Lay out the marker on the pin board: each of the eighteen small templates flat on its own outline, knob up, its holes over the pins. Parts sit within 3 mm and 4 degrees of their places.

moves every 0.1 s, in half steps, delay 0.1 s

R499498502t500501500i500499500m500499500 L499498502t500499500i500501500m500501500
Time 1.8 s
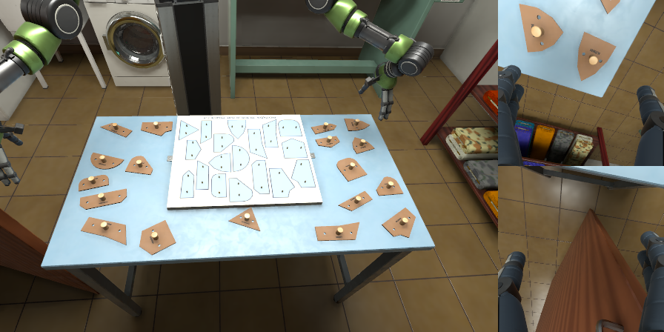C552 R339666374500600500532500405126t500425646i512574647m488574647e378590435 L624666456500600500468500595126t500575645i512426647m488426647e563587490

R501498504t500509500i500491500m500491500 L497498501498504499500t500491500i500509500m500509500
R503498505498498499500t500512500i500488500m500488500 L496498501499510497500t500488500i500512500m500512500
R508500509496492501500t500511500i500489500m500489500 L488500498497524497500t500489500i500511500m500511500
R513504511493486502500t500510499i500490499m500490499 L478502497497540495500t500489500i500511500m500511500
R525512521492480504500t500511500i500489500m500489500 L458512499497558497500t500489500i500511500m500511500
R539522534492474504500t500511500i500489500m500489500 L437524505501576498500t500489500i500511500m500511500
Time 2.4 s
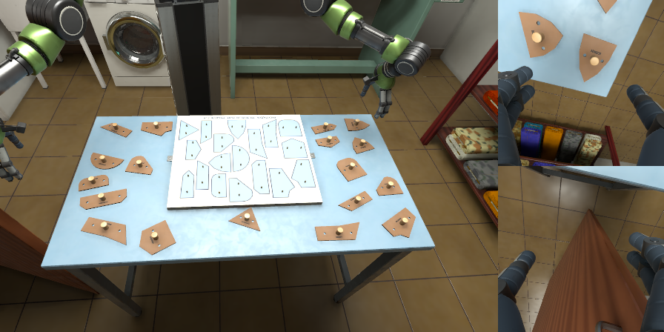C552 R340667375500600498535499407104t500439646i512560647m488560647e380592437 L623667455501600499478502598105t500562646i512440647m488440647e559591491

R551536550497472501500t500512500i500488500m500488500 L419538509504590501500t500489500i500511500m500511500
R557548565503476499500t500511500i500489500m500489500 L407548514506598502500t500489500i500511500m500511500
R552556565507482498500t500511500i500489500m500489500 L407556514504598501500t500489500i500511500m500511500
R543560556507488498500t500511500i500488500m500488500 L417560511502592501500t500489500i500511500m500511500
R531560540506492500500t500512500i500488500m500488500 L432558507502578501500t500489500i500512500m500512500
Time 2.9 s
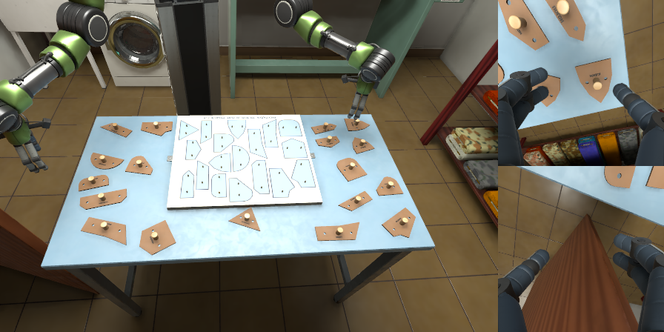C552 R349674384500600497550498414070t500456646i512543647m488543647e388603450 L608674456500600499537500593071t500545646i512456647m488456647e540606500

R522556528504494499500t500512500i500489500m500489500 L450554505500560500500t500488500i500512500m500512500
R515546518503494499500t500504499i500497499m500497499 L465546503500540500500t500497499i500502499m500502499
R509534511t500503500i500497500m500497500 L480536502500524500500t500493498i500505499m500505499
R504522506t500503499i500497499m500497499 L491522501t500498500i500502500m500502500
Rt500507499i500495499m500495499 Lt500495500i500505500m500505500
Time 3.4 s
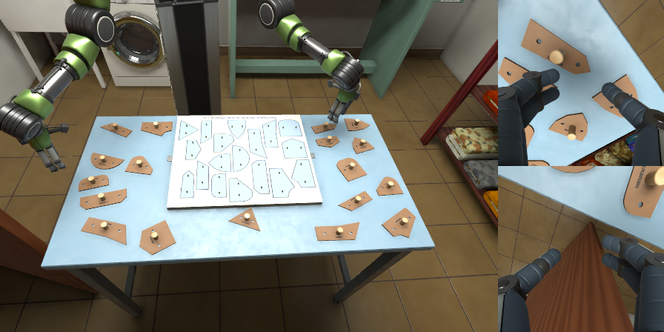C552 R354685389500600500555500416046t500468645i512531646m488531646e390605453 L597685457500600500571500570048t500533645i512468646m488468646e529611508

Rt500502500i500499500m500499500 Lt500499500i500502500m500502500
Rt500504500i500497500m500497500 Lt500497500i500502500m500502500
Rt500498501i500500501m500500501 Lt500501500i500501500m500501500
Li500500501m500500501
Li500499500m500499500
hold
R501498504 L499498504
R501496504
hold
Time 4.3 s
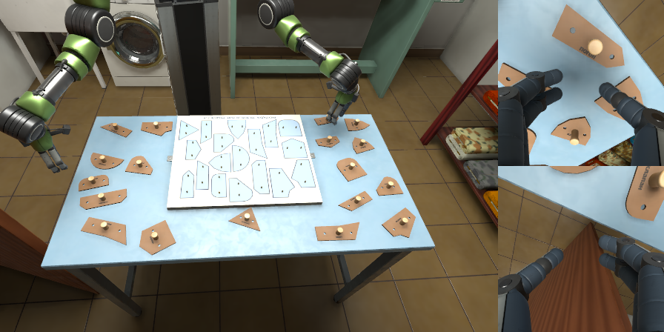C552 R354686390500600500555500416040t500471646i512528647m488528647e390605453 L597686457500600500573500569041t500530645i512471646m488471646e528611508

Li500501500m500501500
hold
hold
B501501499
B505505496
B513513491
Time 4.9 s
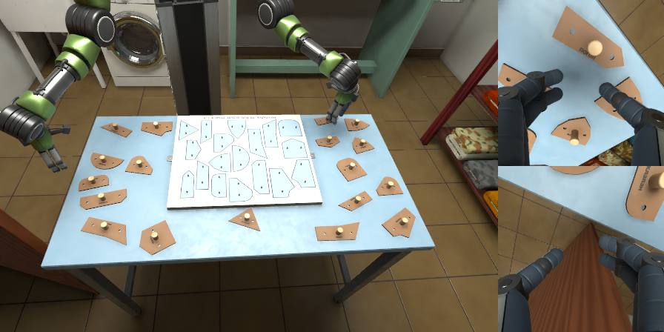C552 R354686390500600500555500416040t500471646i512528647m488528647e390605454 L597686457500600500573500569041t500530645i512472646m488472646e528611508

B522521485
R507498498499500502500 B530529479
B536535474
B541539471
R502498500 B545542469
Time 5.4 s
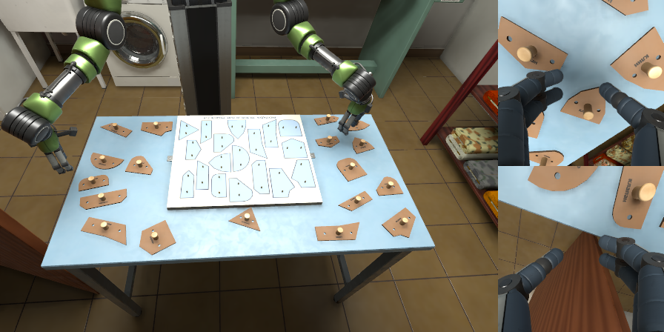C552 R361686388500600500549500413040t500471646i512528647m488528647e402605449 L608686439500600500577500564041t500530645i512472646m488472646e543611494

B546543467
B545543467
B543541469
B540537472
L500498504 B535532476
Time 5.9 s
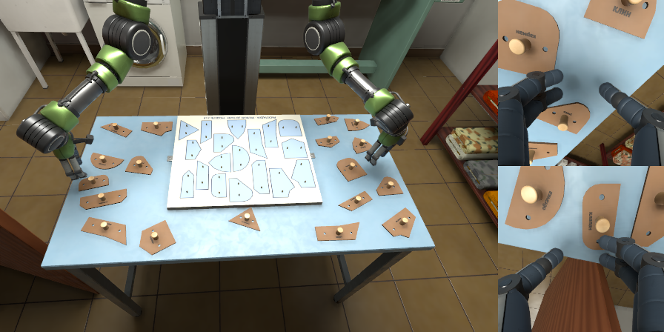C552 R374686383500600500538500408040t500471646i512528647m488528647e422606439 L625686403500600500584500554041t500530645i512472646m488472646e567611467

B528526480
B519519485
B511511492
hold
hold
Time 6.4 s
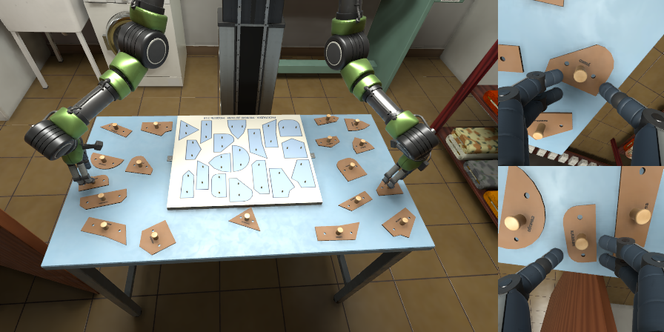C552 R381686379500600500532500405040t500471646i512528647m488528647e432606432 L633687383500600501588500548041t500530645i512472646m488472646e579611450

hold
hold
hold
hold
hold
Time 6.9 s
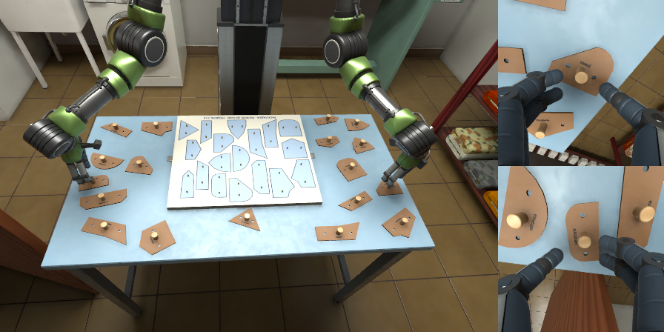C552 R380686380500600500532500405040t500471646i512528647m488528647e432605432 L632686383500600500588500548041t500530645i512472646m488472646e579611450

hold
hold
hold
hold
hold
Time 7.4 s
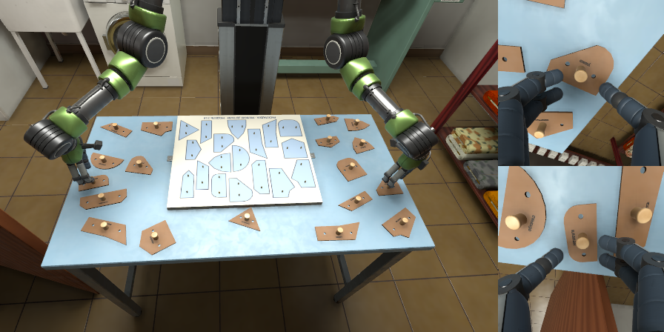C552 R381686380500600500532500405040t500471646i512528647m488528647e432606432 L633686383500600500588500548041t500530645i512472646m488472646e579611450

hold
R502512502t500506500i500495500m500495500 L502514504t500496500i500505500m500505500
R504526504 L504528508
R504538504i500495500m500495500 L503540510t500496500
R502540504t500506500i500495500m500495500 L502542508t500496500i500505500m500505500
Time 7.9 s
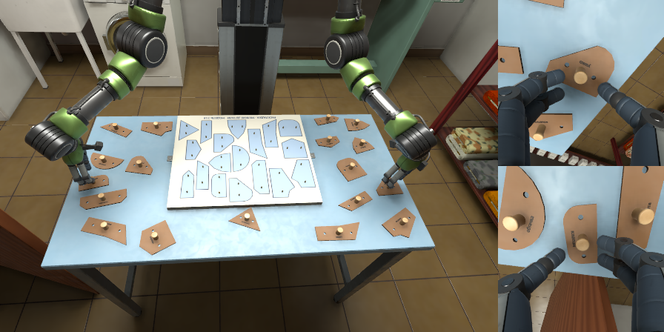C552 R381688379500600500532500405033t500475646i512525647m488525647e432605432 L633688383500600500588500548035t500527645i512475646m488475646e579611450

R502532502t500506500i500495500m500495500 L502534504t500496500i500505500m500505500
R500522500t500506500i500495500m500495500 L500522502t500496500
Rt500506500i500495500m500495500 L500512502t500496500i500505500m500505500
Rt500506500i500495500m500495500 Lt500496500i500505500m500505500
Rt500506500i500495500m500495500 Lt500496500
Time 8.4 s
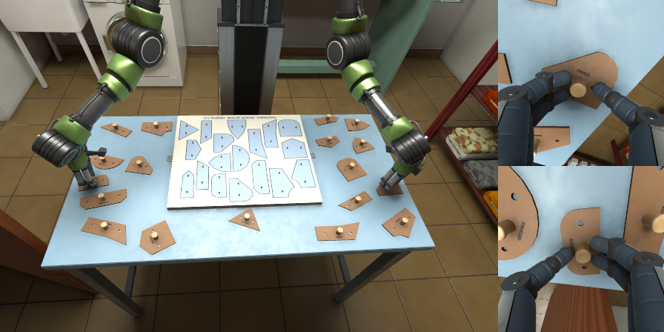C552 R381694379500600500532500405018t500483646i512518647m488518647e430604429 L633695384500600500588500548023t500522645i512481646m488481646e580611448

Rt500506500i500495500m500495500 Lt500496500i500505500m500505500
Rt500506500i500495500m500495500 Lt500496500i500505500m500505500
Rt500503500i500494500m500494500 Lt500496500i500505500m500505500
Rt500503499i500498499m500498499 Lt500496500i500505500m500505500
Rt500506497i500496498m500496498 Lt500496500i500505500m500505500
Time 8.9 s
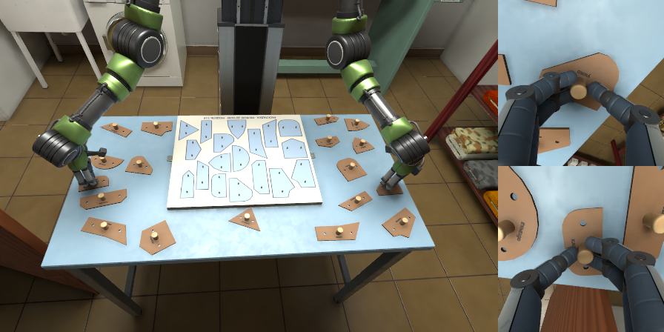C552 R381694380500600500532500405006t500489646i512513647m488513647e430604429 L633695384500600500588500548011t500516645i512488647m488488647e580611448

Rt500509495i500495497m500494497 Lt500501500i500505500m500505500
Rt500509495i500494497m500493497 Lt500499499i500501499m500501499
Rt500509496i500493497m500492497 Lt500495498i500503498m500503498
Rt500508497 Lt500490497i500504498m500504498
R502492502 Lt500491497i500505498m500505498
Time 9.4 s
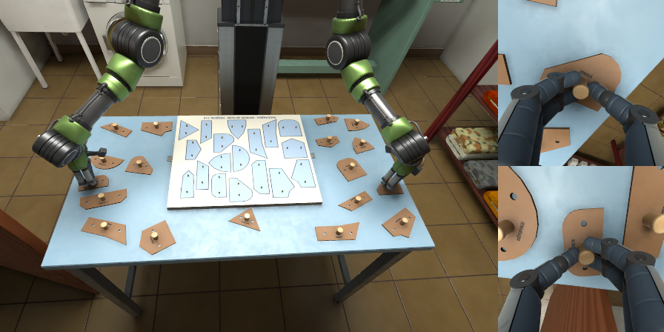C552 R381694380500600500532500405004t500491645i512512646m488512647e430604429 L633695384500600500588500548006t500515645i512491646m488491646e580611448

R502482502 Li500506498
R504464502500498500500 Li500507497
R510446503500496500500
R526436504500490500500
R546434503500482500500
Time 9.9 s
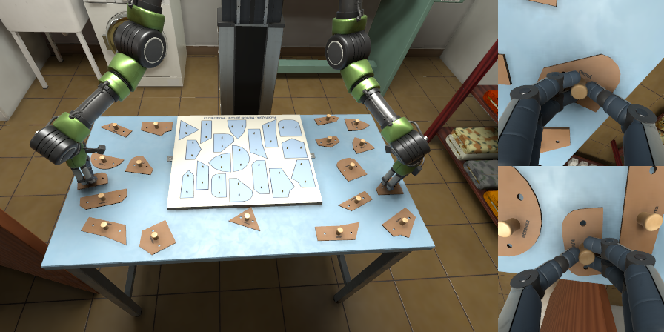C552 R382690379500600500533500405003t500491645i512512646m488512647e432605431 L633695384500600500588500548004t500512645i512491646m488491646e580611448

R576444500500470500500
R606462498498458500500
R632478498498448502500
R649490495498442502500
R659496495498438500500
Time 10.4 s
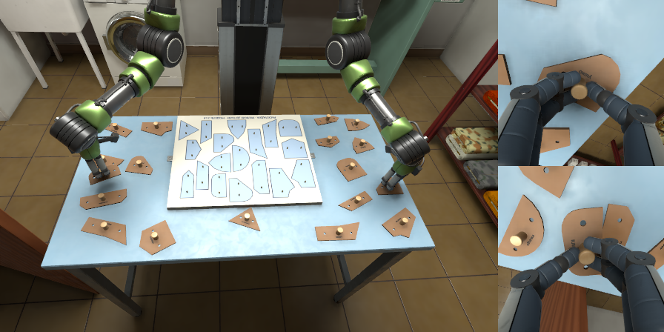C552 R397680379500600499552500415003t500492645i512512646m488512647e443611442 L633695384500600500588500548004t500512645i512491646m488491646e580611448

R663498495498436500500
R664500500500436498500
R664500502500438498500 L500498502
R664500504500438498500
R664500504502438498500
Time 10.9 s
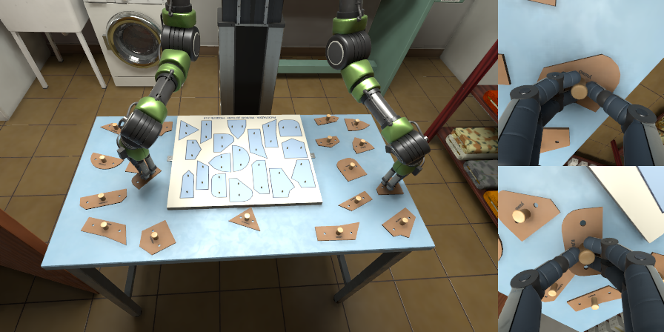C552 R430680378499600499584500445003t500492645i512512646m488512647e454615454 L633695384500600500588500548004t500512645i512491646m488491646e580611448

R664500504502438498500
R664500504502438498500
R660502503502440498500
R650506503500444498500
R630508502500450498500
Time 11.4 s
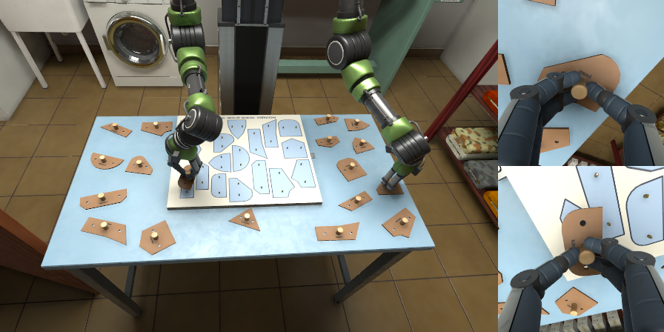C552 R463680378499600500599501485003t500492645i512512646m488512646e458615459 L633695384500600500588500548004t500512645i512491646m488491646e580611448

R604512500500460498500
R574514500500472498500
R544512501500482498500
R520510501
R508504500
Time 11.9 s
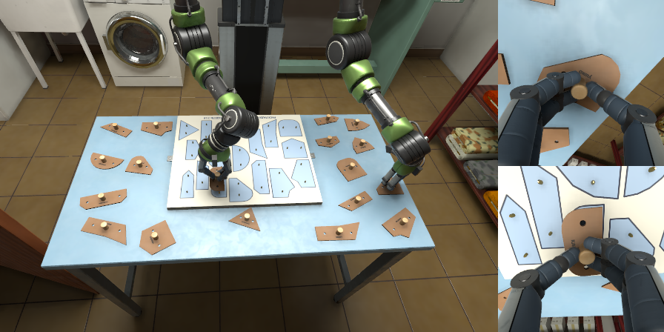C552 R483682378499600500599501512003t500492645i512512646m488512646e462615456 L633695384500600500588500548004t500512645i512491646m488491646e580611448

hold
hold
hold
hold
hold
hold
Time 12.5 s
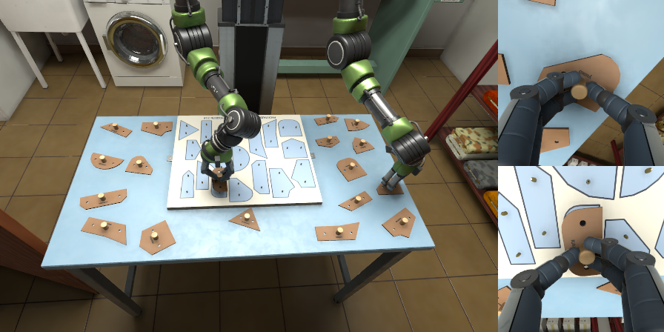C552 R485683378500600500599500514003t500492645i512512646m488511646e462615456 L633695384500600500588500548004t500512645i512491646m488491646e580611448

R496500502
hold
hold
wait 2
R498508502500504498500
R496518502500508494500
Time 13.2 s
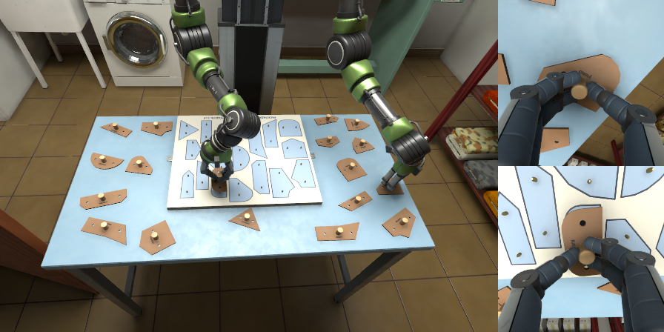C552 R484683378500600500599500514003t500492645i512512646m488511646e462615456 L633695384500600500588500548004t500512645i512491646m488491646e580611448

R496524500500510492500
R496524500498508494500
R496520500
R498518502
R498514502
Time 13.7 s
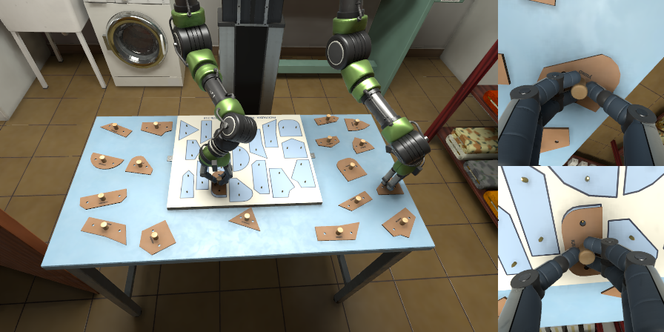C552 R484688378503600500600497509003t500492645i512512646m488511646e462615456 L633695384500600500588500548004t500512645i512491646m488491646e580611448

R498512502
R498512502
R498510502
hold
hold
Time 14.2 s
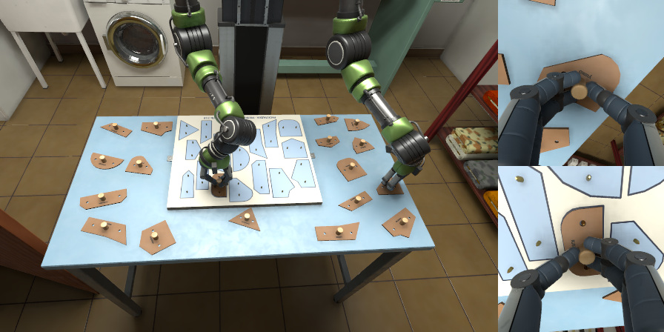C552 R484690378503600500600497509003t500492645i512512646m488511646e462615455 L633695384500600500588500548004t500512645i512491646m488491646e580611448

hold
Ri500494498m500494498 L498486502
Rt500502498i500498499m500499499 L498474502
Rt500491500i500507500m500507500 L492454502500502500500
Rt500484500i500512500m500512500 L484440501500506500500
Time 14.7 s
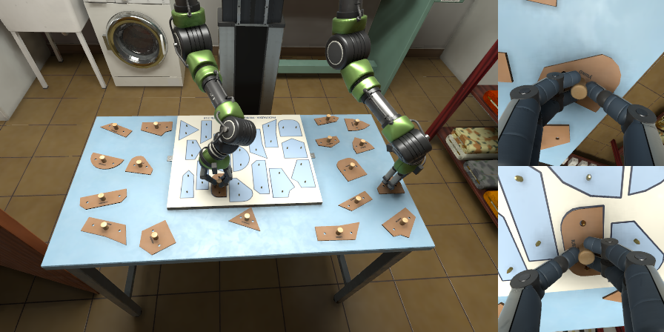C552 R484690378504600500600497509004t500491645i512512646m488512646e462615455 L633693384500600500588500548004t500512645i512491646m488491646e580611449

Rt500483501i500513501m500513501 L462434500500514500500
R498496502t500489501 L438434498500522500500
R496482502i500504500m500504500 L404448496500532500500
R490468503500502500500t500499500 L376464493500542500500
R473456508500506500500 L354480492500550500500
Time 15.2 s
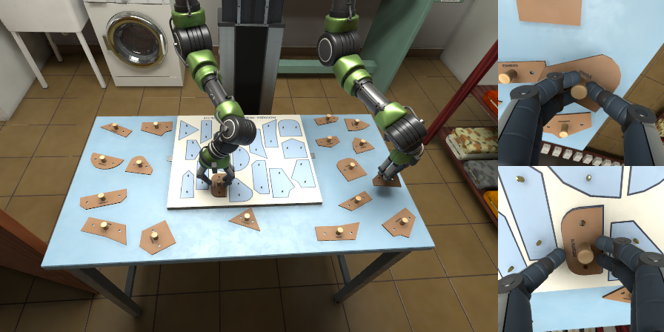C552 R484689378503600500600497509033t500474646i512525647m488525647e462615455 L622681383500600500593500536004t500512645i512491646m488491646e575613455

R451452515500510500500 L342490491500554500500
R421460521500514500500 L336496490500556502500
R392474528500518500500 L332498490500558502500
R366486534502524502500 L330500490500558502500
R347494539502526502500 L330500490498558502500
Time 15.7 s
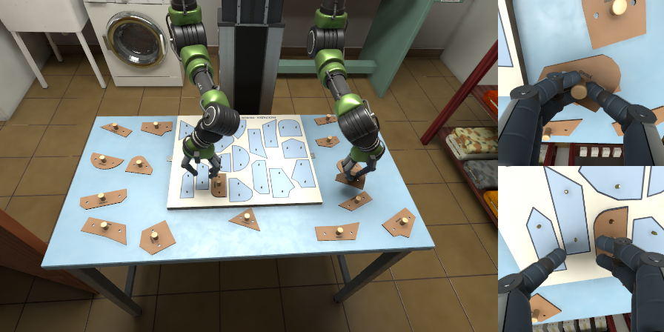C552 R470682381504600499600496500033t500474645i512525646m488525647e458616461 L590679381501600501600499498004t500512645i512491646m488491646e567615466

R337498541500528502500 L332500490498558502500
R335500542500530504500 L332500488500558502500
R333500542500530504500 L332500488500558502500
R333498542500530504500 L332500488500558502500
R333498544500530504500 L330500488500560502500
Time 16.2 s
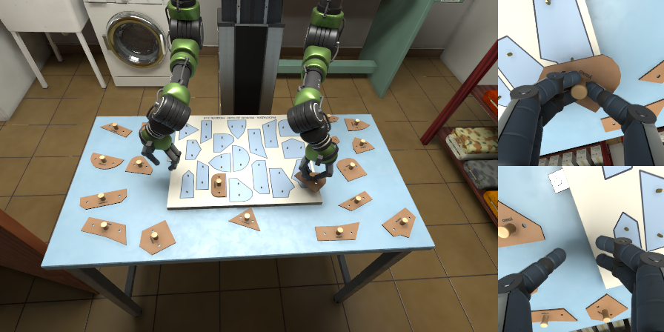C552 R437681388503600499598497480033t500474645i512525646m488525647e456616471 L557679378501600500591499459004t500512645i512491646m488491646e564616469

R333498544502530504500 L330500488500560502500
R333500542502530504500 L330500490500558502500
R333500542502530504500 L332500490500558502500
R343504541502528504500 L342502491500554502500
R356510538502526504500 L356504492500550502500
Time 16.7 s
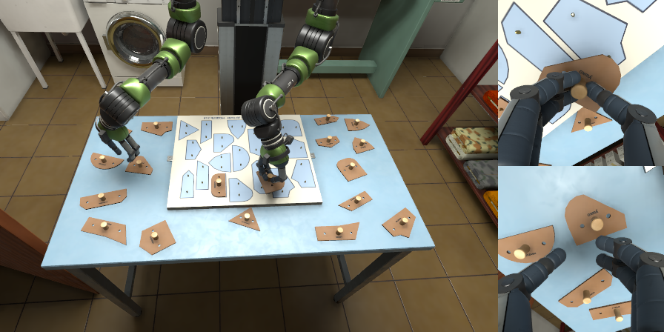C552 R404681397502600500592498460033t500474645i512525646m488525647e456616468 L523680376501600500567499426004t500512645i512491646m488491646e558615462

R382518531500522504500 L382508493500542502500
R408522525500516504500 L408512495500532502500
R441520515500510502500 L442512497500520502500
R469516508 L468510500500512502500
R488510505 L488506501
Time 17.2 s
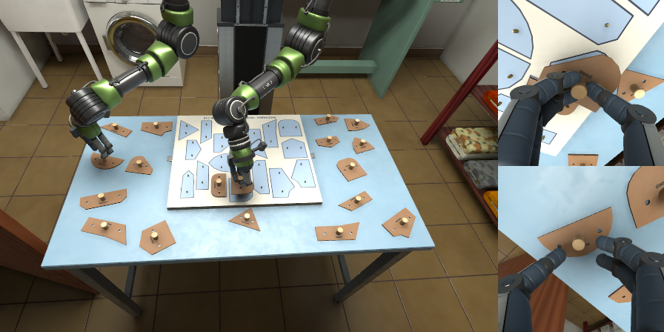C552 R383685402501600500586499449033t500474645i512525646m488525647e451616461 L502682374501600500547500412004t500512645i512491646m488491646e549612455

hold
hold
hold
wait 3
R504498500
hold
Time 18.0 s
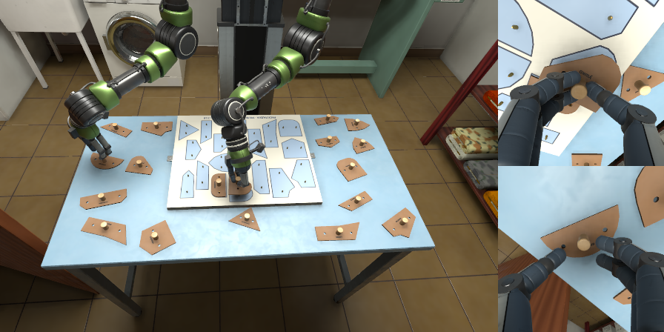C552 R382687402501600500586499448033t500474645i512525646m488525647e450615460 L501683374500600500546500411004t500512645i512491646m488491646e548612455

hold
hold
R502510504t500504500i500496500m500496500 L504508500502496502500
R502524504t500505500m500495500 L506518496506490502500
R502536504500502502500i500496500m500495500 L506526496508490502500
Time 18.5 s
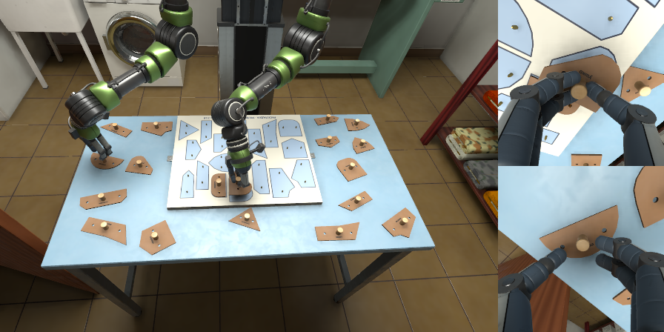C552 R382687402501600500586499448030t500476645i512523646m488523647e450615460 L501683374500600501547501412004t500512645i512491646m488491646e548612455

R502538502t500505500i500496500m500495500 L506526496506492502500
R502530502t500505500i500496500m500495500 L504522498504494502500
R500520502t500505500i500496500m500495500 L504518500
Rt500505500i500496500m500495500 L502514500
Rt500505500i500496500m500495500 L502514502
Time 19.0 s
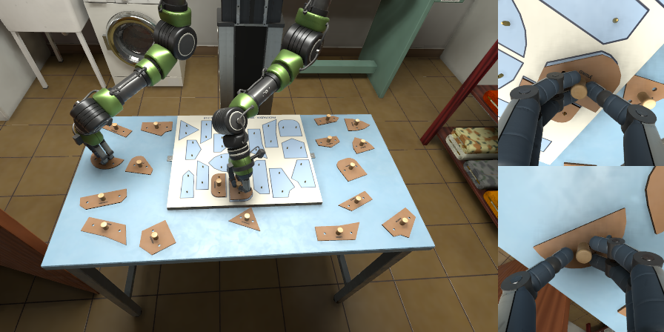C552 R382694402500600500585500448016t500483645i512518646m488516647e449615459 L502688373498600504551504414004t500512645i512491646m488491646e546611452

R502500502t500505500i500496500m500495500 L502512502
Rt500505500i500496500m500495500 L502510502
Rt500500501i500496500m500499500
Rt500501500i500499500m500499500
Rt500504498i500498499m500497499
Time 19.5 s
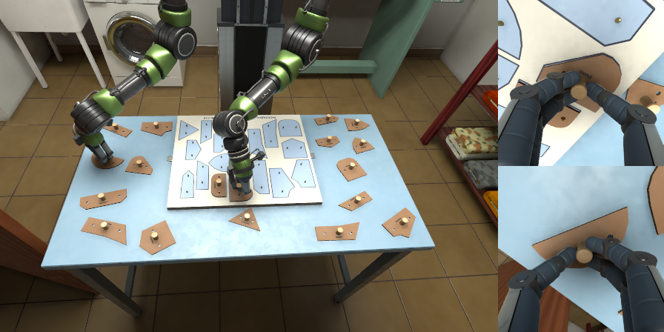C552 R382694402500600500585500448008t500487646i512513647m488511647e449615459 L502690373498600504551504414004t500512645i512491646m488491646e546610451

Rt500508496i500496498m500495498
Rt500507497
hold
R502492502 Lt500497499i500504499m500503499
R502480502i500495499 Lt500501500i500501500m500501500
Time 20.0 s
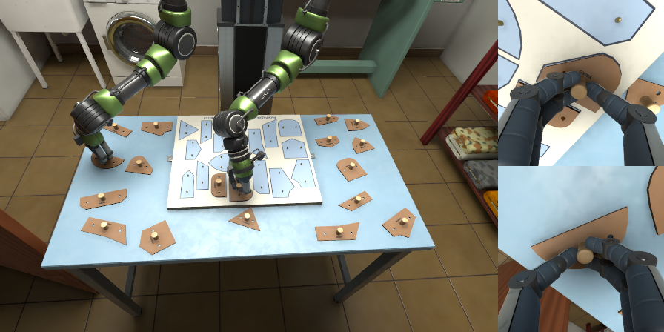C552 R382694402500600500585500448005t500490645i512513646m488510646e449615459 L502691373498600504551504414004t500512645i512491646m488491646e546610451

R506464502500498500500 Lt500502500i500498500m500498500
R510446503500496500500 Lt500503500i500497500m500497500
R526436502500488500500 Lt500503500i500496500m500495500
R546432503500480500500 L502498502t500508500i500490500m500489500
R574444506500468500500 L502488502t500510500i500487500m500486500
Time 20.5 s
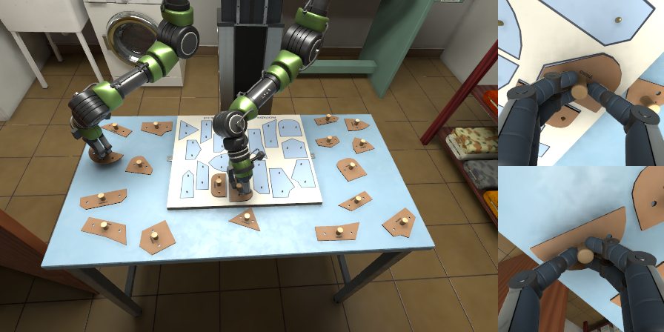C552 R385686402500600500587500451004t500490645i512513647m488510646e451616461 L502691373498600504551504414011t500516645i512487647m488488646e546610451

R602460508500454500500 L506474504m500489500
R626478507500444500500t500506498i500494497m500495498 L518460507500496500500
R642488502500436500500i500493497 L537452512500490500500t500502501
R649494493500432498500t500507497m500494498 L567454522500482500500
R651498481500430498500 L596466530498474500500
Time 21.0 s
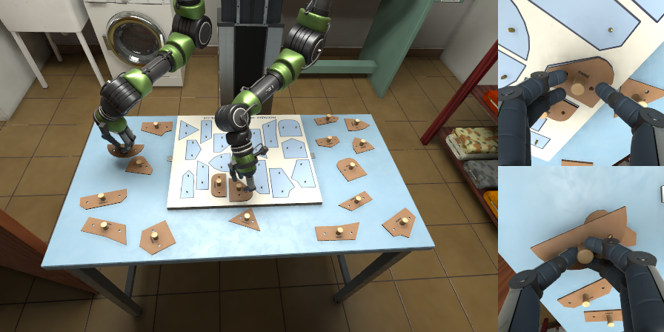C552 R407680402499600500599501483004t500490645i512513646m488509646e460616476 L505684374498600504554504416033t500526645i512475647m488476646e548611453

R652500473500430498500m500495498 L624480537498466498500
R652500469498432498500 L646490545498458498500
R654500473498432498500 L659496549498454498500
R655500479498434498500 L665498552498452498500
R659500489500436498500 L667500552498452498500
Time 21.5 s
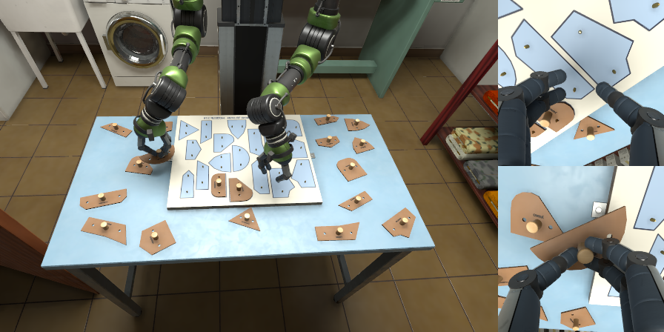C552 R437679397499600500595501531003t500490645i512513646m488509646e457614487 L532681382498600502574503432033t500526646i512475647m488475646e560615466

R660500499500438498500 L667500552500452498500
R660500509500438498500 L667500552500452498500
R657500519500436498500 L667498552498452496500
R654500531500434496500 L667498554498452496500
R652500541500430496500 L667500554498452496500
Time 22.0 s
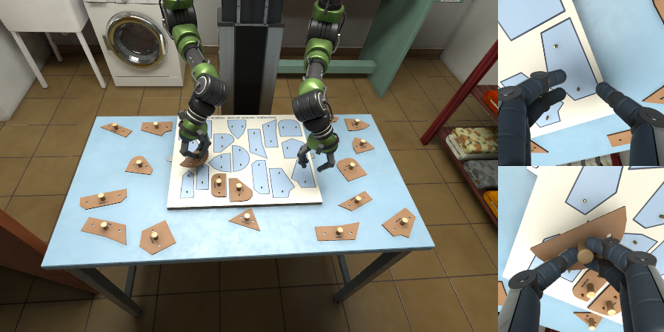C552 R469679397498600500572501569003t500490645i512513646m488509646e448613488 L566681392498600501592502461033t500526646i512475647m488475646e567616481

R643502548500430496500 L661502551500454496500
R631504550500432498500 L652508547500456496500
R612508543500440498500 L632514542500462496500
R592512529500452498500 L606522534500470496500
R567514516500466498500 L575526524500480496500
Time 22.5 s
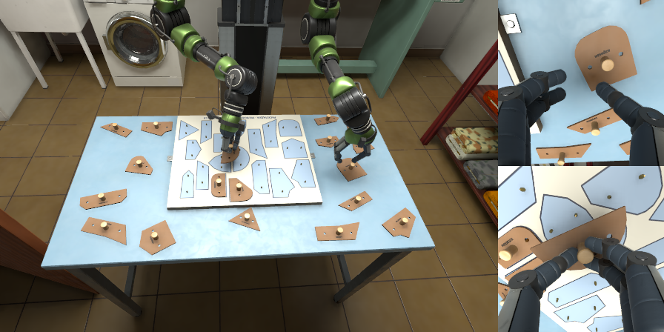C552 R495680406499600500534501594003t500490645i512513646m488509646e441613483 L596682401499600500600501490033t500526646i512475647m488475646e564615487

R542512508500478498500 L545524513500488498500
R522510503t500506498i500492497 L524518507500494498500
hold
hold
hold
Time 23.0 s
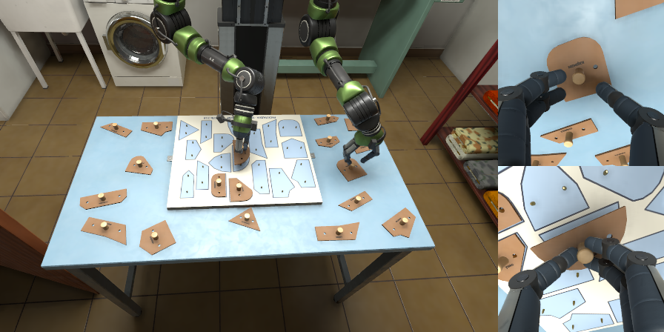C552 R502682407500600500522500598004t500490645i512513646m488509646e441614480 L604686403500600500600500498033t500526646i512475647m488475646e563615485

hold
hold
hold
R498498502 L498498500
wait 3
R498510502504502500500 L500514502t500495500i500504500m500504500
R498520502506502500500 L500528502t500494500i500505500m500505500
R498526500506504502500 L500538502t500494500i500505500
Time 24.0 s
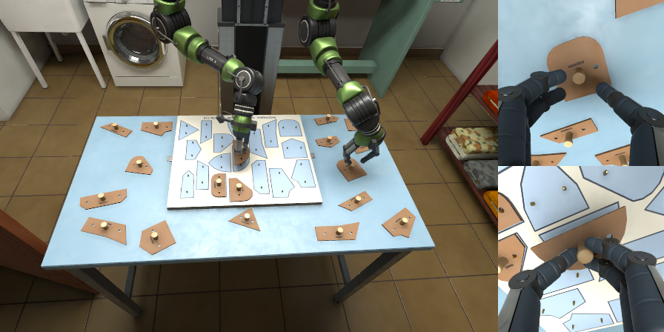C552 R502683407500600500522500597004t500490645i512513646m488509646e441614480 L604687403500600500600500498032t500525646i512476647m488476646e563615485

R498526500 L500540502t500494500i500505500m500505500
R498524502 L498532502t500494500i500505500m500505500
R498520502 L498522502t500494500i500505500m500505500
R500516502 Lt500494500i500505500m500505500
R500514502 Lt500494500i500505500m500505500
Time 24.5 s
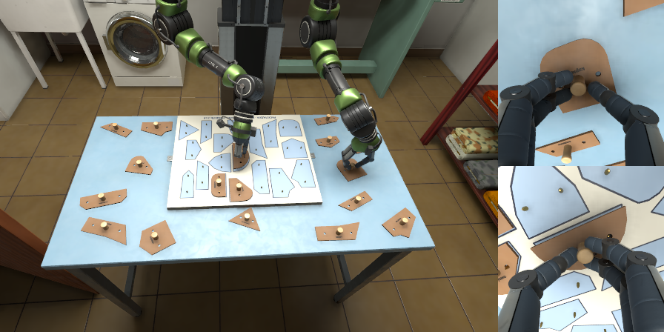C552 R502688407499600503524497597004t500490645i512513646m488509646e443614479 L604694403500600500600500498015t500516646i512483647m488483646e564616484

R500512502 L500500502t500494500i500505500m500505500
R500510502 Lt500494500i500505500m500505500
Lt500497498i500502499m500501499
Lt500495497i500504498m500503498
Rm500497499 Lt500492495i500506497m500506497
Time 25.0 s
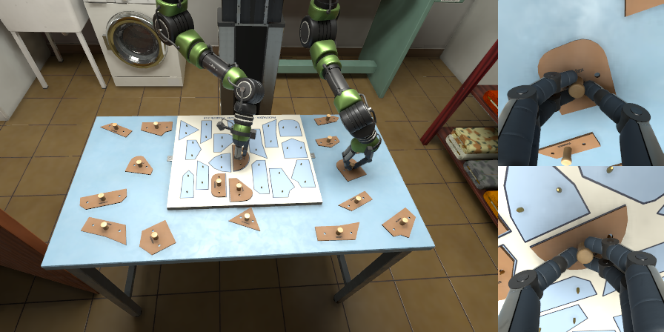C552 R502690407499600503524497597004t500490645i512512646m488509646e444615478 L604694403500600500600500498006t500510647i512487647m488487647e564616484

Lt500491496i500507497
hold
Lt500493497m500507498
Rt500503499i500496499m500498500 L500492502
Rt500499500i500499500m500499500 L500482502
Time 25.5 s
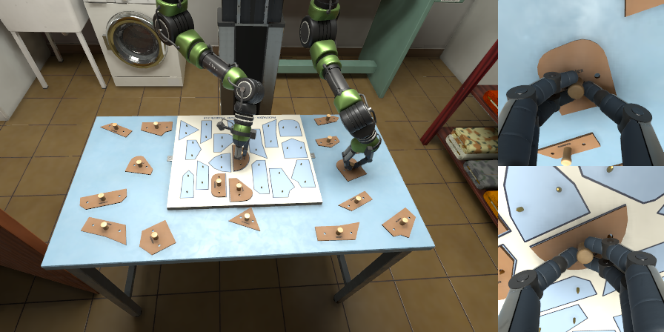C552 R502690407499600503524497597004t500490645i512512646m488509646e444615478 L604694403500600500600500498004t500509645i512488646m488488646e564616484

Rt500498500i500502500m500501500 L496466504
Rt500497500i500503500m500503500 L492448508
Rt500497500i500504500m500505500 L481436517500502500500
Rt500492500i500508500m500511500 L464432530500506500500
R498490500t500488500i500511500m500513500 L440442537500512500500
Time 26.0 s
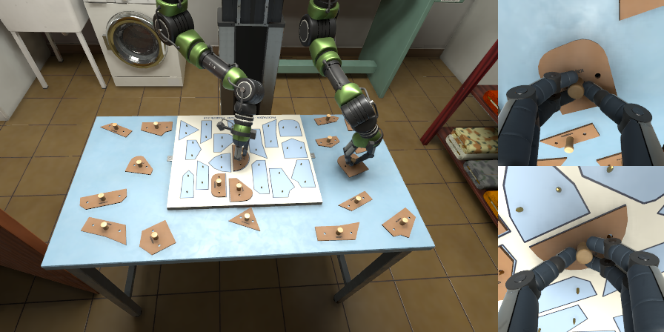C552 R502691407499600503524497597010t500487645i512515646m488511646e444615478 L603687404500600500600500497004t500509645i512488646m488488646e563615486

R500474498500502500500i500507500 L412460533500518500500
R501460486500506500500i500504500 L386478525500520500500
R502452468500510500500 L369490516500522500500
R505456440500518500500 L359496516500522500500
R509466410500528500500 L353498517500520502500
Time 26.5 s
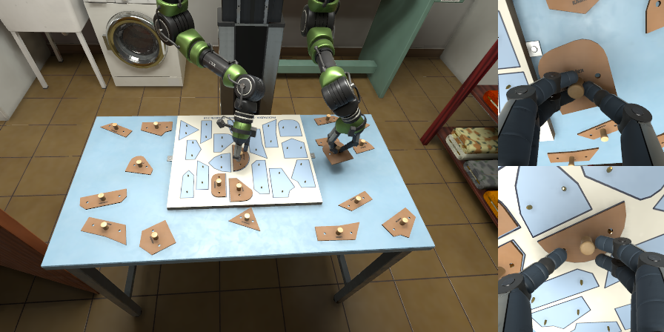C552 R502686405499600503526497596032t500475645i512524646m488524646e445615478 L585680410501600500599499486004t500509645i512488646m488488646e565613497

R513480385498538500500 L360500536500518502500
R514490363498544500500 L372502561500516502500
R515496349498550500500 L396502594500514502500
R515496343496550500500 L425502626500514502500
R513498346496550502500 L454502642502512502500
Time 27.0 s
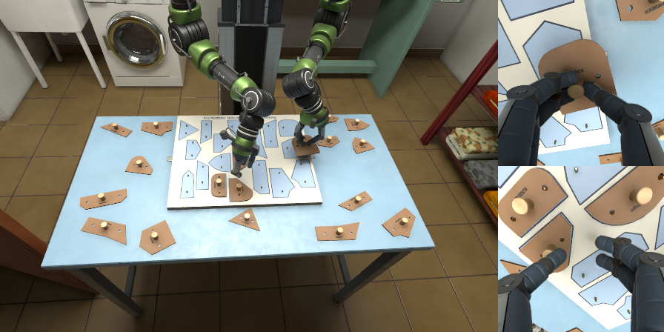C552 R505682382500600503550497587032t500475645i512524646m488524646e460616463 L558680418501600499597499474004t500509645i512488646m488488646e578612500

R512504356496546502500 L476506643502512502500
R511510378496540502500 L489508624502510502500
R508518402496532502500 L492514598502510502500
R504522432498522500500 L492514566
R502520460498514500500 L492514540
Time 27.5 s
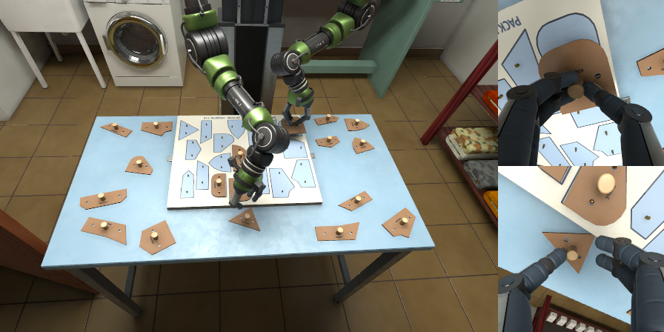C552 R507683354500600501574499567032t500475645i512524646m488524646e475608437 L552681443501600499594499466004t500509645i512488646m488488646e599605503

R499514482 L493510522500502500500
hold
hold
hold
hold
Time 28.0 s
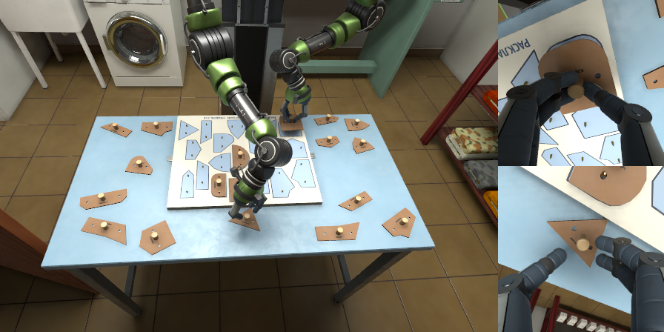C552 R508686349500600500578500563032t500475645i512524646m488524646e479605430 L551683448500600499593499464004t500509645i512488646m488488646e604604500

hold
R498514500t500504500i500495500m500496500 L500508500502500504500
R498528500 L502518502502500508500
R498538500t500504500m500496500 L502524502504500508500
R498538500t500504500i500495500m500496500 L502526502502500506500
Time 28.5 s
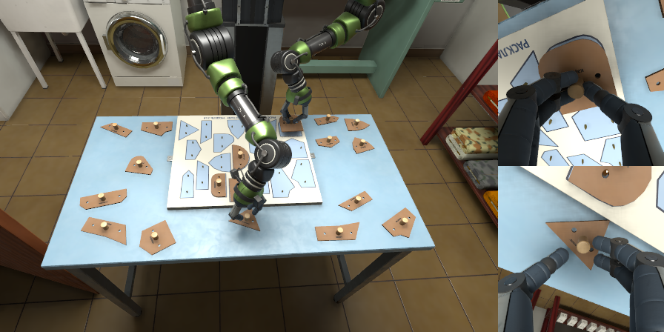C552 R508689349500600500578500563026t500478645i512521646m488521646e479605430 L551685448498600500593502464004t500509645i512488646m488488646e603604502

R498530502t500504500i500495500m500496500 L500522502
R498520502t500504500m500496500 L498518502
Rt500504500i500495500m500496500 L498516500
R498504502t500504500i500495500m500496500 L498514502
Rt500504500i500495500m500496500 L498512502t500494498m500507497
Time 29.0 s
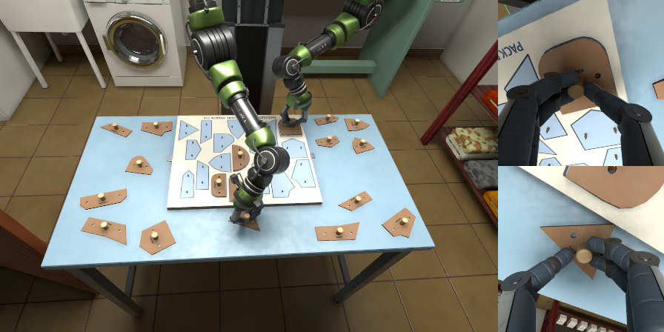C552 R508694348500600500578500563015t500483645i512514647m488516646e481603427 L551689448496600501593504464004t500509645i512488646m488488646e602604503

Rt500504500i500495500m500496500 L498510502
Rt500504500i500495500m500496500
Rt500499500i500495500m500495500
Rt500499500i500494500m500501500
Rt500502499i500498499m500499499
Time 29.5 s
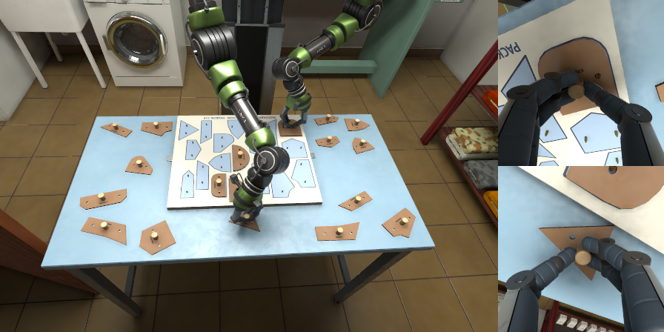C552 R508694349500600500578500563007t500486646i512509647m488511647e481603427 L551690448496600501593504464004t500509645i512488646m488489646e602605503

Rt500507498i500498499m500498499
Rt500508497i500497497m500495498
R500492502t500506498i500496498 Lt500497499i500503499m500503499
R500482502m500494498 Lt500499500i500501500m500500501
R498466504 Lt500502500i500498500m500498500
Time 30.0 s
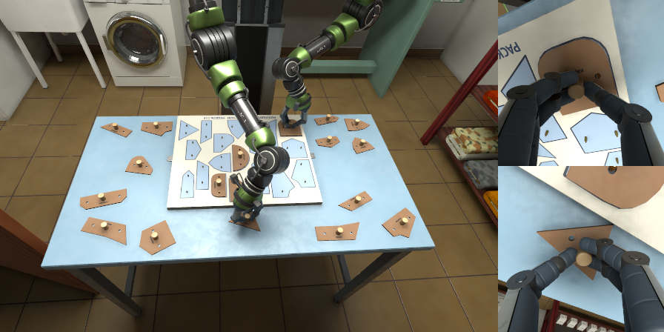C552 R508694349500600500578500563004t500488645i512507646m488512646e481603427 L551690448496600501593504464004t500510645i512488646m488488646e602605503

R496448508500502500500 Lt500503500i500497500m500497500
R489436517500506500500m500494498 Lt500504500i500496500m500496500
R480434531500512500500 Lt500510500i500492500m500492500
R467442548500518500500t500506498m500493498 L500490502t500513500i500488500m500488500
R456460568500526500500i500496498m500493497 L500474498i500492500m500492500
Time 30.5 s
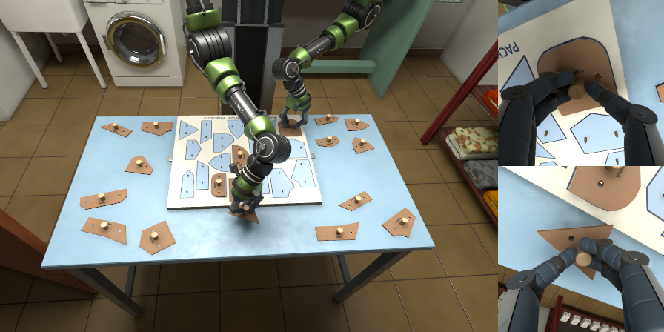C552 R506683351500600500580500560004t500488645i512507646m488512646e477606433 L551691448496600501593504464018t500517646i512482646m488482646e602605503

R447476583502532500500t500507497m500492497 L503460486500502500500
R440490595502536500500 L506452468
R436496602500538500500i500497499 L507454442500502500500
R432498606500540500500 L509466412500504500500
R430498608500542500500 L513480383498504498500
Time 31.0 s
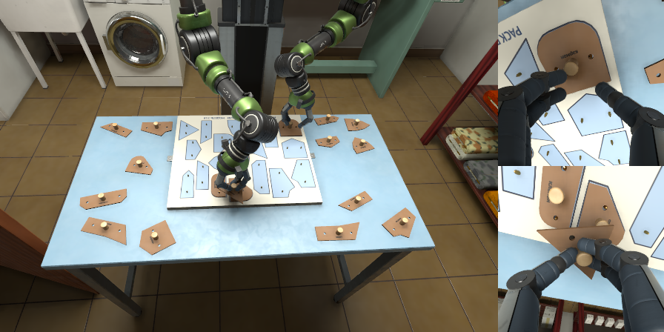C552 R495680369500600500592500540002t500489644i512505645m488512646e468613447 L552683442495600501593505463032t500525645i512476646m488476646e599604507

R430500608500542500500 L516490355498506496500
R430500608500542500500 L525494341498506496500
R430500608500542498500 L537496338498506496500
R430498606498542498500 L551498345498508498500
R430498606498544498500i500499500m500491496 L559498351498508498500
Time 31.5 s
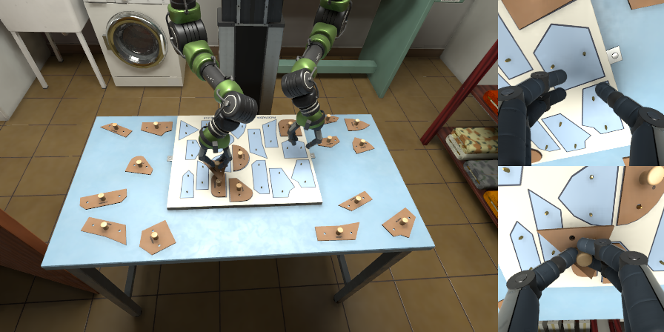C552 R481680390501600499599499511002t500489644i512505645m488512646e457616466 L557681413496600502591504460032t500525645i512476646m488476646e577612500

R432498604496544498500 L561498353498508496500
R432498604496546498500 L557498349496508496500
R432498604498544498500 L551500345496508496500
R432498606500542498500 L545500340496508498500
R432498608502540500500t500503499i500502501m500492497 L541498340498508498500
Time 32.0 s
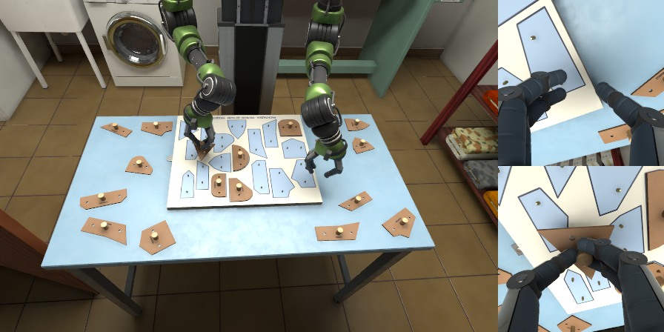C552 R467679411502600496598497480002t500489644i512504645m488512646e447614485 L568681382498600501589502454032t500525645i512476646m488476646e566616477

R433500610504538500500 L541498340498508498500
R438502609506536502500 L539500348498508498500
R442506605506534502500t500504499 L538504358498506498500
R451508591506532502500 L533510380498506498500
R460512574504526502500 L526518401
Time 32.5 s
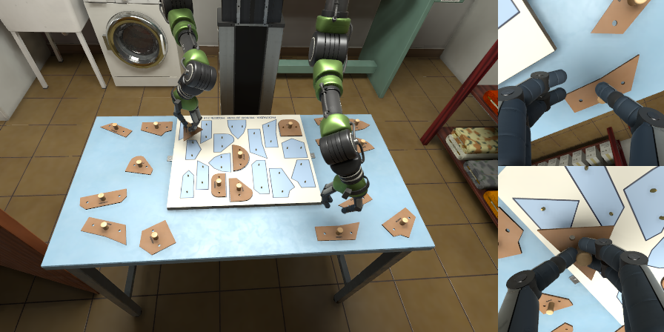C552 R454680432501600498590498456003t500488645i512506646m488512646e443608504 L576682351499600501587501450032t500525645i512476646m488476646e565611447

R473514553504518502500 L518522431498504498500
R482512533 L510520459
R491508518502506500500 L505516482
L502508494
Ri500499499 L500502500498500500500
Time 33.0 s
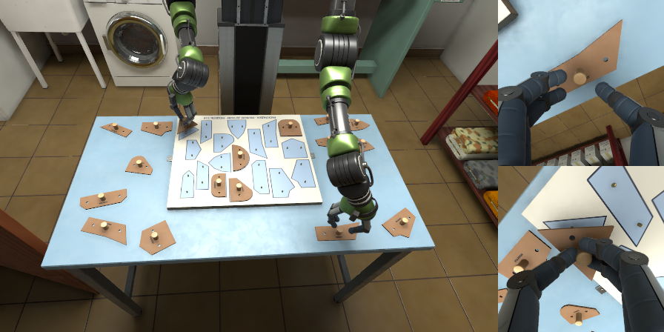C552 R449682440500600500584500446004t500488645i512507646m488511646e445604512 L580686339500600501585500448032t500525645i512476646m488476646e565604430

L500500502
hold
hold
R500510502496496500500 L500512502t500496500i500504500m500504500
R500520502494492500500 L502526500t500495500i500505500m500505500
R500528504494490498500 L502538500t500495500
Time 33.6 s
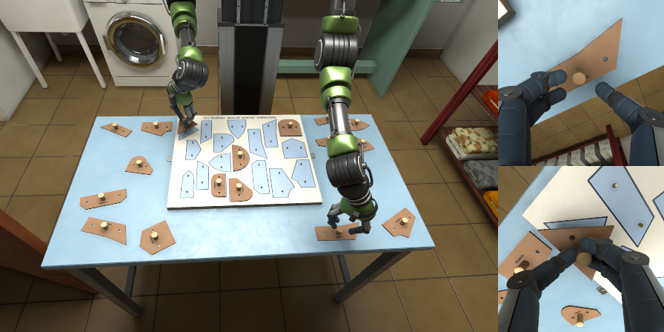C552 R449683441500600500584500446004t500488645i512507646m488511646e445604512 L580687339500600500585500448031t500525645i512476646m488476646e565604430

R500528502494492498500 L502540502t500495500i500505500m500505500
R500524502 L500532502t500495500i500505500m500505500
R500520502 L500520502t500495500
R500516502500498500500 L500510502t500495500i500505500m500505500
R500514502 Lt500495500i500505500m500505500
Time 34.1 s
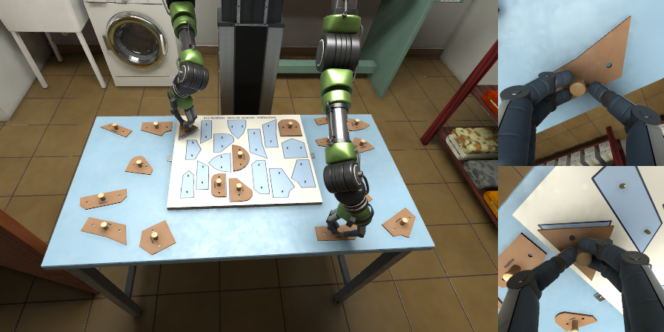C552 R449688441501600497587497450004t500488645i512506646m488511646e445604513 L580694339500600500585500448016t500517645i512484646m488484646e565602426

R500512502 Lt500495500i500505500m500505500
R500510502 Lt500495500i500505500m500505500
Lt500499500i500501500m500505500
Lt500497499i500502499m500502499
Rt500505498i500499500 Lt500494497i500504498m500503498
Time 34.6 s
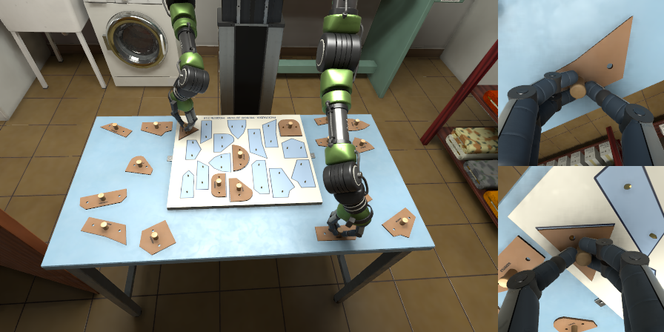C552 R449690441501600497587498451004t500488645i512506646m488511646e445604512 L580695339500600500585500448006t500512646i512488647m488489647e565602426

Rt500506498m500492497 Lt500491495i500507497m500505497
Rt500507497m500491496 Lt500491496
Ri500498499 Lm500506498
Rt500503499i500499500m500495499 L500492502
Rt500499500i500500499m500500501 L500482502i500507497
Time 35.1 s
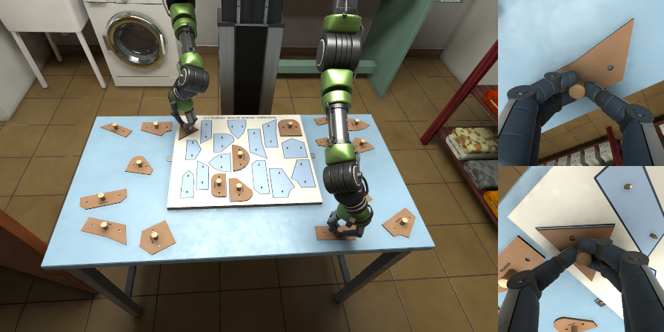C552 R449690441501600497587498451003t500489645i512506646m488511646e445604512 L580695339500600500585500448004t500510645i512489646m488490646e565602426

Rt500498500i500502500m500502500 L498466504
Rt500497500i500503500m500503500 L496448508500502500500
Rt500497500i500505501m500505500 L487436521500508500500
Rt500492500i500513500m500509500 L476432537500518500500
R500490500t500489500i500519500m500516500 L458442560500528500500
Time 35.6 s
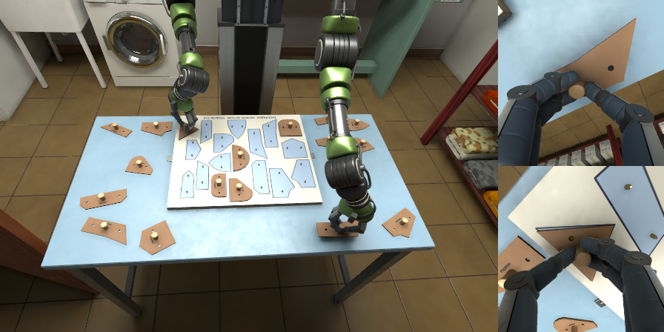C552 R449690441501600497587498451008t500485645i512509646m488512646e445604512 L579688339500600500585500447004t500510645i512489646m488490646e565605431

R498476500498502500500i500514500m500518501 L441458585500540500500
R488462493500506500500i500507501m500509501 L426476608500552500500
R477452483500512500500m500501500 L410488627500562500500
R459456452500518500500m500497500 L402494639500568500500
R437466410500526500500m500497500 L397496646500570502500
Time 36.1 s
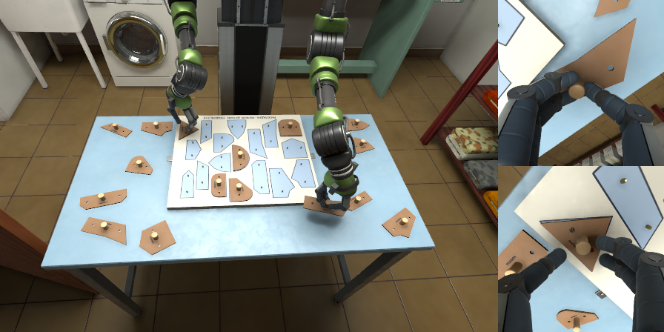C552 R448686440501600497586497449035t500474645i512525647m488528646e447604513 L567680356500600500566499425004t500510645i512489646m488490646e564614455

R408480396500532502500 L395498646500572502500
R375490417502540502500 L391500644502574502500
R352496463502546502500 L386500640502574500500
R339498515502554502500 L382500637502574500500
R340498561502564502500 L384500639500574502500
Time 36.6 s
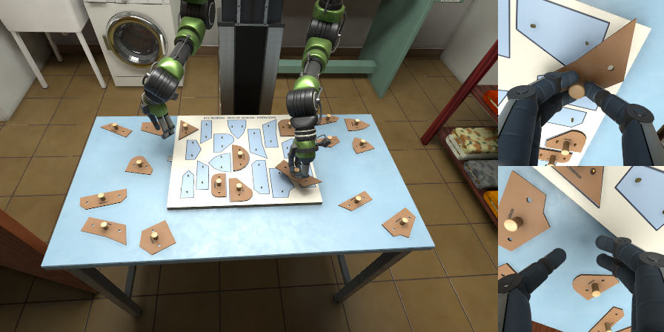C552 R429681424501600497572498430034t500474645i512525647m488525646e463612495 L545679385501600500522500402004t500510645i512489646m488490646e569616484

R348498595502576502500 L387500646500572502500
R356502602504584502500 L399502646500570502500
R363508586504586500500 L412506641502564502500
R374514559504576500500 L429512624502556502500
R392522534504562500500 L442516599502544502500
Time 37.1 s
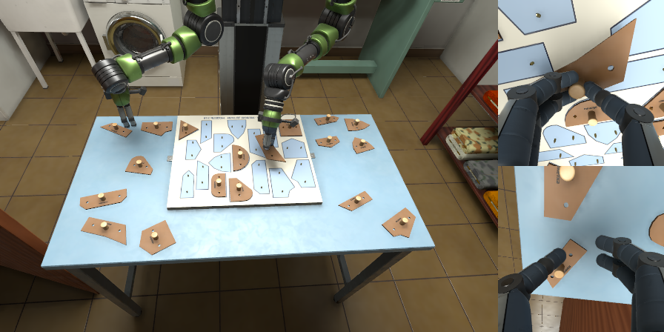C552 R398682438500600498528498404033t500474645i512525647m488525646e467615478 L524679413501600499473499404004t500510645i512489646m488490646e583612496

R421524517504544500500 L458516572502532502500
R450522507502526502500 L473514545
R476516505 L487512523502510502500
hold
R500502502500502500500 Lt500494498
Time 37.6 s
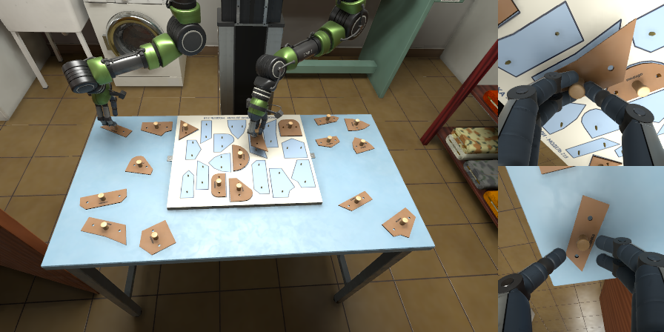C552 R382686442500600500499500400033t500474645i512525647m488525646e456616468 L515682427500600499453499412004t500510645i512489646m488490646e591611495

hold
L502500502
hold
R500502500t500503500i500495499m500496500 L500502502
R500514502t500504500i500494499 L500508500502498496500
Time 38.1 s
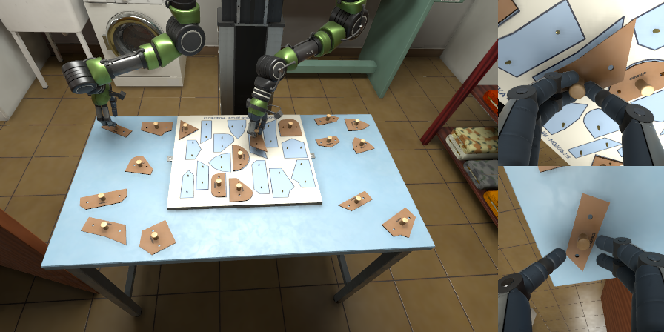C552 R382686442500600500498500400033t500474645i512525647m488525646e455616467 L515683428500600500452500412004t500511645i512489646m488490646e591611495

R502526502m500495500 L500518500504496494500
R502538502t500504500i500495500m500496500 L500524500504496494500
R502540500t500504500i500496500m500496500 L498526500504496494500
R500532500i500496500m500496500 L498522500
R500520500t500504500i500496500m500496500 L500520500
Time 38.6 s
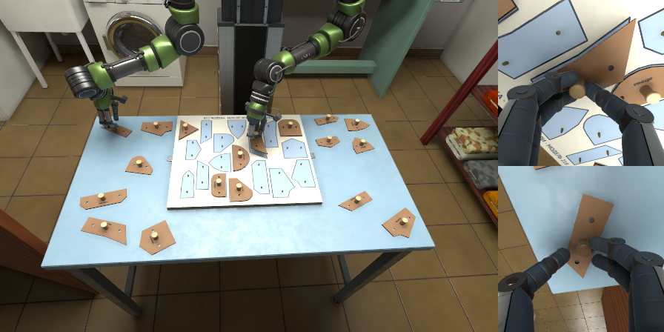C552 R382692442500600500498500400022t500480645i512518646m488519646e454616467 L515686428503600502454503411004t500511645i512489646m488490646e589611493

Rt500504500i500496500m500496500 L502516502
R502504502i500496500m500496500 L502514502
Rt500504500i500496500m500495500 L502512502
Rt500504500i500496500m500495500 L500510500
Ri500496500m500495500 L500506500
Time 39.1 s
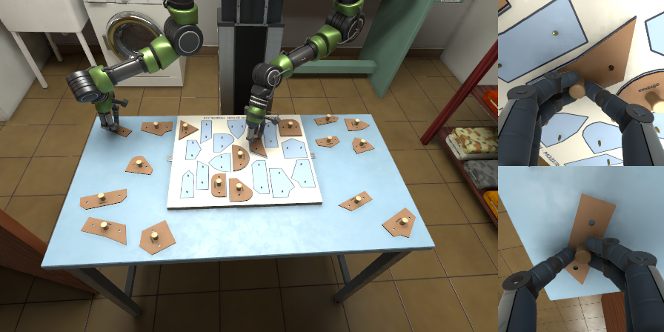C552 R382694442500600500498500400011t500485645i512512646m488513646e453616467 L515690427504600503454504411004t500511645i512489646m488490646e587612492

Rt500499500i500495500m500499500
Ri500498500m500501500
Rt500503499i500499499m500498499
Rt500508497i500498498m500495498
Rt500506498i500499499m500496499
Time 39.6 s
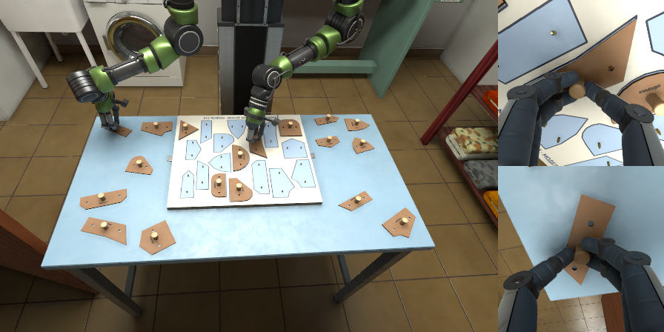C552 R382694442500600500498500400008t500485645i512509647m488511647e454616467 L515690427504600503454504411004t500511645i512489646m488490646e587612492

Rt500505499i500497499m500495499
Rt500504499m500495498 L502500502
Ri500496499
Rt500505498m500495498
Rm500495498 L502502502
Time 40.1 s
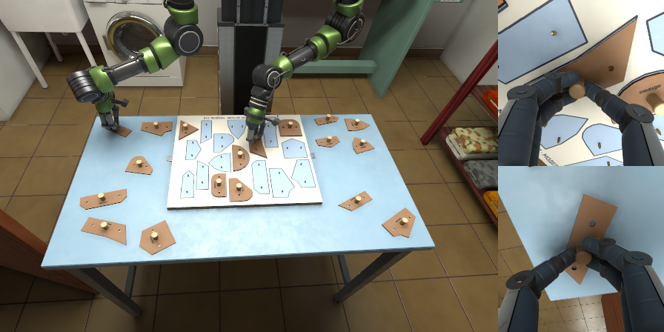C552 R382694442500600500498500400005t500488645i512509646m488510646e454616467 L515690427504600503454504411004t500510645i512489646m488490646e587612492

Rt500506498i500496498
hold
Rm500494498
hold
R500492500 Lt500497499i500504499m500503499
R502482500t500506498 Lt500501500i500501500m500500501
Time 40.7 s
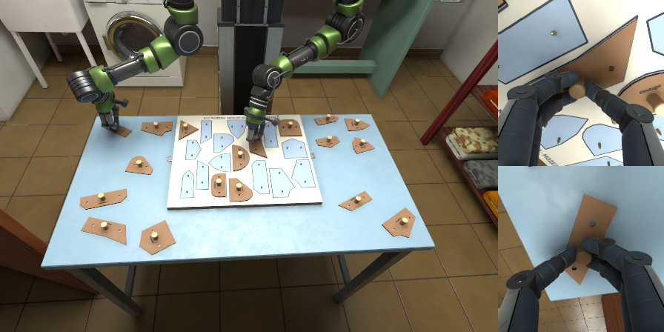C552 R382694442500600500498500400004t500488645i512509646m488510647e454616467 L515691427504600503454504411004t500510645i512489646m488491646e587612492

R504464500i500495498 Lt500502500i500498500m500498500
R506448498500502500500m500493497 Lt500503500i500497500m500497500
R511436491500504502500 L502500502t500503500i500496500m500496500
R517434479498506506500t500507497 L502498500t500508500i500491500m500491500
R522442461491506510500 L502488500t500512500i500488500m500487500
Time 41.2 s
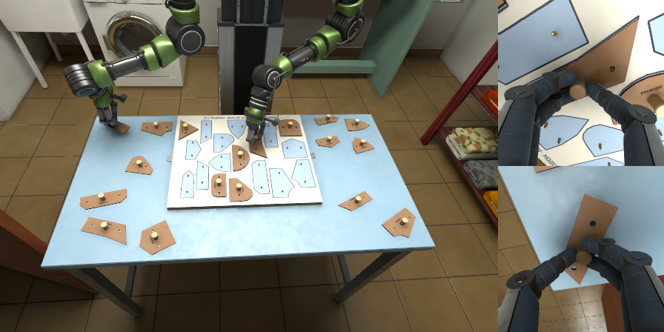C552 R383687442500600500497500400004t500488645i512509646m488510646e455616468 L515691428504600503454504411010t500514645i512486646m488488646e587612492

R525458441487508515500 L504476498i500491500m500490500
R530474424481510519500 L511462489500496500500
R537486414477514519500 L523452475500490500500
R545492408475518515500 L543454452498484500500m500499500
R551496409473522510500 L562466431498478500500
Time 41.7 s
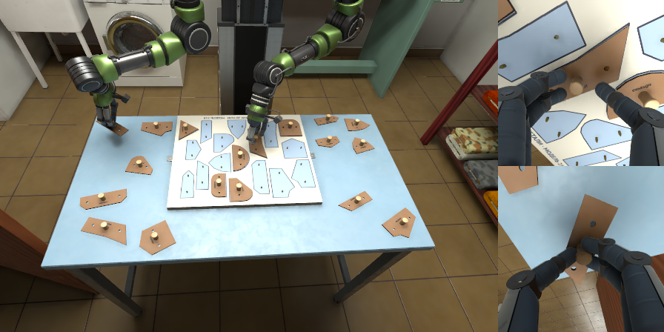C552 R388679430489599491491490401004t500489645i512509646m488510646e459616471 L516686426504600503456504410032t500525645i512476646m488476646e587612494

R559500409472526506500 L583478411498472500500
R565500412472528502500 L604490398498464500500
R571498412472530498500 L622494395498456500500
R575494414474532494500 L634498400498450500500
R581494419475534491500 L646498408498446500500
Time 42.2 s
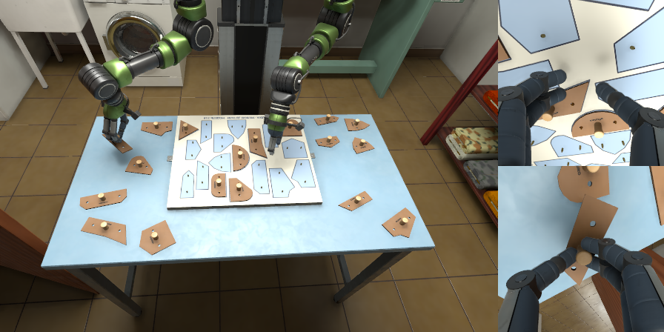C552 R399679411481595476475472407004t500489645i512509646m488510646e460616473 L533681408502600503475503403033t500526645i512475646m488476647e578612498

R587494425479536487500 L651500419498444500500
R592494433481538483500 L655500427498446500500
R598494442487538479500 L656500433498446498500
R603496452491538477500 L656498435498450498500
R606498460498538474500 L654498431496452498500
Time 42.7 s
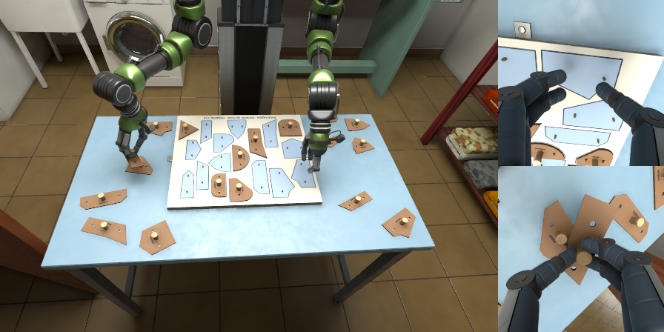C552 R416678395481593468450463421004t500489645i512509646m488510646e459616475 L562681391500600503512503401033t500526645i512475646m488476647e567614493

R610498468502536474500 L651498425496458498500
R612498474508534472500 L649498417498462498500
R613498483511530475500 L645498410498466498500
R613500489517528475500 L644498408498468498500
R614504497521524479500 L644498408498472498500
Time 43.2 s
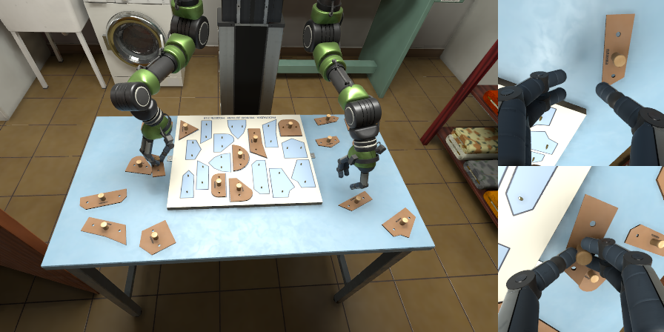C552 R439678388490596474427475436004t500489645i512509646m488510646e458616474 L593681376499600502541502409033t500526645i512475646m488476647e566616474

R614506503527522482500 L644498408498474498500
R608510510529518486500 L637500412498478498500
R597514512531514488500 L629504417498480498500
R582518509525512491500 L610510430498482498500
R564518500516512495500 L587518443498484498500
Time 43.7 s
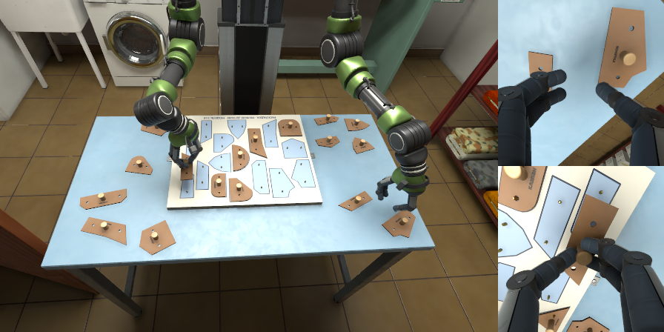C552 R461679389498600493416494445004t500489644i512508646m488510646e456616469 L621682357499600501556501417033t500526645i512475646m488476647e577611449

R545516493508510496500 L560520461498488498500
R526512494504508498500 L537518478
R512508497t500506498i500496499m500492497 L517514491
hold
hold
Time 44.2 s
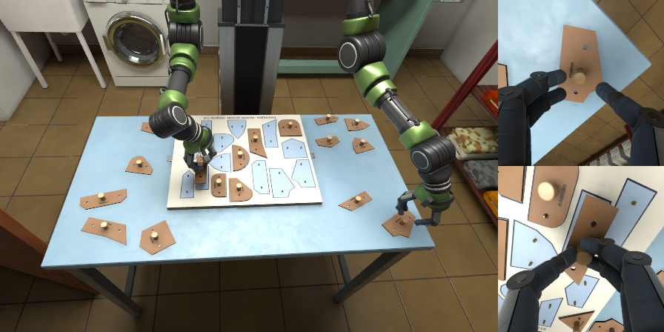C552 R470683388500600501413500451003t500489644i512508646m488510646e456616465 L634686349500600500563501422033t500526645i512475646m488476647e585605437

hold
hold
hold
hold
hold
L498496502
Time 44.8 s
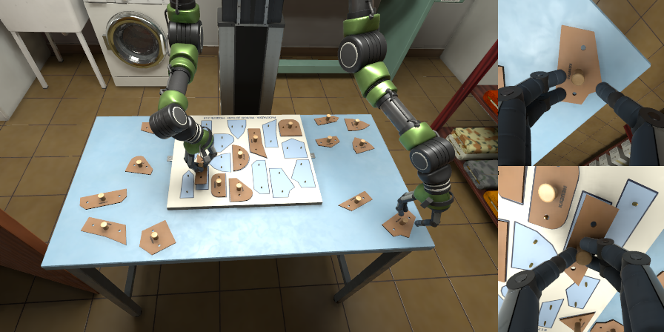C552 R471683388500600500413500451003t500488645i512508646m488510646e456616465 L634687348500600500563500422033t500526645i512475646m488476647e586605436

hold
hold
hold
R500508500498498502500 L498512502t500497500i500504500m500504500
R500518500498494502500 L496526502t500496500i500505500m500505500
R502524500498494504500 L496538502t500496500
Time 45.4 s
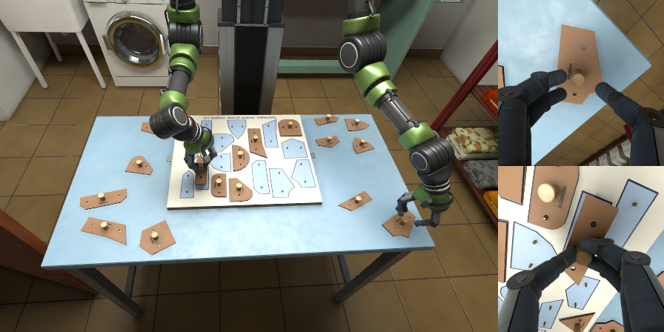C552 R471684388499600500413499450003t500488645i512508646m488510646e456616465 L634687349500600500563500422030t500524645i512477646m488477647e586605436

R500524500 L498540500t500496500i500505500m500505500
R500522502500496502500 L498532500t500496500i500505500m500505500
R500518502 L498522502t500496500m500505500
R500516502 Lt500496500i500505500m500505500
R500514502 Lt500496500i500505500m500505500
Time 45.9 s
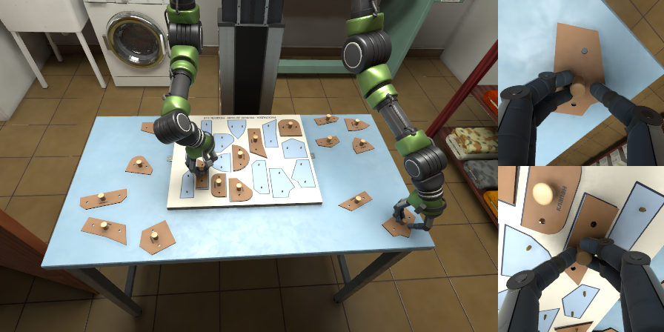C552 R471688388498600500415498448003t500488645i512508646m488510646e456616464 L633694348500600500563500422017t500518645i512484646m488484647e587603433

R498512502 Lt500496500i500505500m500505500
R498508502 Lt500496500i500505500m500505500
R498506502 Lt500496500i500505500m500505500
Lt500498500i500505500m500505500
Li500501499m500502499
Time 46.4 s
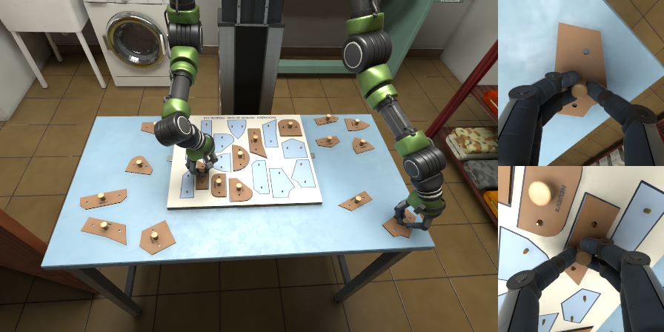C552 R471690388498600500415498448003t500488645i512507646m488510646e456616463 L633695348500600500563500422007t500514646i512489647m488490647e587603433

Lt500495498i500503498m500503498
Lt500492496i500505497m500505497
Lt500492496
Rt500503499i500499500m500496499 L500492502t500492497i500506498m500506498
Rt500501500i500500501m500499500 L500480502
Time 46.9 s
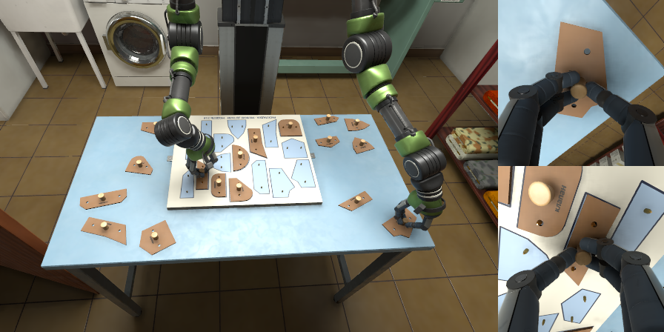C552 R471690388498600500415498447003t500488645i512507646m488510646e456616463 L633695348500600500563500422004t500512644i512490646m488492646e587603433

Rt500498500i500502500m500502500 L498464504500498500500i500507498
Rt500497500i500503500m500503500 L492446504t500494498
Rt500496500i500504500m500504500 L477436509500494500500
R498498502t500492500i500511500m500509500 L459432516500488500500
R498488502t500488500i500515500m500513500 L436440524500480500500
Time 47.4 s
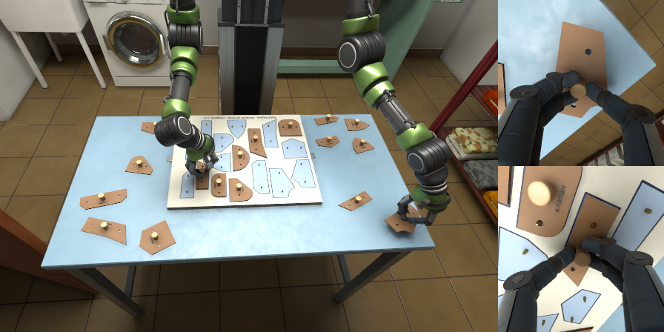C552 R471691388498600500415498448011t500484645i512511646m488513647e456616463 L632686349500600500564500423004t500512645i512490647m488492646e585605437

R496474502500498500500t500491500m500510500 L414456533500472500500
R488462499496492500500 L394474540500466500500
R474452492492482500500i500503500 L377486545500460500500
R455452477484470503500 L369494548500458500500
R437460454472460506500 L365496550500456500500
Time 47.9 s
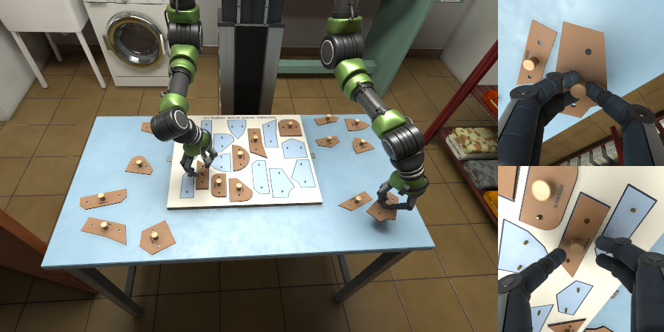C552 R468684387498600497418496443033t500474645i512524646m488524647e456616464 L612679356500600500579500439003t500512645i512490647m488493646e575611448

R418472437463446512500 L365498550500456500500
R398480432459430520500 L365498548500456500500
R385486441462414528500 L365498548500456500500
R378488461472404534500 L363500550500456502500
R378492489488396537500 L363500550500456502500
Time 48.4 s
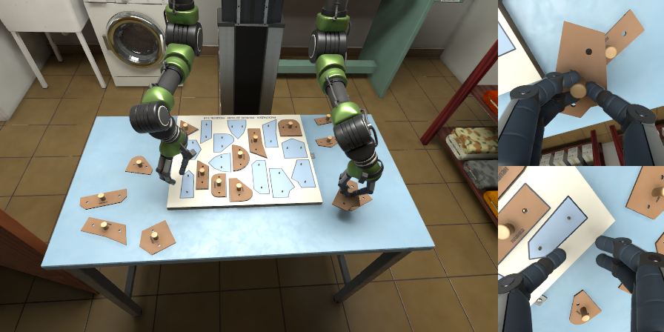C552 R450680374495595470452471417033t500474645i512524646m488525647e455616462 L585679365501600500594499465003t500512645i512490647m488493646e567614457

R381496517504394538500 L363498550500456502500
R387502550520394535500 L363498550500456502500
R393506576534398528500 L365500550502456502500
R406512599545408519500 L369502548502458502500
R423518612552424509500 L377504545502460502500
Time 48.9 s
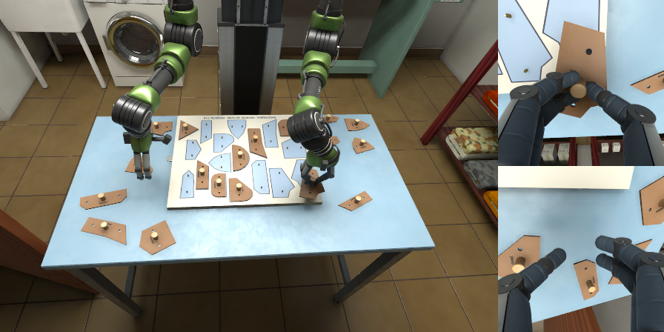C552 R427680380496596473526475407033t500474645i512524646m488525647e454616462 L557679375500600499600500495003t500512645i512490647m488493646e562615460

R440522605548440503500 L392508540502466502500i500508497m500503499
R453526583536452500500 L414512531502472502500
R465526556524464499500 L438514524502480502500
R478524533512478501500 L463512514
R489518515506488502500 L481510509500494500500
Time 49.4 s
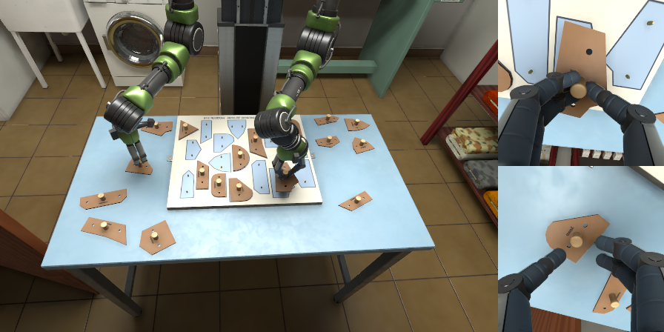C552 R415685397501600498560498420033t500474645i512524646m488525647e455616465 L538681382500600499599500516003t500512645i512490647m488493646e557614457

hold
hold
L500500502502500502500
hold
hold
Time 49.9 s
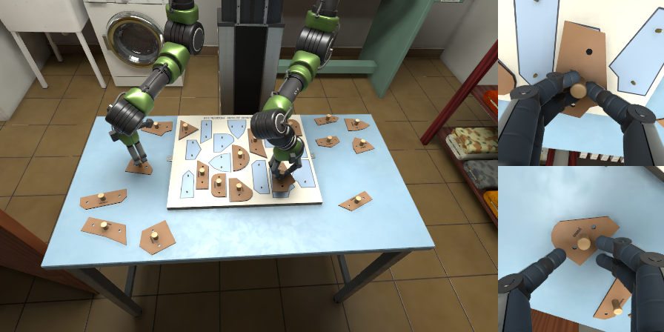C552 R414686398500600500563500422033t500474645i512524646m488525647e455616465 L537682382500600500598500518003t500512645i512490647m488493646e556613456

hold
hold
R502498502 L504498502
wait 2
R502498502
L502500502
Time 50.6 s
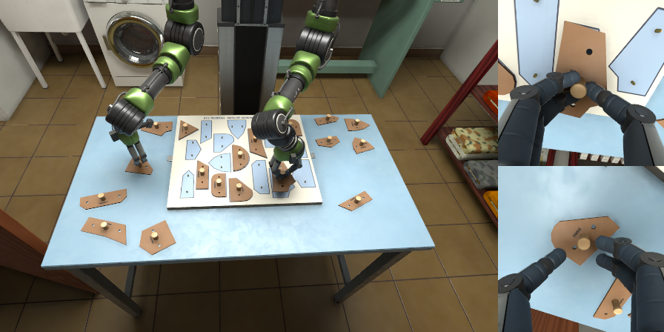C552 R414686398500600500562500422033t500474645i512524646m488525647e455616465 L537682382500600500598500518003t500512645i512490647m488493646e557613456

R502498502
hold
R502500502t500503500i500497500m500496500 L502500502498498500500
R502512502t500504500i500496500m500495500 L504508502498494504500
R502526502t500504500i500496500m500495500 L506518502498488508500
R502536502t500504500i500496500m500495500 L506526504499488510500
R504540502t500504500i500496500m500495500 L506528502500490508500
R502532502t500504500i500496500m500495500 L504524502500494506500
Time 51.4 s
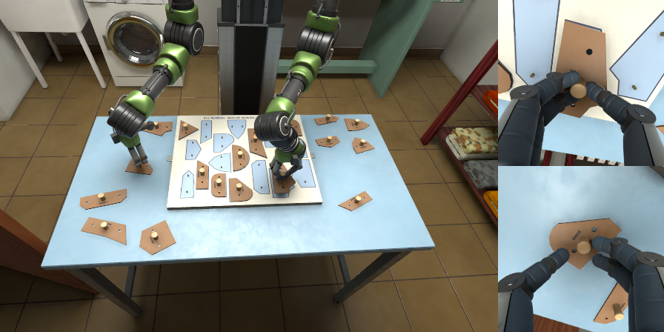C552 R415690399500600500563500422024t500478645i512520646m488519647e454616464 L538685382497600499597503523003t500512645i512490647m488493646e557614457

R502522502t500504500i500496500m500495500 L502520502i500508496
Rt500504500i500496500m500495500 L500514502
Rt500504500i500496500m500495500 L502512502
Rt500504500i500496500m500495500 L502512502
Rt500504500i500496500m500495500 L502510502
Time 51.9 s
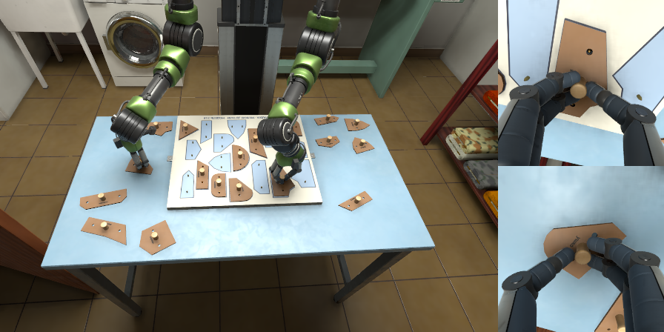C552 R415694399500600500562500422012t500484645i512515646m488512647e454616463 L538689382494600499597506525003t500512645i512491646m488493646e557613456

Rt500504500i500496500m500494499
Rt500499500i500498500m500499499
Rt500503499i500498499m500497499
Rt500506497i500496498m500496498
Rt500509496i500495498m500494498
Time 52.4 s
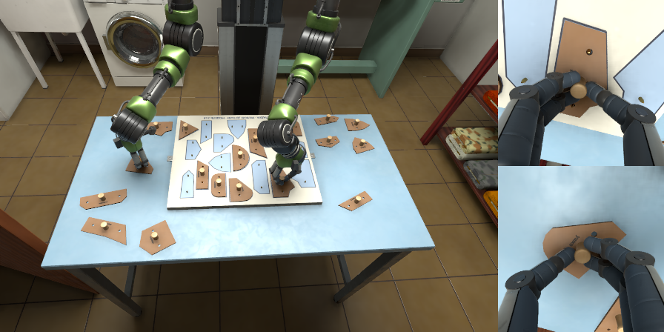C552 R415694399500600500562500422007t500486646i512512647m488509647e454616463 L538690382494600499597506525003t500512645i512491646m488493646e557613456

hold
R502492502t500506498 Lt500497499i500504498m500501499
R502482502t500504499i500496499m500497499 Lt500501500i500501500m500501500
R504464502 Lt500502500i500499500m500498500
R508446504500504500500 Lt500503500i500497500m500497500
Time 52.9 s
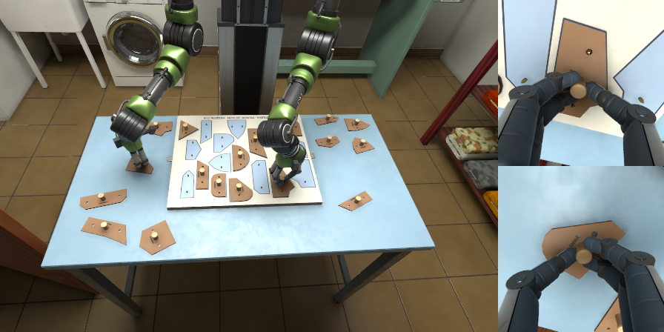C552 R415693399500600500562500422004t500488644i512511646m488507646e454616464 L538690382494600499597506525004t500512645i512490646m488493646e557613456

R516434501496508500500i500495498 Lt500503500i500496500m500495500
R526430494488514501500 Lt500508500i500491500m500488500
R543436480478520503500 L502490502t500511500i500486500m500483500
R558450467466528504500 L504476504t500508500i500489500m500487500
R578464460458540500500 L515462511500498500500i500494500m500493500
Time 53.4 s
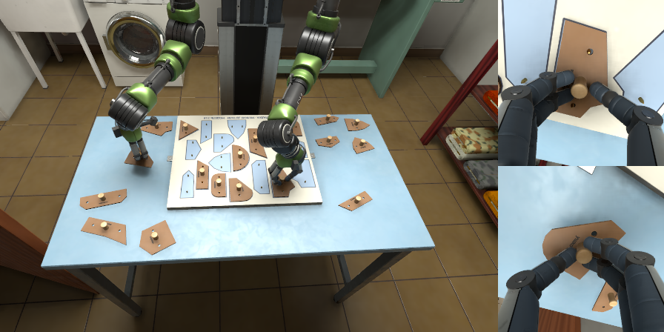C552 R419682397499600494557496418004t500488645i512511646m488507646e456616468 L538690382494600499597506525021t500521645i512482646m488483646e557613456

R597472460454552493500 L535452522500494500500
R612478466457564483500t500506498i500494498m500497499 L562454536498492498500t500501500
R622484477461572476500i500493497m500496498 L591464551496488498500
R625490493472576468500t500507497 L618478567496486498500
R627494513484578465500m500495498 L640490580498482498500
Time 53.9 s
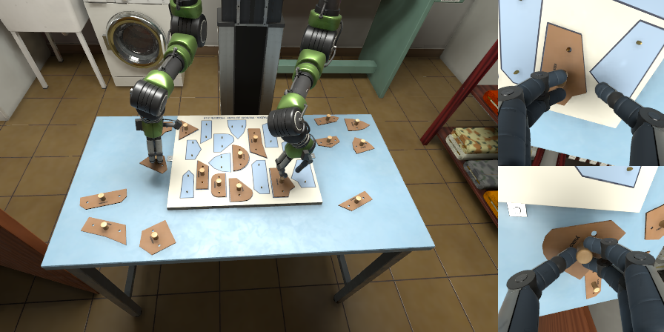C552 R437676389496594467524469408003t500489645i512511646m488507646e457616476 L546682387495600498596506529032t500525645i512476646m488476646e561615464

R626498531498574464500 L651496591500478496500
R621504551510570465500m500496499 L657498595502476496500
R612508569520564467500 L657498597504476496500
R601510586528556472500 L657500597504474494500
R590510597531548478500 L656500599504474494500
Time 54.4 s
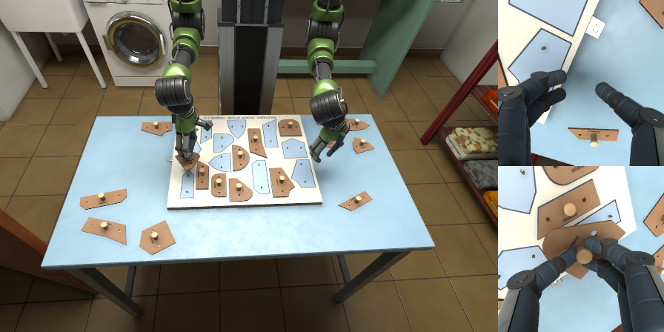C552 R462676395498594466469467411003t500489644i512511646m488507646e455615484 L576681404496600497590505542033t500525645i512476646m488476646e566616484

R580512609535540484500 L656500601504476494500
R569514614539532492500 L648502601502478496500
R557518616540524496500 L638508600502480494500
R546520601534520500500 L619516587502482494500
R540520576524518499500 L596522570502486496500
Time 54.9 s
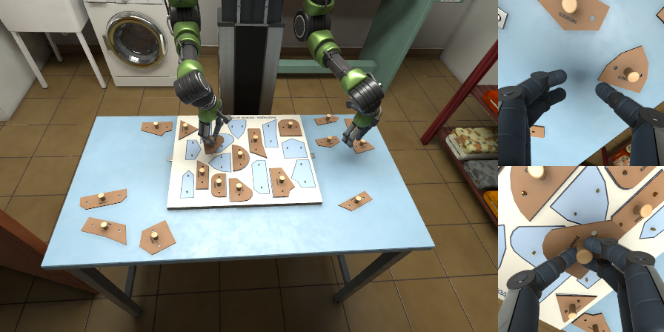C552 R478678416501599489443491418003t500489644i512511646m488507646e451613492 L607681424498600499582502557033t500525645i512476646m488476646e558614492

R531518548514516501500 L569526548502490496500
R521514525506512498500t500503499i500494498m500498499 L543524527
R511510511 L521518513500496498500
hold
hold
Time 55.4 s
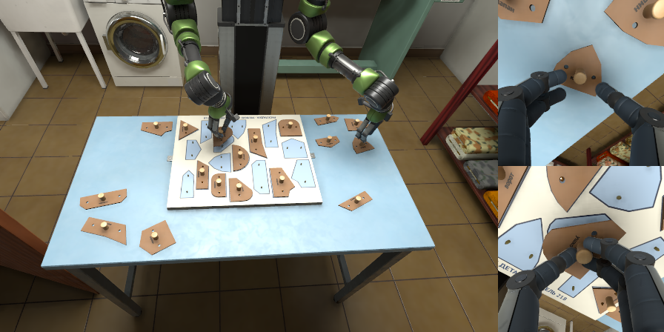C552 R484682426500600500435500424003t500489645i512511646m488507646e448612494 L620686433499600500578501562033t500525645i512476646m488476646e555614489

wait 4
R498500502
hold
hold
R498500500
hold
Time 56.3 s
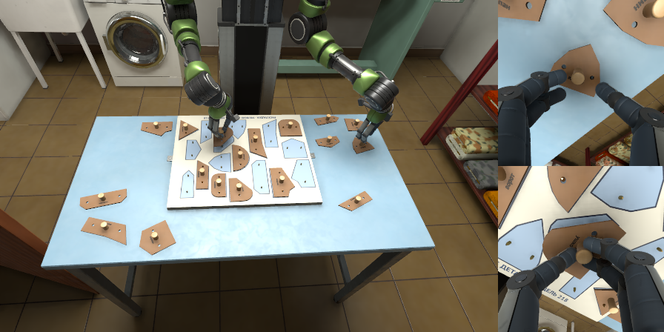C552 R484682426501600500435500424003t500489645i512511646m488507646e448612494 L621686433500600500578500563033t500525645i512476646m488476646e555614489

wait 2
R502510502498502502500 L498514500t500496500i500505500m500504500
R502520502496504504500 L498528500
R504526504496506504500 L498540500
R502526504 L500540500t500496500i500505500m500504500
R502524502498504502500 L500532500i500505500m500504500
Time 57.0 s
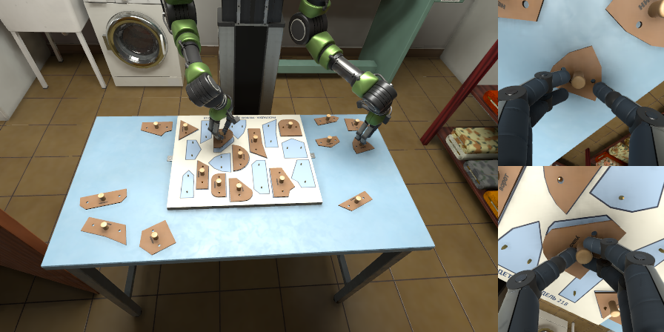C552 R484685426499600498434498425003t500489645i512511646m488507646e447612494 L621690433500600500578500563025t500522645i512480646m488479646e556614489

R500520502 L500522500t500497500m500504500
R500516500 Lt500496500i500505500m500504500
R500514500 Li500505500m500504500
R500512500 Lt500497500i500505500m500504500
R500510502 Lt500497500i500505500m500504500
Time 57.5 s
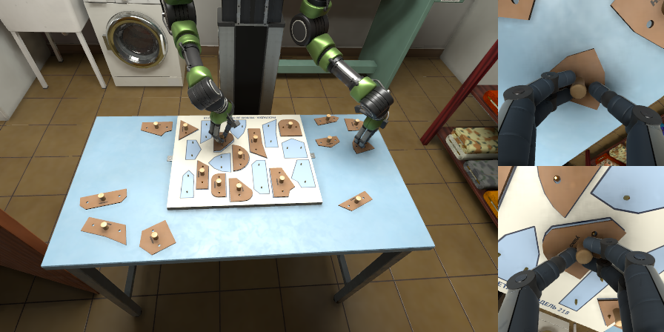C552 R485689426498600498432497426003t500489645i512511646m488507646e447612494 L621695433500600500578500563014t500517645i512486647m488484646e557615488

Lt500497500i500505500m500504500
Lt500497500i500505500m500504500
Lt500499501i500505500m500504501
Lt500499500i500501500m500501500
Lt500496498i500502498m500502498
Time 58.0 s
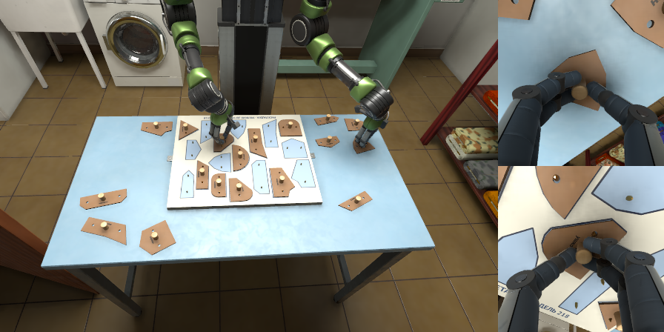C552 R485690427498600497432497426003t500488645i512511646m488507646e447612494 L621695433500600500578500563007t500514645i512492647m488489647e557615488

Lt500492496i500504497m500504497
Rt500502500i500497499m500499500 L500494502i500505497m500505497
Rt500499500i500499500m500499500 L500482502m500506498
Rt500499500i500502500m500502500 L496466500
Rt500497500i500503500m500503500 L490448499500498498500i500504499
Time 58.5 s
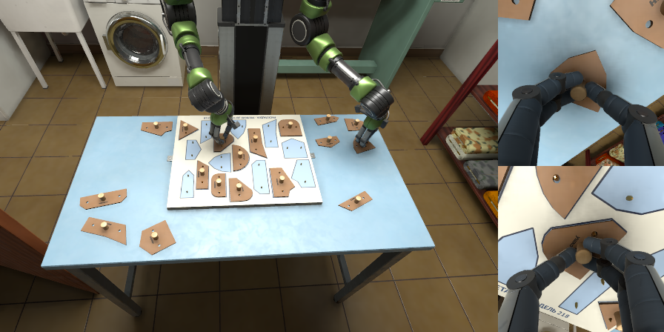C552 R485690427498600497432497426004t500488645i512511646m488507647e447612494 L621694433500600500578500563004t500512644i512494646m488489646e556615488

Rt500496500i500504500m500505500 L476438497500494498500m500507498
Rt500491500i500508500m500513500 L454434491500488500500
R498490500500498500500t500489500i500512500m500516500 L429442484500482500500
R498476498t500492500i500509500m500513500 L403458472500474500500
R495462488500490500500i500507500m500507500 L388474457496470500500
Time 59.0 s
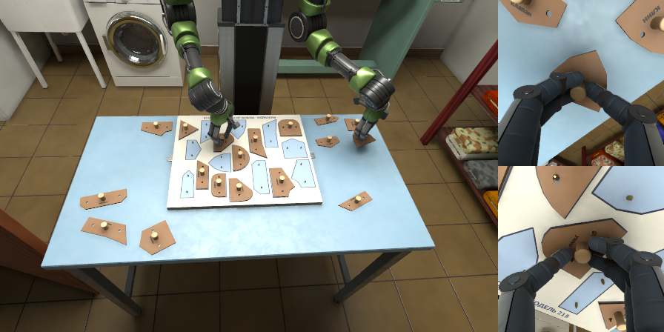C552 R485690427498600497432497426022t500479645i512519646m488517646e447612494 L615683432501600500574500567003t500512644i512494646m488489646e555614492

R487452475500480500500t500498500i500502500 L381486439490472499500
R485454443494468500500 L380490421480476501500
R486464403482462497500 L383492405470480502500
R486476369470456498500 L382492399464480506500
R483484349464450500500 L376492399463480510500
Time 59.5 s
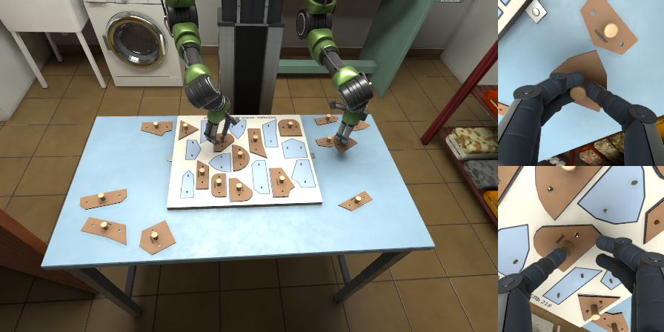C552 R483682419500600494444495417033t500474645i512525646m488524646e450613489 L592679419503600491561506579003t500512644i512494646m488489646e562614494

R477488342462442504500 L369492408465474516500
R471488342461432510500 L362494420469470522500
R461490347465420516500 L356496435474464527500
R452490359473408524500 L351496447480460529500
R443494376484398531500 L346496463490454531500
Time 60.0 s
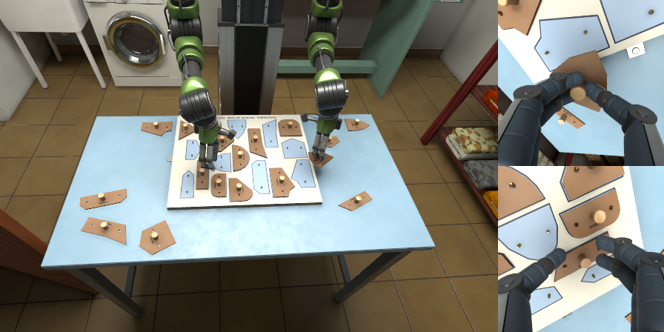C552 R478680386505595470483471406033t500474645i512525646m488524646e455616471 L566677400498595468544529585003t500512644i512494646m488489646e567615489

R436498396498392536500 L343496473498450534500i500503499m500508497
R431502420516390537500 L342496487508448533500
R425506444532392536500 L342496497516448529500
R423508453540394532500 L341498509525450523500
R421508453545396527500 L343500521533452518500
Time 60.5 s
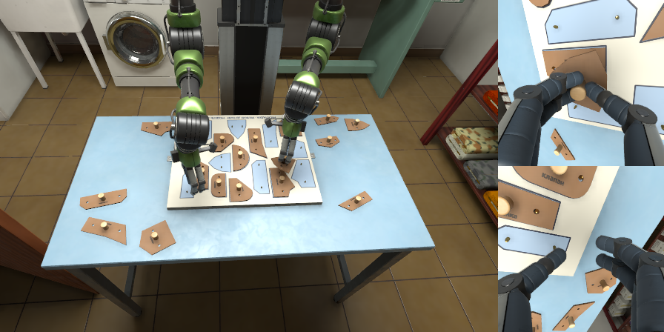C552 R465680365507596474556475421033t500474645i512525646m488524646e458614451 L535677394491593465507536593003t500512644i512494646m488489646e567616479

R422506433537394522500 L346506533540454508500
R425502404523388515500 L349512543546458499500
R431502384511388511500 L357516544547464491500
R435506378504392506500 L368518534539470488500
R444512391500406504500 L385518519529474490500
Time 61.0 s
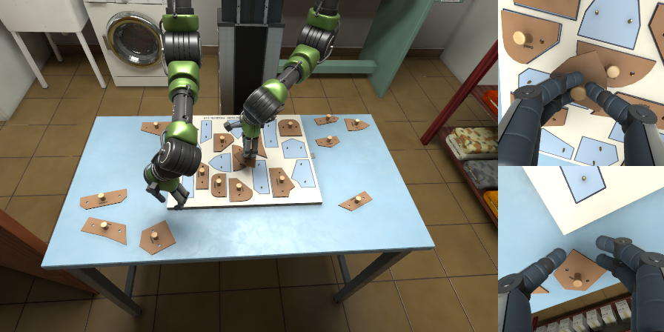C552 R450681350502600500598498479033t500474645i512525646m488524646e459609431 L504679401495599488476511597003t500512644i512494646m488489646e558615463

R457518411498424502500 L405518507516476495500
R472522436498444502500 L430516498508482498500
R486520463496466502500 L458512496502488502500
R495516482498482500500 L478508499500494502500
hold
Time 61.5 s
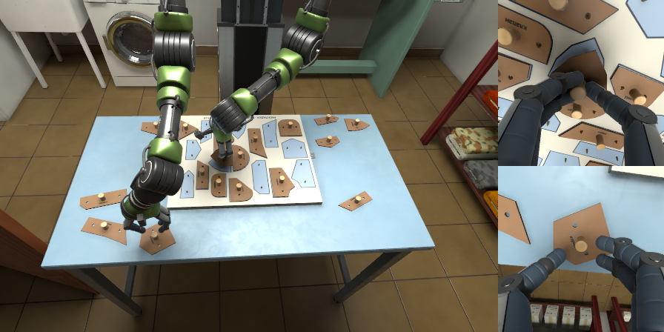C552 R441685333500600501596500529033t500474645i512525646m488524646e457603420 L486682402501600500462500593003t500512644i512494646m488489646e546611452

hold
hold
R502498502498500500500
hold
hold
Lt500495499m500508496
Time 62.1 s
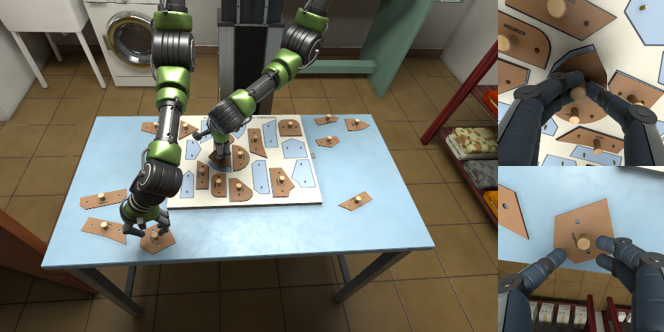C552 R441686331500600500595500532033t500474645i512525646m488524646e456602419 L485683402500600500461500592003t500512644i512494646m488489646e546610451

hold
L504498502
R504496504 Lt500495499i500501500m500507497
L504498502t500496499i500499500m500506498
hold
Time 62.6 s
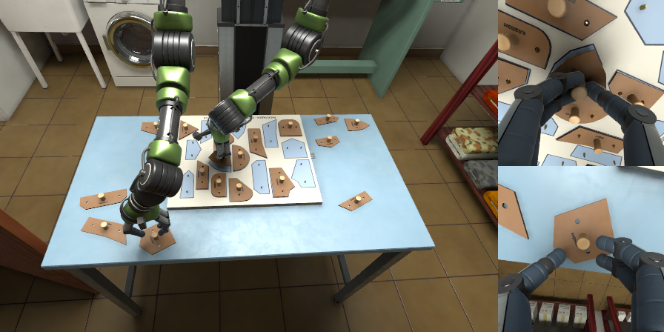C552 R441686331500600500595500532033t500474645i512525646m488524646e456603419 L485683402500600500461500592003t500513645i512495646m488490646e546611452

hold
R500512504t500503500i500496500m500496500 L502508502500502500500i500501500
R500526504t500504500m500495500 L500518502502506500500
R500538504t500504500i500496500 L500524502502508500500
R500540502t500504500i500496500m500495500 L500524502
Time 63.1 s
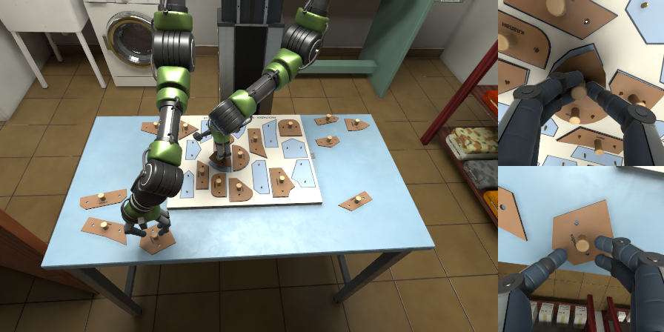C552 R441688332500600500595500532029t500476645i512523646m488522646e456602419 L485684402500600500462500593004t500513645i512494646m488489646e545610451

R500532502t500504500i500496500m500495500 L502522502500504500500
R500520502t500504500i500496500 L502518502
Rt500504500i500496500m500495500 L502514502
Rt500504500i500496500m500495500 L502514502
Rt500504500i500496500m500495500 L502512502
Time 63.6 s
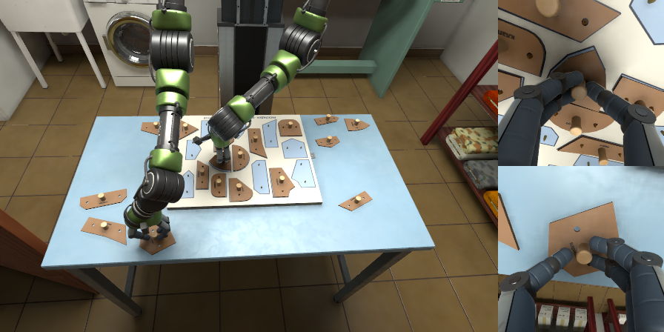C552 R441694332500600500595500532017t500482645i512517646m488516646e456600415 L485689402501600501465499594004t500513645i512494646m488489646e544610450

Rt500504500i500496500m500495500 L502510502
Rt500504500i500496500m500495500
Rt500504500i500495500m500495500
Rt500499500i500495500m500500499 Lt500495498
Rt500502499i500498499m500498499 Li500502499m500507497
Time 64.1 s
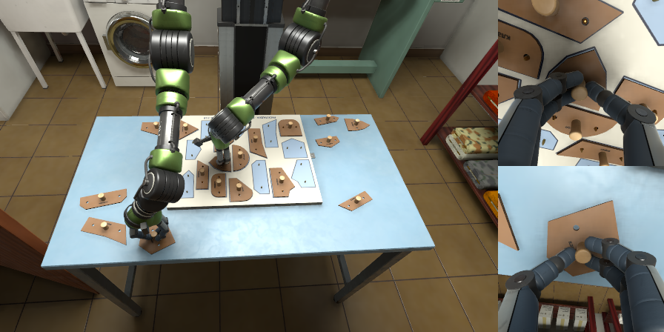C552 R441694332500600500595500532007t500487646i512512647m488510647e456600415 L485690402501600501465499594004t500513645i512494646m488490646e544609449

R502498502t500506497i500497498m500496498 Lt500494497m500508497
Rt500507497i500498498
Lt500497499i500501500m500504499
Ri500496499 Lt500500501i500499500m500500501
Lt500502500i500498500m500498500
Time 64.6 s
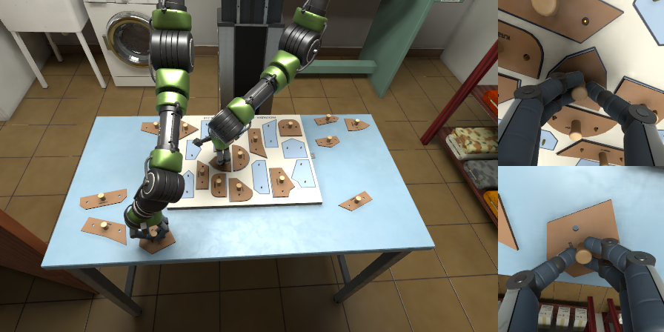C552 R441694332500600500595500532005t500488644i512512646m488508646e456600415 L485691402501600501465500594003t500513645i512494646m488490646e544609449

Rt500504499 Lt500503500i500497500m500497500
Lt500504499i500495500m500496499
Lt500508500i500487500m500492500
Lt500513500i500483500m500488500
Lt500514501i500487501m500491501
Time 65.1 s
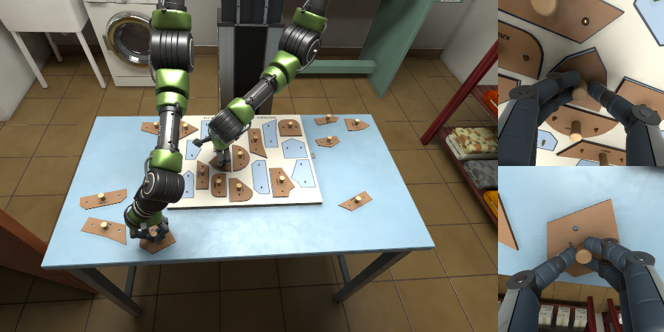C552 R441694332500600500595500532005t500488645i512512646m488508646e456600415 L485691402501600501465499594013t500517644i512489646m488485646e544609449

Lt500512501
Lt500501500i500495501
L502494502t500497500i500495501m500499500
L504482500i500495501
L512468499500498500500t500497500i500495501
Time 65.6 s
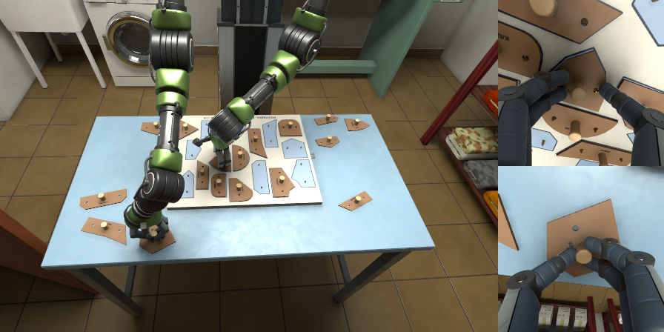C552 R441694332500600500595500532005t500488645i512512646m488508646e456600415 L485691402500600501465499594034t500528645i512478646m488476647e544609449

L526454494500492500500
L553452487500484500500i500500499
L581460479500476500500i500501500
L612472468500468500500i500502500
L639484460498458500500
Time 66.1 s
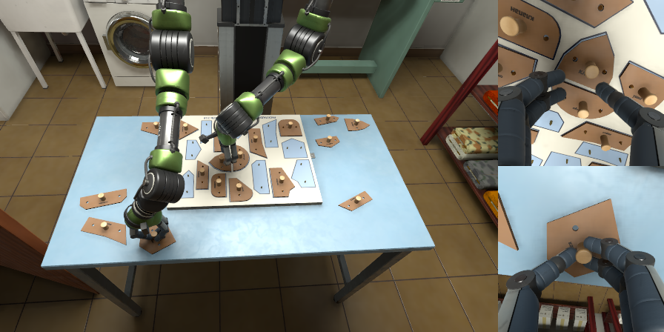C552 R441694332500600500595500532005t500488645i512512646m488508646e456600415 L492683400500600501459499591033t500525645i512474646m488476647e549611453

Ri500495498 L655494451498452500500
L665498448496448500500
L669498446496448500500
L671498448496448500500
L671498450498448498500
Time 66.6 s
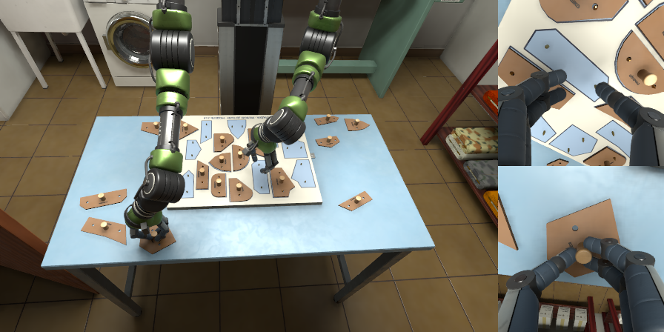C552 R441694332500600500595500532005t500488645i512511646m488508646e456600415 L522681390499600500432500573033t500525645i512476647m488476647e560614459

L671498450498448498500
L673500452500448498500
L675500454500450498500
L675500456502450498500
L675500456502450498500
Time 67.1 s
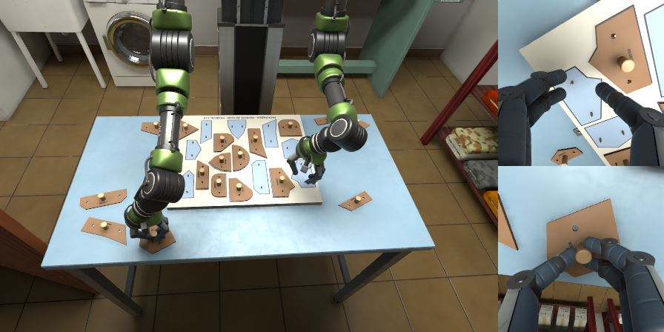C552 R441694332500600500595500532005t500488645i512511646m488508646e456600415 L556681380499600499410500544033t500525645i512476647m488476647e567614458

L669502458502452498500
L659506459500454498500
L636512464500460498500
L610520470498468498500
L577522478498478498500
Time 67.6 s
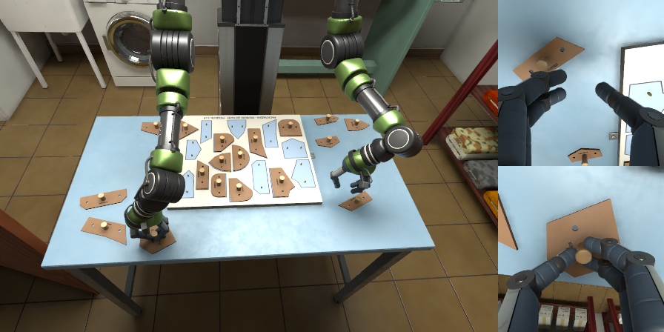C552 R441694332500600500595500532005t500488645i512511646m488508646e456600415 L589682371499600501401499513033t500525645i512476647m488476647e576611448

L547520487500486498500
L522514495500492498500
L508508498
L502504502
hold
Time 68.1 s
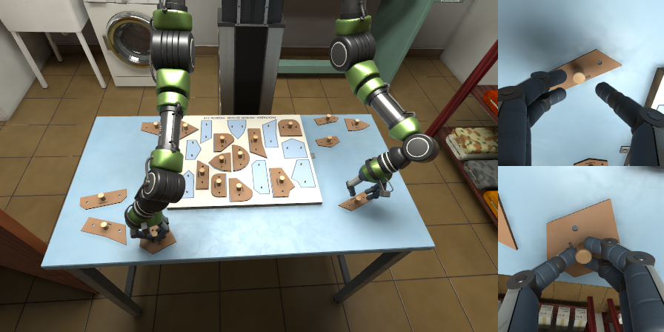C552 R441694332500600500595500532005t500488645i512511646m488508646e456600415 L599686368500600501400500502033t500525645i512476647m488476647e581609443

hold
hold
hold
L498498502
L496498502
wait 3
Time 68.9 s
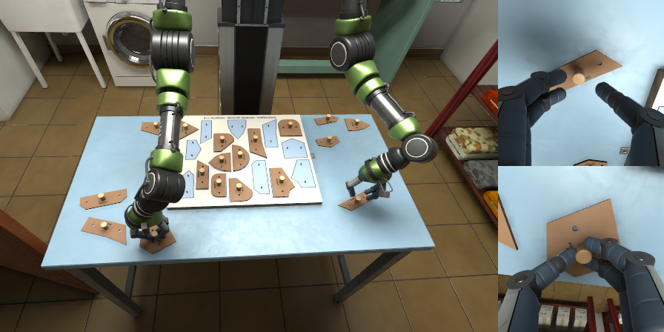C552 R441694332500600500595500532005t500488645i512511646m488508646e456600415 L599687368500600500400500502033t500525645i512476647m488476647e581609443

hold
L500512502t500496500i500505500m500505500
L500526502
L500538502t500496500i500506500m500505500
L500540502t500496500i500506500m500505500
L500532502t500496500i500506500m500505500
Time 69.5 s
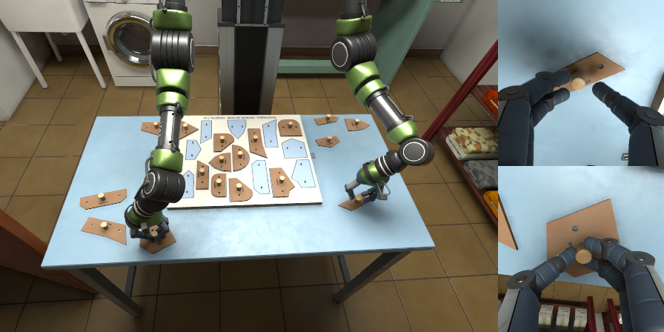C552 R441694332500600500595500532005t500488645i512511646m488508646e456600415 L599691368500600501400500502024t500521645i512481647m488481647e582608442

L500520502t500496500i500506500m500505500
Lt500496500i500506500m500505500
Lt500496500i500506500m500505500
Lt500496501i500506500m500505500
Lt500496501i500506500m500505500
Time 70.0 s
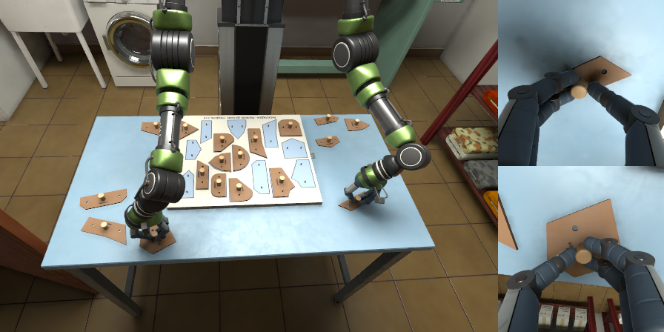C552 R441694332500600500595500532005t500488645i512511646m488508646e456600415 L599694368500600500400500502010t500515645i512489647m488488647e582608441

Lt500495500i500506500m500506500
Lt500498499i500502499m500502499
Ri500494498m500498500 Lt500495497i500503498m500504498
Lt500491496i500505497m500506497
Lt500491496m500507497
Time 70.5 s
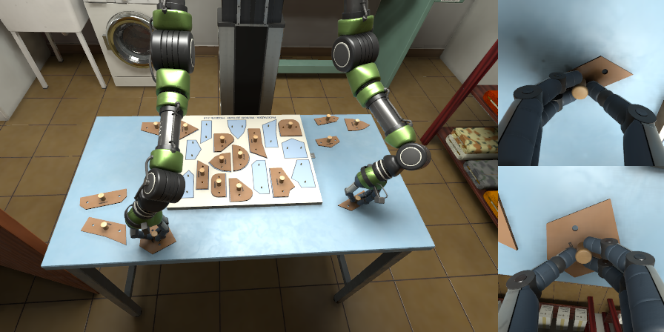C552 R441694332500600500595500532005t500488645i512511646m488508646e456600415 L599694368500600500400500502005t500513646i512493647m488490647e582607441

Li500506498
R500492502 Lt500492497m500508497
R500482502
R502464504500502500500
R508446508500504502500
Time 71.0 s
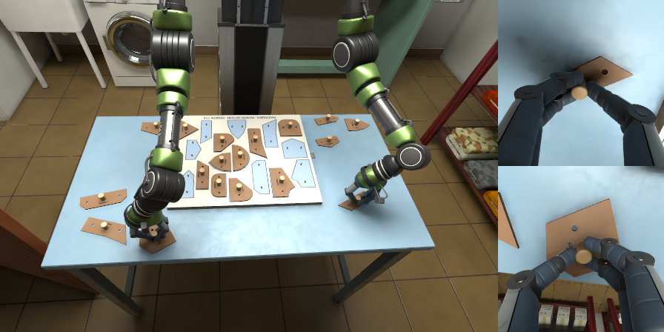C552 R441693332500600500595500532005t500488645i512511646m488508647e456600416 L599694368500600500400500502003t500513645i512494647m488490647e582608441

R521436521500510502500
R538432536500520500500
R563442556500534500500
R590460575500548500500t500506498i500493497m500496498
R611478593500558500500t500507498i500492497 L500500502
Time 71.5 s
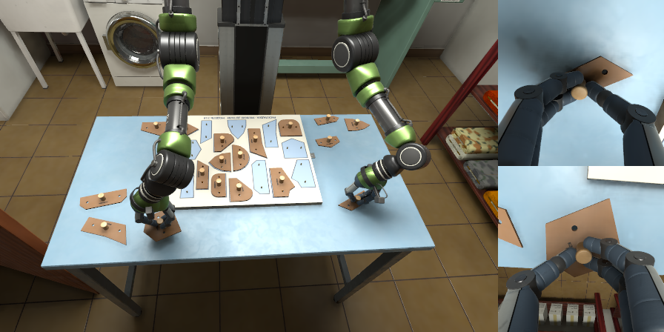C552 R448681337500600499598501520004t500488645i512511646m488508647e458605425 L599694368500600500400500502003t500513645i512494647m488490647e582608441

R624490603502566500500
R634494604498570498500
R643494594492568494500t500507497i500492496
R652492577485564487500
R659488555477560479500 L498498502
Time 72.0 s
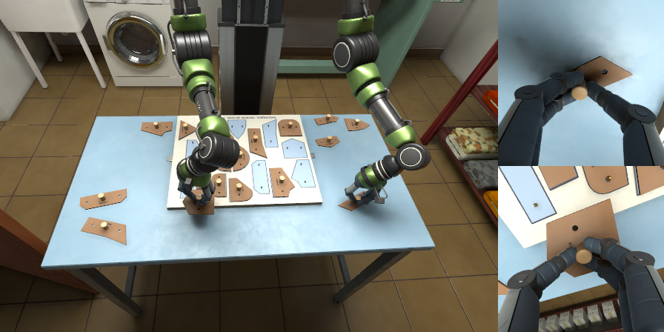C552 R475679356501600496597498475003t500489645i512511646m488508646e465610435 L599695368500600500400500502003t500513645i512494647m488490647e583607440

R666486542472560472500
R668488540472562466500
R668490548480568461500
R663492564490574459500
R653494583502578462500
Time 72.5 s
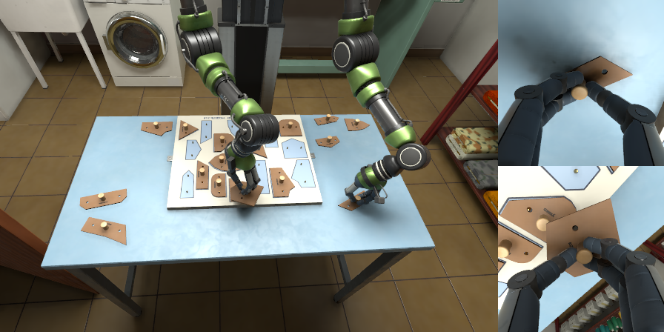C552 R508677365514596475575473439003t500489645i512511646m488508646e470611442 L599695368500600500400500502003t500513645i512494647m488490647e582607440

R642496602514580469500
R625500621525580477500
R608506639535576488500
R589510651540568498500
R571514662544560509500
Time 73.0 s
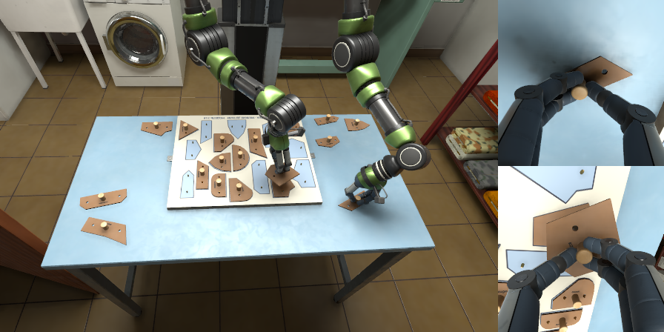C552 R535677387516596477527474408003t500489645i512511646m488508646e473612447 L599695368500600500400500502003t500513645i512494647m488490647e582607440

R559516660541552516500
R551518651537546520500
R549518625527540518500
R549518595517536511500
R542516563508528504500
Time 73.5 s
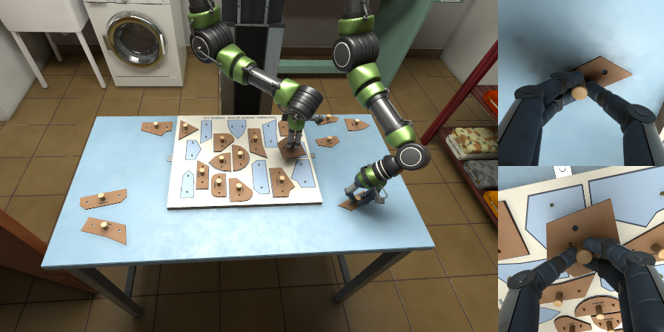C552 R547680416501600498496498400003t500489645i512511646m488508646e477612451 L599695368500600500400500502003t500513645i512494647m488490647e582607440

R530512536504520500500
R515508519t500505499i500493498
R506504508t500503499m500497499
hold
Rm500498499
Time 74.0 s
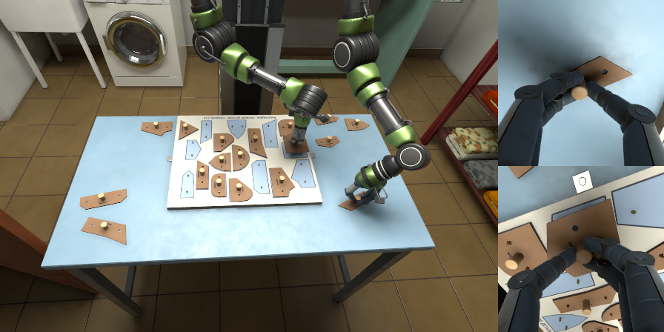C552 R552682422499600500485500401004t500489645i512511646m488508646e479612452 L599695368500600500400500502003t500513645i512494647m488490647e582607440

Rt500505498i500494497
hold
hold
hold
R496500502
R494500502
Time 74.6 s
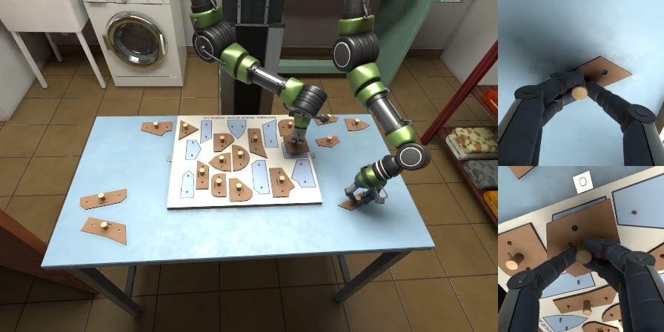C552 R552682422500600500485500401004t500488645i512511646m488508646e479612452 L599695368500600500400500502003t500513645i512494647m488490647e582607440

hold
hold
hold
hold
R500508502498502500500
R502518502496506502500
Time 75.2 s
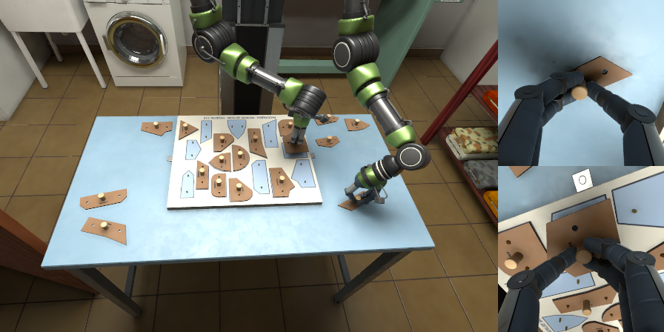C552 R551683422500600500485500401004t500488645i512511646m488508646e478612453 L599695368500600500400500502003t500513645i512494647m488490647e582607440

R502526504
R502526504498506500500
R500522504498504500500
R498518502
R498514502
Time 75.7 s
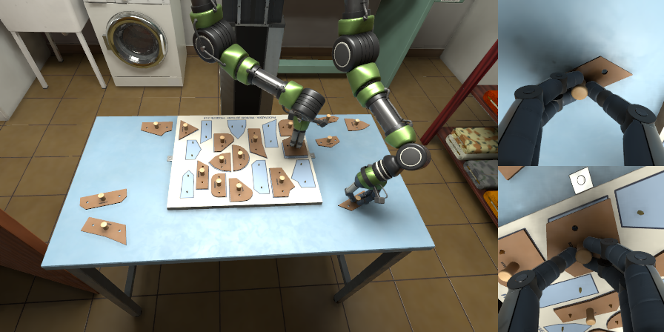C552 R552688422499600499481498402004t500488645i512511646m488508646e479612453 L599695368500600500400500502003t500513645i512494647m488490647e582607440

R498512502
R498512502
R500510502
Li500504498m500509496
R498502502
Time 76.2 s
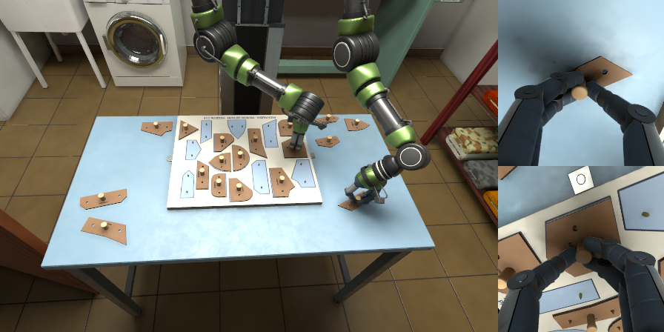C552 R552690422499600498481498402004t500488645i512511646m488508646e479612452 L599695368500600500400500502003t500513645i512494647m488490647e582607440

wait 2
Rt500502499i500497499m500499500 L498486502
Rt500500501i500500501m500500501 L498472502
Rt500498500i500502500m500502500 L496454504500504500500
Rt500497500i500503500m500503500 L492440508500512500500
Rt500496499i500504499m500505499 L483434513500528500500
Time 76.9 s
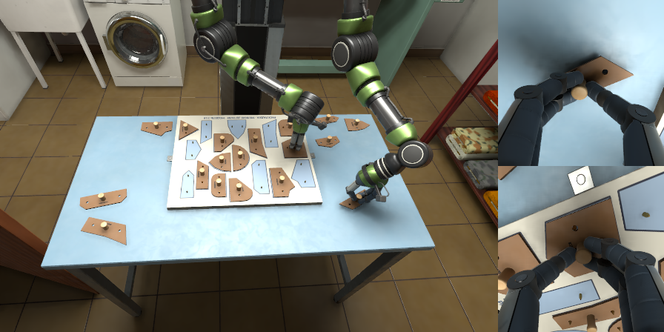C552 R552690422499600498481498402006t500487646i512512646m488508647e479612452 L599691368500600500400500502003t500513645i512494646m488491646e582608442

R498496502t500492500i500508500m500512500 L473434516498544500500
R498482500t500485500i500516500m500518500 L463448508490564493500
R494468496500504500500i500512501 L458462494481578487500
R483456487500510500500 L453472475471592480500
R469450476500520500500t500497500 L448476465465600476500
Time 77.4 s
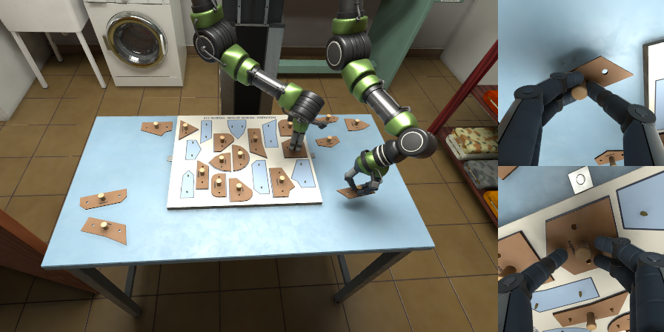C552 R552688422499600498481498402034t500474645i512525646m488524646e479612452 L595680369503600495406504534003t500513645i512494646m488491646e578610445

R452460459500532500500i500501500 L442478465466608472500
R435472442500542500500i500501500 L440476470468612470500
R420486429500552500500 L435480486476618469500
R411494419500560500500 L430482502484622467500
R405498414500564500500 L427490522494624468500
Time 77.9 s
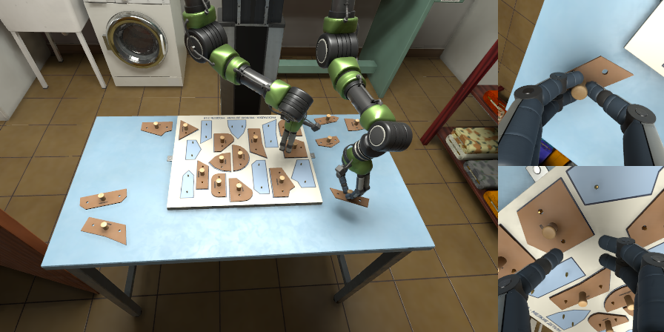C552 R542681413498600499459498409040t500471645i512528647m488528646e471614454 L584676362507594468457532584003t500513645i512494646m488491646e571612450

R403498410500566498500 L426494540502624468500
R401500412498566500500 L422502562512622471500
R401498410498568500500 L421506580520622471500
R401500412498568500500 L420512600528618472500
R403498410498568500500 L421516616532616474500
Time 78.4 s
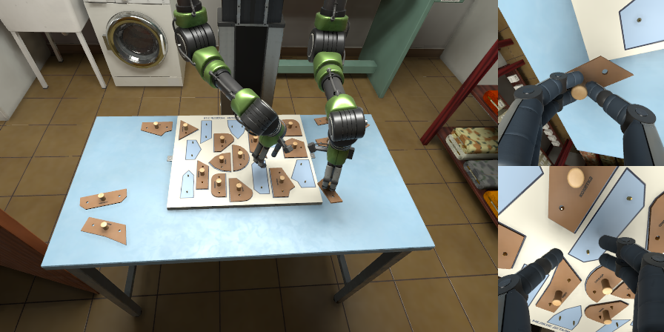C552 R523681395499600500423499436040t500471645i512528647m488528646e463615456 L569675370498594467542531585003t500513645i512494646m488491646e565615460

R403498410498566500500 L425518626535614476500
R403498410500566502500 L428518630535614478500
R403498410500566502500 L431514620529616482500
R403498410498566500500 L434508608523618485500
R403500410498566500500 L433504588515620491500
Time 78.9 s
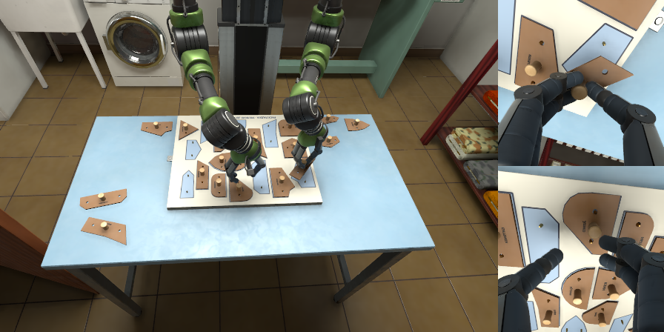C552 R503681376499600501402499478040t500471645i512528647m488528646e460615454 L553679394497600492595505530003t500513645i512494646m488491646e566616475

R401500410498568500500 L432500572508622494500
R403498410498568502500 L429500558504624496500
R403498410498568502500 L427500552502626498500
R403498410498566502500 L427500550500626500500
R403498410498566500500 L427498550500624500500
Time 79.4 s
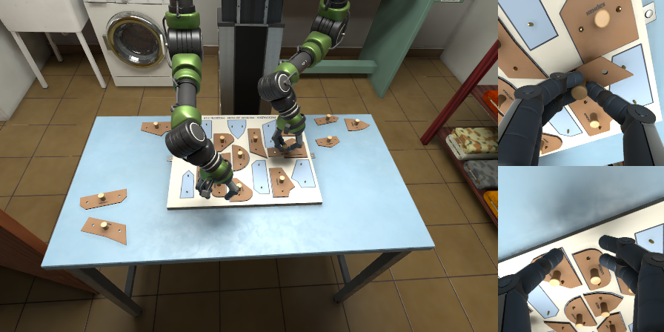C552 R484681358500600501403500525040t500471645i512528647m488528646e458614447 L539679409500600500585500447003t500513645i512494646m488491646e574615487

R403498410498566500500 L429498550500624502500
R403498412498566500500 L431498552500624502500
R403500412498566502500 L433498554500622502500
R407500414498564502500 L437500552500618502500
R418502425498556502500 L445500547500604502500
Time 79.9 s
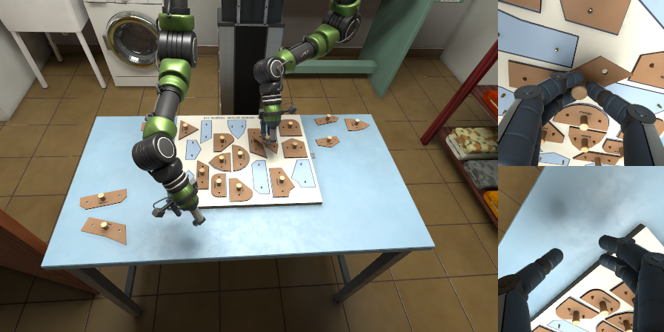C552 R464681339500600501425500566040t500471645i512528647m488528646e454610436 L525679419501600500514500401003t500513645i512494646m488491646e585612493

R432502436498548502500 L454500539500588504500
R449502453498536500500 L466500530500566504500
R466500470498524500500 L477498523500544502500
R481500485 L487500513500524502500
R490498493500506502500
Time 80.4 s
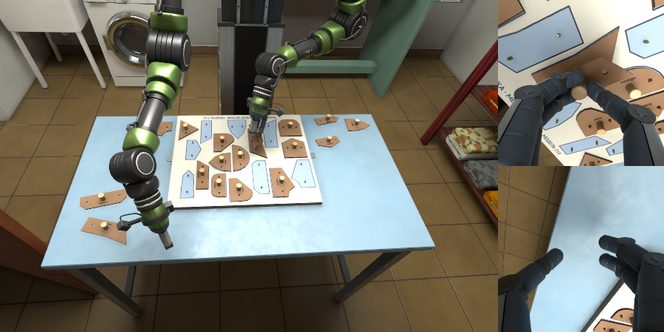C552 R451682327501600500450500586040t500471645i512528647m488528646e451606426 L516679426500600500457500410003t500513645i512494646m488491646e590611495

hold
hold
hold
Li500503499
hold
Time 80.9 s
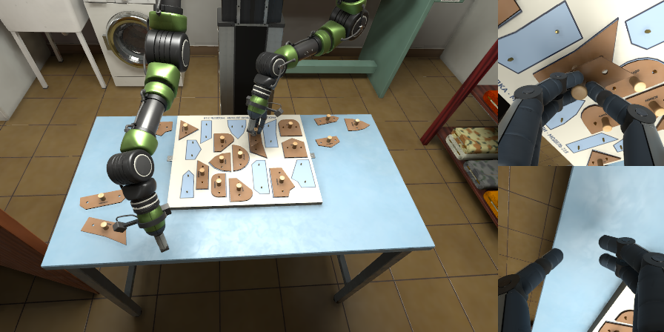C552 R450682326500600500452500588040t500471645i512528647m488528646e451605424 L515679427500600500453500412003t500513645i512494646m488491646e591611495

R502498502 L502498504500502500500
R504498504 L502500504
hold
hold
hold
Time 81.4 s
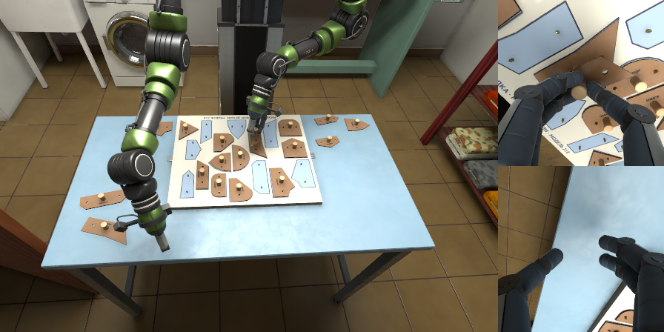C552 R450682326500600500452500588040t500471645i512528647m488528646e451605425 L515680427500600500452500412003t500512645i512494646m488491646e591610495

hold
B499497500
Lt500495499i500501500m500507497 B496487500
B491474500
B486462501
Lt500495498i500501499 B483452501
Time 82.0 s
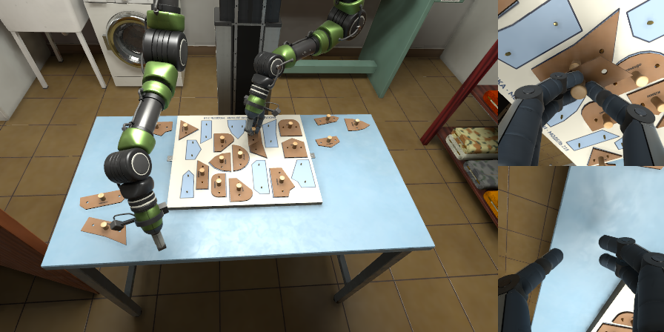C552 R446682327499600501452499588040t500471645i512528647m488528646e445605426 L511680428499600500452499412003t500512646i512494647m488490646e585610497

B481446501
B481445501
B482447501
B484453500
R508498498 B486462500
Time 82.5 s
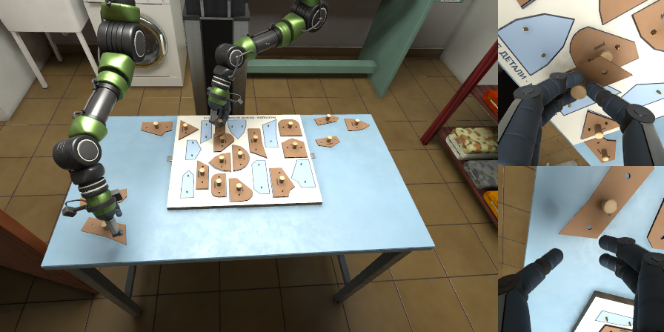C552 R415682335500600500452500588040t500471645i512528647m488528646e416605434 L479679437500600500452500412003t500512645i512494646m488490646e556610505

B490474500
B495486500
hold
hold
hold
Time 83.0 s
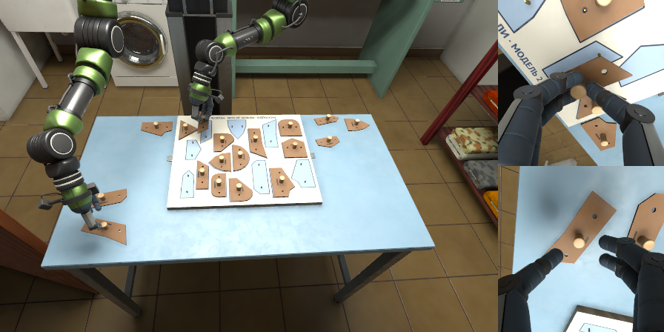C552 R402682339500600500452500588040t500471645i512528647m488528646e403605437 L467680440500600500452500412003t500512645i512494646m488490646e543610509

hold
hold
hold
hold
hold
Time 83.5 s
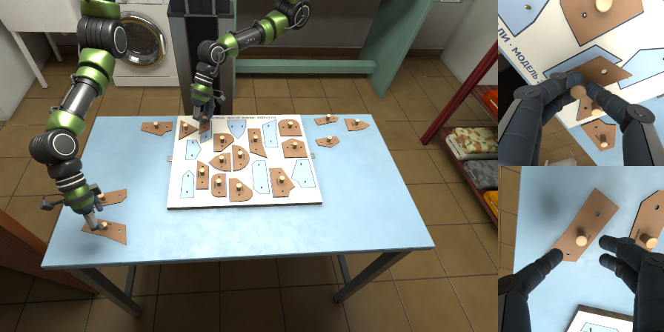C552 R403682338500600500452500588040t500471645i512528647m488528646e404605437 L468680440500600500452500412003t500512645i512494646m488490646e543610508

hold
R504500500i500499500 L504502500
R504510500t500505500i500495500m500496500 L504510500502498500500
R504522500 L506522498502496498500
R504538500i500495500m500496500 L506530496502496498500
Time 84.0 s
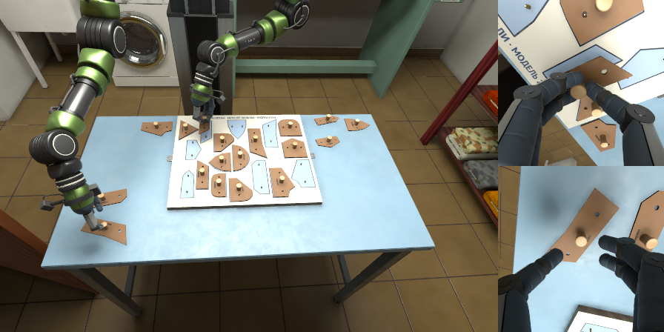C552 R403683338500600500452499588039t500471645i512527647m488528646e403605437 L468680440500600500452500412003t500512645i512494646m488490646e543610508

R506546498t500504500i500495500m500496500 L506532496502496498500
R506548498t500504500i500495500m500496500 L504530498
R504544500t500504500i500495500m500496500 L502526500
R502532502t500504500i500495500m500496500 L502522502
R502520502t500504500i500495500m500496500 L500518502
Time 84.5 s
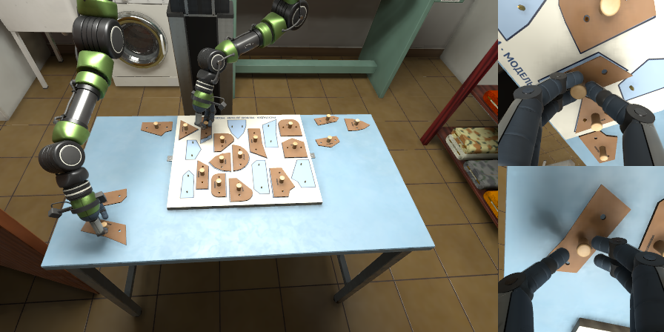C552 R404692338500600501452499588025t500478645i512520647m488521646e403603433 L469686439501600502455502411003t500512645i512494646m488490646e541611508

Rt500504500i500495500m500496500 L500514502
R500504502t500504500i500495500m500496500 L500512502
Rt500504500i500495500m500496500 L500512502
Rt500504500i500495500m500496500 L500510502
Rt500504500i500495500m500496500
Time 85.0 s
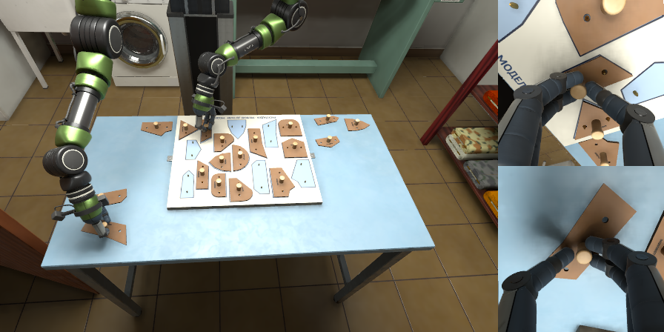C552 R404695338500600500452499588013t500484645i512513647m488516646e403602431 L469689439501600502455502411003t500512645i512494646m488490646e540611507

Rt500504500i500495500m500496500
Rt500502500i500494499m500496500
Ri500498499m500499500
Rt500505498i500497498m500497499
Rt500508496i500496497m500495497
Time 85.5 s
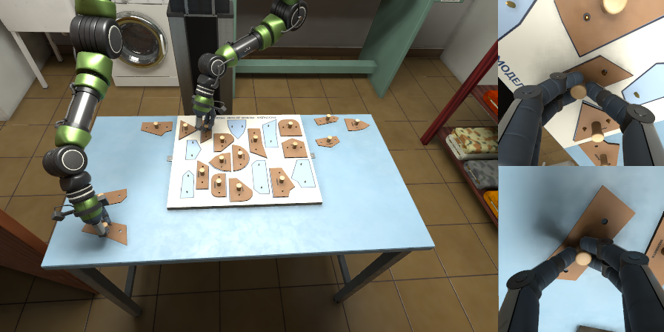C552 R404694338500600500452500588006t500487646i512507647m488513647e403602431 L469690439501600502455502411003t500512645i512494646m488490646e540611507

R502492502t500508496m500494497 Lt500498499m500504499
R502482502t500508497i500495499m500493498 Lt500501500i500501500m500501500
R504464504m500492498 Lt500502500i500498500m500498500
R507448508500498500500i500497499 Lt500503500i500497500m500497500
R517436517500494500500m500492497 Lt500503500i500495500m500496500
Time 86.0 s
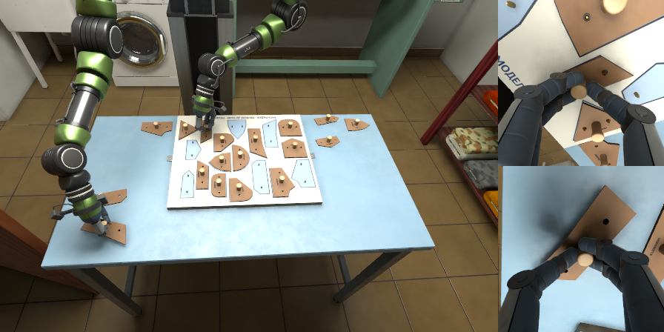C552 R404692338500600500452500588003t500490644i512506646m488513647e403603433 L469690439501600502455502411005t500514646i512494646m488490647e540611507

R530432526500488500500 Lt500507500i500488500m500492500
R549442543500480500500 L502490502t500511500i500483500m500487500
R569458558500472500500 L502476500500498500500t500509500i500486500m500489500
R584476571500464500500 L510462495500488500500m500493500
R595488578500460500500 L519454485500474500500
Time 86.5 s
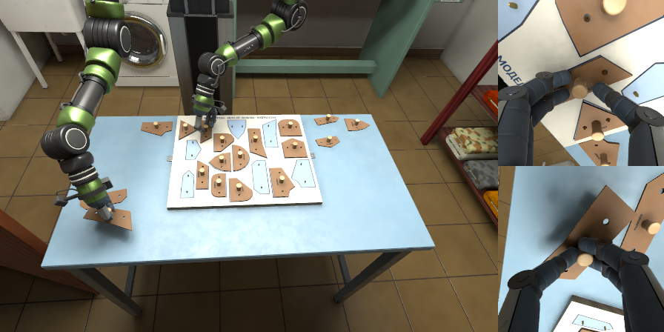C552 R411681343500600500443500582003t500490645i512506646m488512647e406608443 L469689439501600502455502411028t500524646i512479646m488478647e541611507

R601494584500456500500 L536456470500452500500
R605498587500456498500 L553466453500432500500
R605500587500456498500 L576480435500414500500
R605500587502456498500 L599490418498402500500
R605500587502456500500 L622496413498400498500
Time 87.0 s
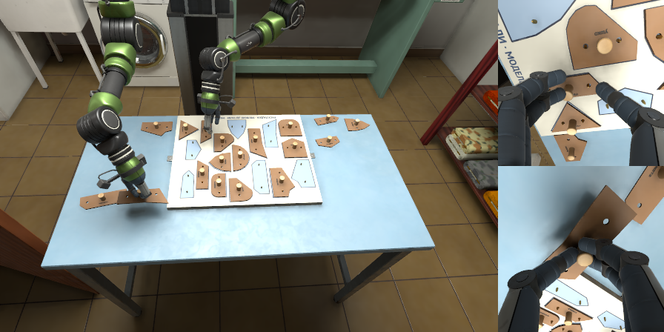C552 R431679360499600499422500562003t500490645i512506646m488512647e410613456 L477682432499600502487502401033t500526646i512475646m488475647e538611510

R605498587500456500500 L643498417498404498500
R605498587500456498500 L661498430498414498500
R605498587500456498500 L674500449498422498500
R605500587502456498500 L684500469498428496500
R605500587500456500500i500498499m500491496 L689500490500430496500
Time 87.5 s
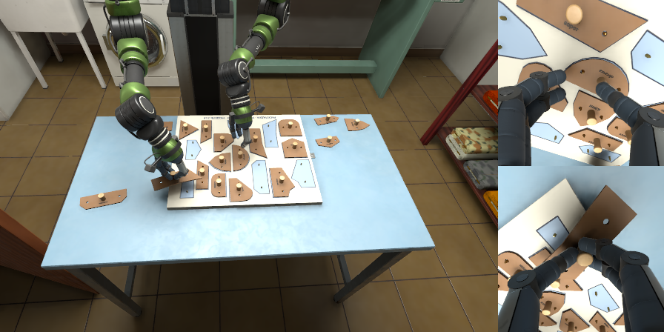C552 R453679377500600499407500536003t500490645i512506646m488512647e412615466 L505681416498600501549502413033t500526646i512475646m488475647e526613511

R605500589500454500500 L692500512500434496500
R605498587500454498500 L688500532500436496500
R605498587502456498500 L683500551500436496500
R605500587502456498500 L676500569500434498500
R605500587502456500500 L665500588500430498500
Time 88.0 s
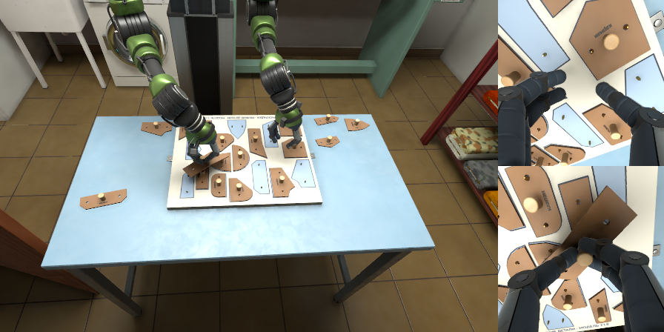C552 R474680394499600499400499505003t500490645i512506646m488512646e414615470 L543681417498600501583502445033t500526646i512475646m488475647e514613511

R605500587500456500500 L654500604500426496500
R605498587500456498500 L639500619500420496500
R605498589500456498500 L624500632502414496500
R603498589502456498500 L614500635502404498500
R603498589502456498500 L608500631502394498500
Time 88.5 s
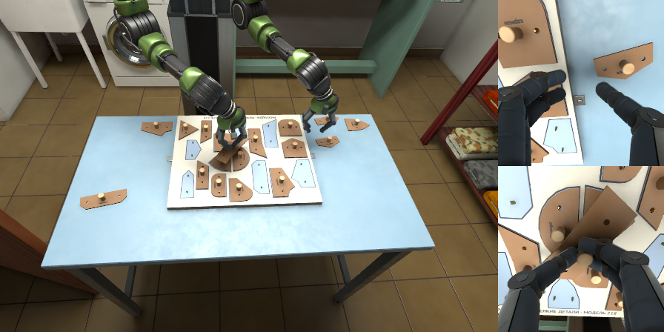C552 R496680411499600499403499474002t500490645i512506646m488512646e419614469 L573681437498600499600502494033t500526646i512475646m488475647e504613507

R603498587502456498500 L619500612502388498500
R605498587500456500500 L639500585504386498500
R601500584500456500500 L655502560504390498500
R595504578500460500500t500506498i500499500 L656506542504396498500
R582508569500464498500 L640512531504412498500
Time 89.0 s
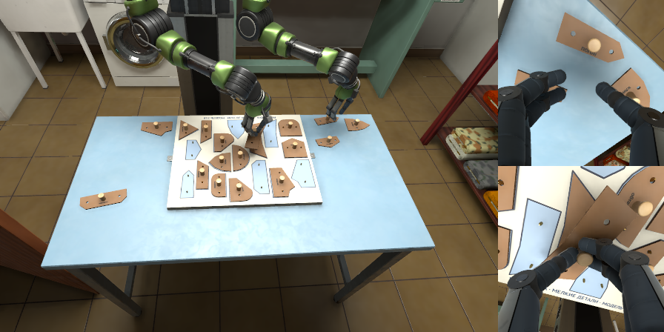C552 R517680428499600499416499446002t500490645i512506646m488512646e431612466 L599682458499600499577502564033t500526646i512475646m488475647e513616492

R565510556502472498500 L613518523502430498500
R544510541502480498500t500505498i500499500m500492496 L577518517502450498500
R522510525t500504498m500493497 L545516511502470498500
R509508515 L522512505502484498500
hold
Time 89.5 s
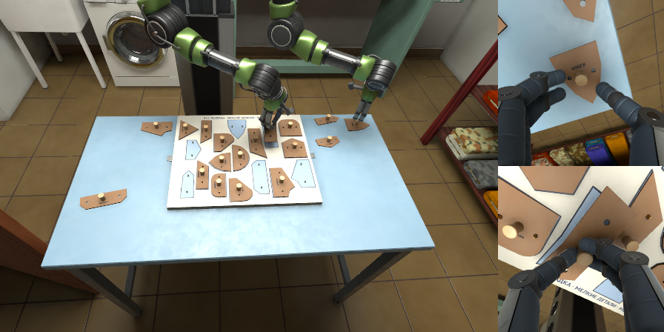C552 R530682439500600500428500431003t500489645i512506646m488512646e441608464 L621686462499600500539500592033t500526646i512475646m488475647e536614481

Rt500504499
hold
hold
hold
hold
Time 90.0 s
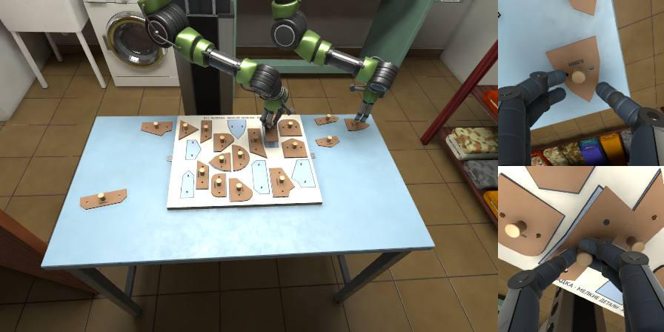C552 R531683439500600500428500430003t500489645i512507646m488512646e442608464 L622687462500600501536499593033t500526646i512475646m488475647e538613480

R496498500 L496498502
R494498500 L494498502
hold
hold
hold
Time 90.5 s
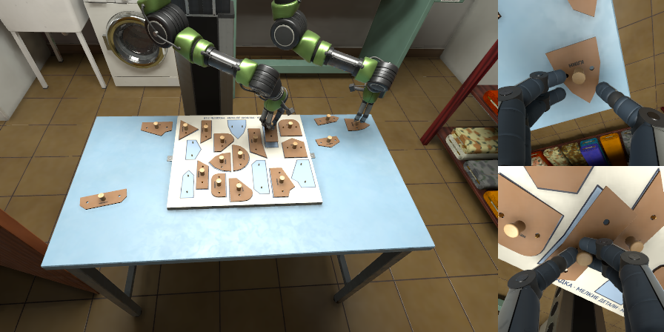C552 R530683439500600500428500430003t500489645i512507646m488512646e442608464 L622687462500600501536499593033t500526646i512475646m488475647e538613480

hold
R498508504498496498500 L498510502498500500500t500495500i500504500m500505500
R498518504498492496500 L498524502
R498524506498492496500 L498536502t500495500m500505500
R498524504498494498500 L498538502t500495500i500504500m500505500
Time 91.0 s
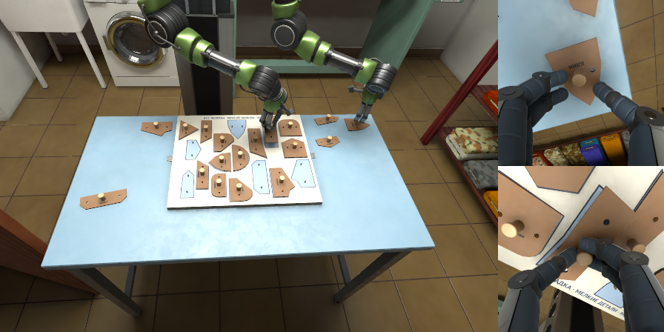C552 R530685439501600500430501429003t500489645i512507646m488512646e442608464 L622689462500600500536500593026t500522646i512478646m488479647e538613480

R498520502498496498500 L498530502t500495500i500504500m500505500
R498518502 L498520502t500495500m500505500
R498514502 Lt500495500i500504501m500505500
R498514502 Lt500495500i500504501m500505500
R498510502 Lt500495500i500504500m500505500
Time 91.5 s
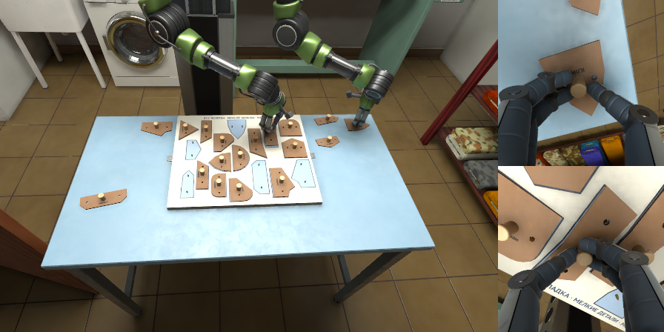C552 R530689440502600499432501427003t500489645i512507646m488512646e442608464 L622694462500600500536500593013t500515646i512483647m488486647e539613479

R498508502 Lt500495500i500506500m500505500
R498506502 Lt500495500i500506500m500506500
Lt500499499i500501499m500501499
Lt500496498i500503498m500503498
Lt500493496i500505497m500504497
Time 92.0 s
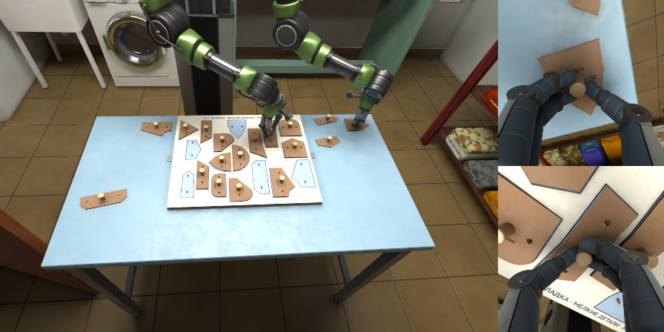C552 R530690440502600499432501427003t500489645i512507646m488512646e443607463 L622694462500600500536500593006t500511646i512486647m488490647e540613479

Lt500491496i500507497m500506498
L498498502m500505498
Rt500502499i500499500m500497499 L498492502
Rt500501500i500499500m500499500 L498482502t500493497
Rt500498500i500502500m500502500 L496464502
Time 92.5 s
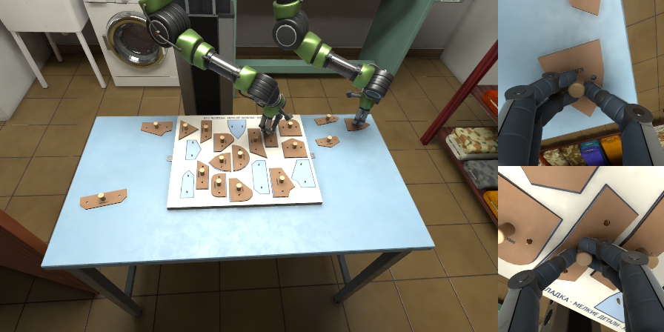C552 R530690440502600499432501427004t500488645i512507647m488512646e443607463 L622694462500600500536500593003t500509645i512487646m488492646e539613479

Rt500497500i500503500m500503500 L490448501500502500500
Rt500496500i500505500m500504500 L478436499500506500500
R498496502t500492500i500513500m500508500 L460432498500514500500
R496488502t500489500i500516500m500512500 L436442494500522500500
R494474500i500513500m500508500 L412458491500530500500
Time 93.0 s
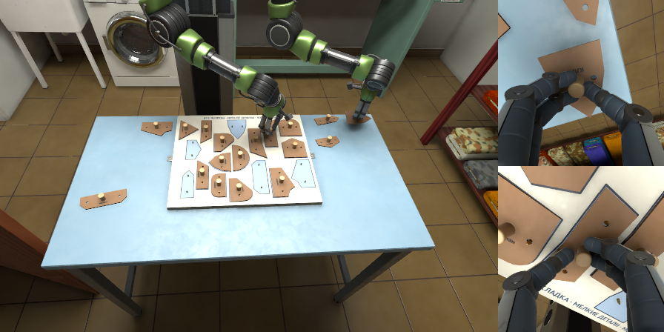C552 R530690440502600499432501427017t500482645i512514646m488518646e443608463 L618683461500600500541500591003t500509645i512487646m488492646e534614481

R482462493500502500500 L392476489500536500500
R463452484 L379488486500542500500
R436456468500506500500 L371494482500546500500
R409466452500510500500 L371496476500550500500
R382480437500512502500 L376498466500550502500
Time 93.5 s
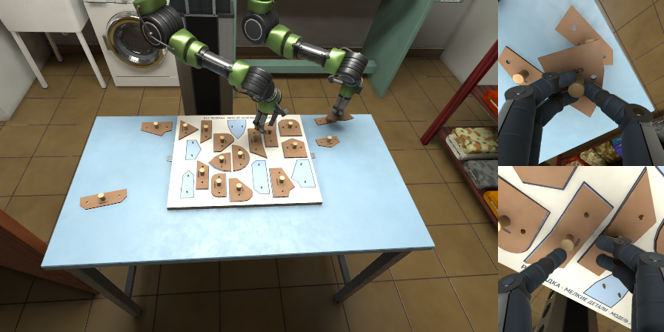C552 R524683436502600499430501429033t500475645i512525647m488525646e437610465 L596679458500600500564500577003t500509645i512487646m488492646e515616491

R360490425500514502500 L385498451500550502500
R349494418500516502500 L394498437498550502500
R343498414500516502500 L396498429498548502500
R341498414500516502500 L396498425498544500500
R339500414500516502500 L394500425498542500500
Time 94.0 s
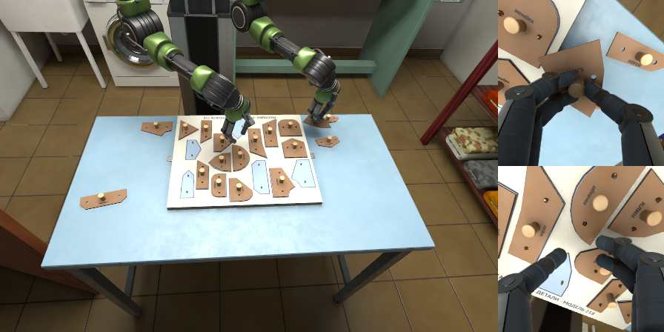C552 R496681420502600499423501436033t500475645i512525647m488525646e421614469 L573679447500600500586500551003t500509645i512487646m488492646e505614504

R339500414500516502500 L390500429498538500500
R337500412500516502500 L384500435498536502500
R337500412500516502500 L379500442500534502500
R339498412498518502500 L375498452500534502500
R339498412498518502500 L370498466500532502500i500508497m500503499
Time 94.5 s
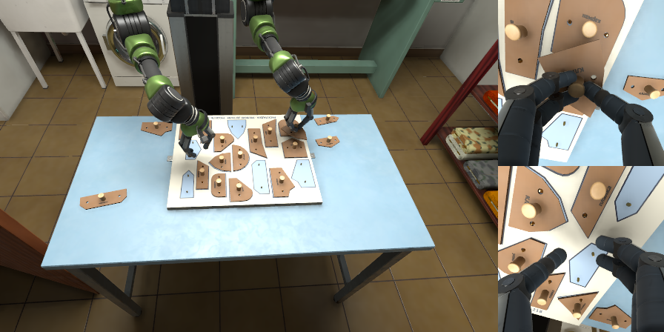C552 R464681402502600500416502445033t500475645i512525647m488525646e413615471 L551679433501600500596499526003t500509645i512487646m488492646e512613511

R339498412500518504500 L365500484500532502500
R337498412500516504500 L364500502500532502500
R337500412500516502500 L367500520500532502500
R337500410500516502500 L371498538500534502500
R337498412500516502500 L376500554500536502500
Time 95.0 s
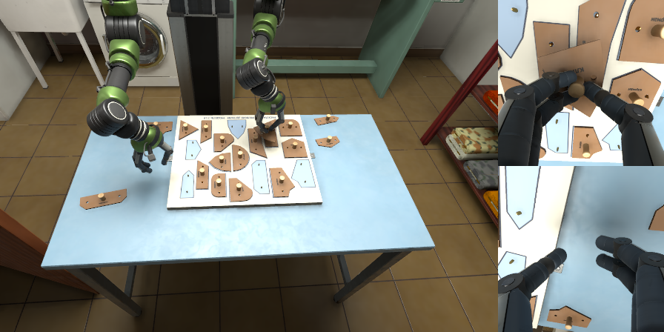C552 R431681384501600500410501456033t500475645i512525647m488525646e410614463 L524679431501600500600499504003t500509645i512487646m488491646e522612514

R343500414500516504500 L388502563500538502500
R353504419500516502500 L402504566500538504500
R374512430500512502500 L418508561500536504500
R399518446500510502500 L437512550500532502500
R428522463 L456516535502524502500
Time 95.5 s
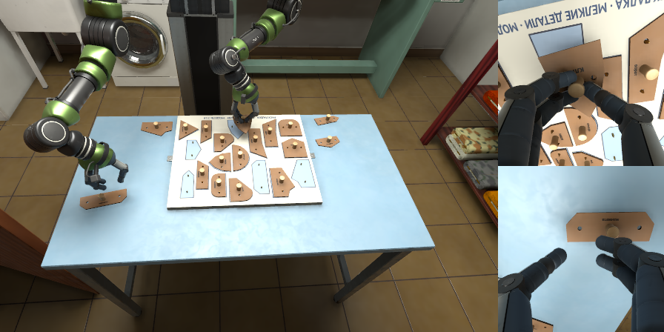C552 R402682368501600500406501465033t500475645i512525647m488525646e402609446 L503680443501600499597499478003t500509645i512487646m488491646e537610515

R455520479 L473514520502516502500
R479514491498502502500 L485510511
hold
R498502500
hold
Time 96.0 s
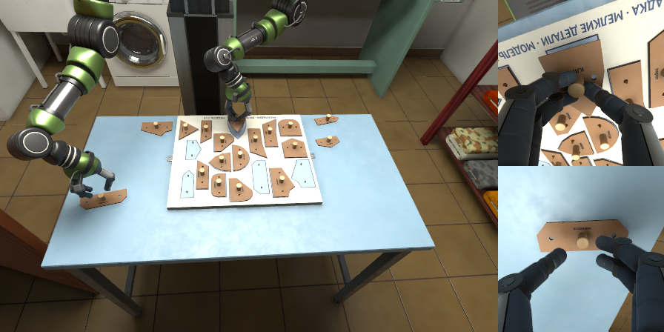C552 R394686364500600500405500467033t500475645i512525647m488525646e398605439 L498682446500600500595500469003t500509645i512487646m488491646e541610512

hold
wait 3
R504498502 L502500502
hold
hold
L502500502
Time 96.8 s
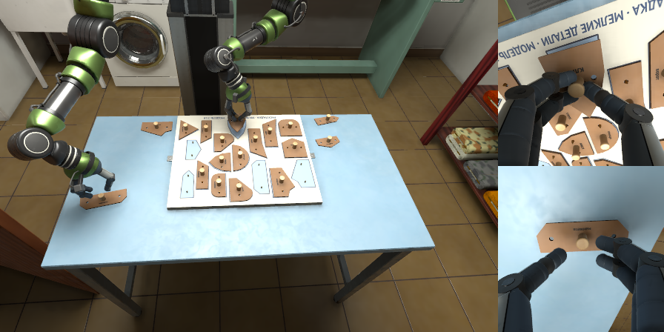C552 R395686364500600499405500467033t500475645i512525647m488525646e398605439 L499682446500600500595500469003t500509645i512487646m488491646e541610512

hold
hold
R500514502t500505500i500495500m500496500 L502510502500500502500
R502528502 L504520502502498504500t500494498
R502540502i500495500 L506526502502496506500
R500542502502502500500t500505500i500495500m500496500 L504528500
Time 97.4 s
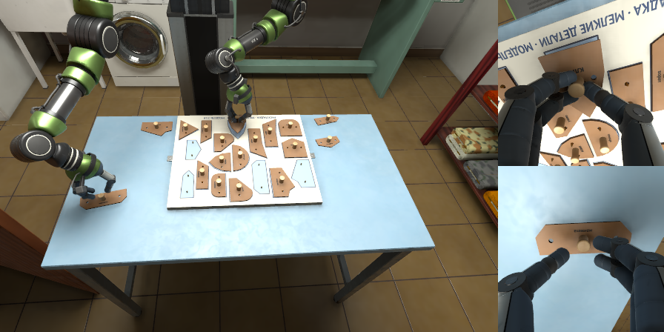C552 R395689364500600500405500467026t500479645i512521647m488522646e398605438 L499684446498600501595502469003t500509645i512487646m488491646e541610513

R500534500t500505500i500495500 L502524500
R500522502500500500500t500505500i500495500m500496500 L502520500
Rt500505500i500495500m500496500 L500516502
Rt500505500i500495500 L500514502
R500500502t500505500i500495500m500496500 L500512502
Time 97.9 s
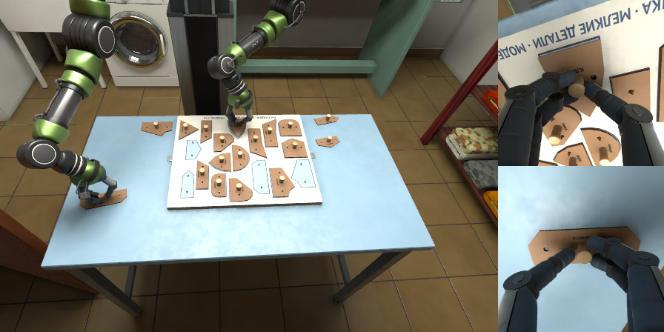C552 R395694363500600500405500468013t500485645i512514647m488517646e397603435 L499689446497600501596503471003t500509645i512487646m488491646e540610513

Rt500505500i500495500m500496501 L500510502
Rt500505500i500495500
Rt500499500i500494500m500501500
Ri500494499
Rt500504499i500498499m500497499
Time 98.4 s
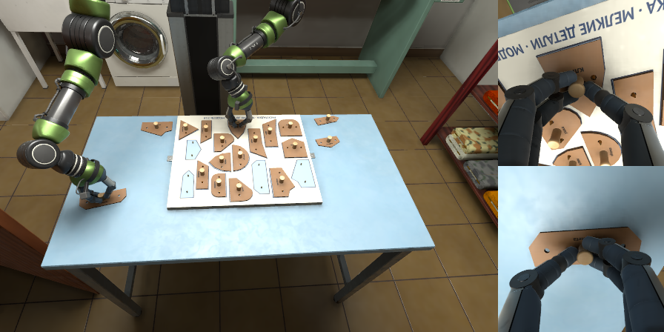C552 R395694363500600500405500468007t500488646i512509648m488515647e397603434 L499690446497600501596503471003t500509645i512487646m488491646e540610513

Rt500508497i500497497m500494498
Rt500509497i500497498m500493498
R502492502i500496498m500493498 Lt500497499i500504499m500502500
R502482502i500497499m500492498 Lt500501500i500501500m500501500
R504464502500498500500 Lt500502500i500498500m500498500
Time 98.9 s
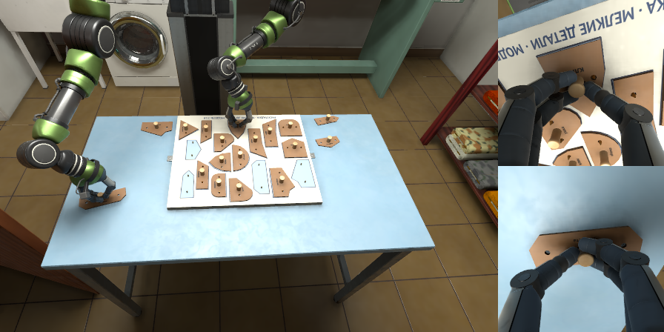C552 R395694363500600500405500468002t500491645i512506645m488515647e397603435 L499690446497600501596503471004t500510645i512487646m488491646e540610513

R506446502500494500500i500499500 Lt500503500i500497500m500497500
R520436507500482500500 Lt500503500i500496500m500495500
R535434510500464500500 L502498502t500509500i500492500m500490500
R558440504496444502500 L502490502t500512500i500489500m500486500
R581454491490426503500i500498499m500490496 L504476500500498500500t500511500i500493500m500489500
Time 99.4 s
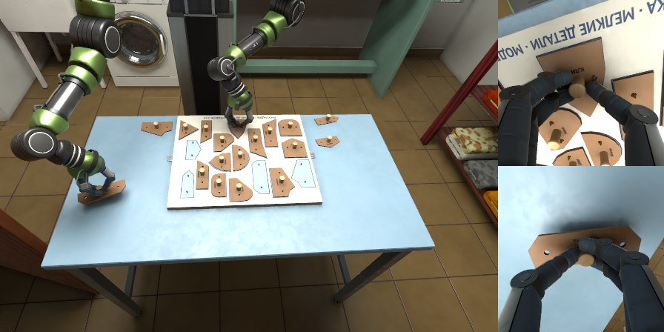C552 R398683364500600500410500456002t500491645i512506646m488515647e399606438 L499690446497600501596503471017t500517645i512481647m488485646e540610513

R600466476480410507500t500505498m500491497 L510462495500492500500i500497500
R617472463471398510500 L523452487500482500500
R627476462467390512500t500506498 L538454474500472500500
R632480468469384512500i500499500 L553466457500462500500
R633486482475380512500t500507497i500498499m500490496 L570480442500454498500
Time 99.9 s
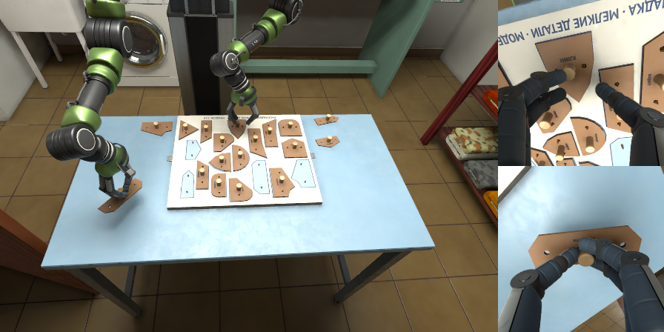C552 R420677358499598482456484412002t500491645i512506645m488514647e408605437 L503683443496600501598504481033t500525645i512475647m488476646e538610515

R632492496483376515500m500489496 L588490433500452498500
R629496514491374515500t500508497i500497499 L604496438500452498500
R626500530497374518500 L617498451500454498500
R621504550505376520500 L626500472500458498500
R616508565513376523500 L630500496500460496500
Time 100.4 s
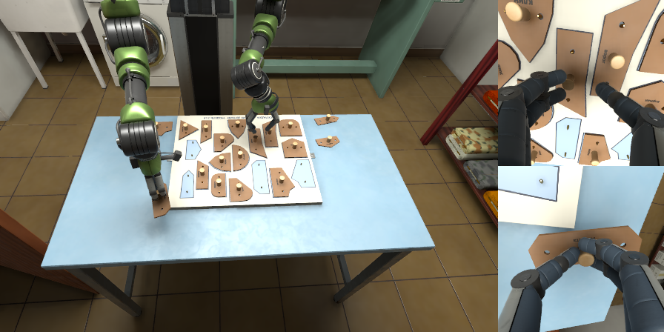C552 R446676358508597476541475412002t500491645i512506646m488514647e421604437 L522681431496600500599504513033t500525645i512475647m488476646e524613513

R609512577516378525500t500506497i500499500 L631500516498460496500
R605512583520380525500t500505498m500490496 L630498532498462496500
R601512580521380523500i500500501 L627498546500462496500
R602508572517380519500i500499500 L621498556500462496500
R606506561513380515500i500500499 L614500565500460496500
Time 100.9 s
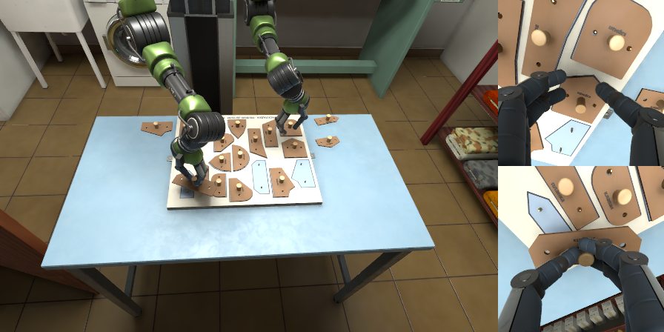C552 R468679373504600494596494472002t500491645i512506646m488514647e434603441 L549681435497600499592503540033t500525645i512475647m488476646e513613511

R611502547507378510500 L608500575500458498500
R616500537502376506500 L601500586500454498500
R618500531500374502500i500500501 L594498594502452496500
R618498529500374500500 L586498600502448496500
R619498527500374500500t500506497i500499500m500489496 L580498601502444496500
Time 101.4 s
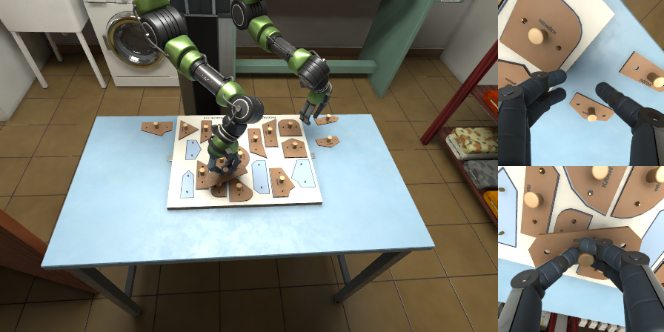C552 R491680382500600500583500555002t500491645i512506646m488514647e443602447 L570681450498600499575502566033t500525645i512475647m488476646e505613507

R615500525498380498500t500507497i500498499 L579502591502442498500
R609502523498386498500t500508497m500488495 L582508573502444498500
R595506520498402498500 L581514551502450498500
R577510515498422498500 L570522534502460498500
R553512511500444498500 L553524521502472498500
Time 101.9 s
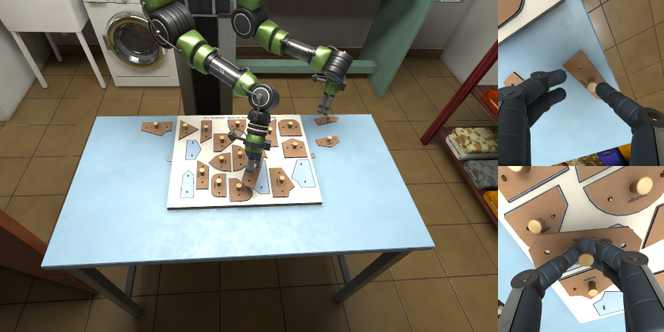C552 R514680386499600500519500598002t500491645i512506646m488514647e449602451 L587683466499600499546501589033t500525645i512475647m488476646e506615497

R530510508500466498500 L531522512502482498500
R512506505t500506497i500499500m500490496 L516514507
R504502504t500505498i500501500m500491497
R500500504500498498500 L500502502
hold
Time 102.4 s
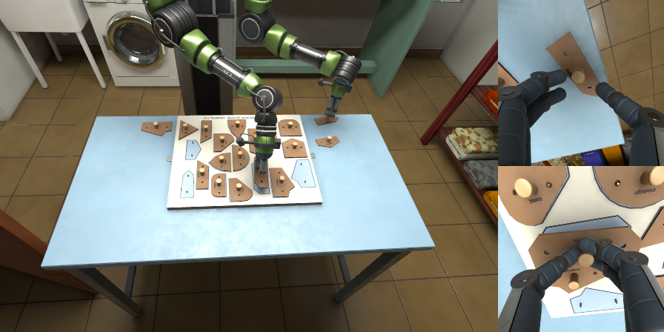C552 R519682387500600500499500600002t500491645i512506646m488514647e451600451 L593686467500600500536500593033t500525645i512475647m488476646e512616492

hold
hold
hold
hold
R496498502 L496498502
R494498502
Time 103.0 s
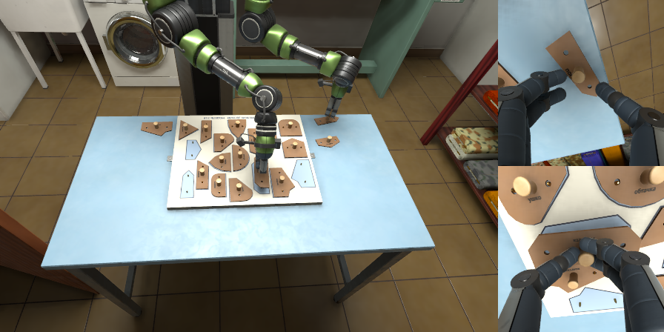C552 R519682387500600500499500600003t500491645i512507646m488514647e451601451 L593687467500600500536500593033t500525645i512475647m488476646e512616492

L496498502
hold
hold
R496508500500494498500 L496512502t500497500i500504500m500503500
R496518498502488494500 L496526502t500496500i500505500m500504500
R496526498502488494500 L496536502t500496500i500505500
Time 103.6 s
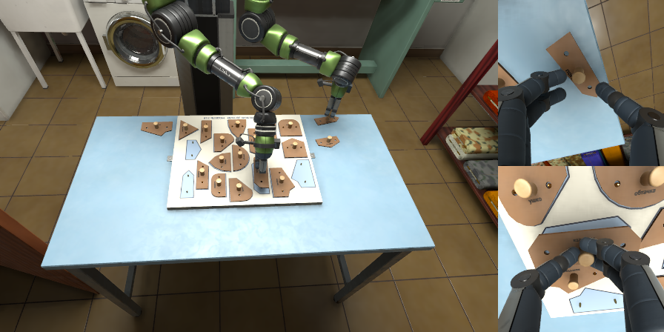C552 R519683387501600500499500600003t500491645i512507646m488514647e450601452 L593687467500600500536500593032t500525645i512476647m488476646e512616492

R496528500502490494500 L496538502t500496500i500505500m500504500
R498524502502492496500 L498532502t500496500i500505500m500504500
R498518502 L498522502t500496500i500505500m500504500
R498514502 Lt500496500i500505500m500504500
R498512502 Lt500496500i500505500m500504500
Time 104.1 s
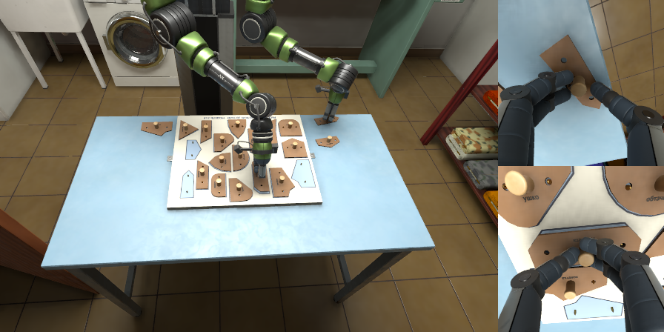C552 R519688387503600502492498600003t500491645i512507646m488514647e450601451 L592694467500600500536500593019t500519645i512484647m488482646e513616492

R498512502 Lt500496500i500505500m500504500
R498508500 Lt500496500i500505500m500504500
Lt500496500i500505500m500504500
Lt500496500i500505500m500504500
R498500502 Lt500501500i500506500m500499500
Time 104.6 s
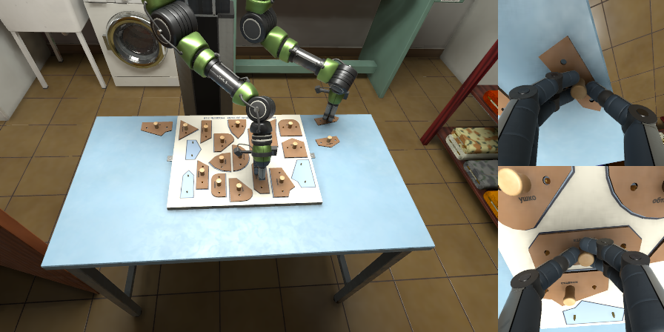C552 R519690387504600503491498600003t500491645i512507646m488514647e451600450 L592695467500600500536500593008t500513645i512490647m488487646e513616492

Lt500498499i500502499m500501499
Lt500494497i500503497m500504498
Li500502498
Rt500502499i500499500m500495498 L500492502
Rt500501500i500499500m500500501 L498482502m500505499
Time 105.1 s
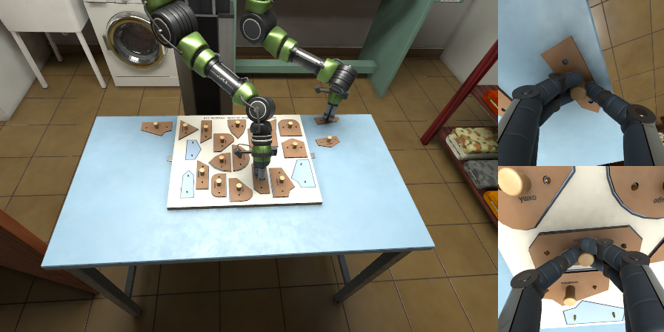C552 R519690387504600502491498600003t500491645i512507646m488514647e451600450 L592695467500600500536500593004t500512644i512493646m488488646e513616492

Rt500498500i500502500m500502500 L496464500
Rt500497500i500503500m500503500 L492448498m500506498
Rt500496500i500505500m500504500 L483436491500496500500
Rt500491499i500511500m500507499 L471432484500492500500i500503499
R498488502500502500500t500487500i500515500m500511499 L452442473500486500500
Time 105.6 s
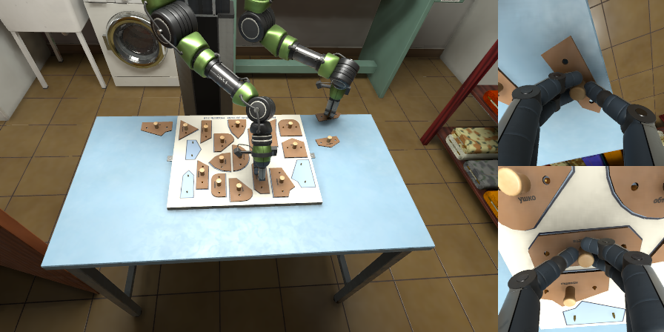C552 R519691387504600503491498600008t500488646i512509646m488517647e451600450 L592688467500600500536500593004t500511644i512493646m488488646e511616493

R496474502500504500500m500507499 L434458460500480500500t500495499m500506498
R488456501500512500500t500493500i500508501m500503500 L423474447498478500500t500494498i500503499m500507497
R478440503500526500500m500499500 L420486437496478498500
R462432502500548500500 L426492425490480495500t500493497m500508497
R444432501500570500500 L437494414485484491500
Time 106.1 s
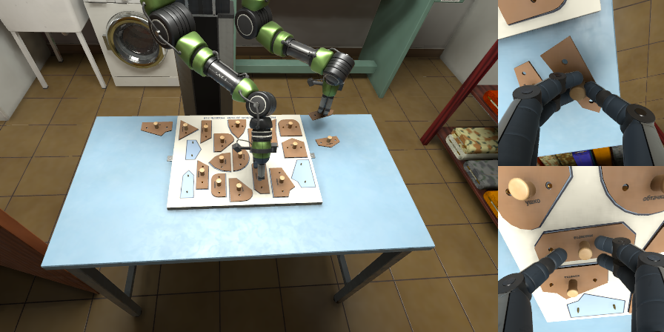C552 R518685387504600502497498600033t500475645i512524647m488525647e448602451 L580679458501600500524500597003t500511645i512494646m488488646e509615497

R428444500500590500500 L444494404479486489500
R416462499500608502500 L446496396475488488500
R408478498500620502500 L444496394471486490500
R404488498500626502500 L442498396470484494500
R402494496500628502500 L436496398470480498500
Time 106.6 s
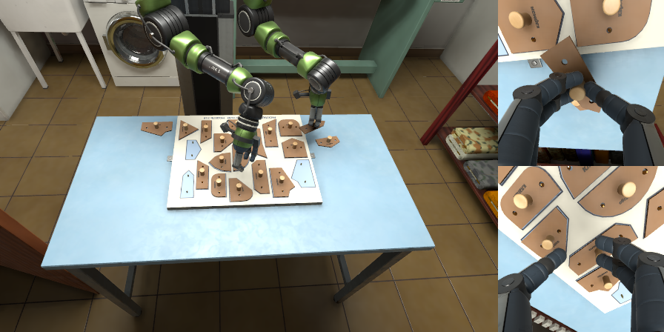C552 R504675386505600500556497583033t500475645i512524647m488525646e444605453 L568679439509599487514512598003t500511644i512494646m488488646e511615499

R402498494500628502500 L430494401470478502500
R409498482498626496500 L424494405472476506500
R420496467493622488500 L417492411473474510500
R431492452487618477500 L413492416477470515500
R438490440484616471500 L407492422479468517500
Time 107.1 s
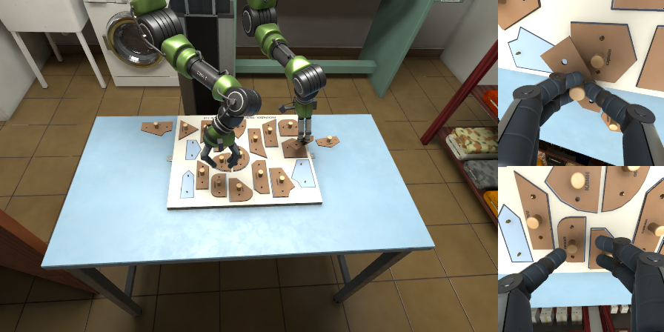C552 R486674384506600494599495510033t500475645i512524647m488525646e440605449 L554678418512595470499530595003t500511644i512494646m488488646e514615498

R440490436482616465500 L402492428485466519500
R436490438484620465500 L398492436489464521500
R427492447490622465500 L393492443493464524500
R420492459496626468500 L389494449498464526500
R412496472504626470500 L386494457504464526500
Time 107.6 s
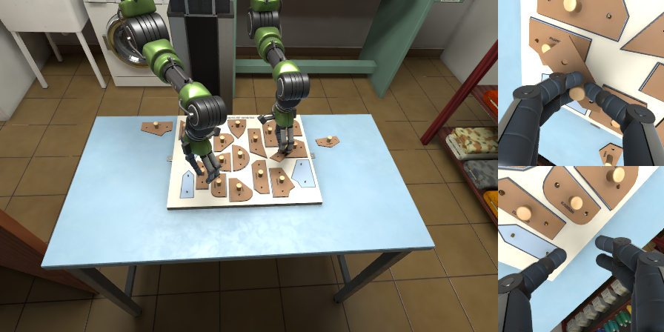C552 R474673371515595474571471436033t500475645i512524647m488525646e431606446 L535676403509592463473538588003t500511644i512494646m488488646e517616493

R403498488512628473500 L384496463508464525500
R395500506519626477500 L383498473515466523500
R386504521525626480500 L381502479521468521500
R381506537531622484500 L381506485527472518500
R377506552537620486500 L382508491531474514500
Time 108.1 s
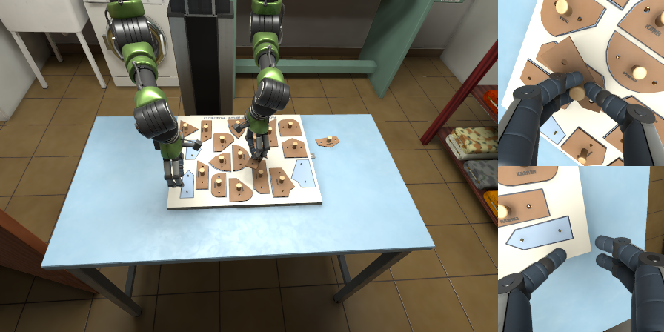C552 R454673368507595471490472405033t500475645i512524647m488525646e419610449 L512676396503596471447526581003t500511644i512494646m488488646e518616485

R374506562539618490500 L384510493533478510500
R376506566539616492500 L386512493534480506500
R380506561532616494500 L389510485530480504500
R387504547522620495500 L392508471524478501500t500494498m500509496
R394500531514624497500 L394504457516474501500
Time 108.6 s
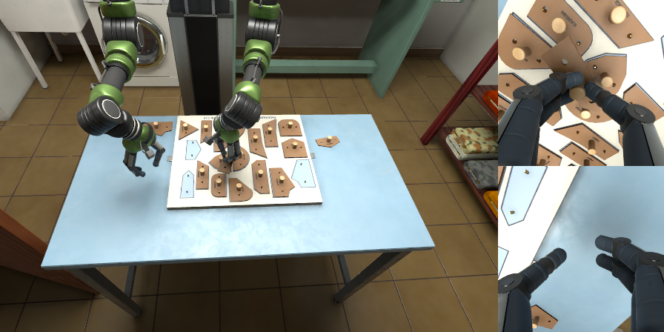C552 R429674379499600494420496441033t500475645i512524647m488525646e410613459 L488679394500600493433505574003t500511644i512494646m488488646e515614470

R399500516506626496500 L395500445508472500500
R403498506502626498500 L399500442502472500500
R406498502500624500500 L407502442500472502500
R414498501498614500500 L423506451500476502500
R426498501498600500500 L438510460500482502500
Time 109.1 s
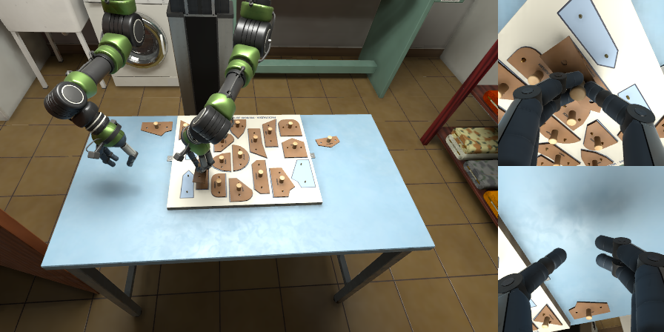C552 R408675383500600501403500523033t500475645i512524647m488525646e406615472 L468680384501600500420500561003t500511645i512494646m488488646e507609454

R442498500498578500500 L458512473498488502500
R460498502498556502500 L475512484498492502500
R476498501498534502500 L488508493
R490498501500518502500
R496498502
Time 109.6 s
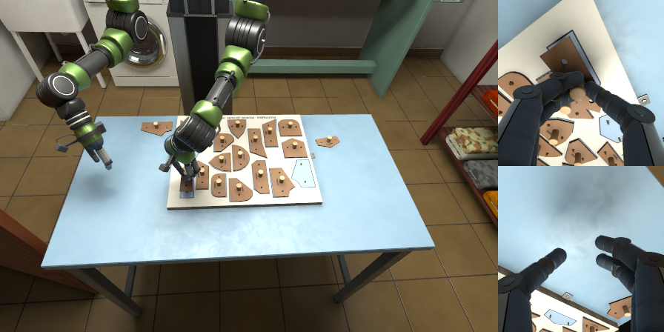C552 R396675382501600500428500570033t500475645i512524647m488525646e407616478 L459682378500600500415500553003t500511645i512494646m488488646e503605447

hold
L502500502
hold
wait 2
R504498502 L504498502
R506498502
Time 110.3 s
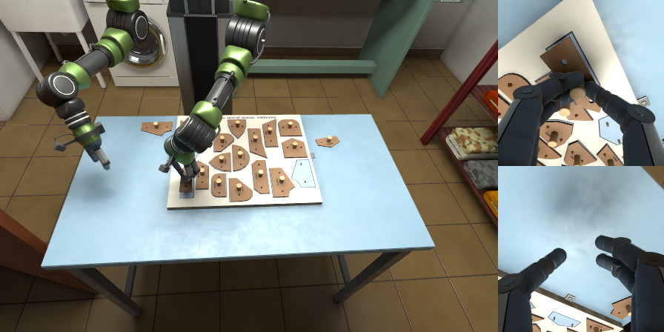C552 R396675382500600500431500572033t500475645i512524647m488525646e407616478 L458683378500600500415500553003t500511645i512494646m488488646e503605447

L504498502
hold
Li500501500
hold
hold
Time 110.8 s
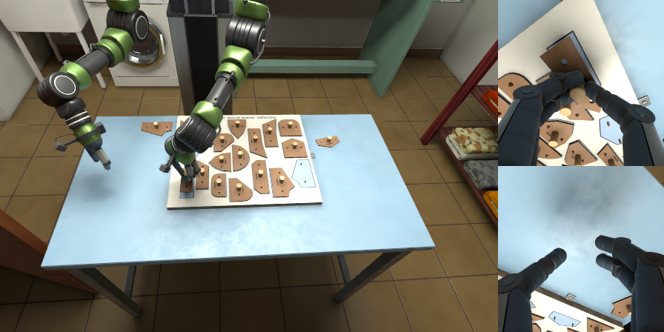C552 R396674382500600500431500572033t500475645i512524647m488525646e407616478 L459682378500600500415500553003t500511645i512494646m488488646e503605447

L500508504500500496500
L500518504498502494500
L498526502
L498526502498502496500
L500522502498502498500
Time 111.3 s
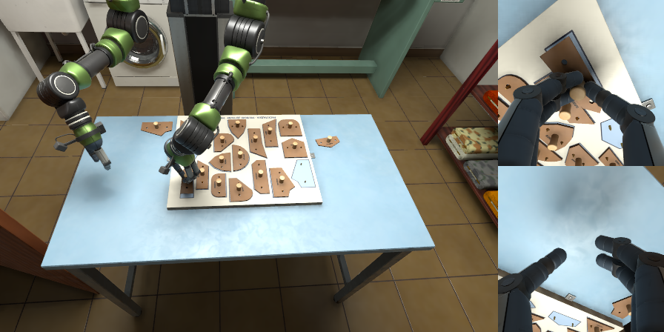C552 R396674382500600500431500572033t500475645i512524647m488525646e407616478 L459686378502600500416502554003t500511645i512494646m488488646e502604447

L502518502
L502516502
L502514502
L502512502
L502508502
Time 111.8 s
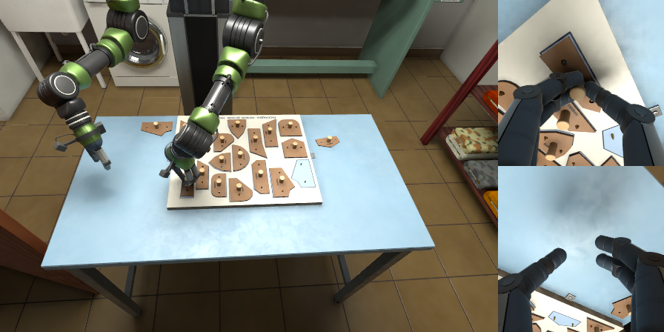C552 R396674382500600500431500572033t500475645i512524647m488525646e407616478 L458689378503600499416503554003t500511645i512494646m488488646e501603445

hold
L502502502
hold
hold
hold
Lt500497499i500501500m500505499
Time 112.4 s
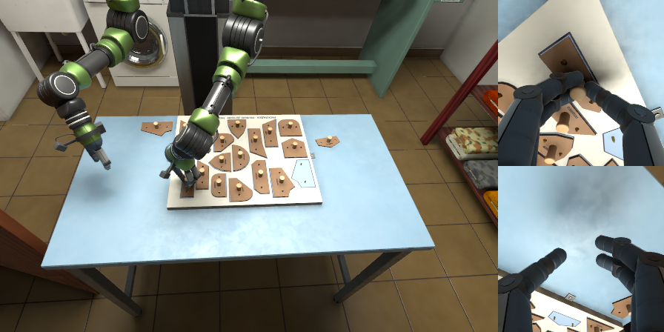C552 R396674382500600500431500572033t500475645i512524647m488525646e407616478 L458690378503600499416503554004t500512645i512493646m488487647e501603445

Lt500499500i500499500m500500501
Lt500502500i500498500m500498500
Lt500503500i500497500m500497500
Lt500504500i500495500m500496499
Lt500508500i500487500m500492500
Lt500511500i500481500m500489500
Li500486500m500492500
L500498502i500493500m500496500
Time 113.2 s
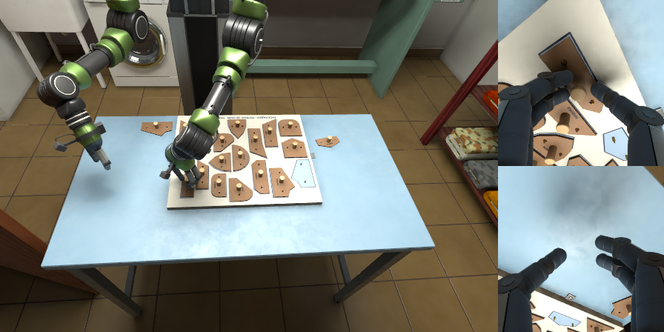C552 R396674382500600500431500572033t500475645i512524647m488525646e407616478 L459691378503600499416503554026t500522645i512479646m488478646e501603444

hold
L500492502
L500482504
L497468512
L488454525500504500500
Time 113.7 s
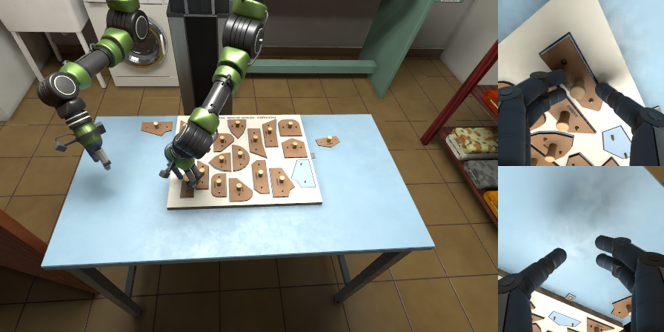C552 R396675382500600500431500572033t500475645i512524647m488525646e407616478 L458689378503600499416503554032t500525645i512475646m488476646e501603445

L475452551500506500500
L459460576500510500500
L441474607502514502500
L428486630502518502500
L419494647502520502500
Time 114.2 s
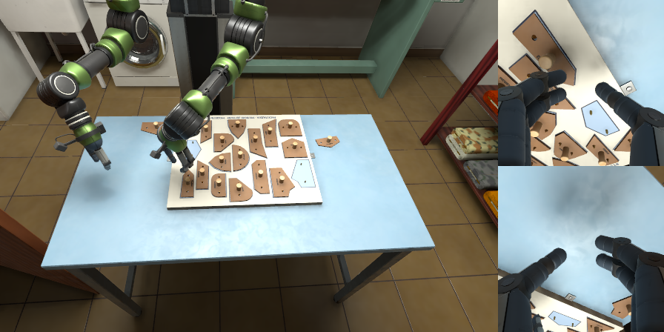C552 R396674382500600500431500572033t500475645i512524647m488525646e407616478 L451682391503600499419503559032t500525645i512475646m488476646e502608455

L414496657502520502500
L412498661502522502500
L412498661502522502500
L414502657502520504500
L419508647502520504500
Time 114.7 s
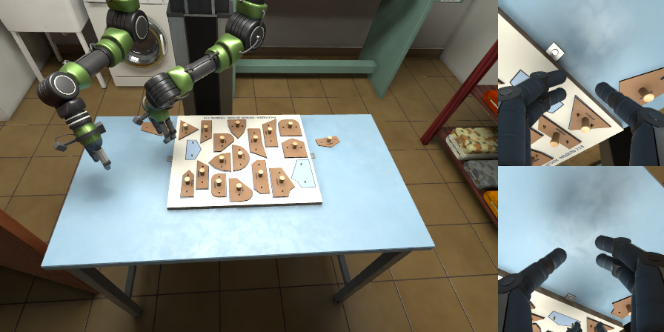C552 R396674382500600500431500572033t500475645i512524647m488525646e407616478 L433681422502600499429502571032t500525645i512475646m488476646e503613472

L430514628502516504500
L444522603502514502500
L461524572
L477522545502506502500
L489516523
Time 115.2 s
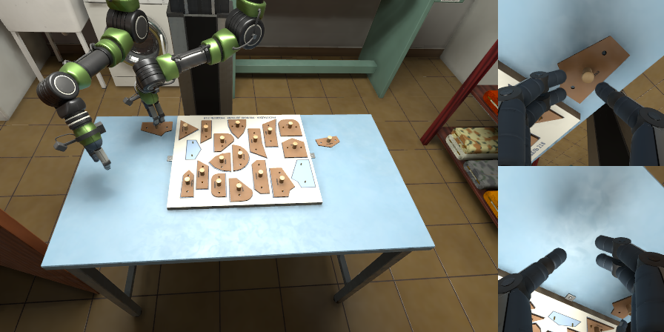C552 R396674382500600500431500572033t500475645i512524647m488525646e407616478 L420685444501600500436501577032t500525645i512475646m488476646e502614478

hold
hold
hold
hold
L502514502t500496500i500504500m500504500
L502528502
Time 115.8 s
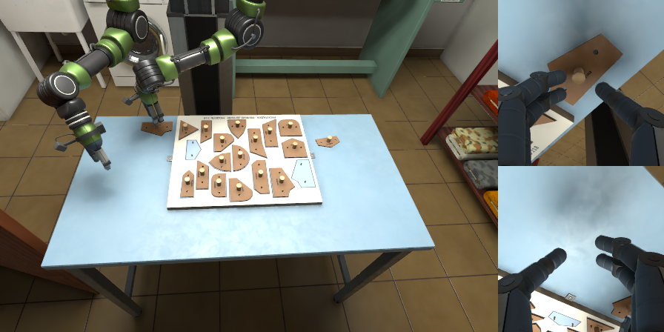C552 R396674382500600500431500572033t500475645i512524647m488525646e407616478 L419686446500600500437500578032t500525645i512475646m488476646e502614478

L502540502
L502542502t500496500i500504500m500504500
L502534502t500496501i500504501m500504501
L502522502
Lt500496500i500504500m500504500
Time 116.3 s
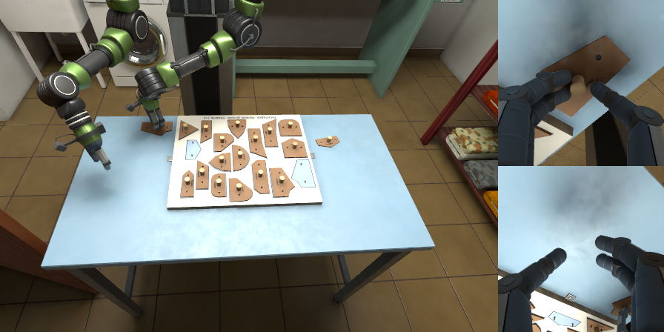C552 R396675382500600500431500572033t500475645i512524647m488525646e407616478 L419694446500600500437500578020t500519645i512481647m488482647e500613477

L502504502t500495500i500506500m500506500
Lt500494500i500506500m500506500
Lt500495500i500505500m500505500
Lt500495500i500506500m500506500
Lt500499500i500506500m500506500
Lt500497499i500502499m500502499
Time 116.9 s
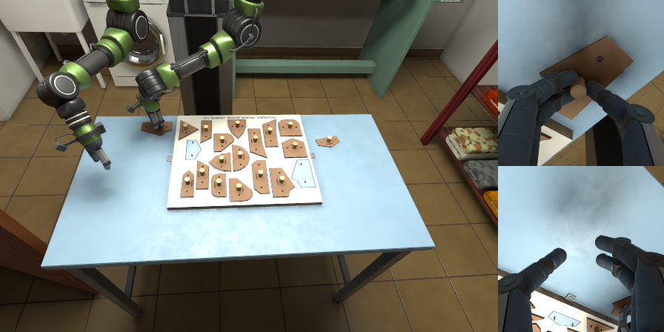C552 R396674382500600500431500572033t500475645i512524647m488525646e407616478 L419695446500600500437500578007t500512646i512488647m488489647e500613477

Lt500494497i500503498m500504498
Lt500490495i500505497m500505497
Li500506497m500506497
L502492502t500491496i500507497m500507497
L502482502t500492497
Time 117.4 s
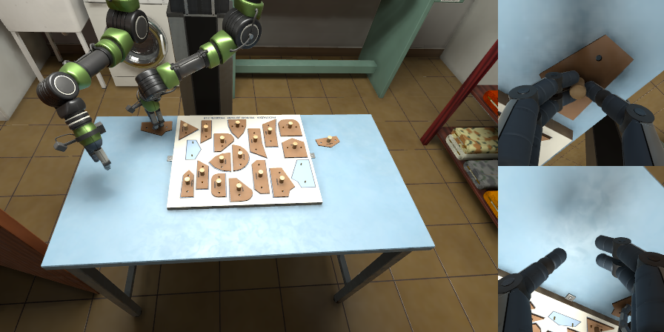C552 R396675382500600500431500572033t500475645i512524647m488525646e407616478 L419695446500600500437500578004t500511645i512490647m488490647e500613477

L506466500500502500500
L510448499
L527436492500508500500
L547432485500516500500
L576442475500526500500
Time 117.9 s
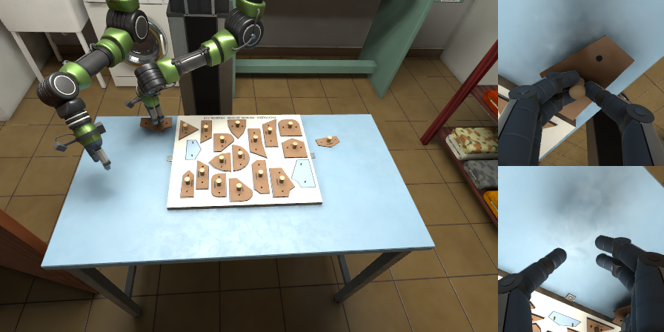C552 R396675382500600500431500572033t500475645i512524647m488525646e407616478 L421688445500600500438500579003t500510645i512490646m488490647e502614478

L605458462500534498500
L627474452498542500500
L640486441496546502500
L639492424490544503500
L628490406479540509500
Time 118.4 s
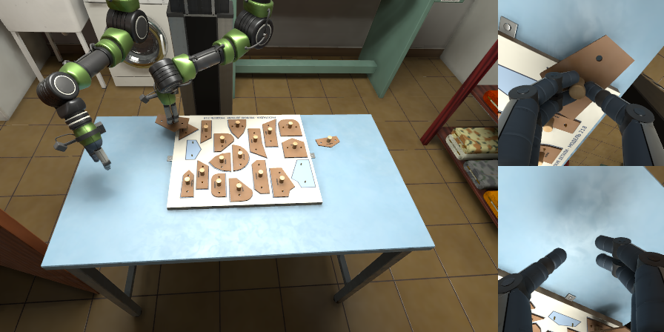C552 R396675382500600500431500572033t500475645i512524647m488525646e407616478 L441679437499600499458500591003t500510645i512490646m488490647e510615481

L617490391471536510500
L612492381463534510500
L612492377458536503500
L618488377456540497500
L625484386459546489500
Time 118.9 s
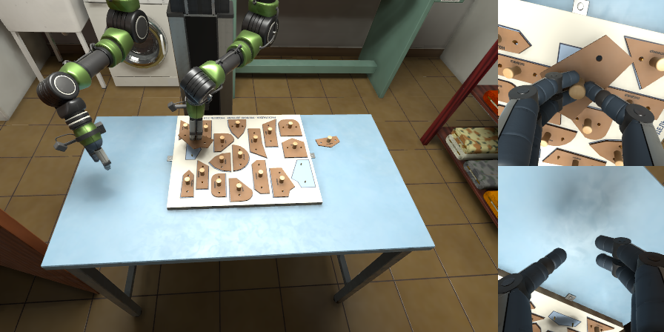C552 R396674382500600500431500572033t500475645i512524647m488525646e407616478 L464678415490598482482516597003t500510645i512490646m488490647e515616483

L635480394461552484500
L644482409469556476500
L653484423478560469500
L660490444490560463500
L667496464502560462500
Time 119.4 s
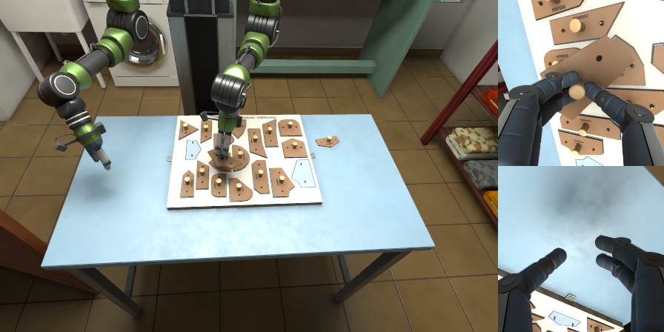C552 R396674382500600500431500572033t500475645i512524647m488525646e407616478 L491675393489592462519539590003t500510645i512490646m488490647e516616482

L669504484514558463500
L670510505526554466500
L667518522538546472500
L664522538547540479500
L654524538547534487500
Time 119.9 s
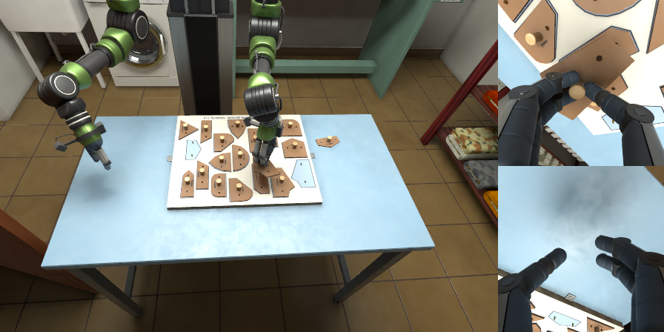C552 R396674382500600500431500572033t500475645i512524647m488525646e407616478 L525676390497597475560522577003t500510645i512490646m488490647e518615477

L643522527539532492500
L624520510526530496500
L603518494514528497500
L573518488506522496500
L545514489502514498500
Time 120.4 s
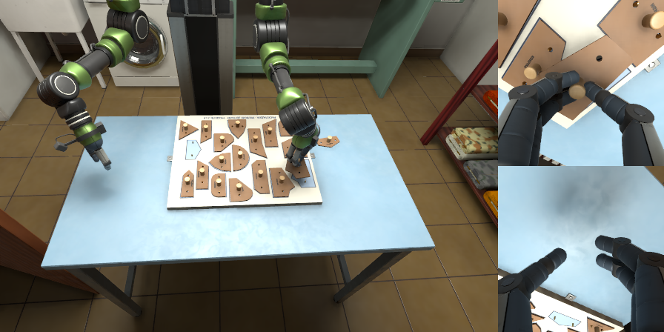C552 R396674382500600500431500572033t500475645i512524647m488525646e407616478 L552680395499600499576501565003t500510645i512490646m488490647e522614468

L522510493
L510504497500504498500
hold
hold
hold
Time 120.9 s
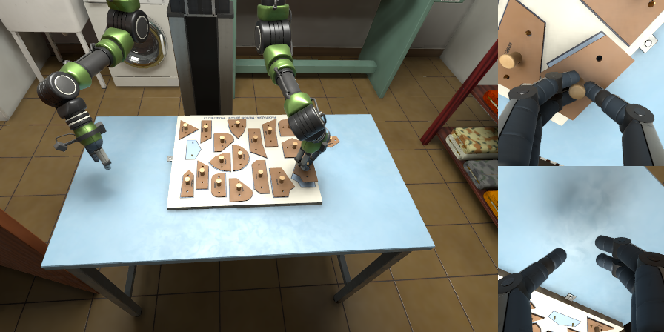C552 R396674382500600500431500572033t500475645i512524647m488525646e407616478 L558682393500600500580500560003t500510645i512490646m488490647e524613466

hold
Lt500493498m500508497
L498498502
hold
hold
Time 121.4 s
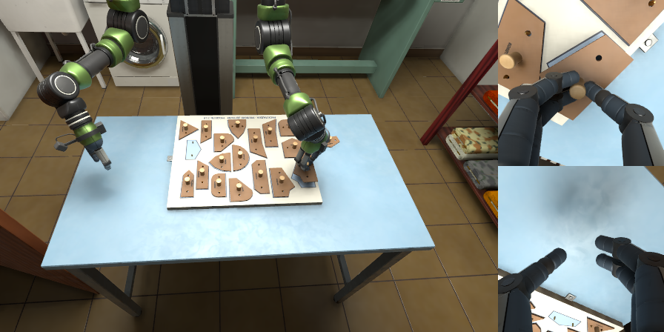C552 R396674382500600500431500572033t500475645i512524647m488525646e407616478 L558682393500600500580500559003t500511645i512490646m488491647e524613466

hold
L500510504
L500520504498502502500
L502526504
L502528504
L502524504
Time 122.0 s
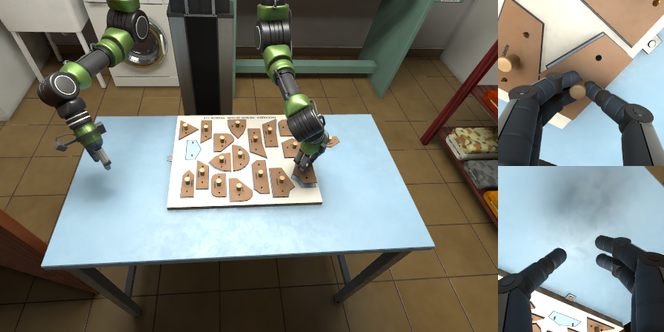C552 R396674382500600500431500572033t500475645i512524647m488525646e407616478 L558685393500600500581500559003t500511645i512490646m488491647e524613466

L500520504
L500516502
L500512502
L500510502
L500510502
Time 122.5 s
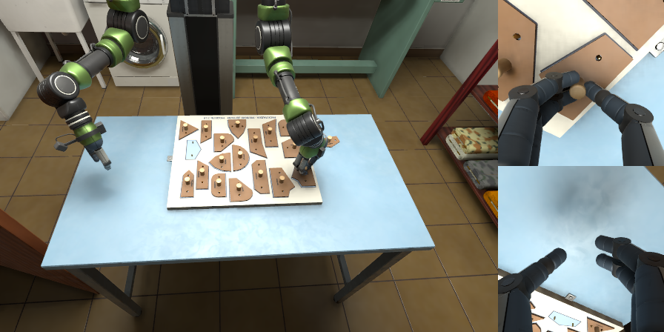C552 R396674382500600500431500572033t500475645i512524647m488525646e407616478 L558689393500600499581501559003t500511645i512490646m488491647e524613465

hold
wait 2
Lt500495498i500505498m500505498
Lt500498499i500502499m500502499
Lt500501500i500499500m500499500
Lt500502500i500498500m500498500
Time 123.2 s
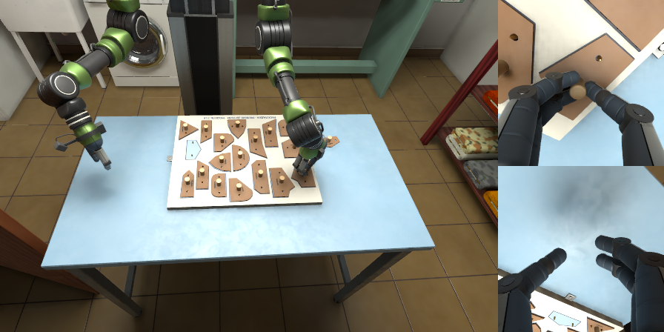C552 R396674382500600500431500572033t500475645i512524647m488525646e407616478 L558691393500600499581501559004t500511645i512490646m488490647e524613465

Lt500503500i500496500m500497500
Lt500504500i500495500m500495500
Lt500512500i500487500m500486500
hold
Lt500509500i500492500m500491500
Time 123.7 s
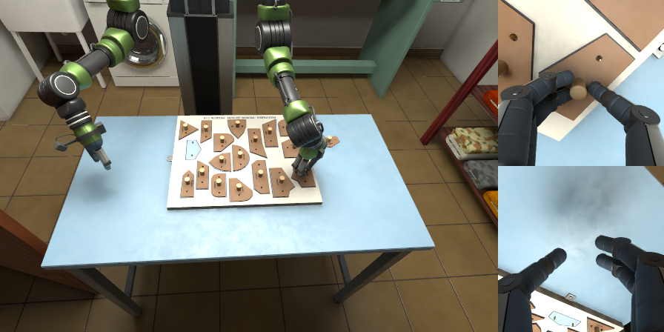C552 R396674382500600500431500572033t500475645i512524647m488525646e407616478 L558691393500600499581501559021t500520646i512481646m488481647e524613465

hold
L500496502
L500488502
L502476506
L509460515
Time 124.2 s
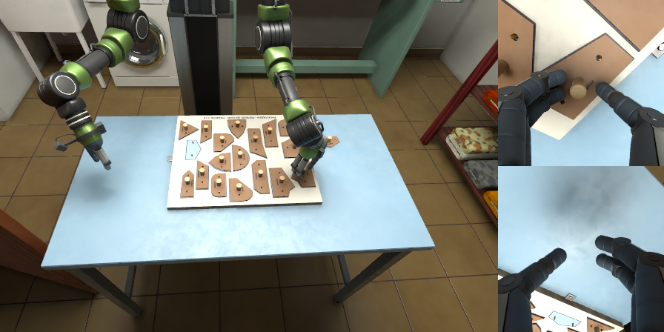C552 R396674382500600500431500572033t500475645i512524647m488525646e407616478 L558690393500600499581501559033t500526646i512476646m488475647e524613465

L518452529500496500500
L535454550500492500500
L550466571500490500500
L564480592500486500500
L575490609502484500500
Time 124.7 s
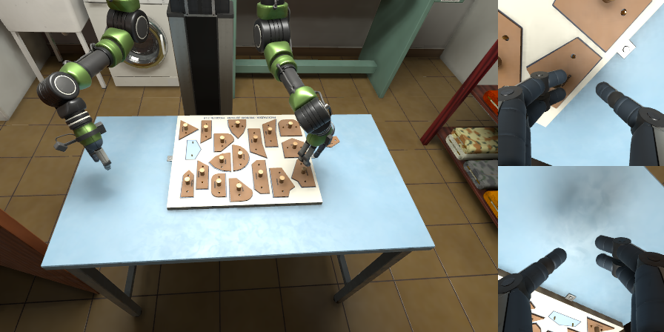C552 R396674382500600500431500572033t500475645i512524647m488525646e407616478 L564682402500600499579501562033t500526646i512476646m488475647e524614472

L583496619502482500500
L585498621502482500500
L581504617500482498500
L575510609500484498500
L561518590502486498500
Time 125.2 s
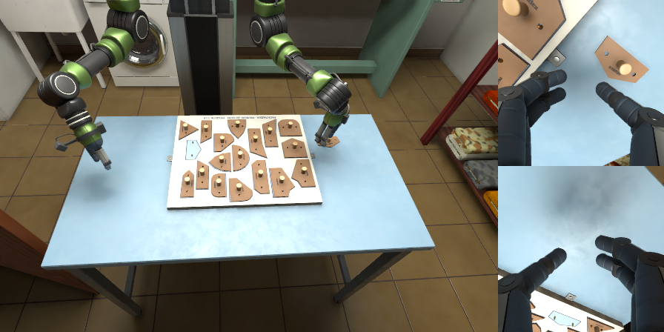C552 R396674382500600500431500572033t500475645i512524647m488525646e407616478 L580682425499600499570501571033t500526646i512476646m488475647e522616483

L548524569502490498500
L529524546
L516520527
L507512512500498498500
hold
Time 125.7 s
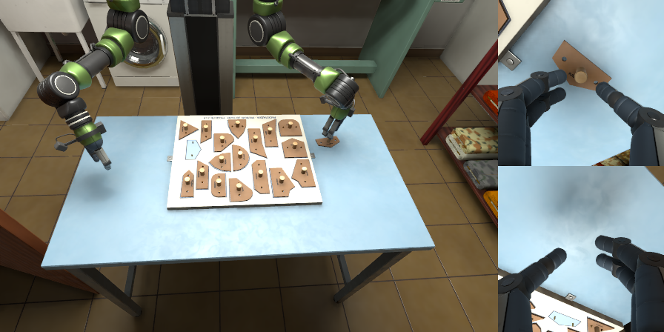C552 R396674382500600500431500572033t500475645i512524647m488525646e407616478 L588686436499600500566500575033t500526646i512476646m488475647e520616486

hold
L500500502
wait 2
L500514502t500495500i500504500m500505500
L500528502
L500538504t500495500i500504500m500505500
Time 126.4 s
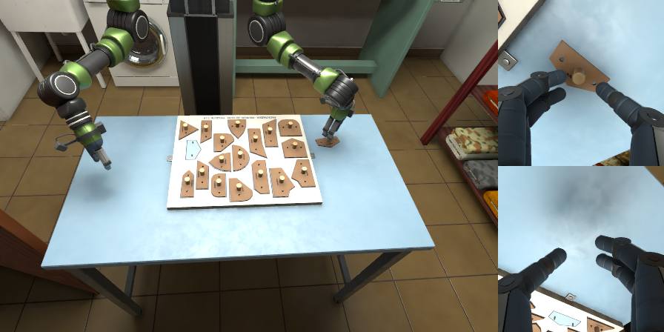C552 R396674382500600500431500572033t500475645i512524647m488525646e407616478 L589687436500600500566500575032t500525646i512476646m488476647e520616486

L500540504t500495500i500504500m500505500
L500532502t500495500i500504500m500505500
L498522502t500495500i500504500m500505500
Lt500495500i500504500m500505500
Lt500495500i500504500m500505500
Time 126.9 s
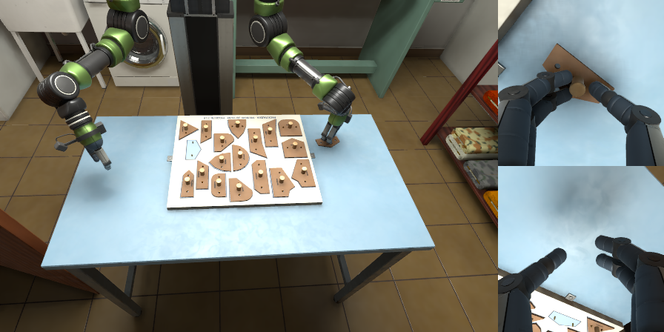C552 R396674382500600500431500572033t500475645i512524647m488525646e407616478 L589694436500600500566500575017t500517646i512482646m488484647e521616485

Lt500495500i500504500m500505500
Lt500495500i500504500m500505500
Lt500495500i500504500m500506500
Lt500499499i500501500m500501499
Lt500496498i500503499m500503498
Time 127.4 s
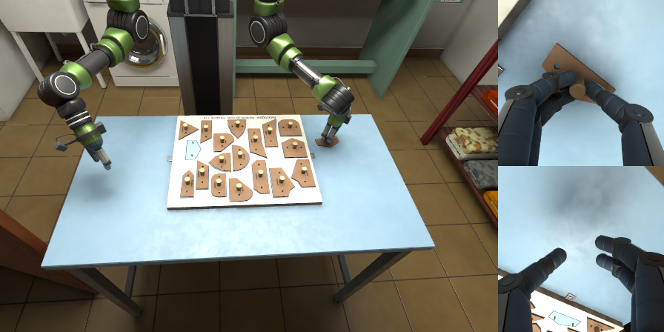C552 R396674382500600500431500572033t500475645i512524647m488525646e407616478 L588695436500600500566500575006t500511646i512487647m488489647e521616485

L500500502t500493496i500505497m500505497
Lt500491496i500506497m500506497
hold
L500492502i500506498m500505498
L500482502
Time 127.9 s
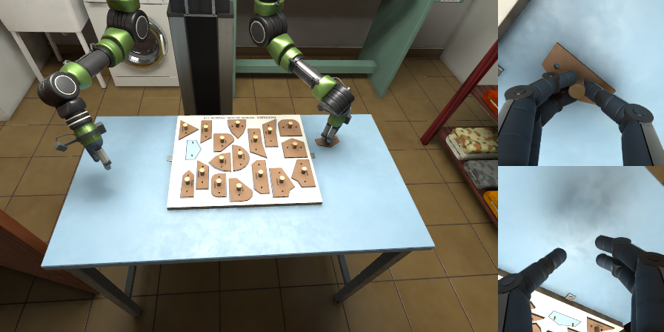C552 R396674382500600500431500572033t500475645i512524647m488525646e407616478 L588695436500600500566500575004t500510645i512487646m488491646e521616485

L496466502i500507498
L490448501500498500500
L472436498500492500500
L446432495500484500500
L417442485498474500500
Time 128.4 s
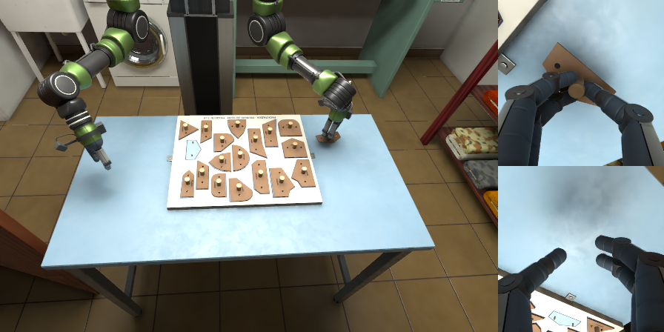C552 R396674382500600500431500572033t500475645i512524647m488525646e407616478 L587688436500600500565500576003t500510645i512487646m488491646e520616487

L385458477496466500500
L366474456488462499500
L362484429476464497500
L361488407464466496500
L360486395456466499500
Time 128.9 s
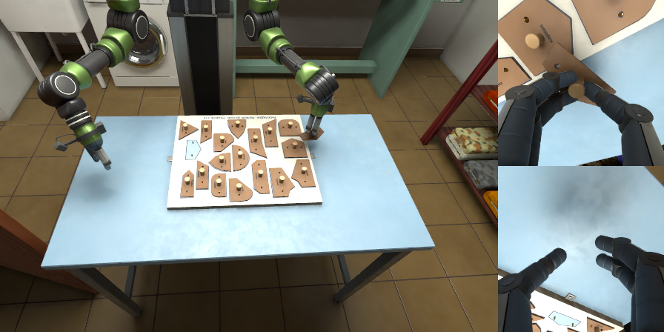C552 R396674382500600500431500572033t500475645i512524647m488525646e407616478 L566679429503600494547504588003t500510645i512487646m488491646e516616493

L354484395453460507500
L348484400455454515500
L339486416462448526500
L330488435472442532500
L322492459486438537500
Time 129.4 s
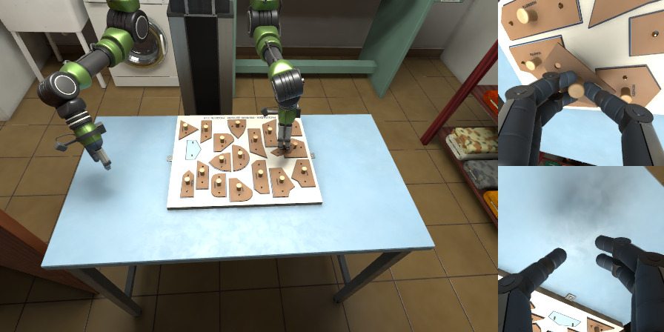C552 R396674382500600500431500572033t500475645i512524647m488525646e407616478 L536677408505594467520532593003t500510645i512487646m488491646e517616495

L317496483500436540500
L317502509516438539500
L320508533530442534500
L324512553541446525500
L329514570549454515500
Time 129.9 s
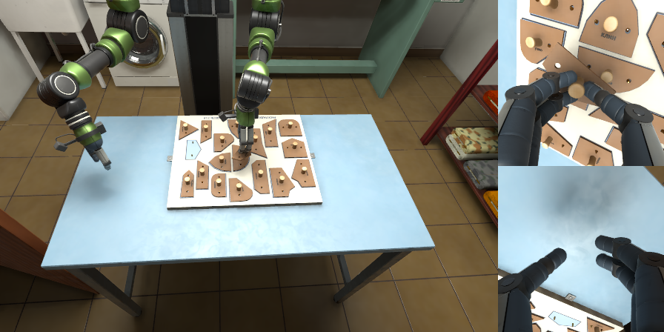C552 R396674382500600500431500572033t500475645i512524647m488525646e407616478 L500676404498595467472531591003t500510645i512487646m488491646e519616492

L339516572550460505500i500508497m500504499
L352516561544464501500
L371518542532468498500
L392518521518470499500
L419516507510476501500
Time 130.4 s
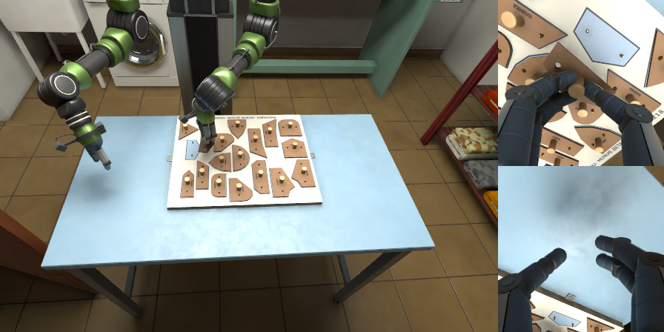C552 R396674382500600500431500572033t500475645i512524647m488525646e407616478 L469680416500600496446503584003t500510645i512487646m488491646e515616482

L450514499
L474510498502492502500
Lt500495498i500507497m500503499
Lt500496499i500506497m500502499
hold
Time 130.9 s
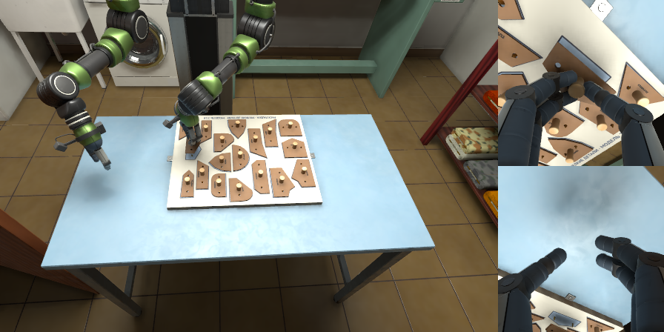C552 R396674382500600500431500572033t500475645i512524647m488525646e407616478 L458682417500600500437500578004t500510645i512487646m488491646e512615477

hold
L500508502496500500500
L500518504492500500500
L500526504492500500500
L502528504494500500500
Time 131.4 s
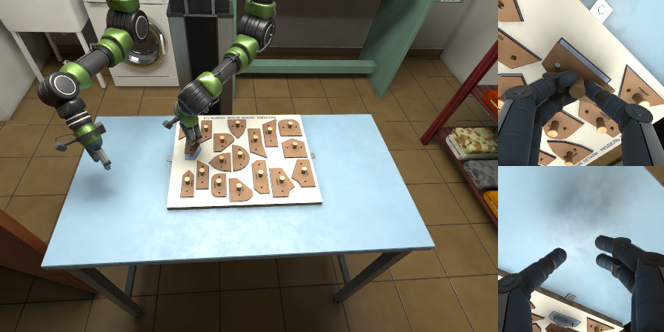C552 R396675382500600500431500572033t500475645i512524647m488525646e407616478 L458684417500600499437501578004t500510645i512487646m488491646e512615478

L502524502
L500520502
L500516502
L500514502
L500512502
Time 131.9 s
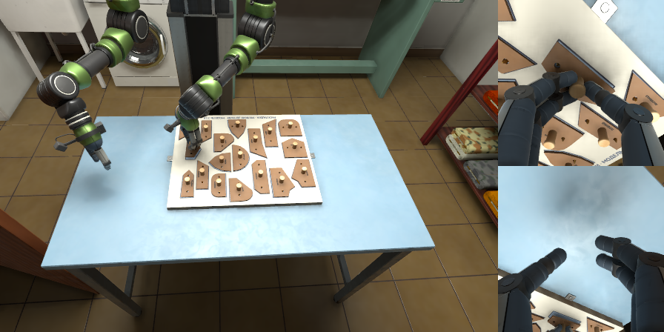C552 R396674382500600500431500572033t500475645i512524647m488525646e407616478 L458689417500600496437503578004t500510645i512487646m488491646e512615478

L502510502
L502506502
hold
hold
hold
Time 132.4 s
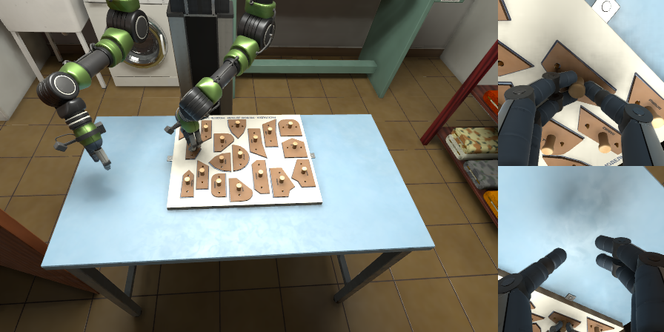C552 R396674382500600500431500572033t500475645i512524647m488525646e407616478 L458691417500600496437503578004t500510645i512487646m488491646e512615478

hold
hold
L502500502
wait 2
Lt500498499i500503499m500501500
Lt500499500i500501500m500500501
Lt500502500i500498500m500498500
Lt500503500i500497500m500497500
Lt500504500i500496500m500496500
Lt500509500i500491500m500490500
Lt500512500i500489500m500487500
Li500493500
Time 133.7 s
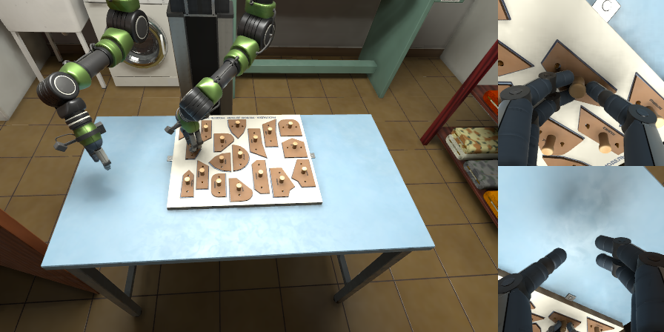C552 R396674382500600500431500572033t500475645i512524647m488525646e407616478 L458691417500600496437503578014t500515646i512482646m488486646e512615478

Lt500506500m500494500
hold
L502494502
L502484502
L512468501500494500500
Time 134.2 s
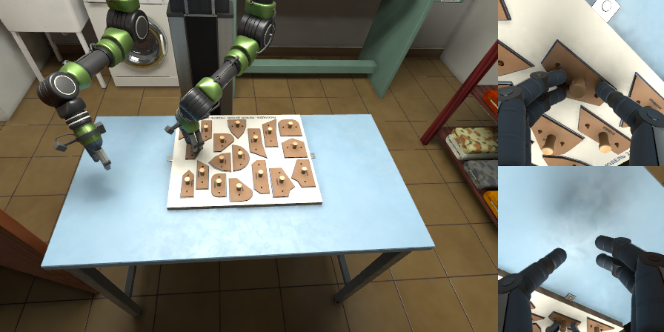C552 R396674382500600500431500572033t500475645i512524647m488525646e407616478 L458690417500600496437503578032t500525646i512475646m488476646e512615478

L528450502500486500500
L554436501500472500500
L584430501500458500500
L616438499500440500500
L644452501500426500500
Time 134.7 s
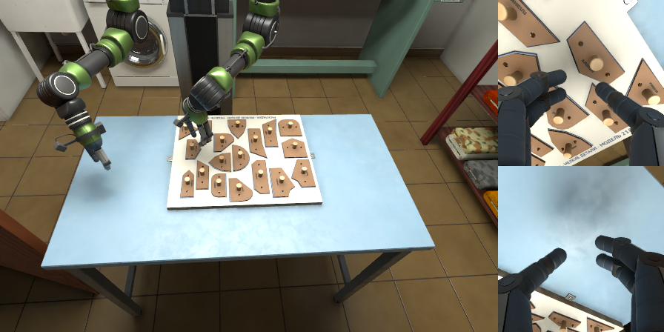C552 R396675382500600500431500572033t500475645i512524647m488525646e407616478 L467680417500600496425503566032t500525646i512475646m488476646e516616484

L662470498502416500500
L673484497502410500500
L677494493502408500500
L679498491500406500500
L679500491500408498500
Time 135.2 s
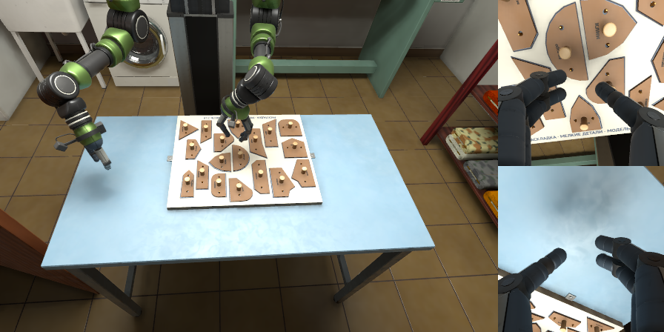C552 R396674382500600500431500572033t500475645i512524647m488525646e407616478 L500675415500600498401501513032t500525646i512475646m488476646e519615499

L681500495500408498500
L680500499500406498500
L682502505500406500500
L682502509500404500500
L682502509500404500500
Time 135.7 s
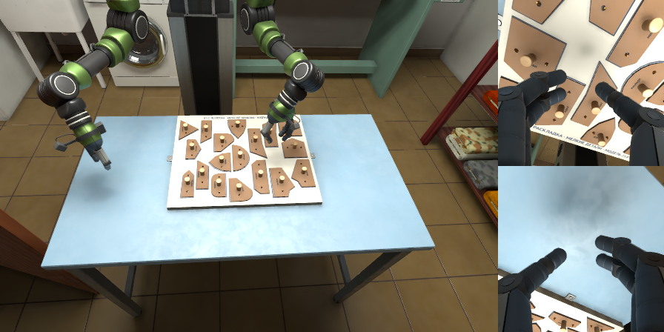C552 R396674382500600500431500572033t500475645i512524647m488525646e407616478 L536674414500600499413500451032t500525646i512475646m488476646e513615501

L680500507502404498500
L678500503500408498500
L664500500500414498500
L644500501500426498500
L614500501500440498500
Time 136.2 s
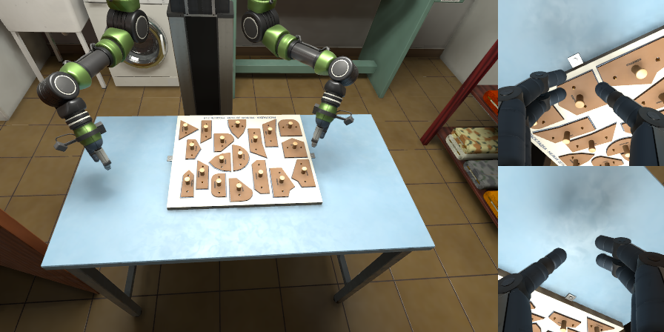C552 R396674382500600500431500572033t500475645i512524647m488525646e407616478 L571675415499600500459500409032t500525646i512475646m488476646e515616492

L582500501500458498500
L552500501500474498500
hold
L512498501
hold
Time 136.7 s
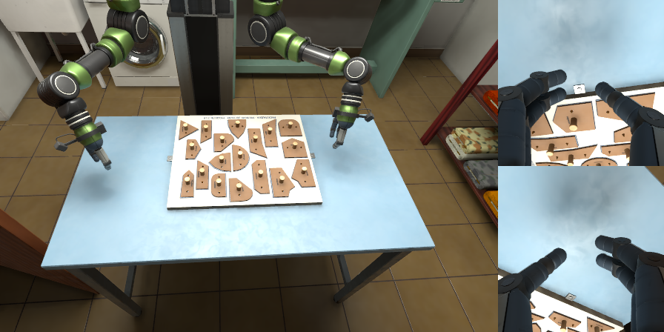C552 R396674382500600500431500572033t500475645i512524647m488525646e407616478 L584675415500600500483500402032t500525646i512475646m488476646e521616487

L500498500500498500500
hold
hold
hold
hold
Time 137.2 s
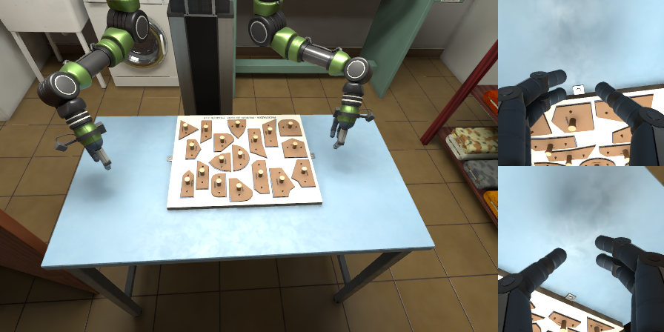C552 R396674382500600500431500572033t500475645i512524647m488525646e407616478 L585675415500600500484500401032t500525646i512475646m488476646e521616487

hold
hold
L498498504
hold
hold
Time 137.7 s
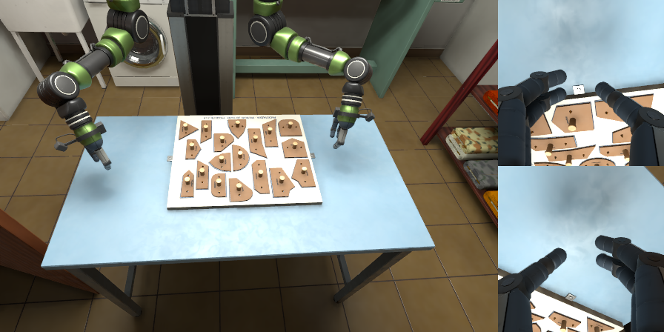C552 R396674382500600500431500572033t500475645i512524647m488525646e407616478 L584675415500600500484500401032t500525646i512475646m488476646e521616487

hold
hold
hold
hold
hold
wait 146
done
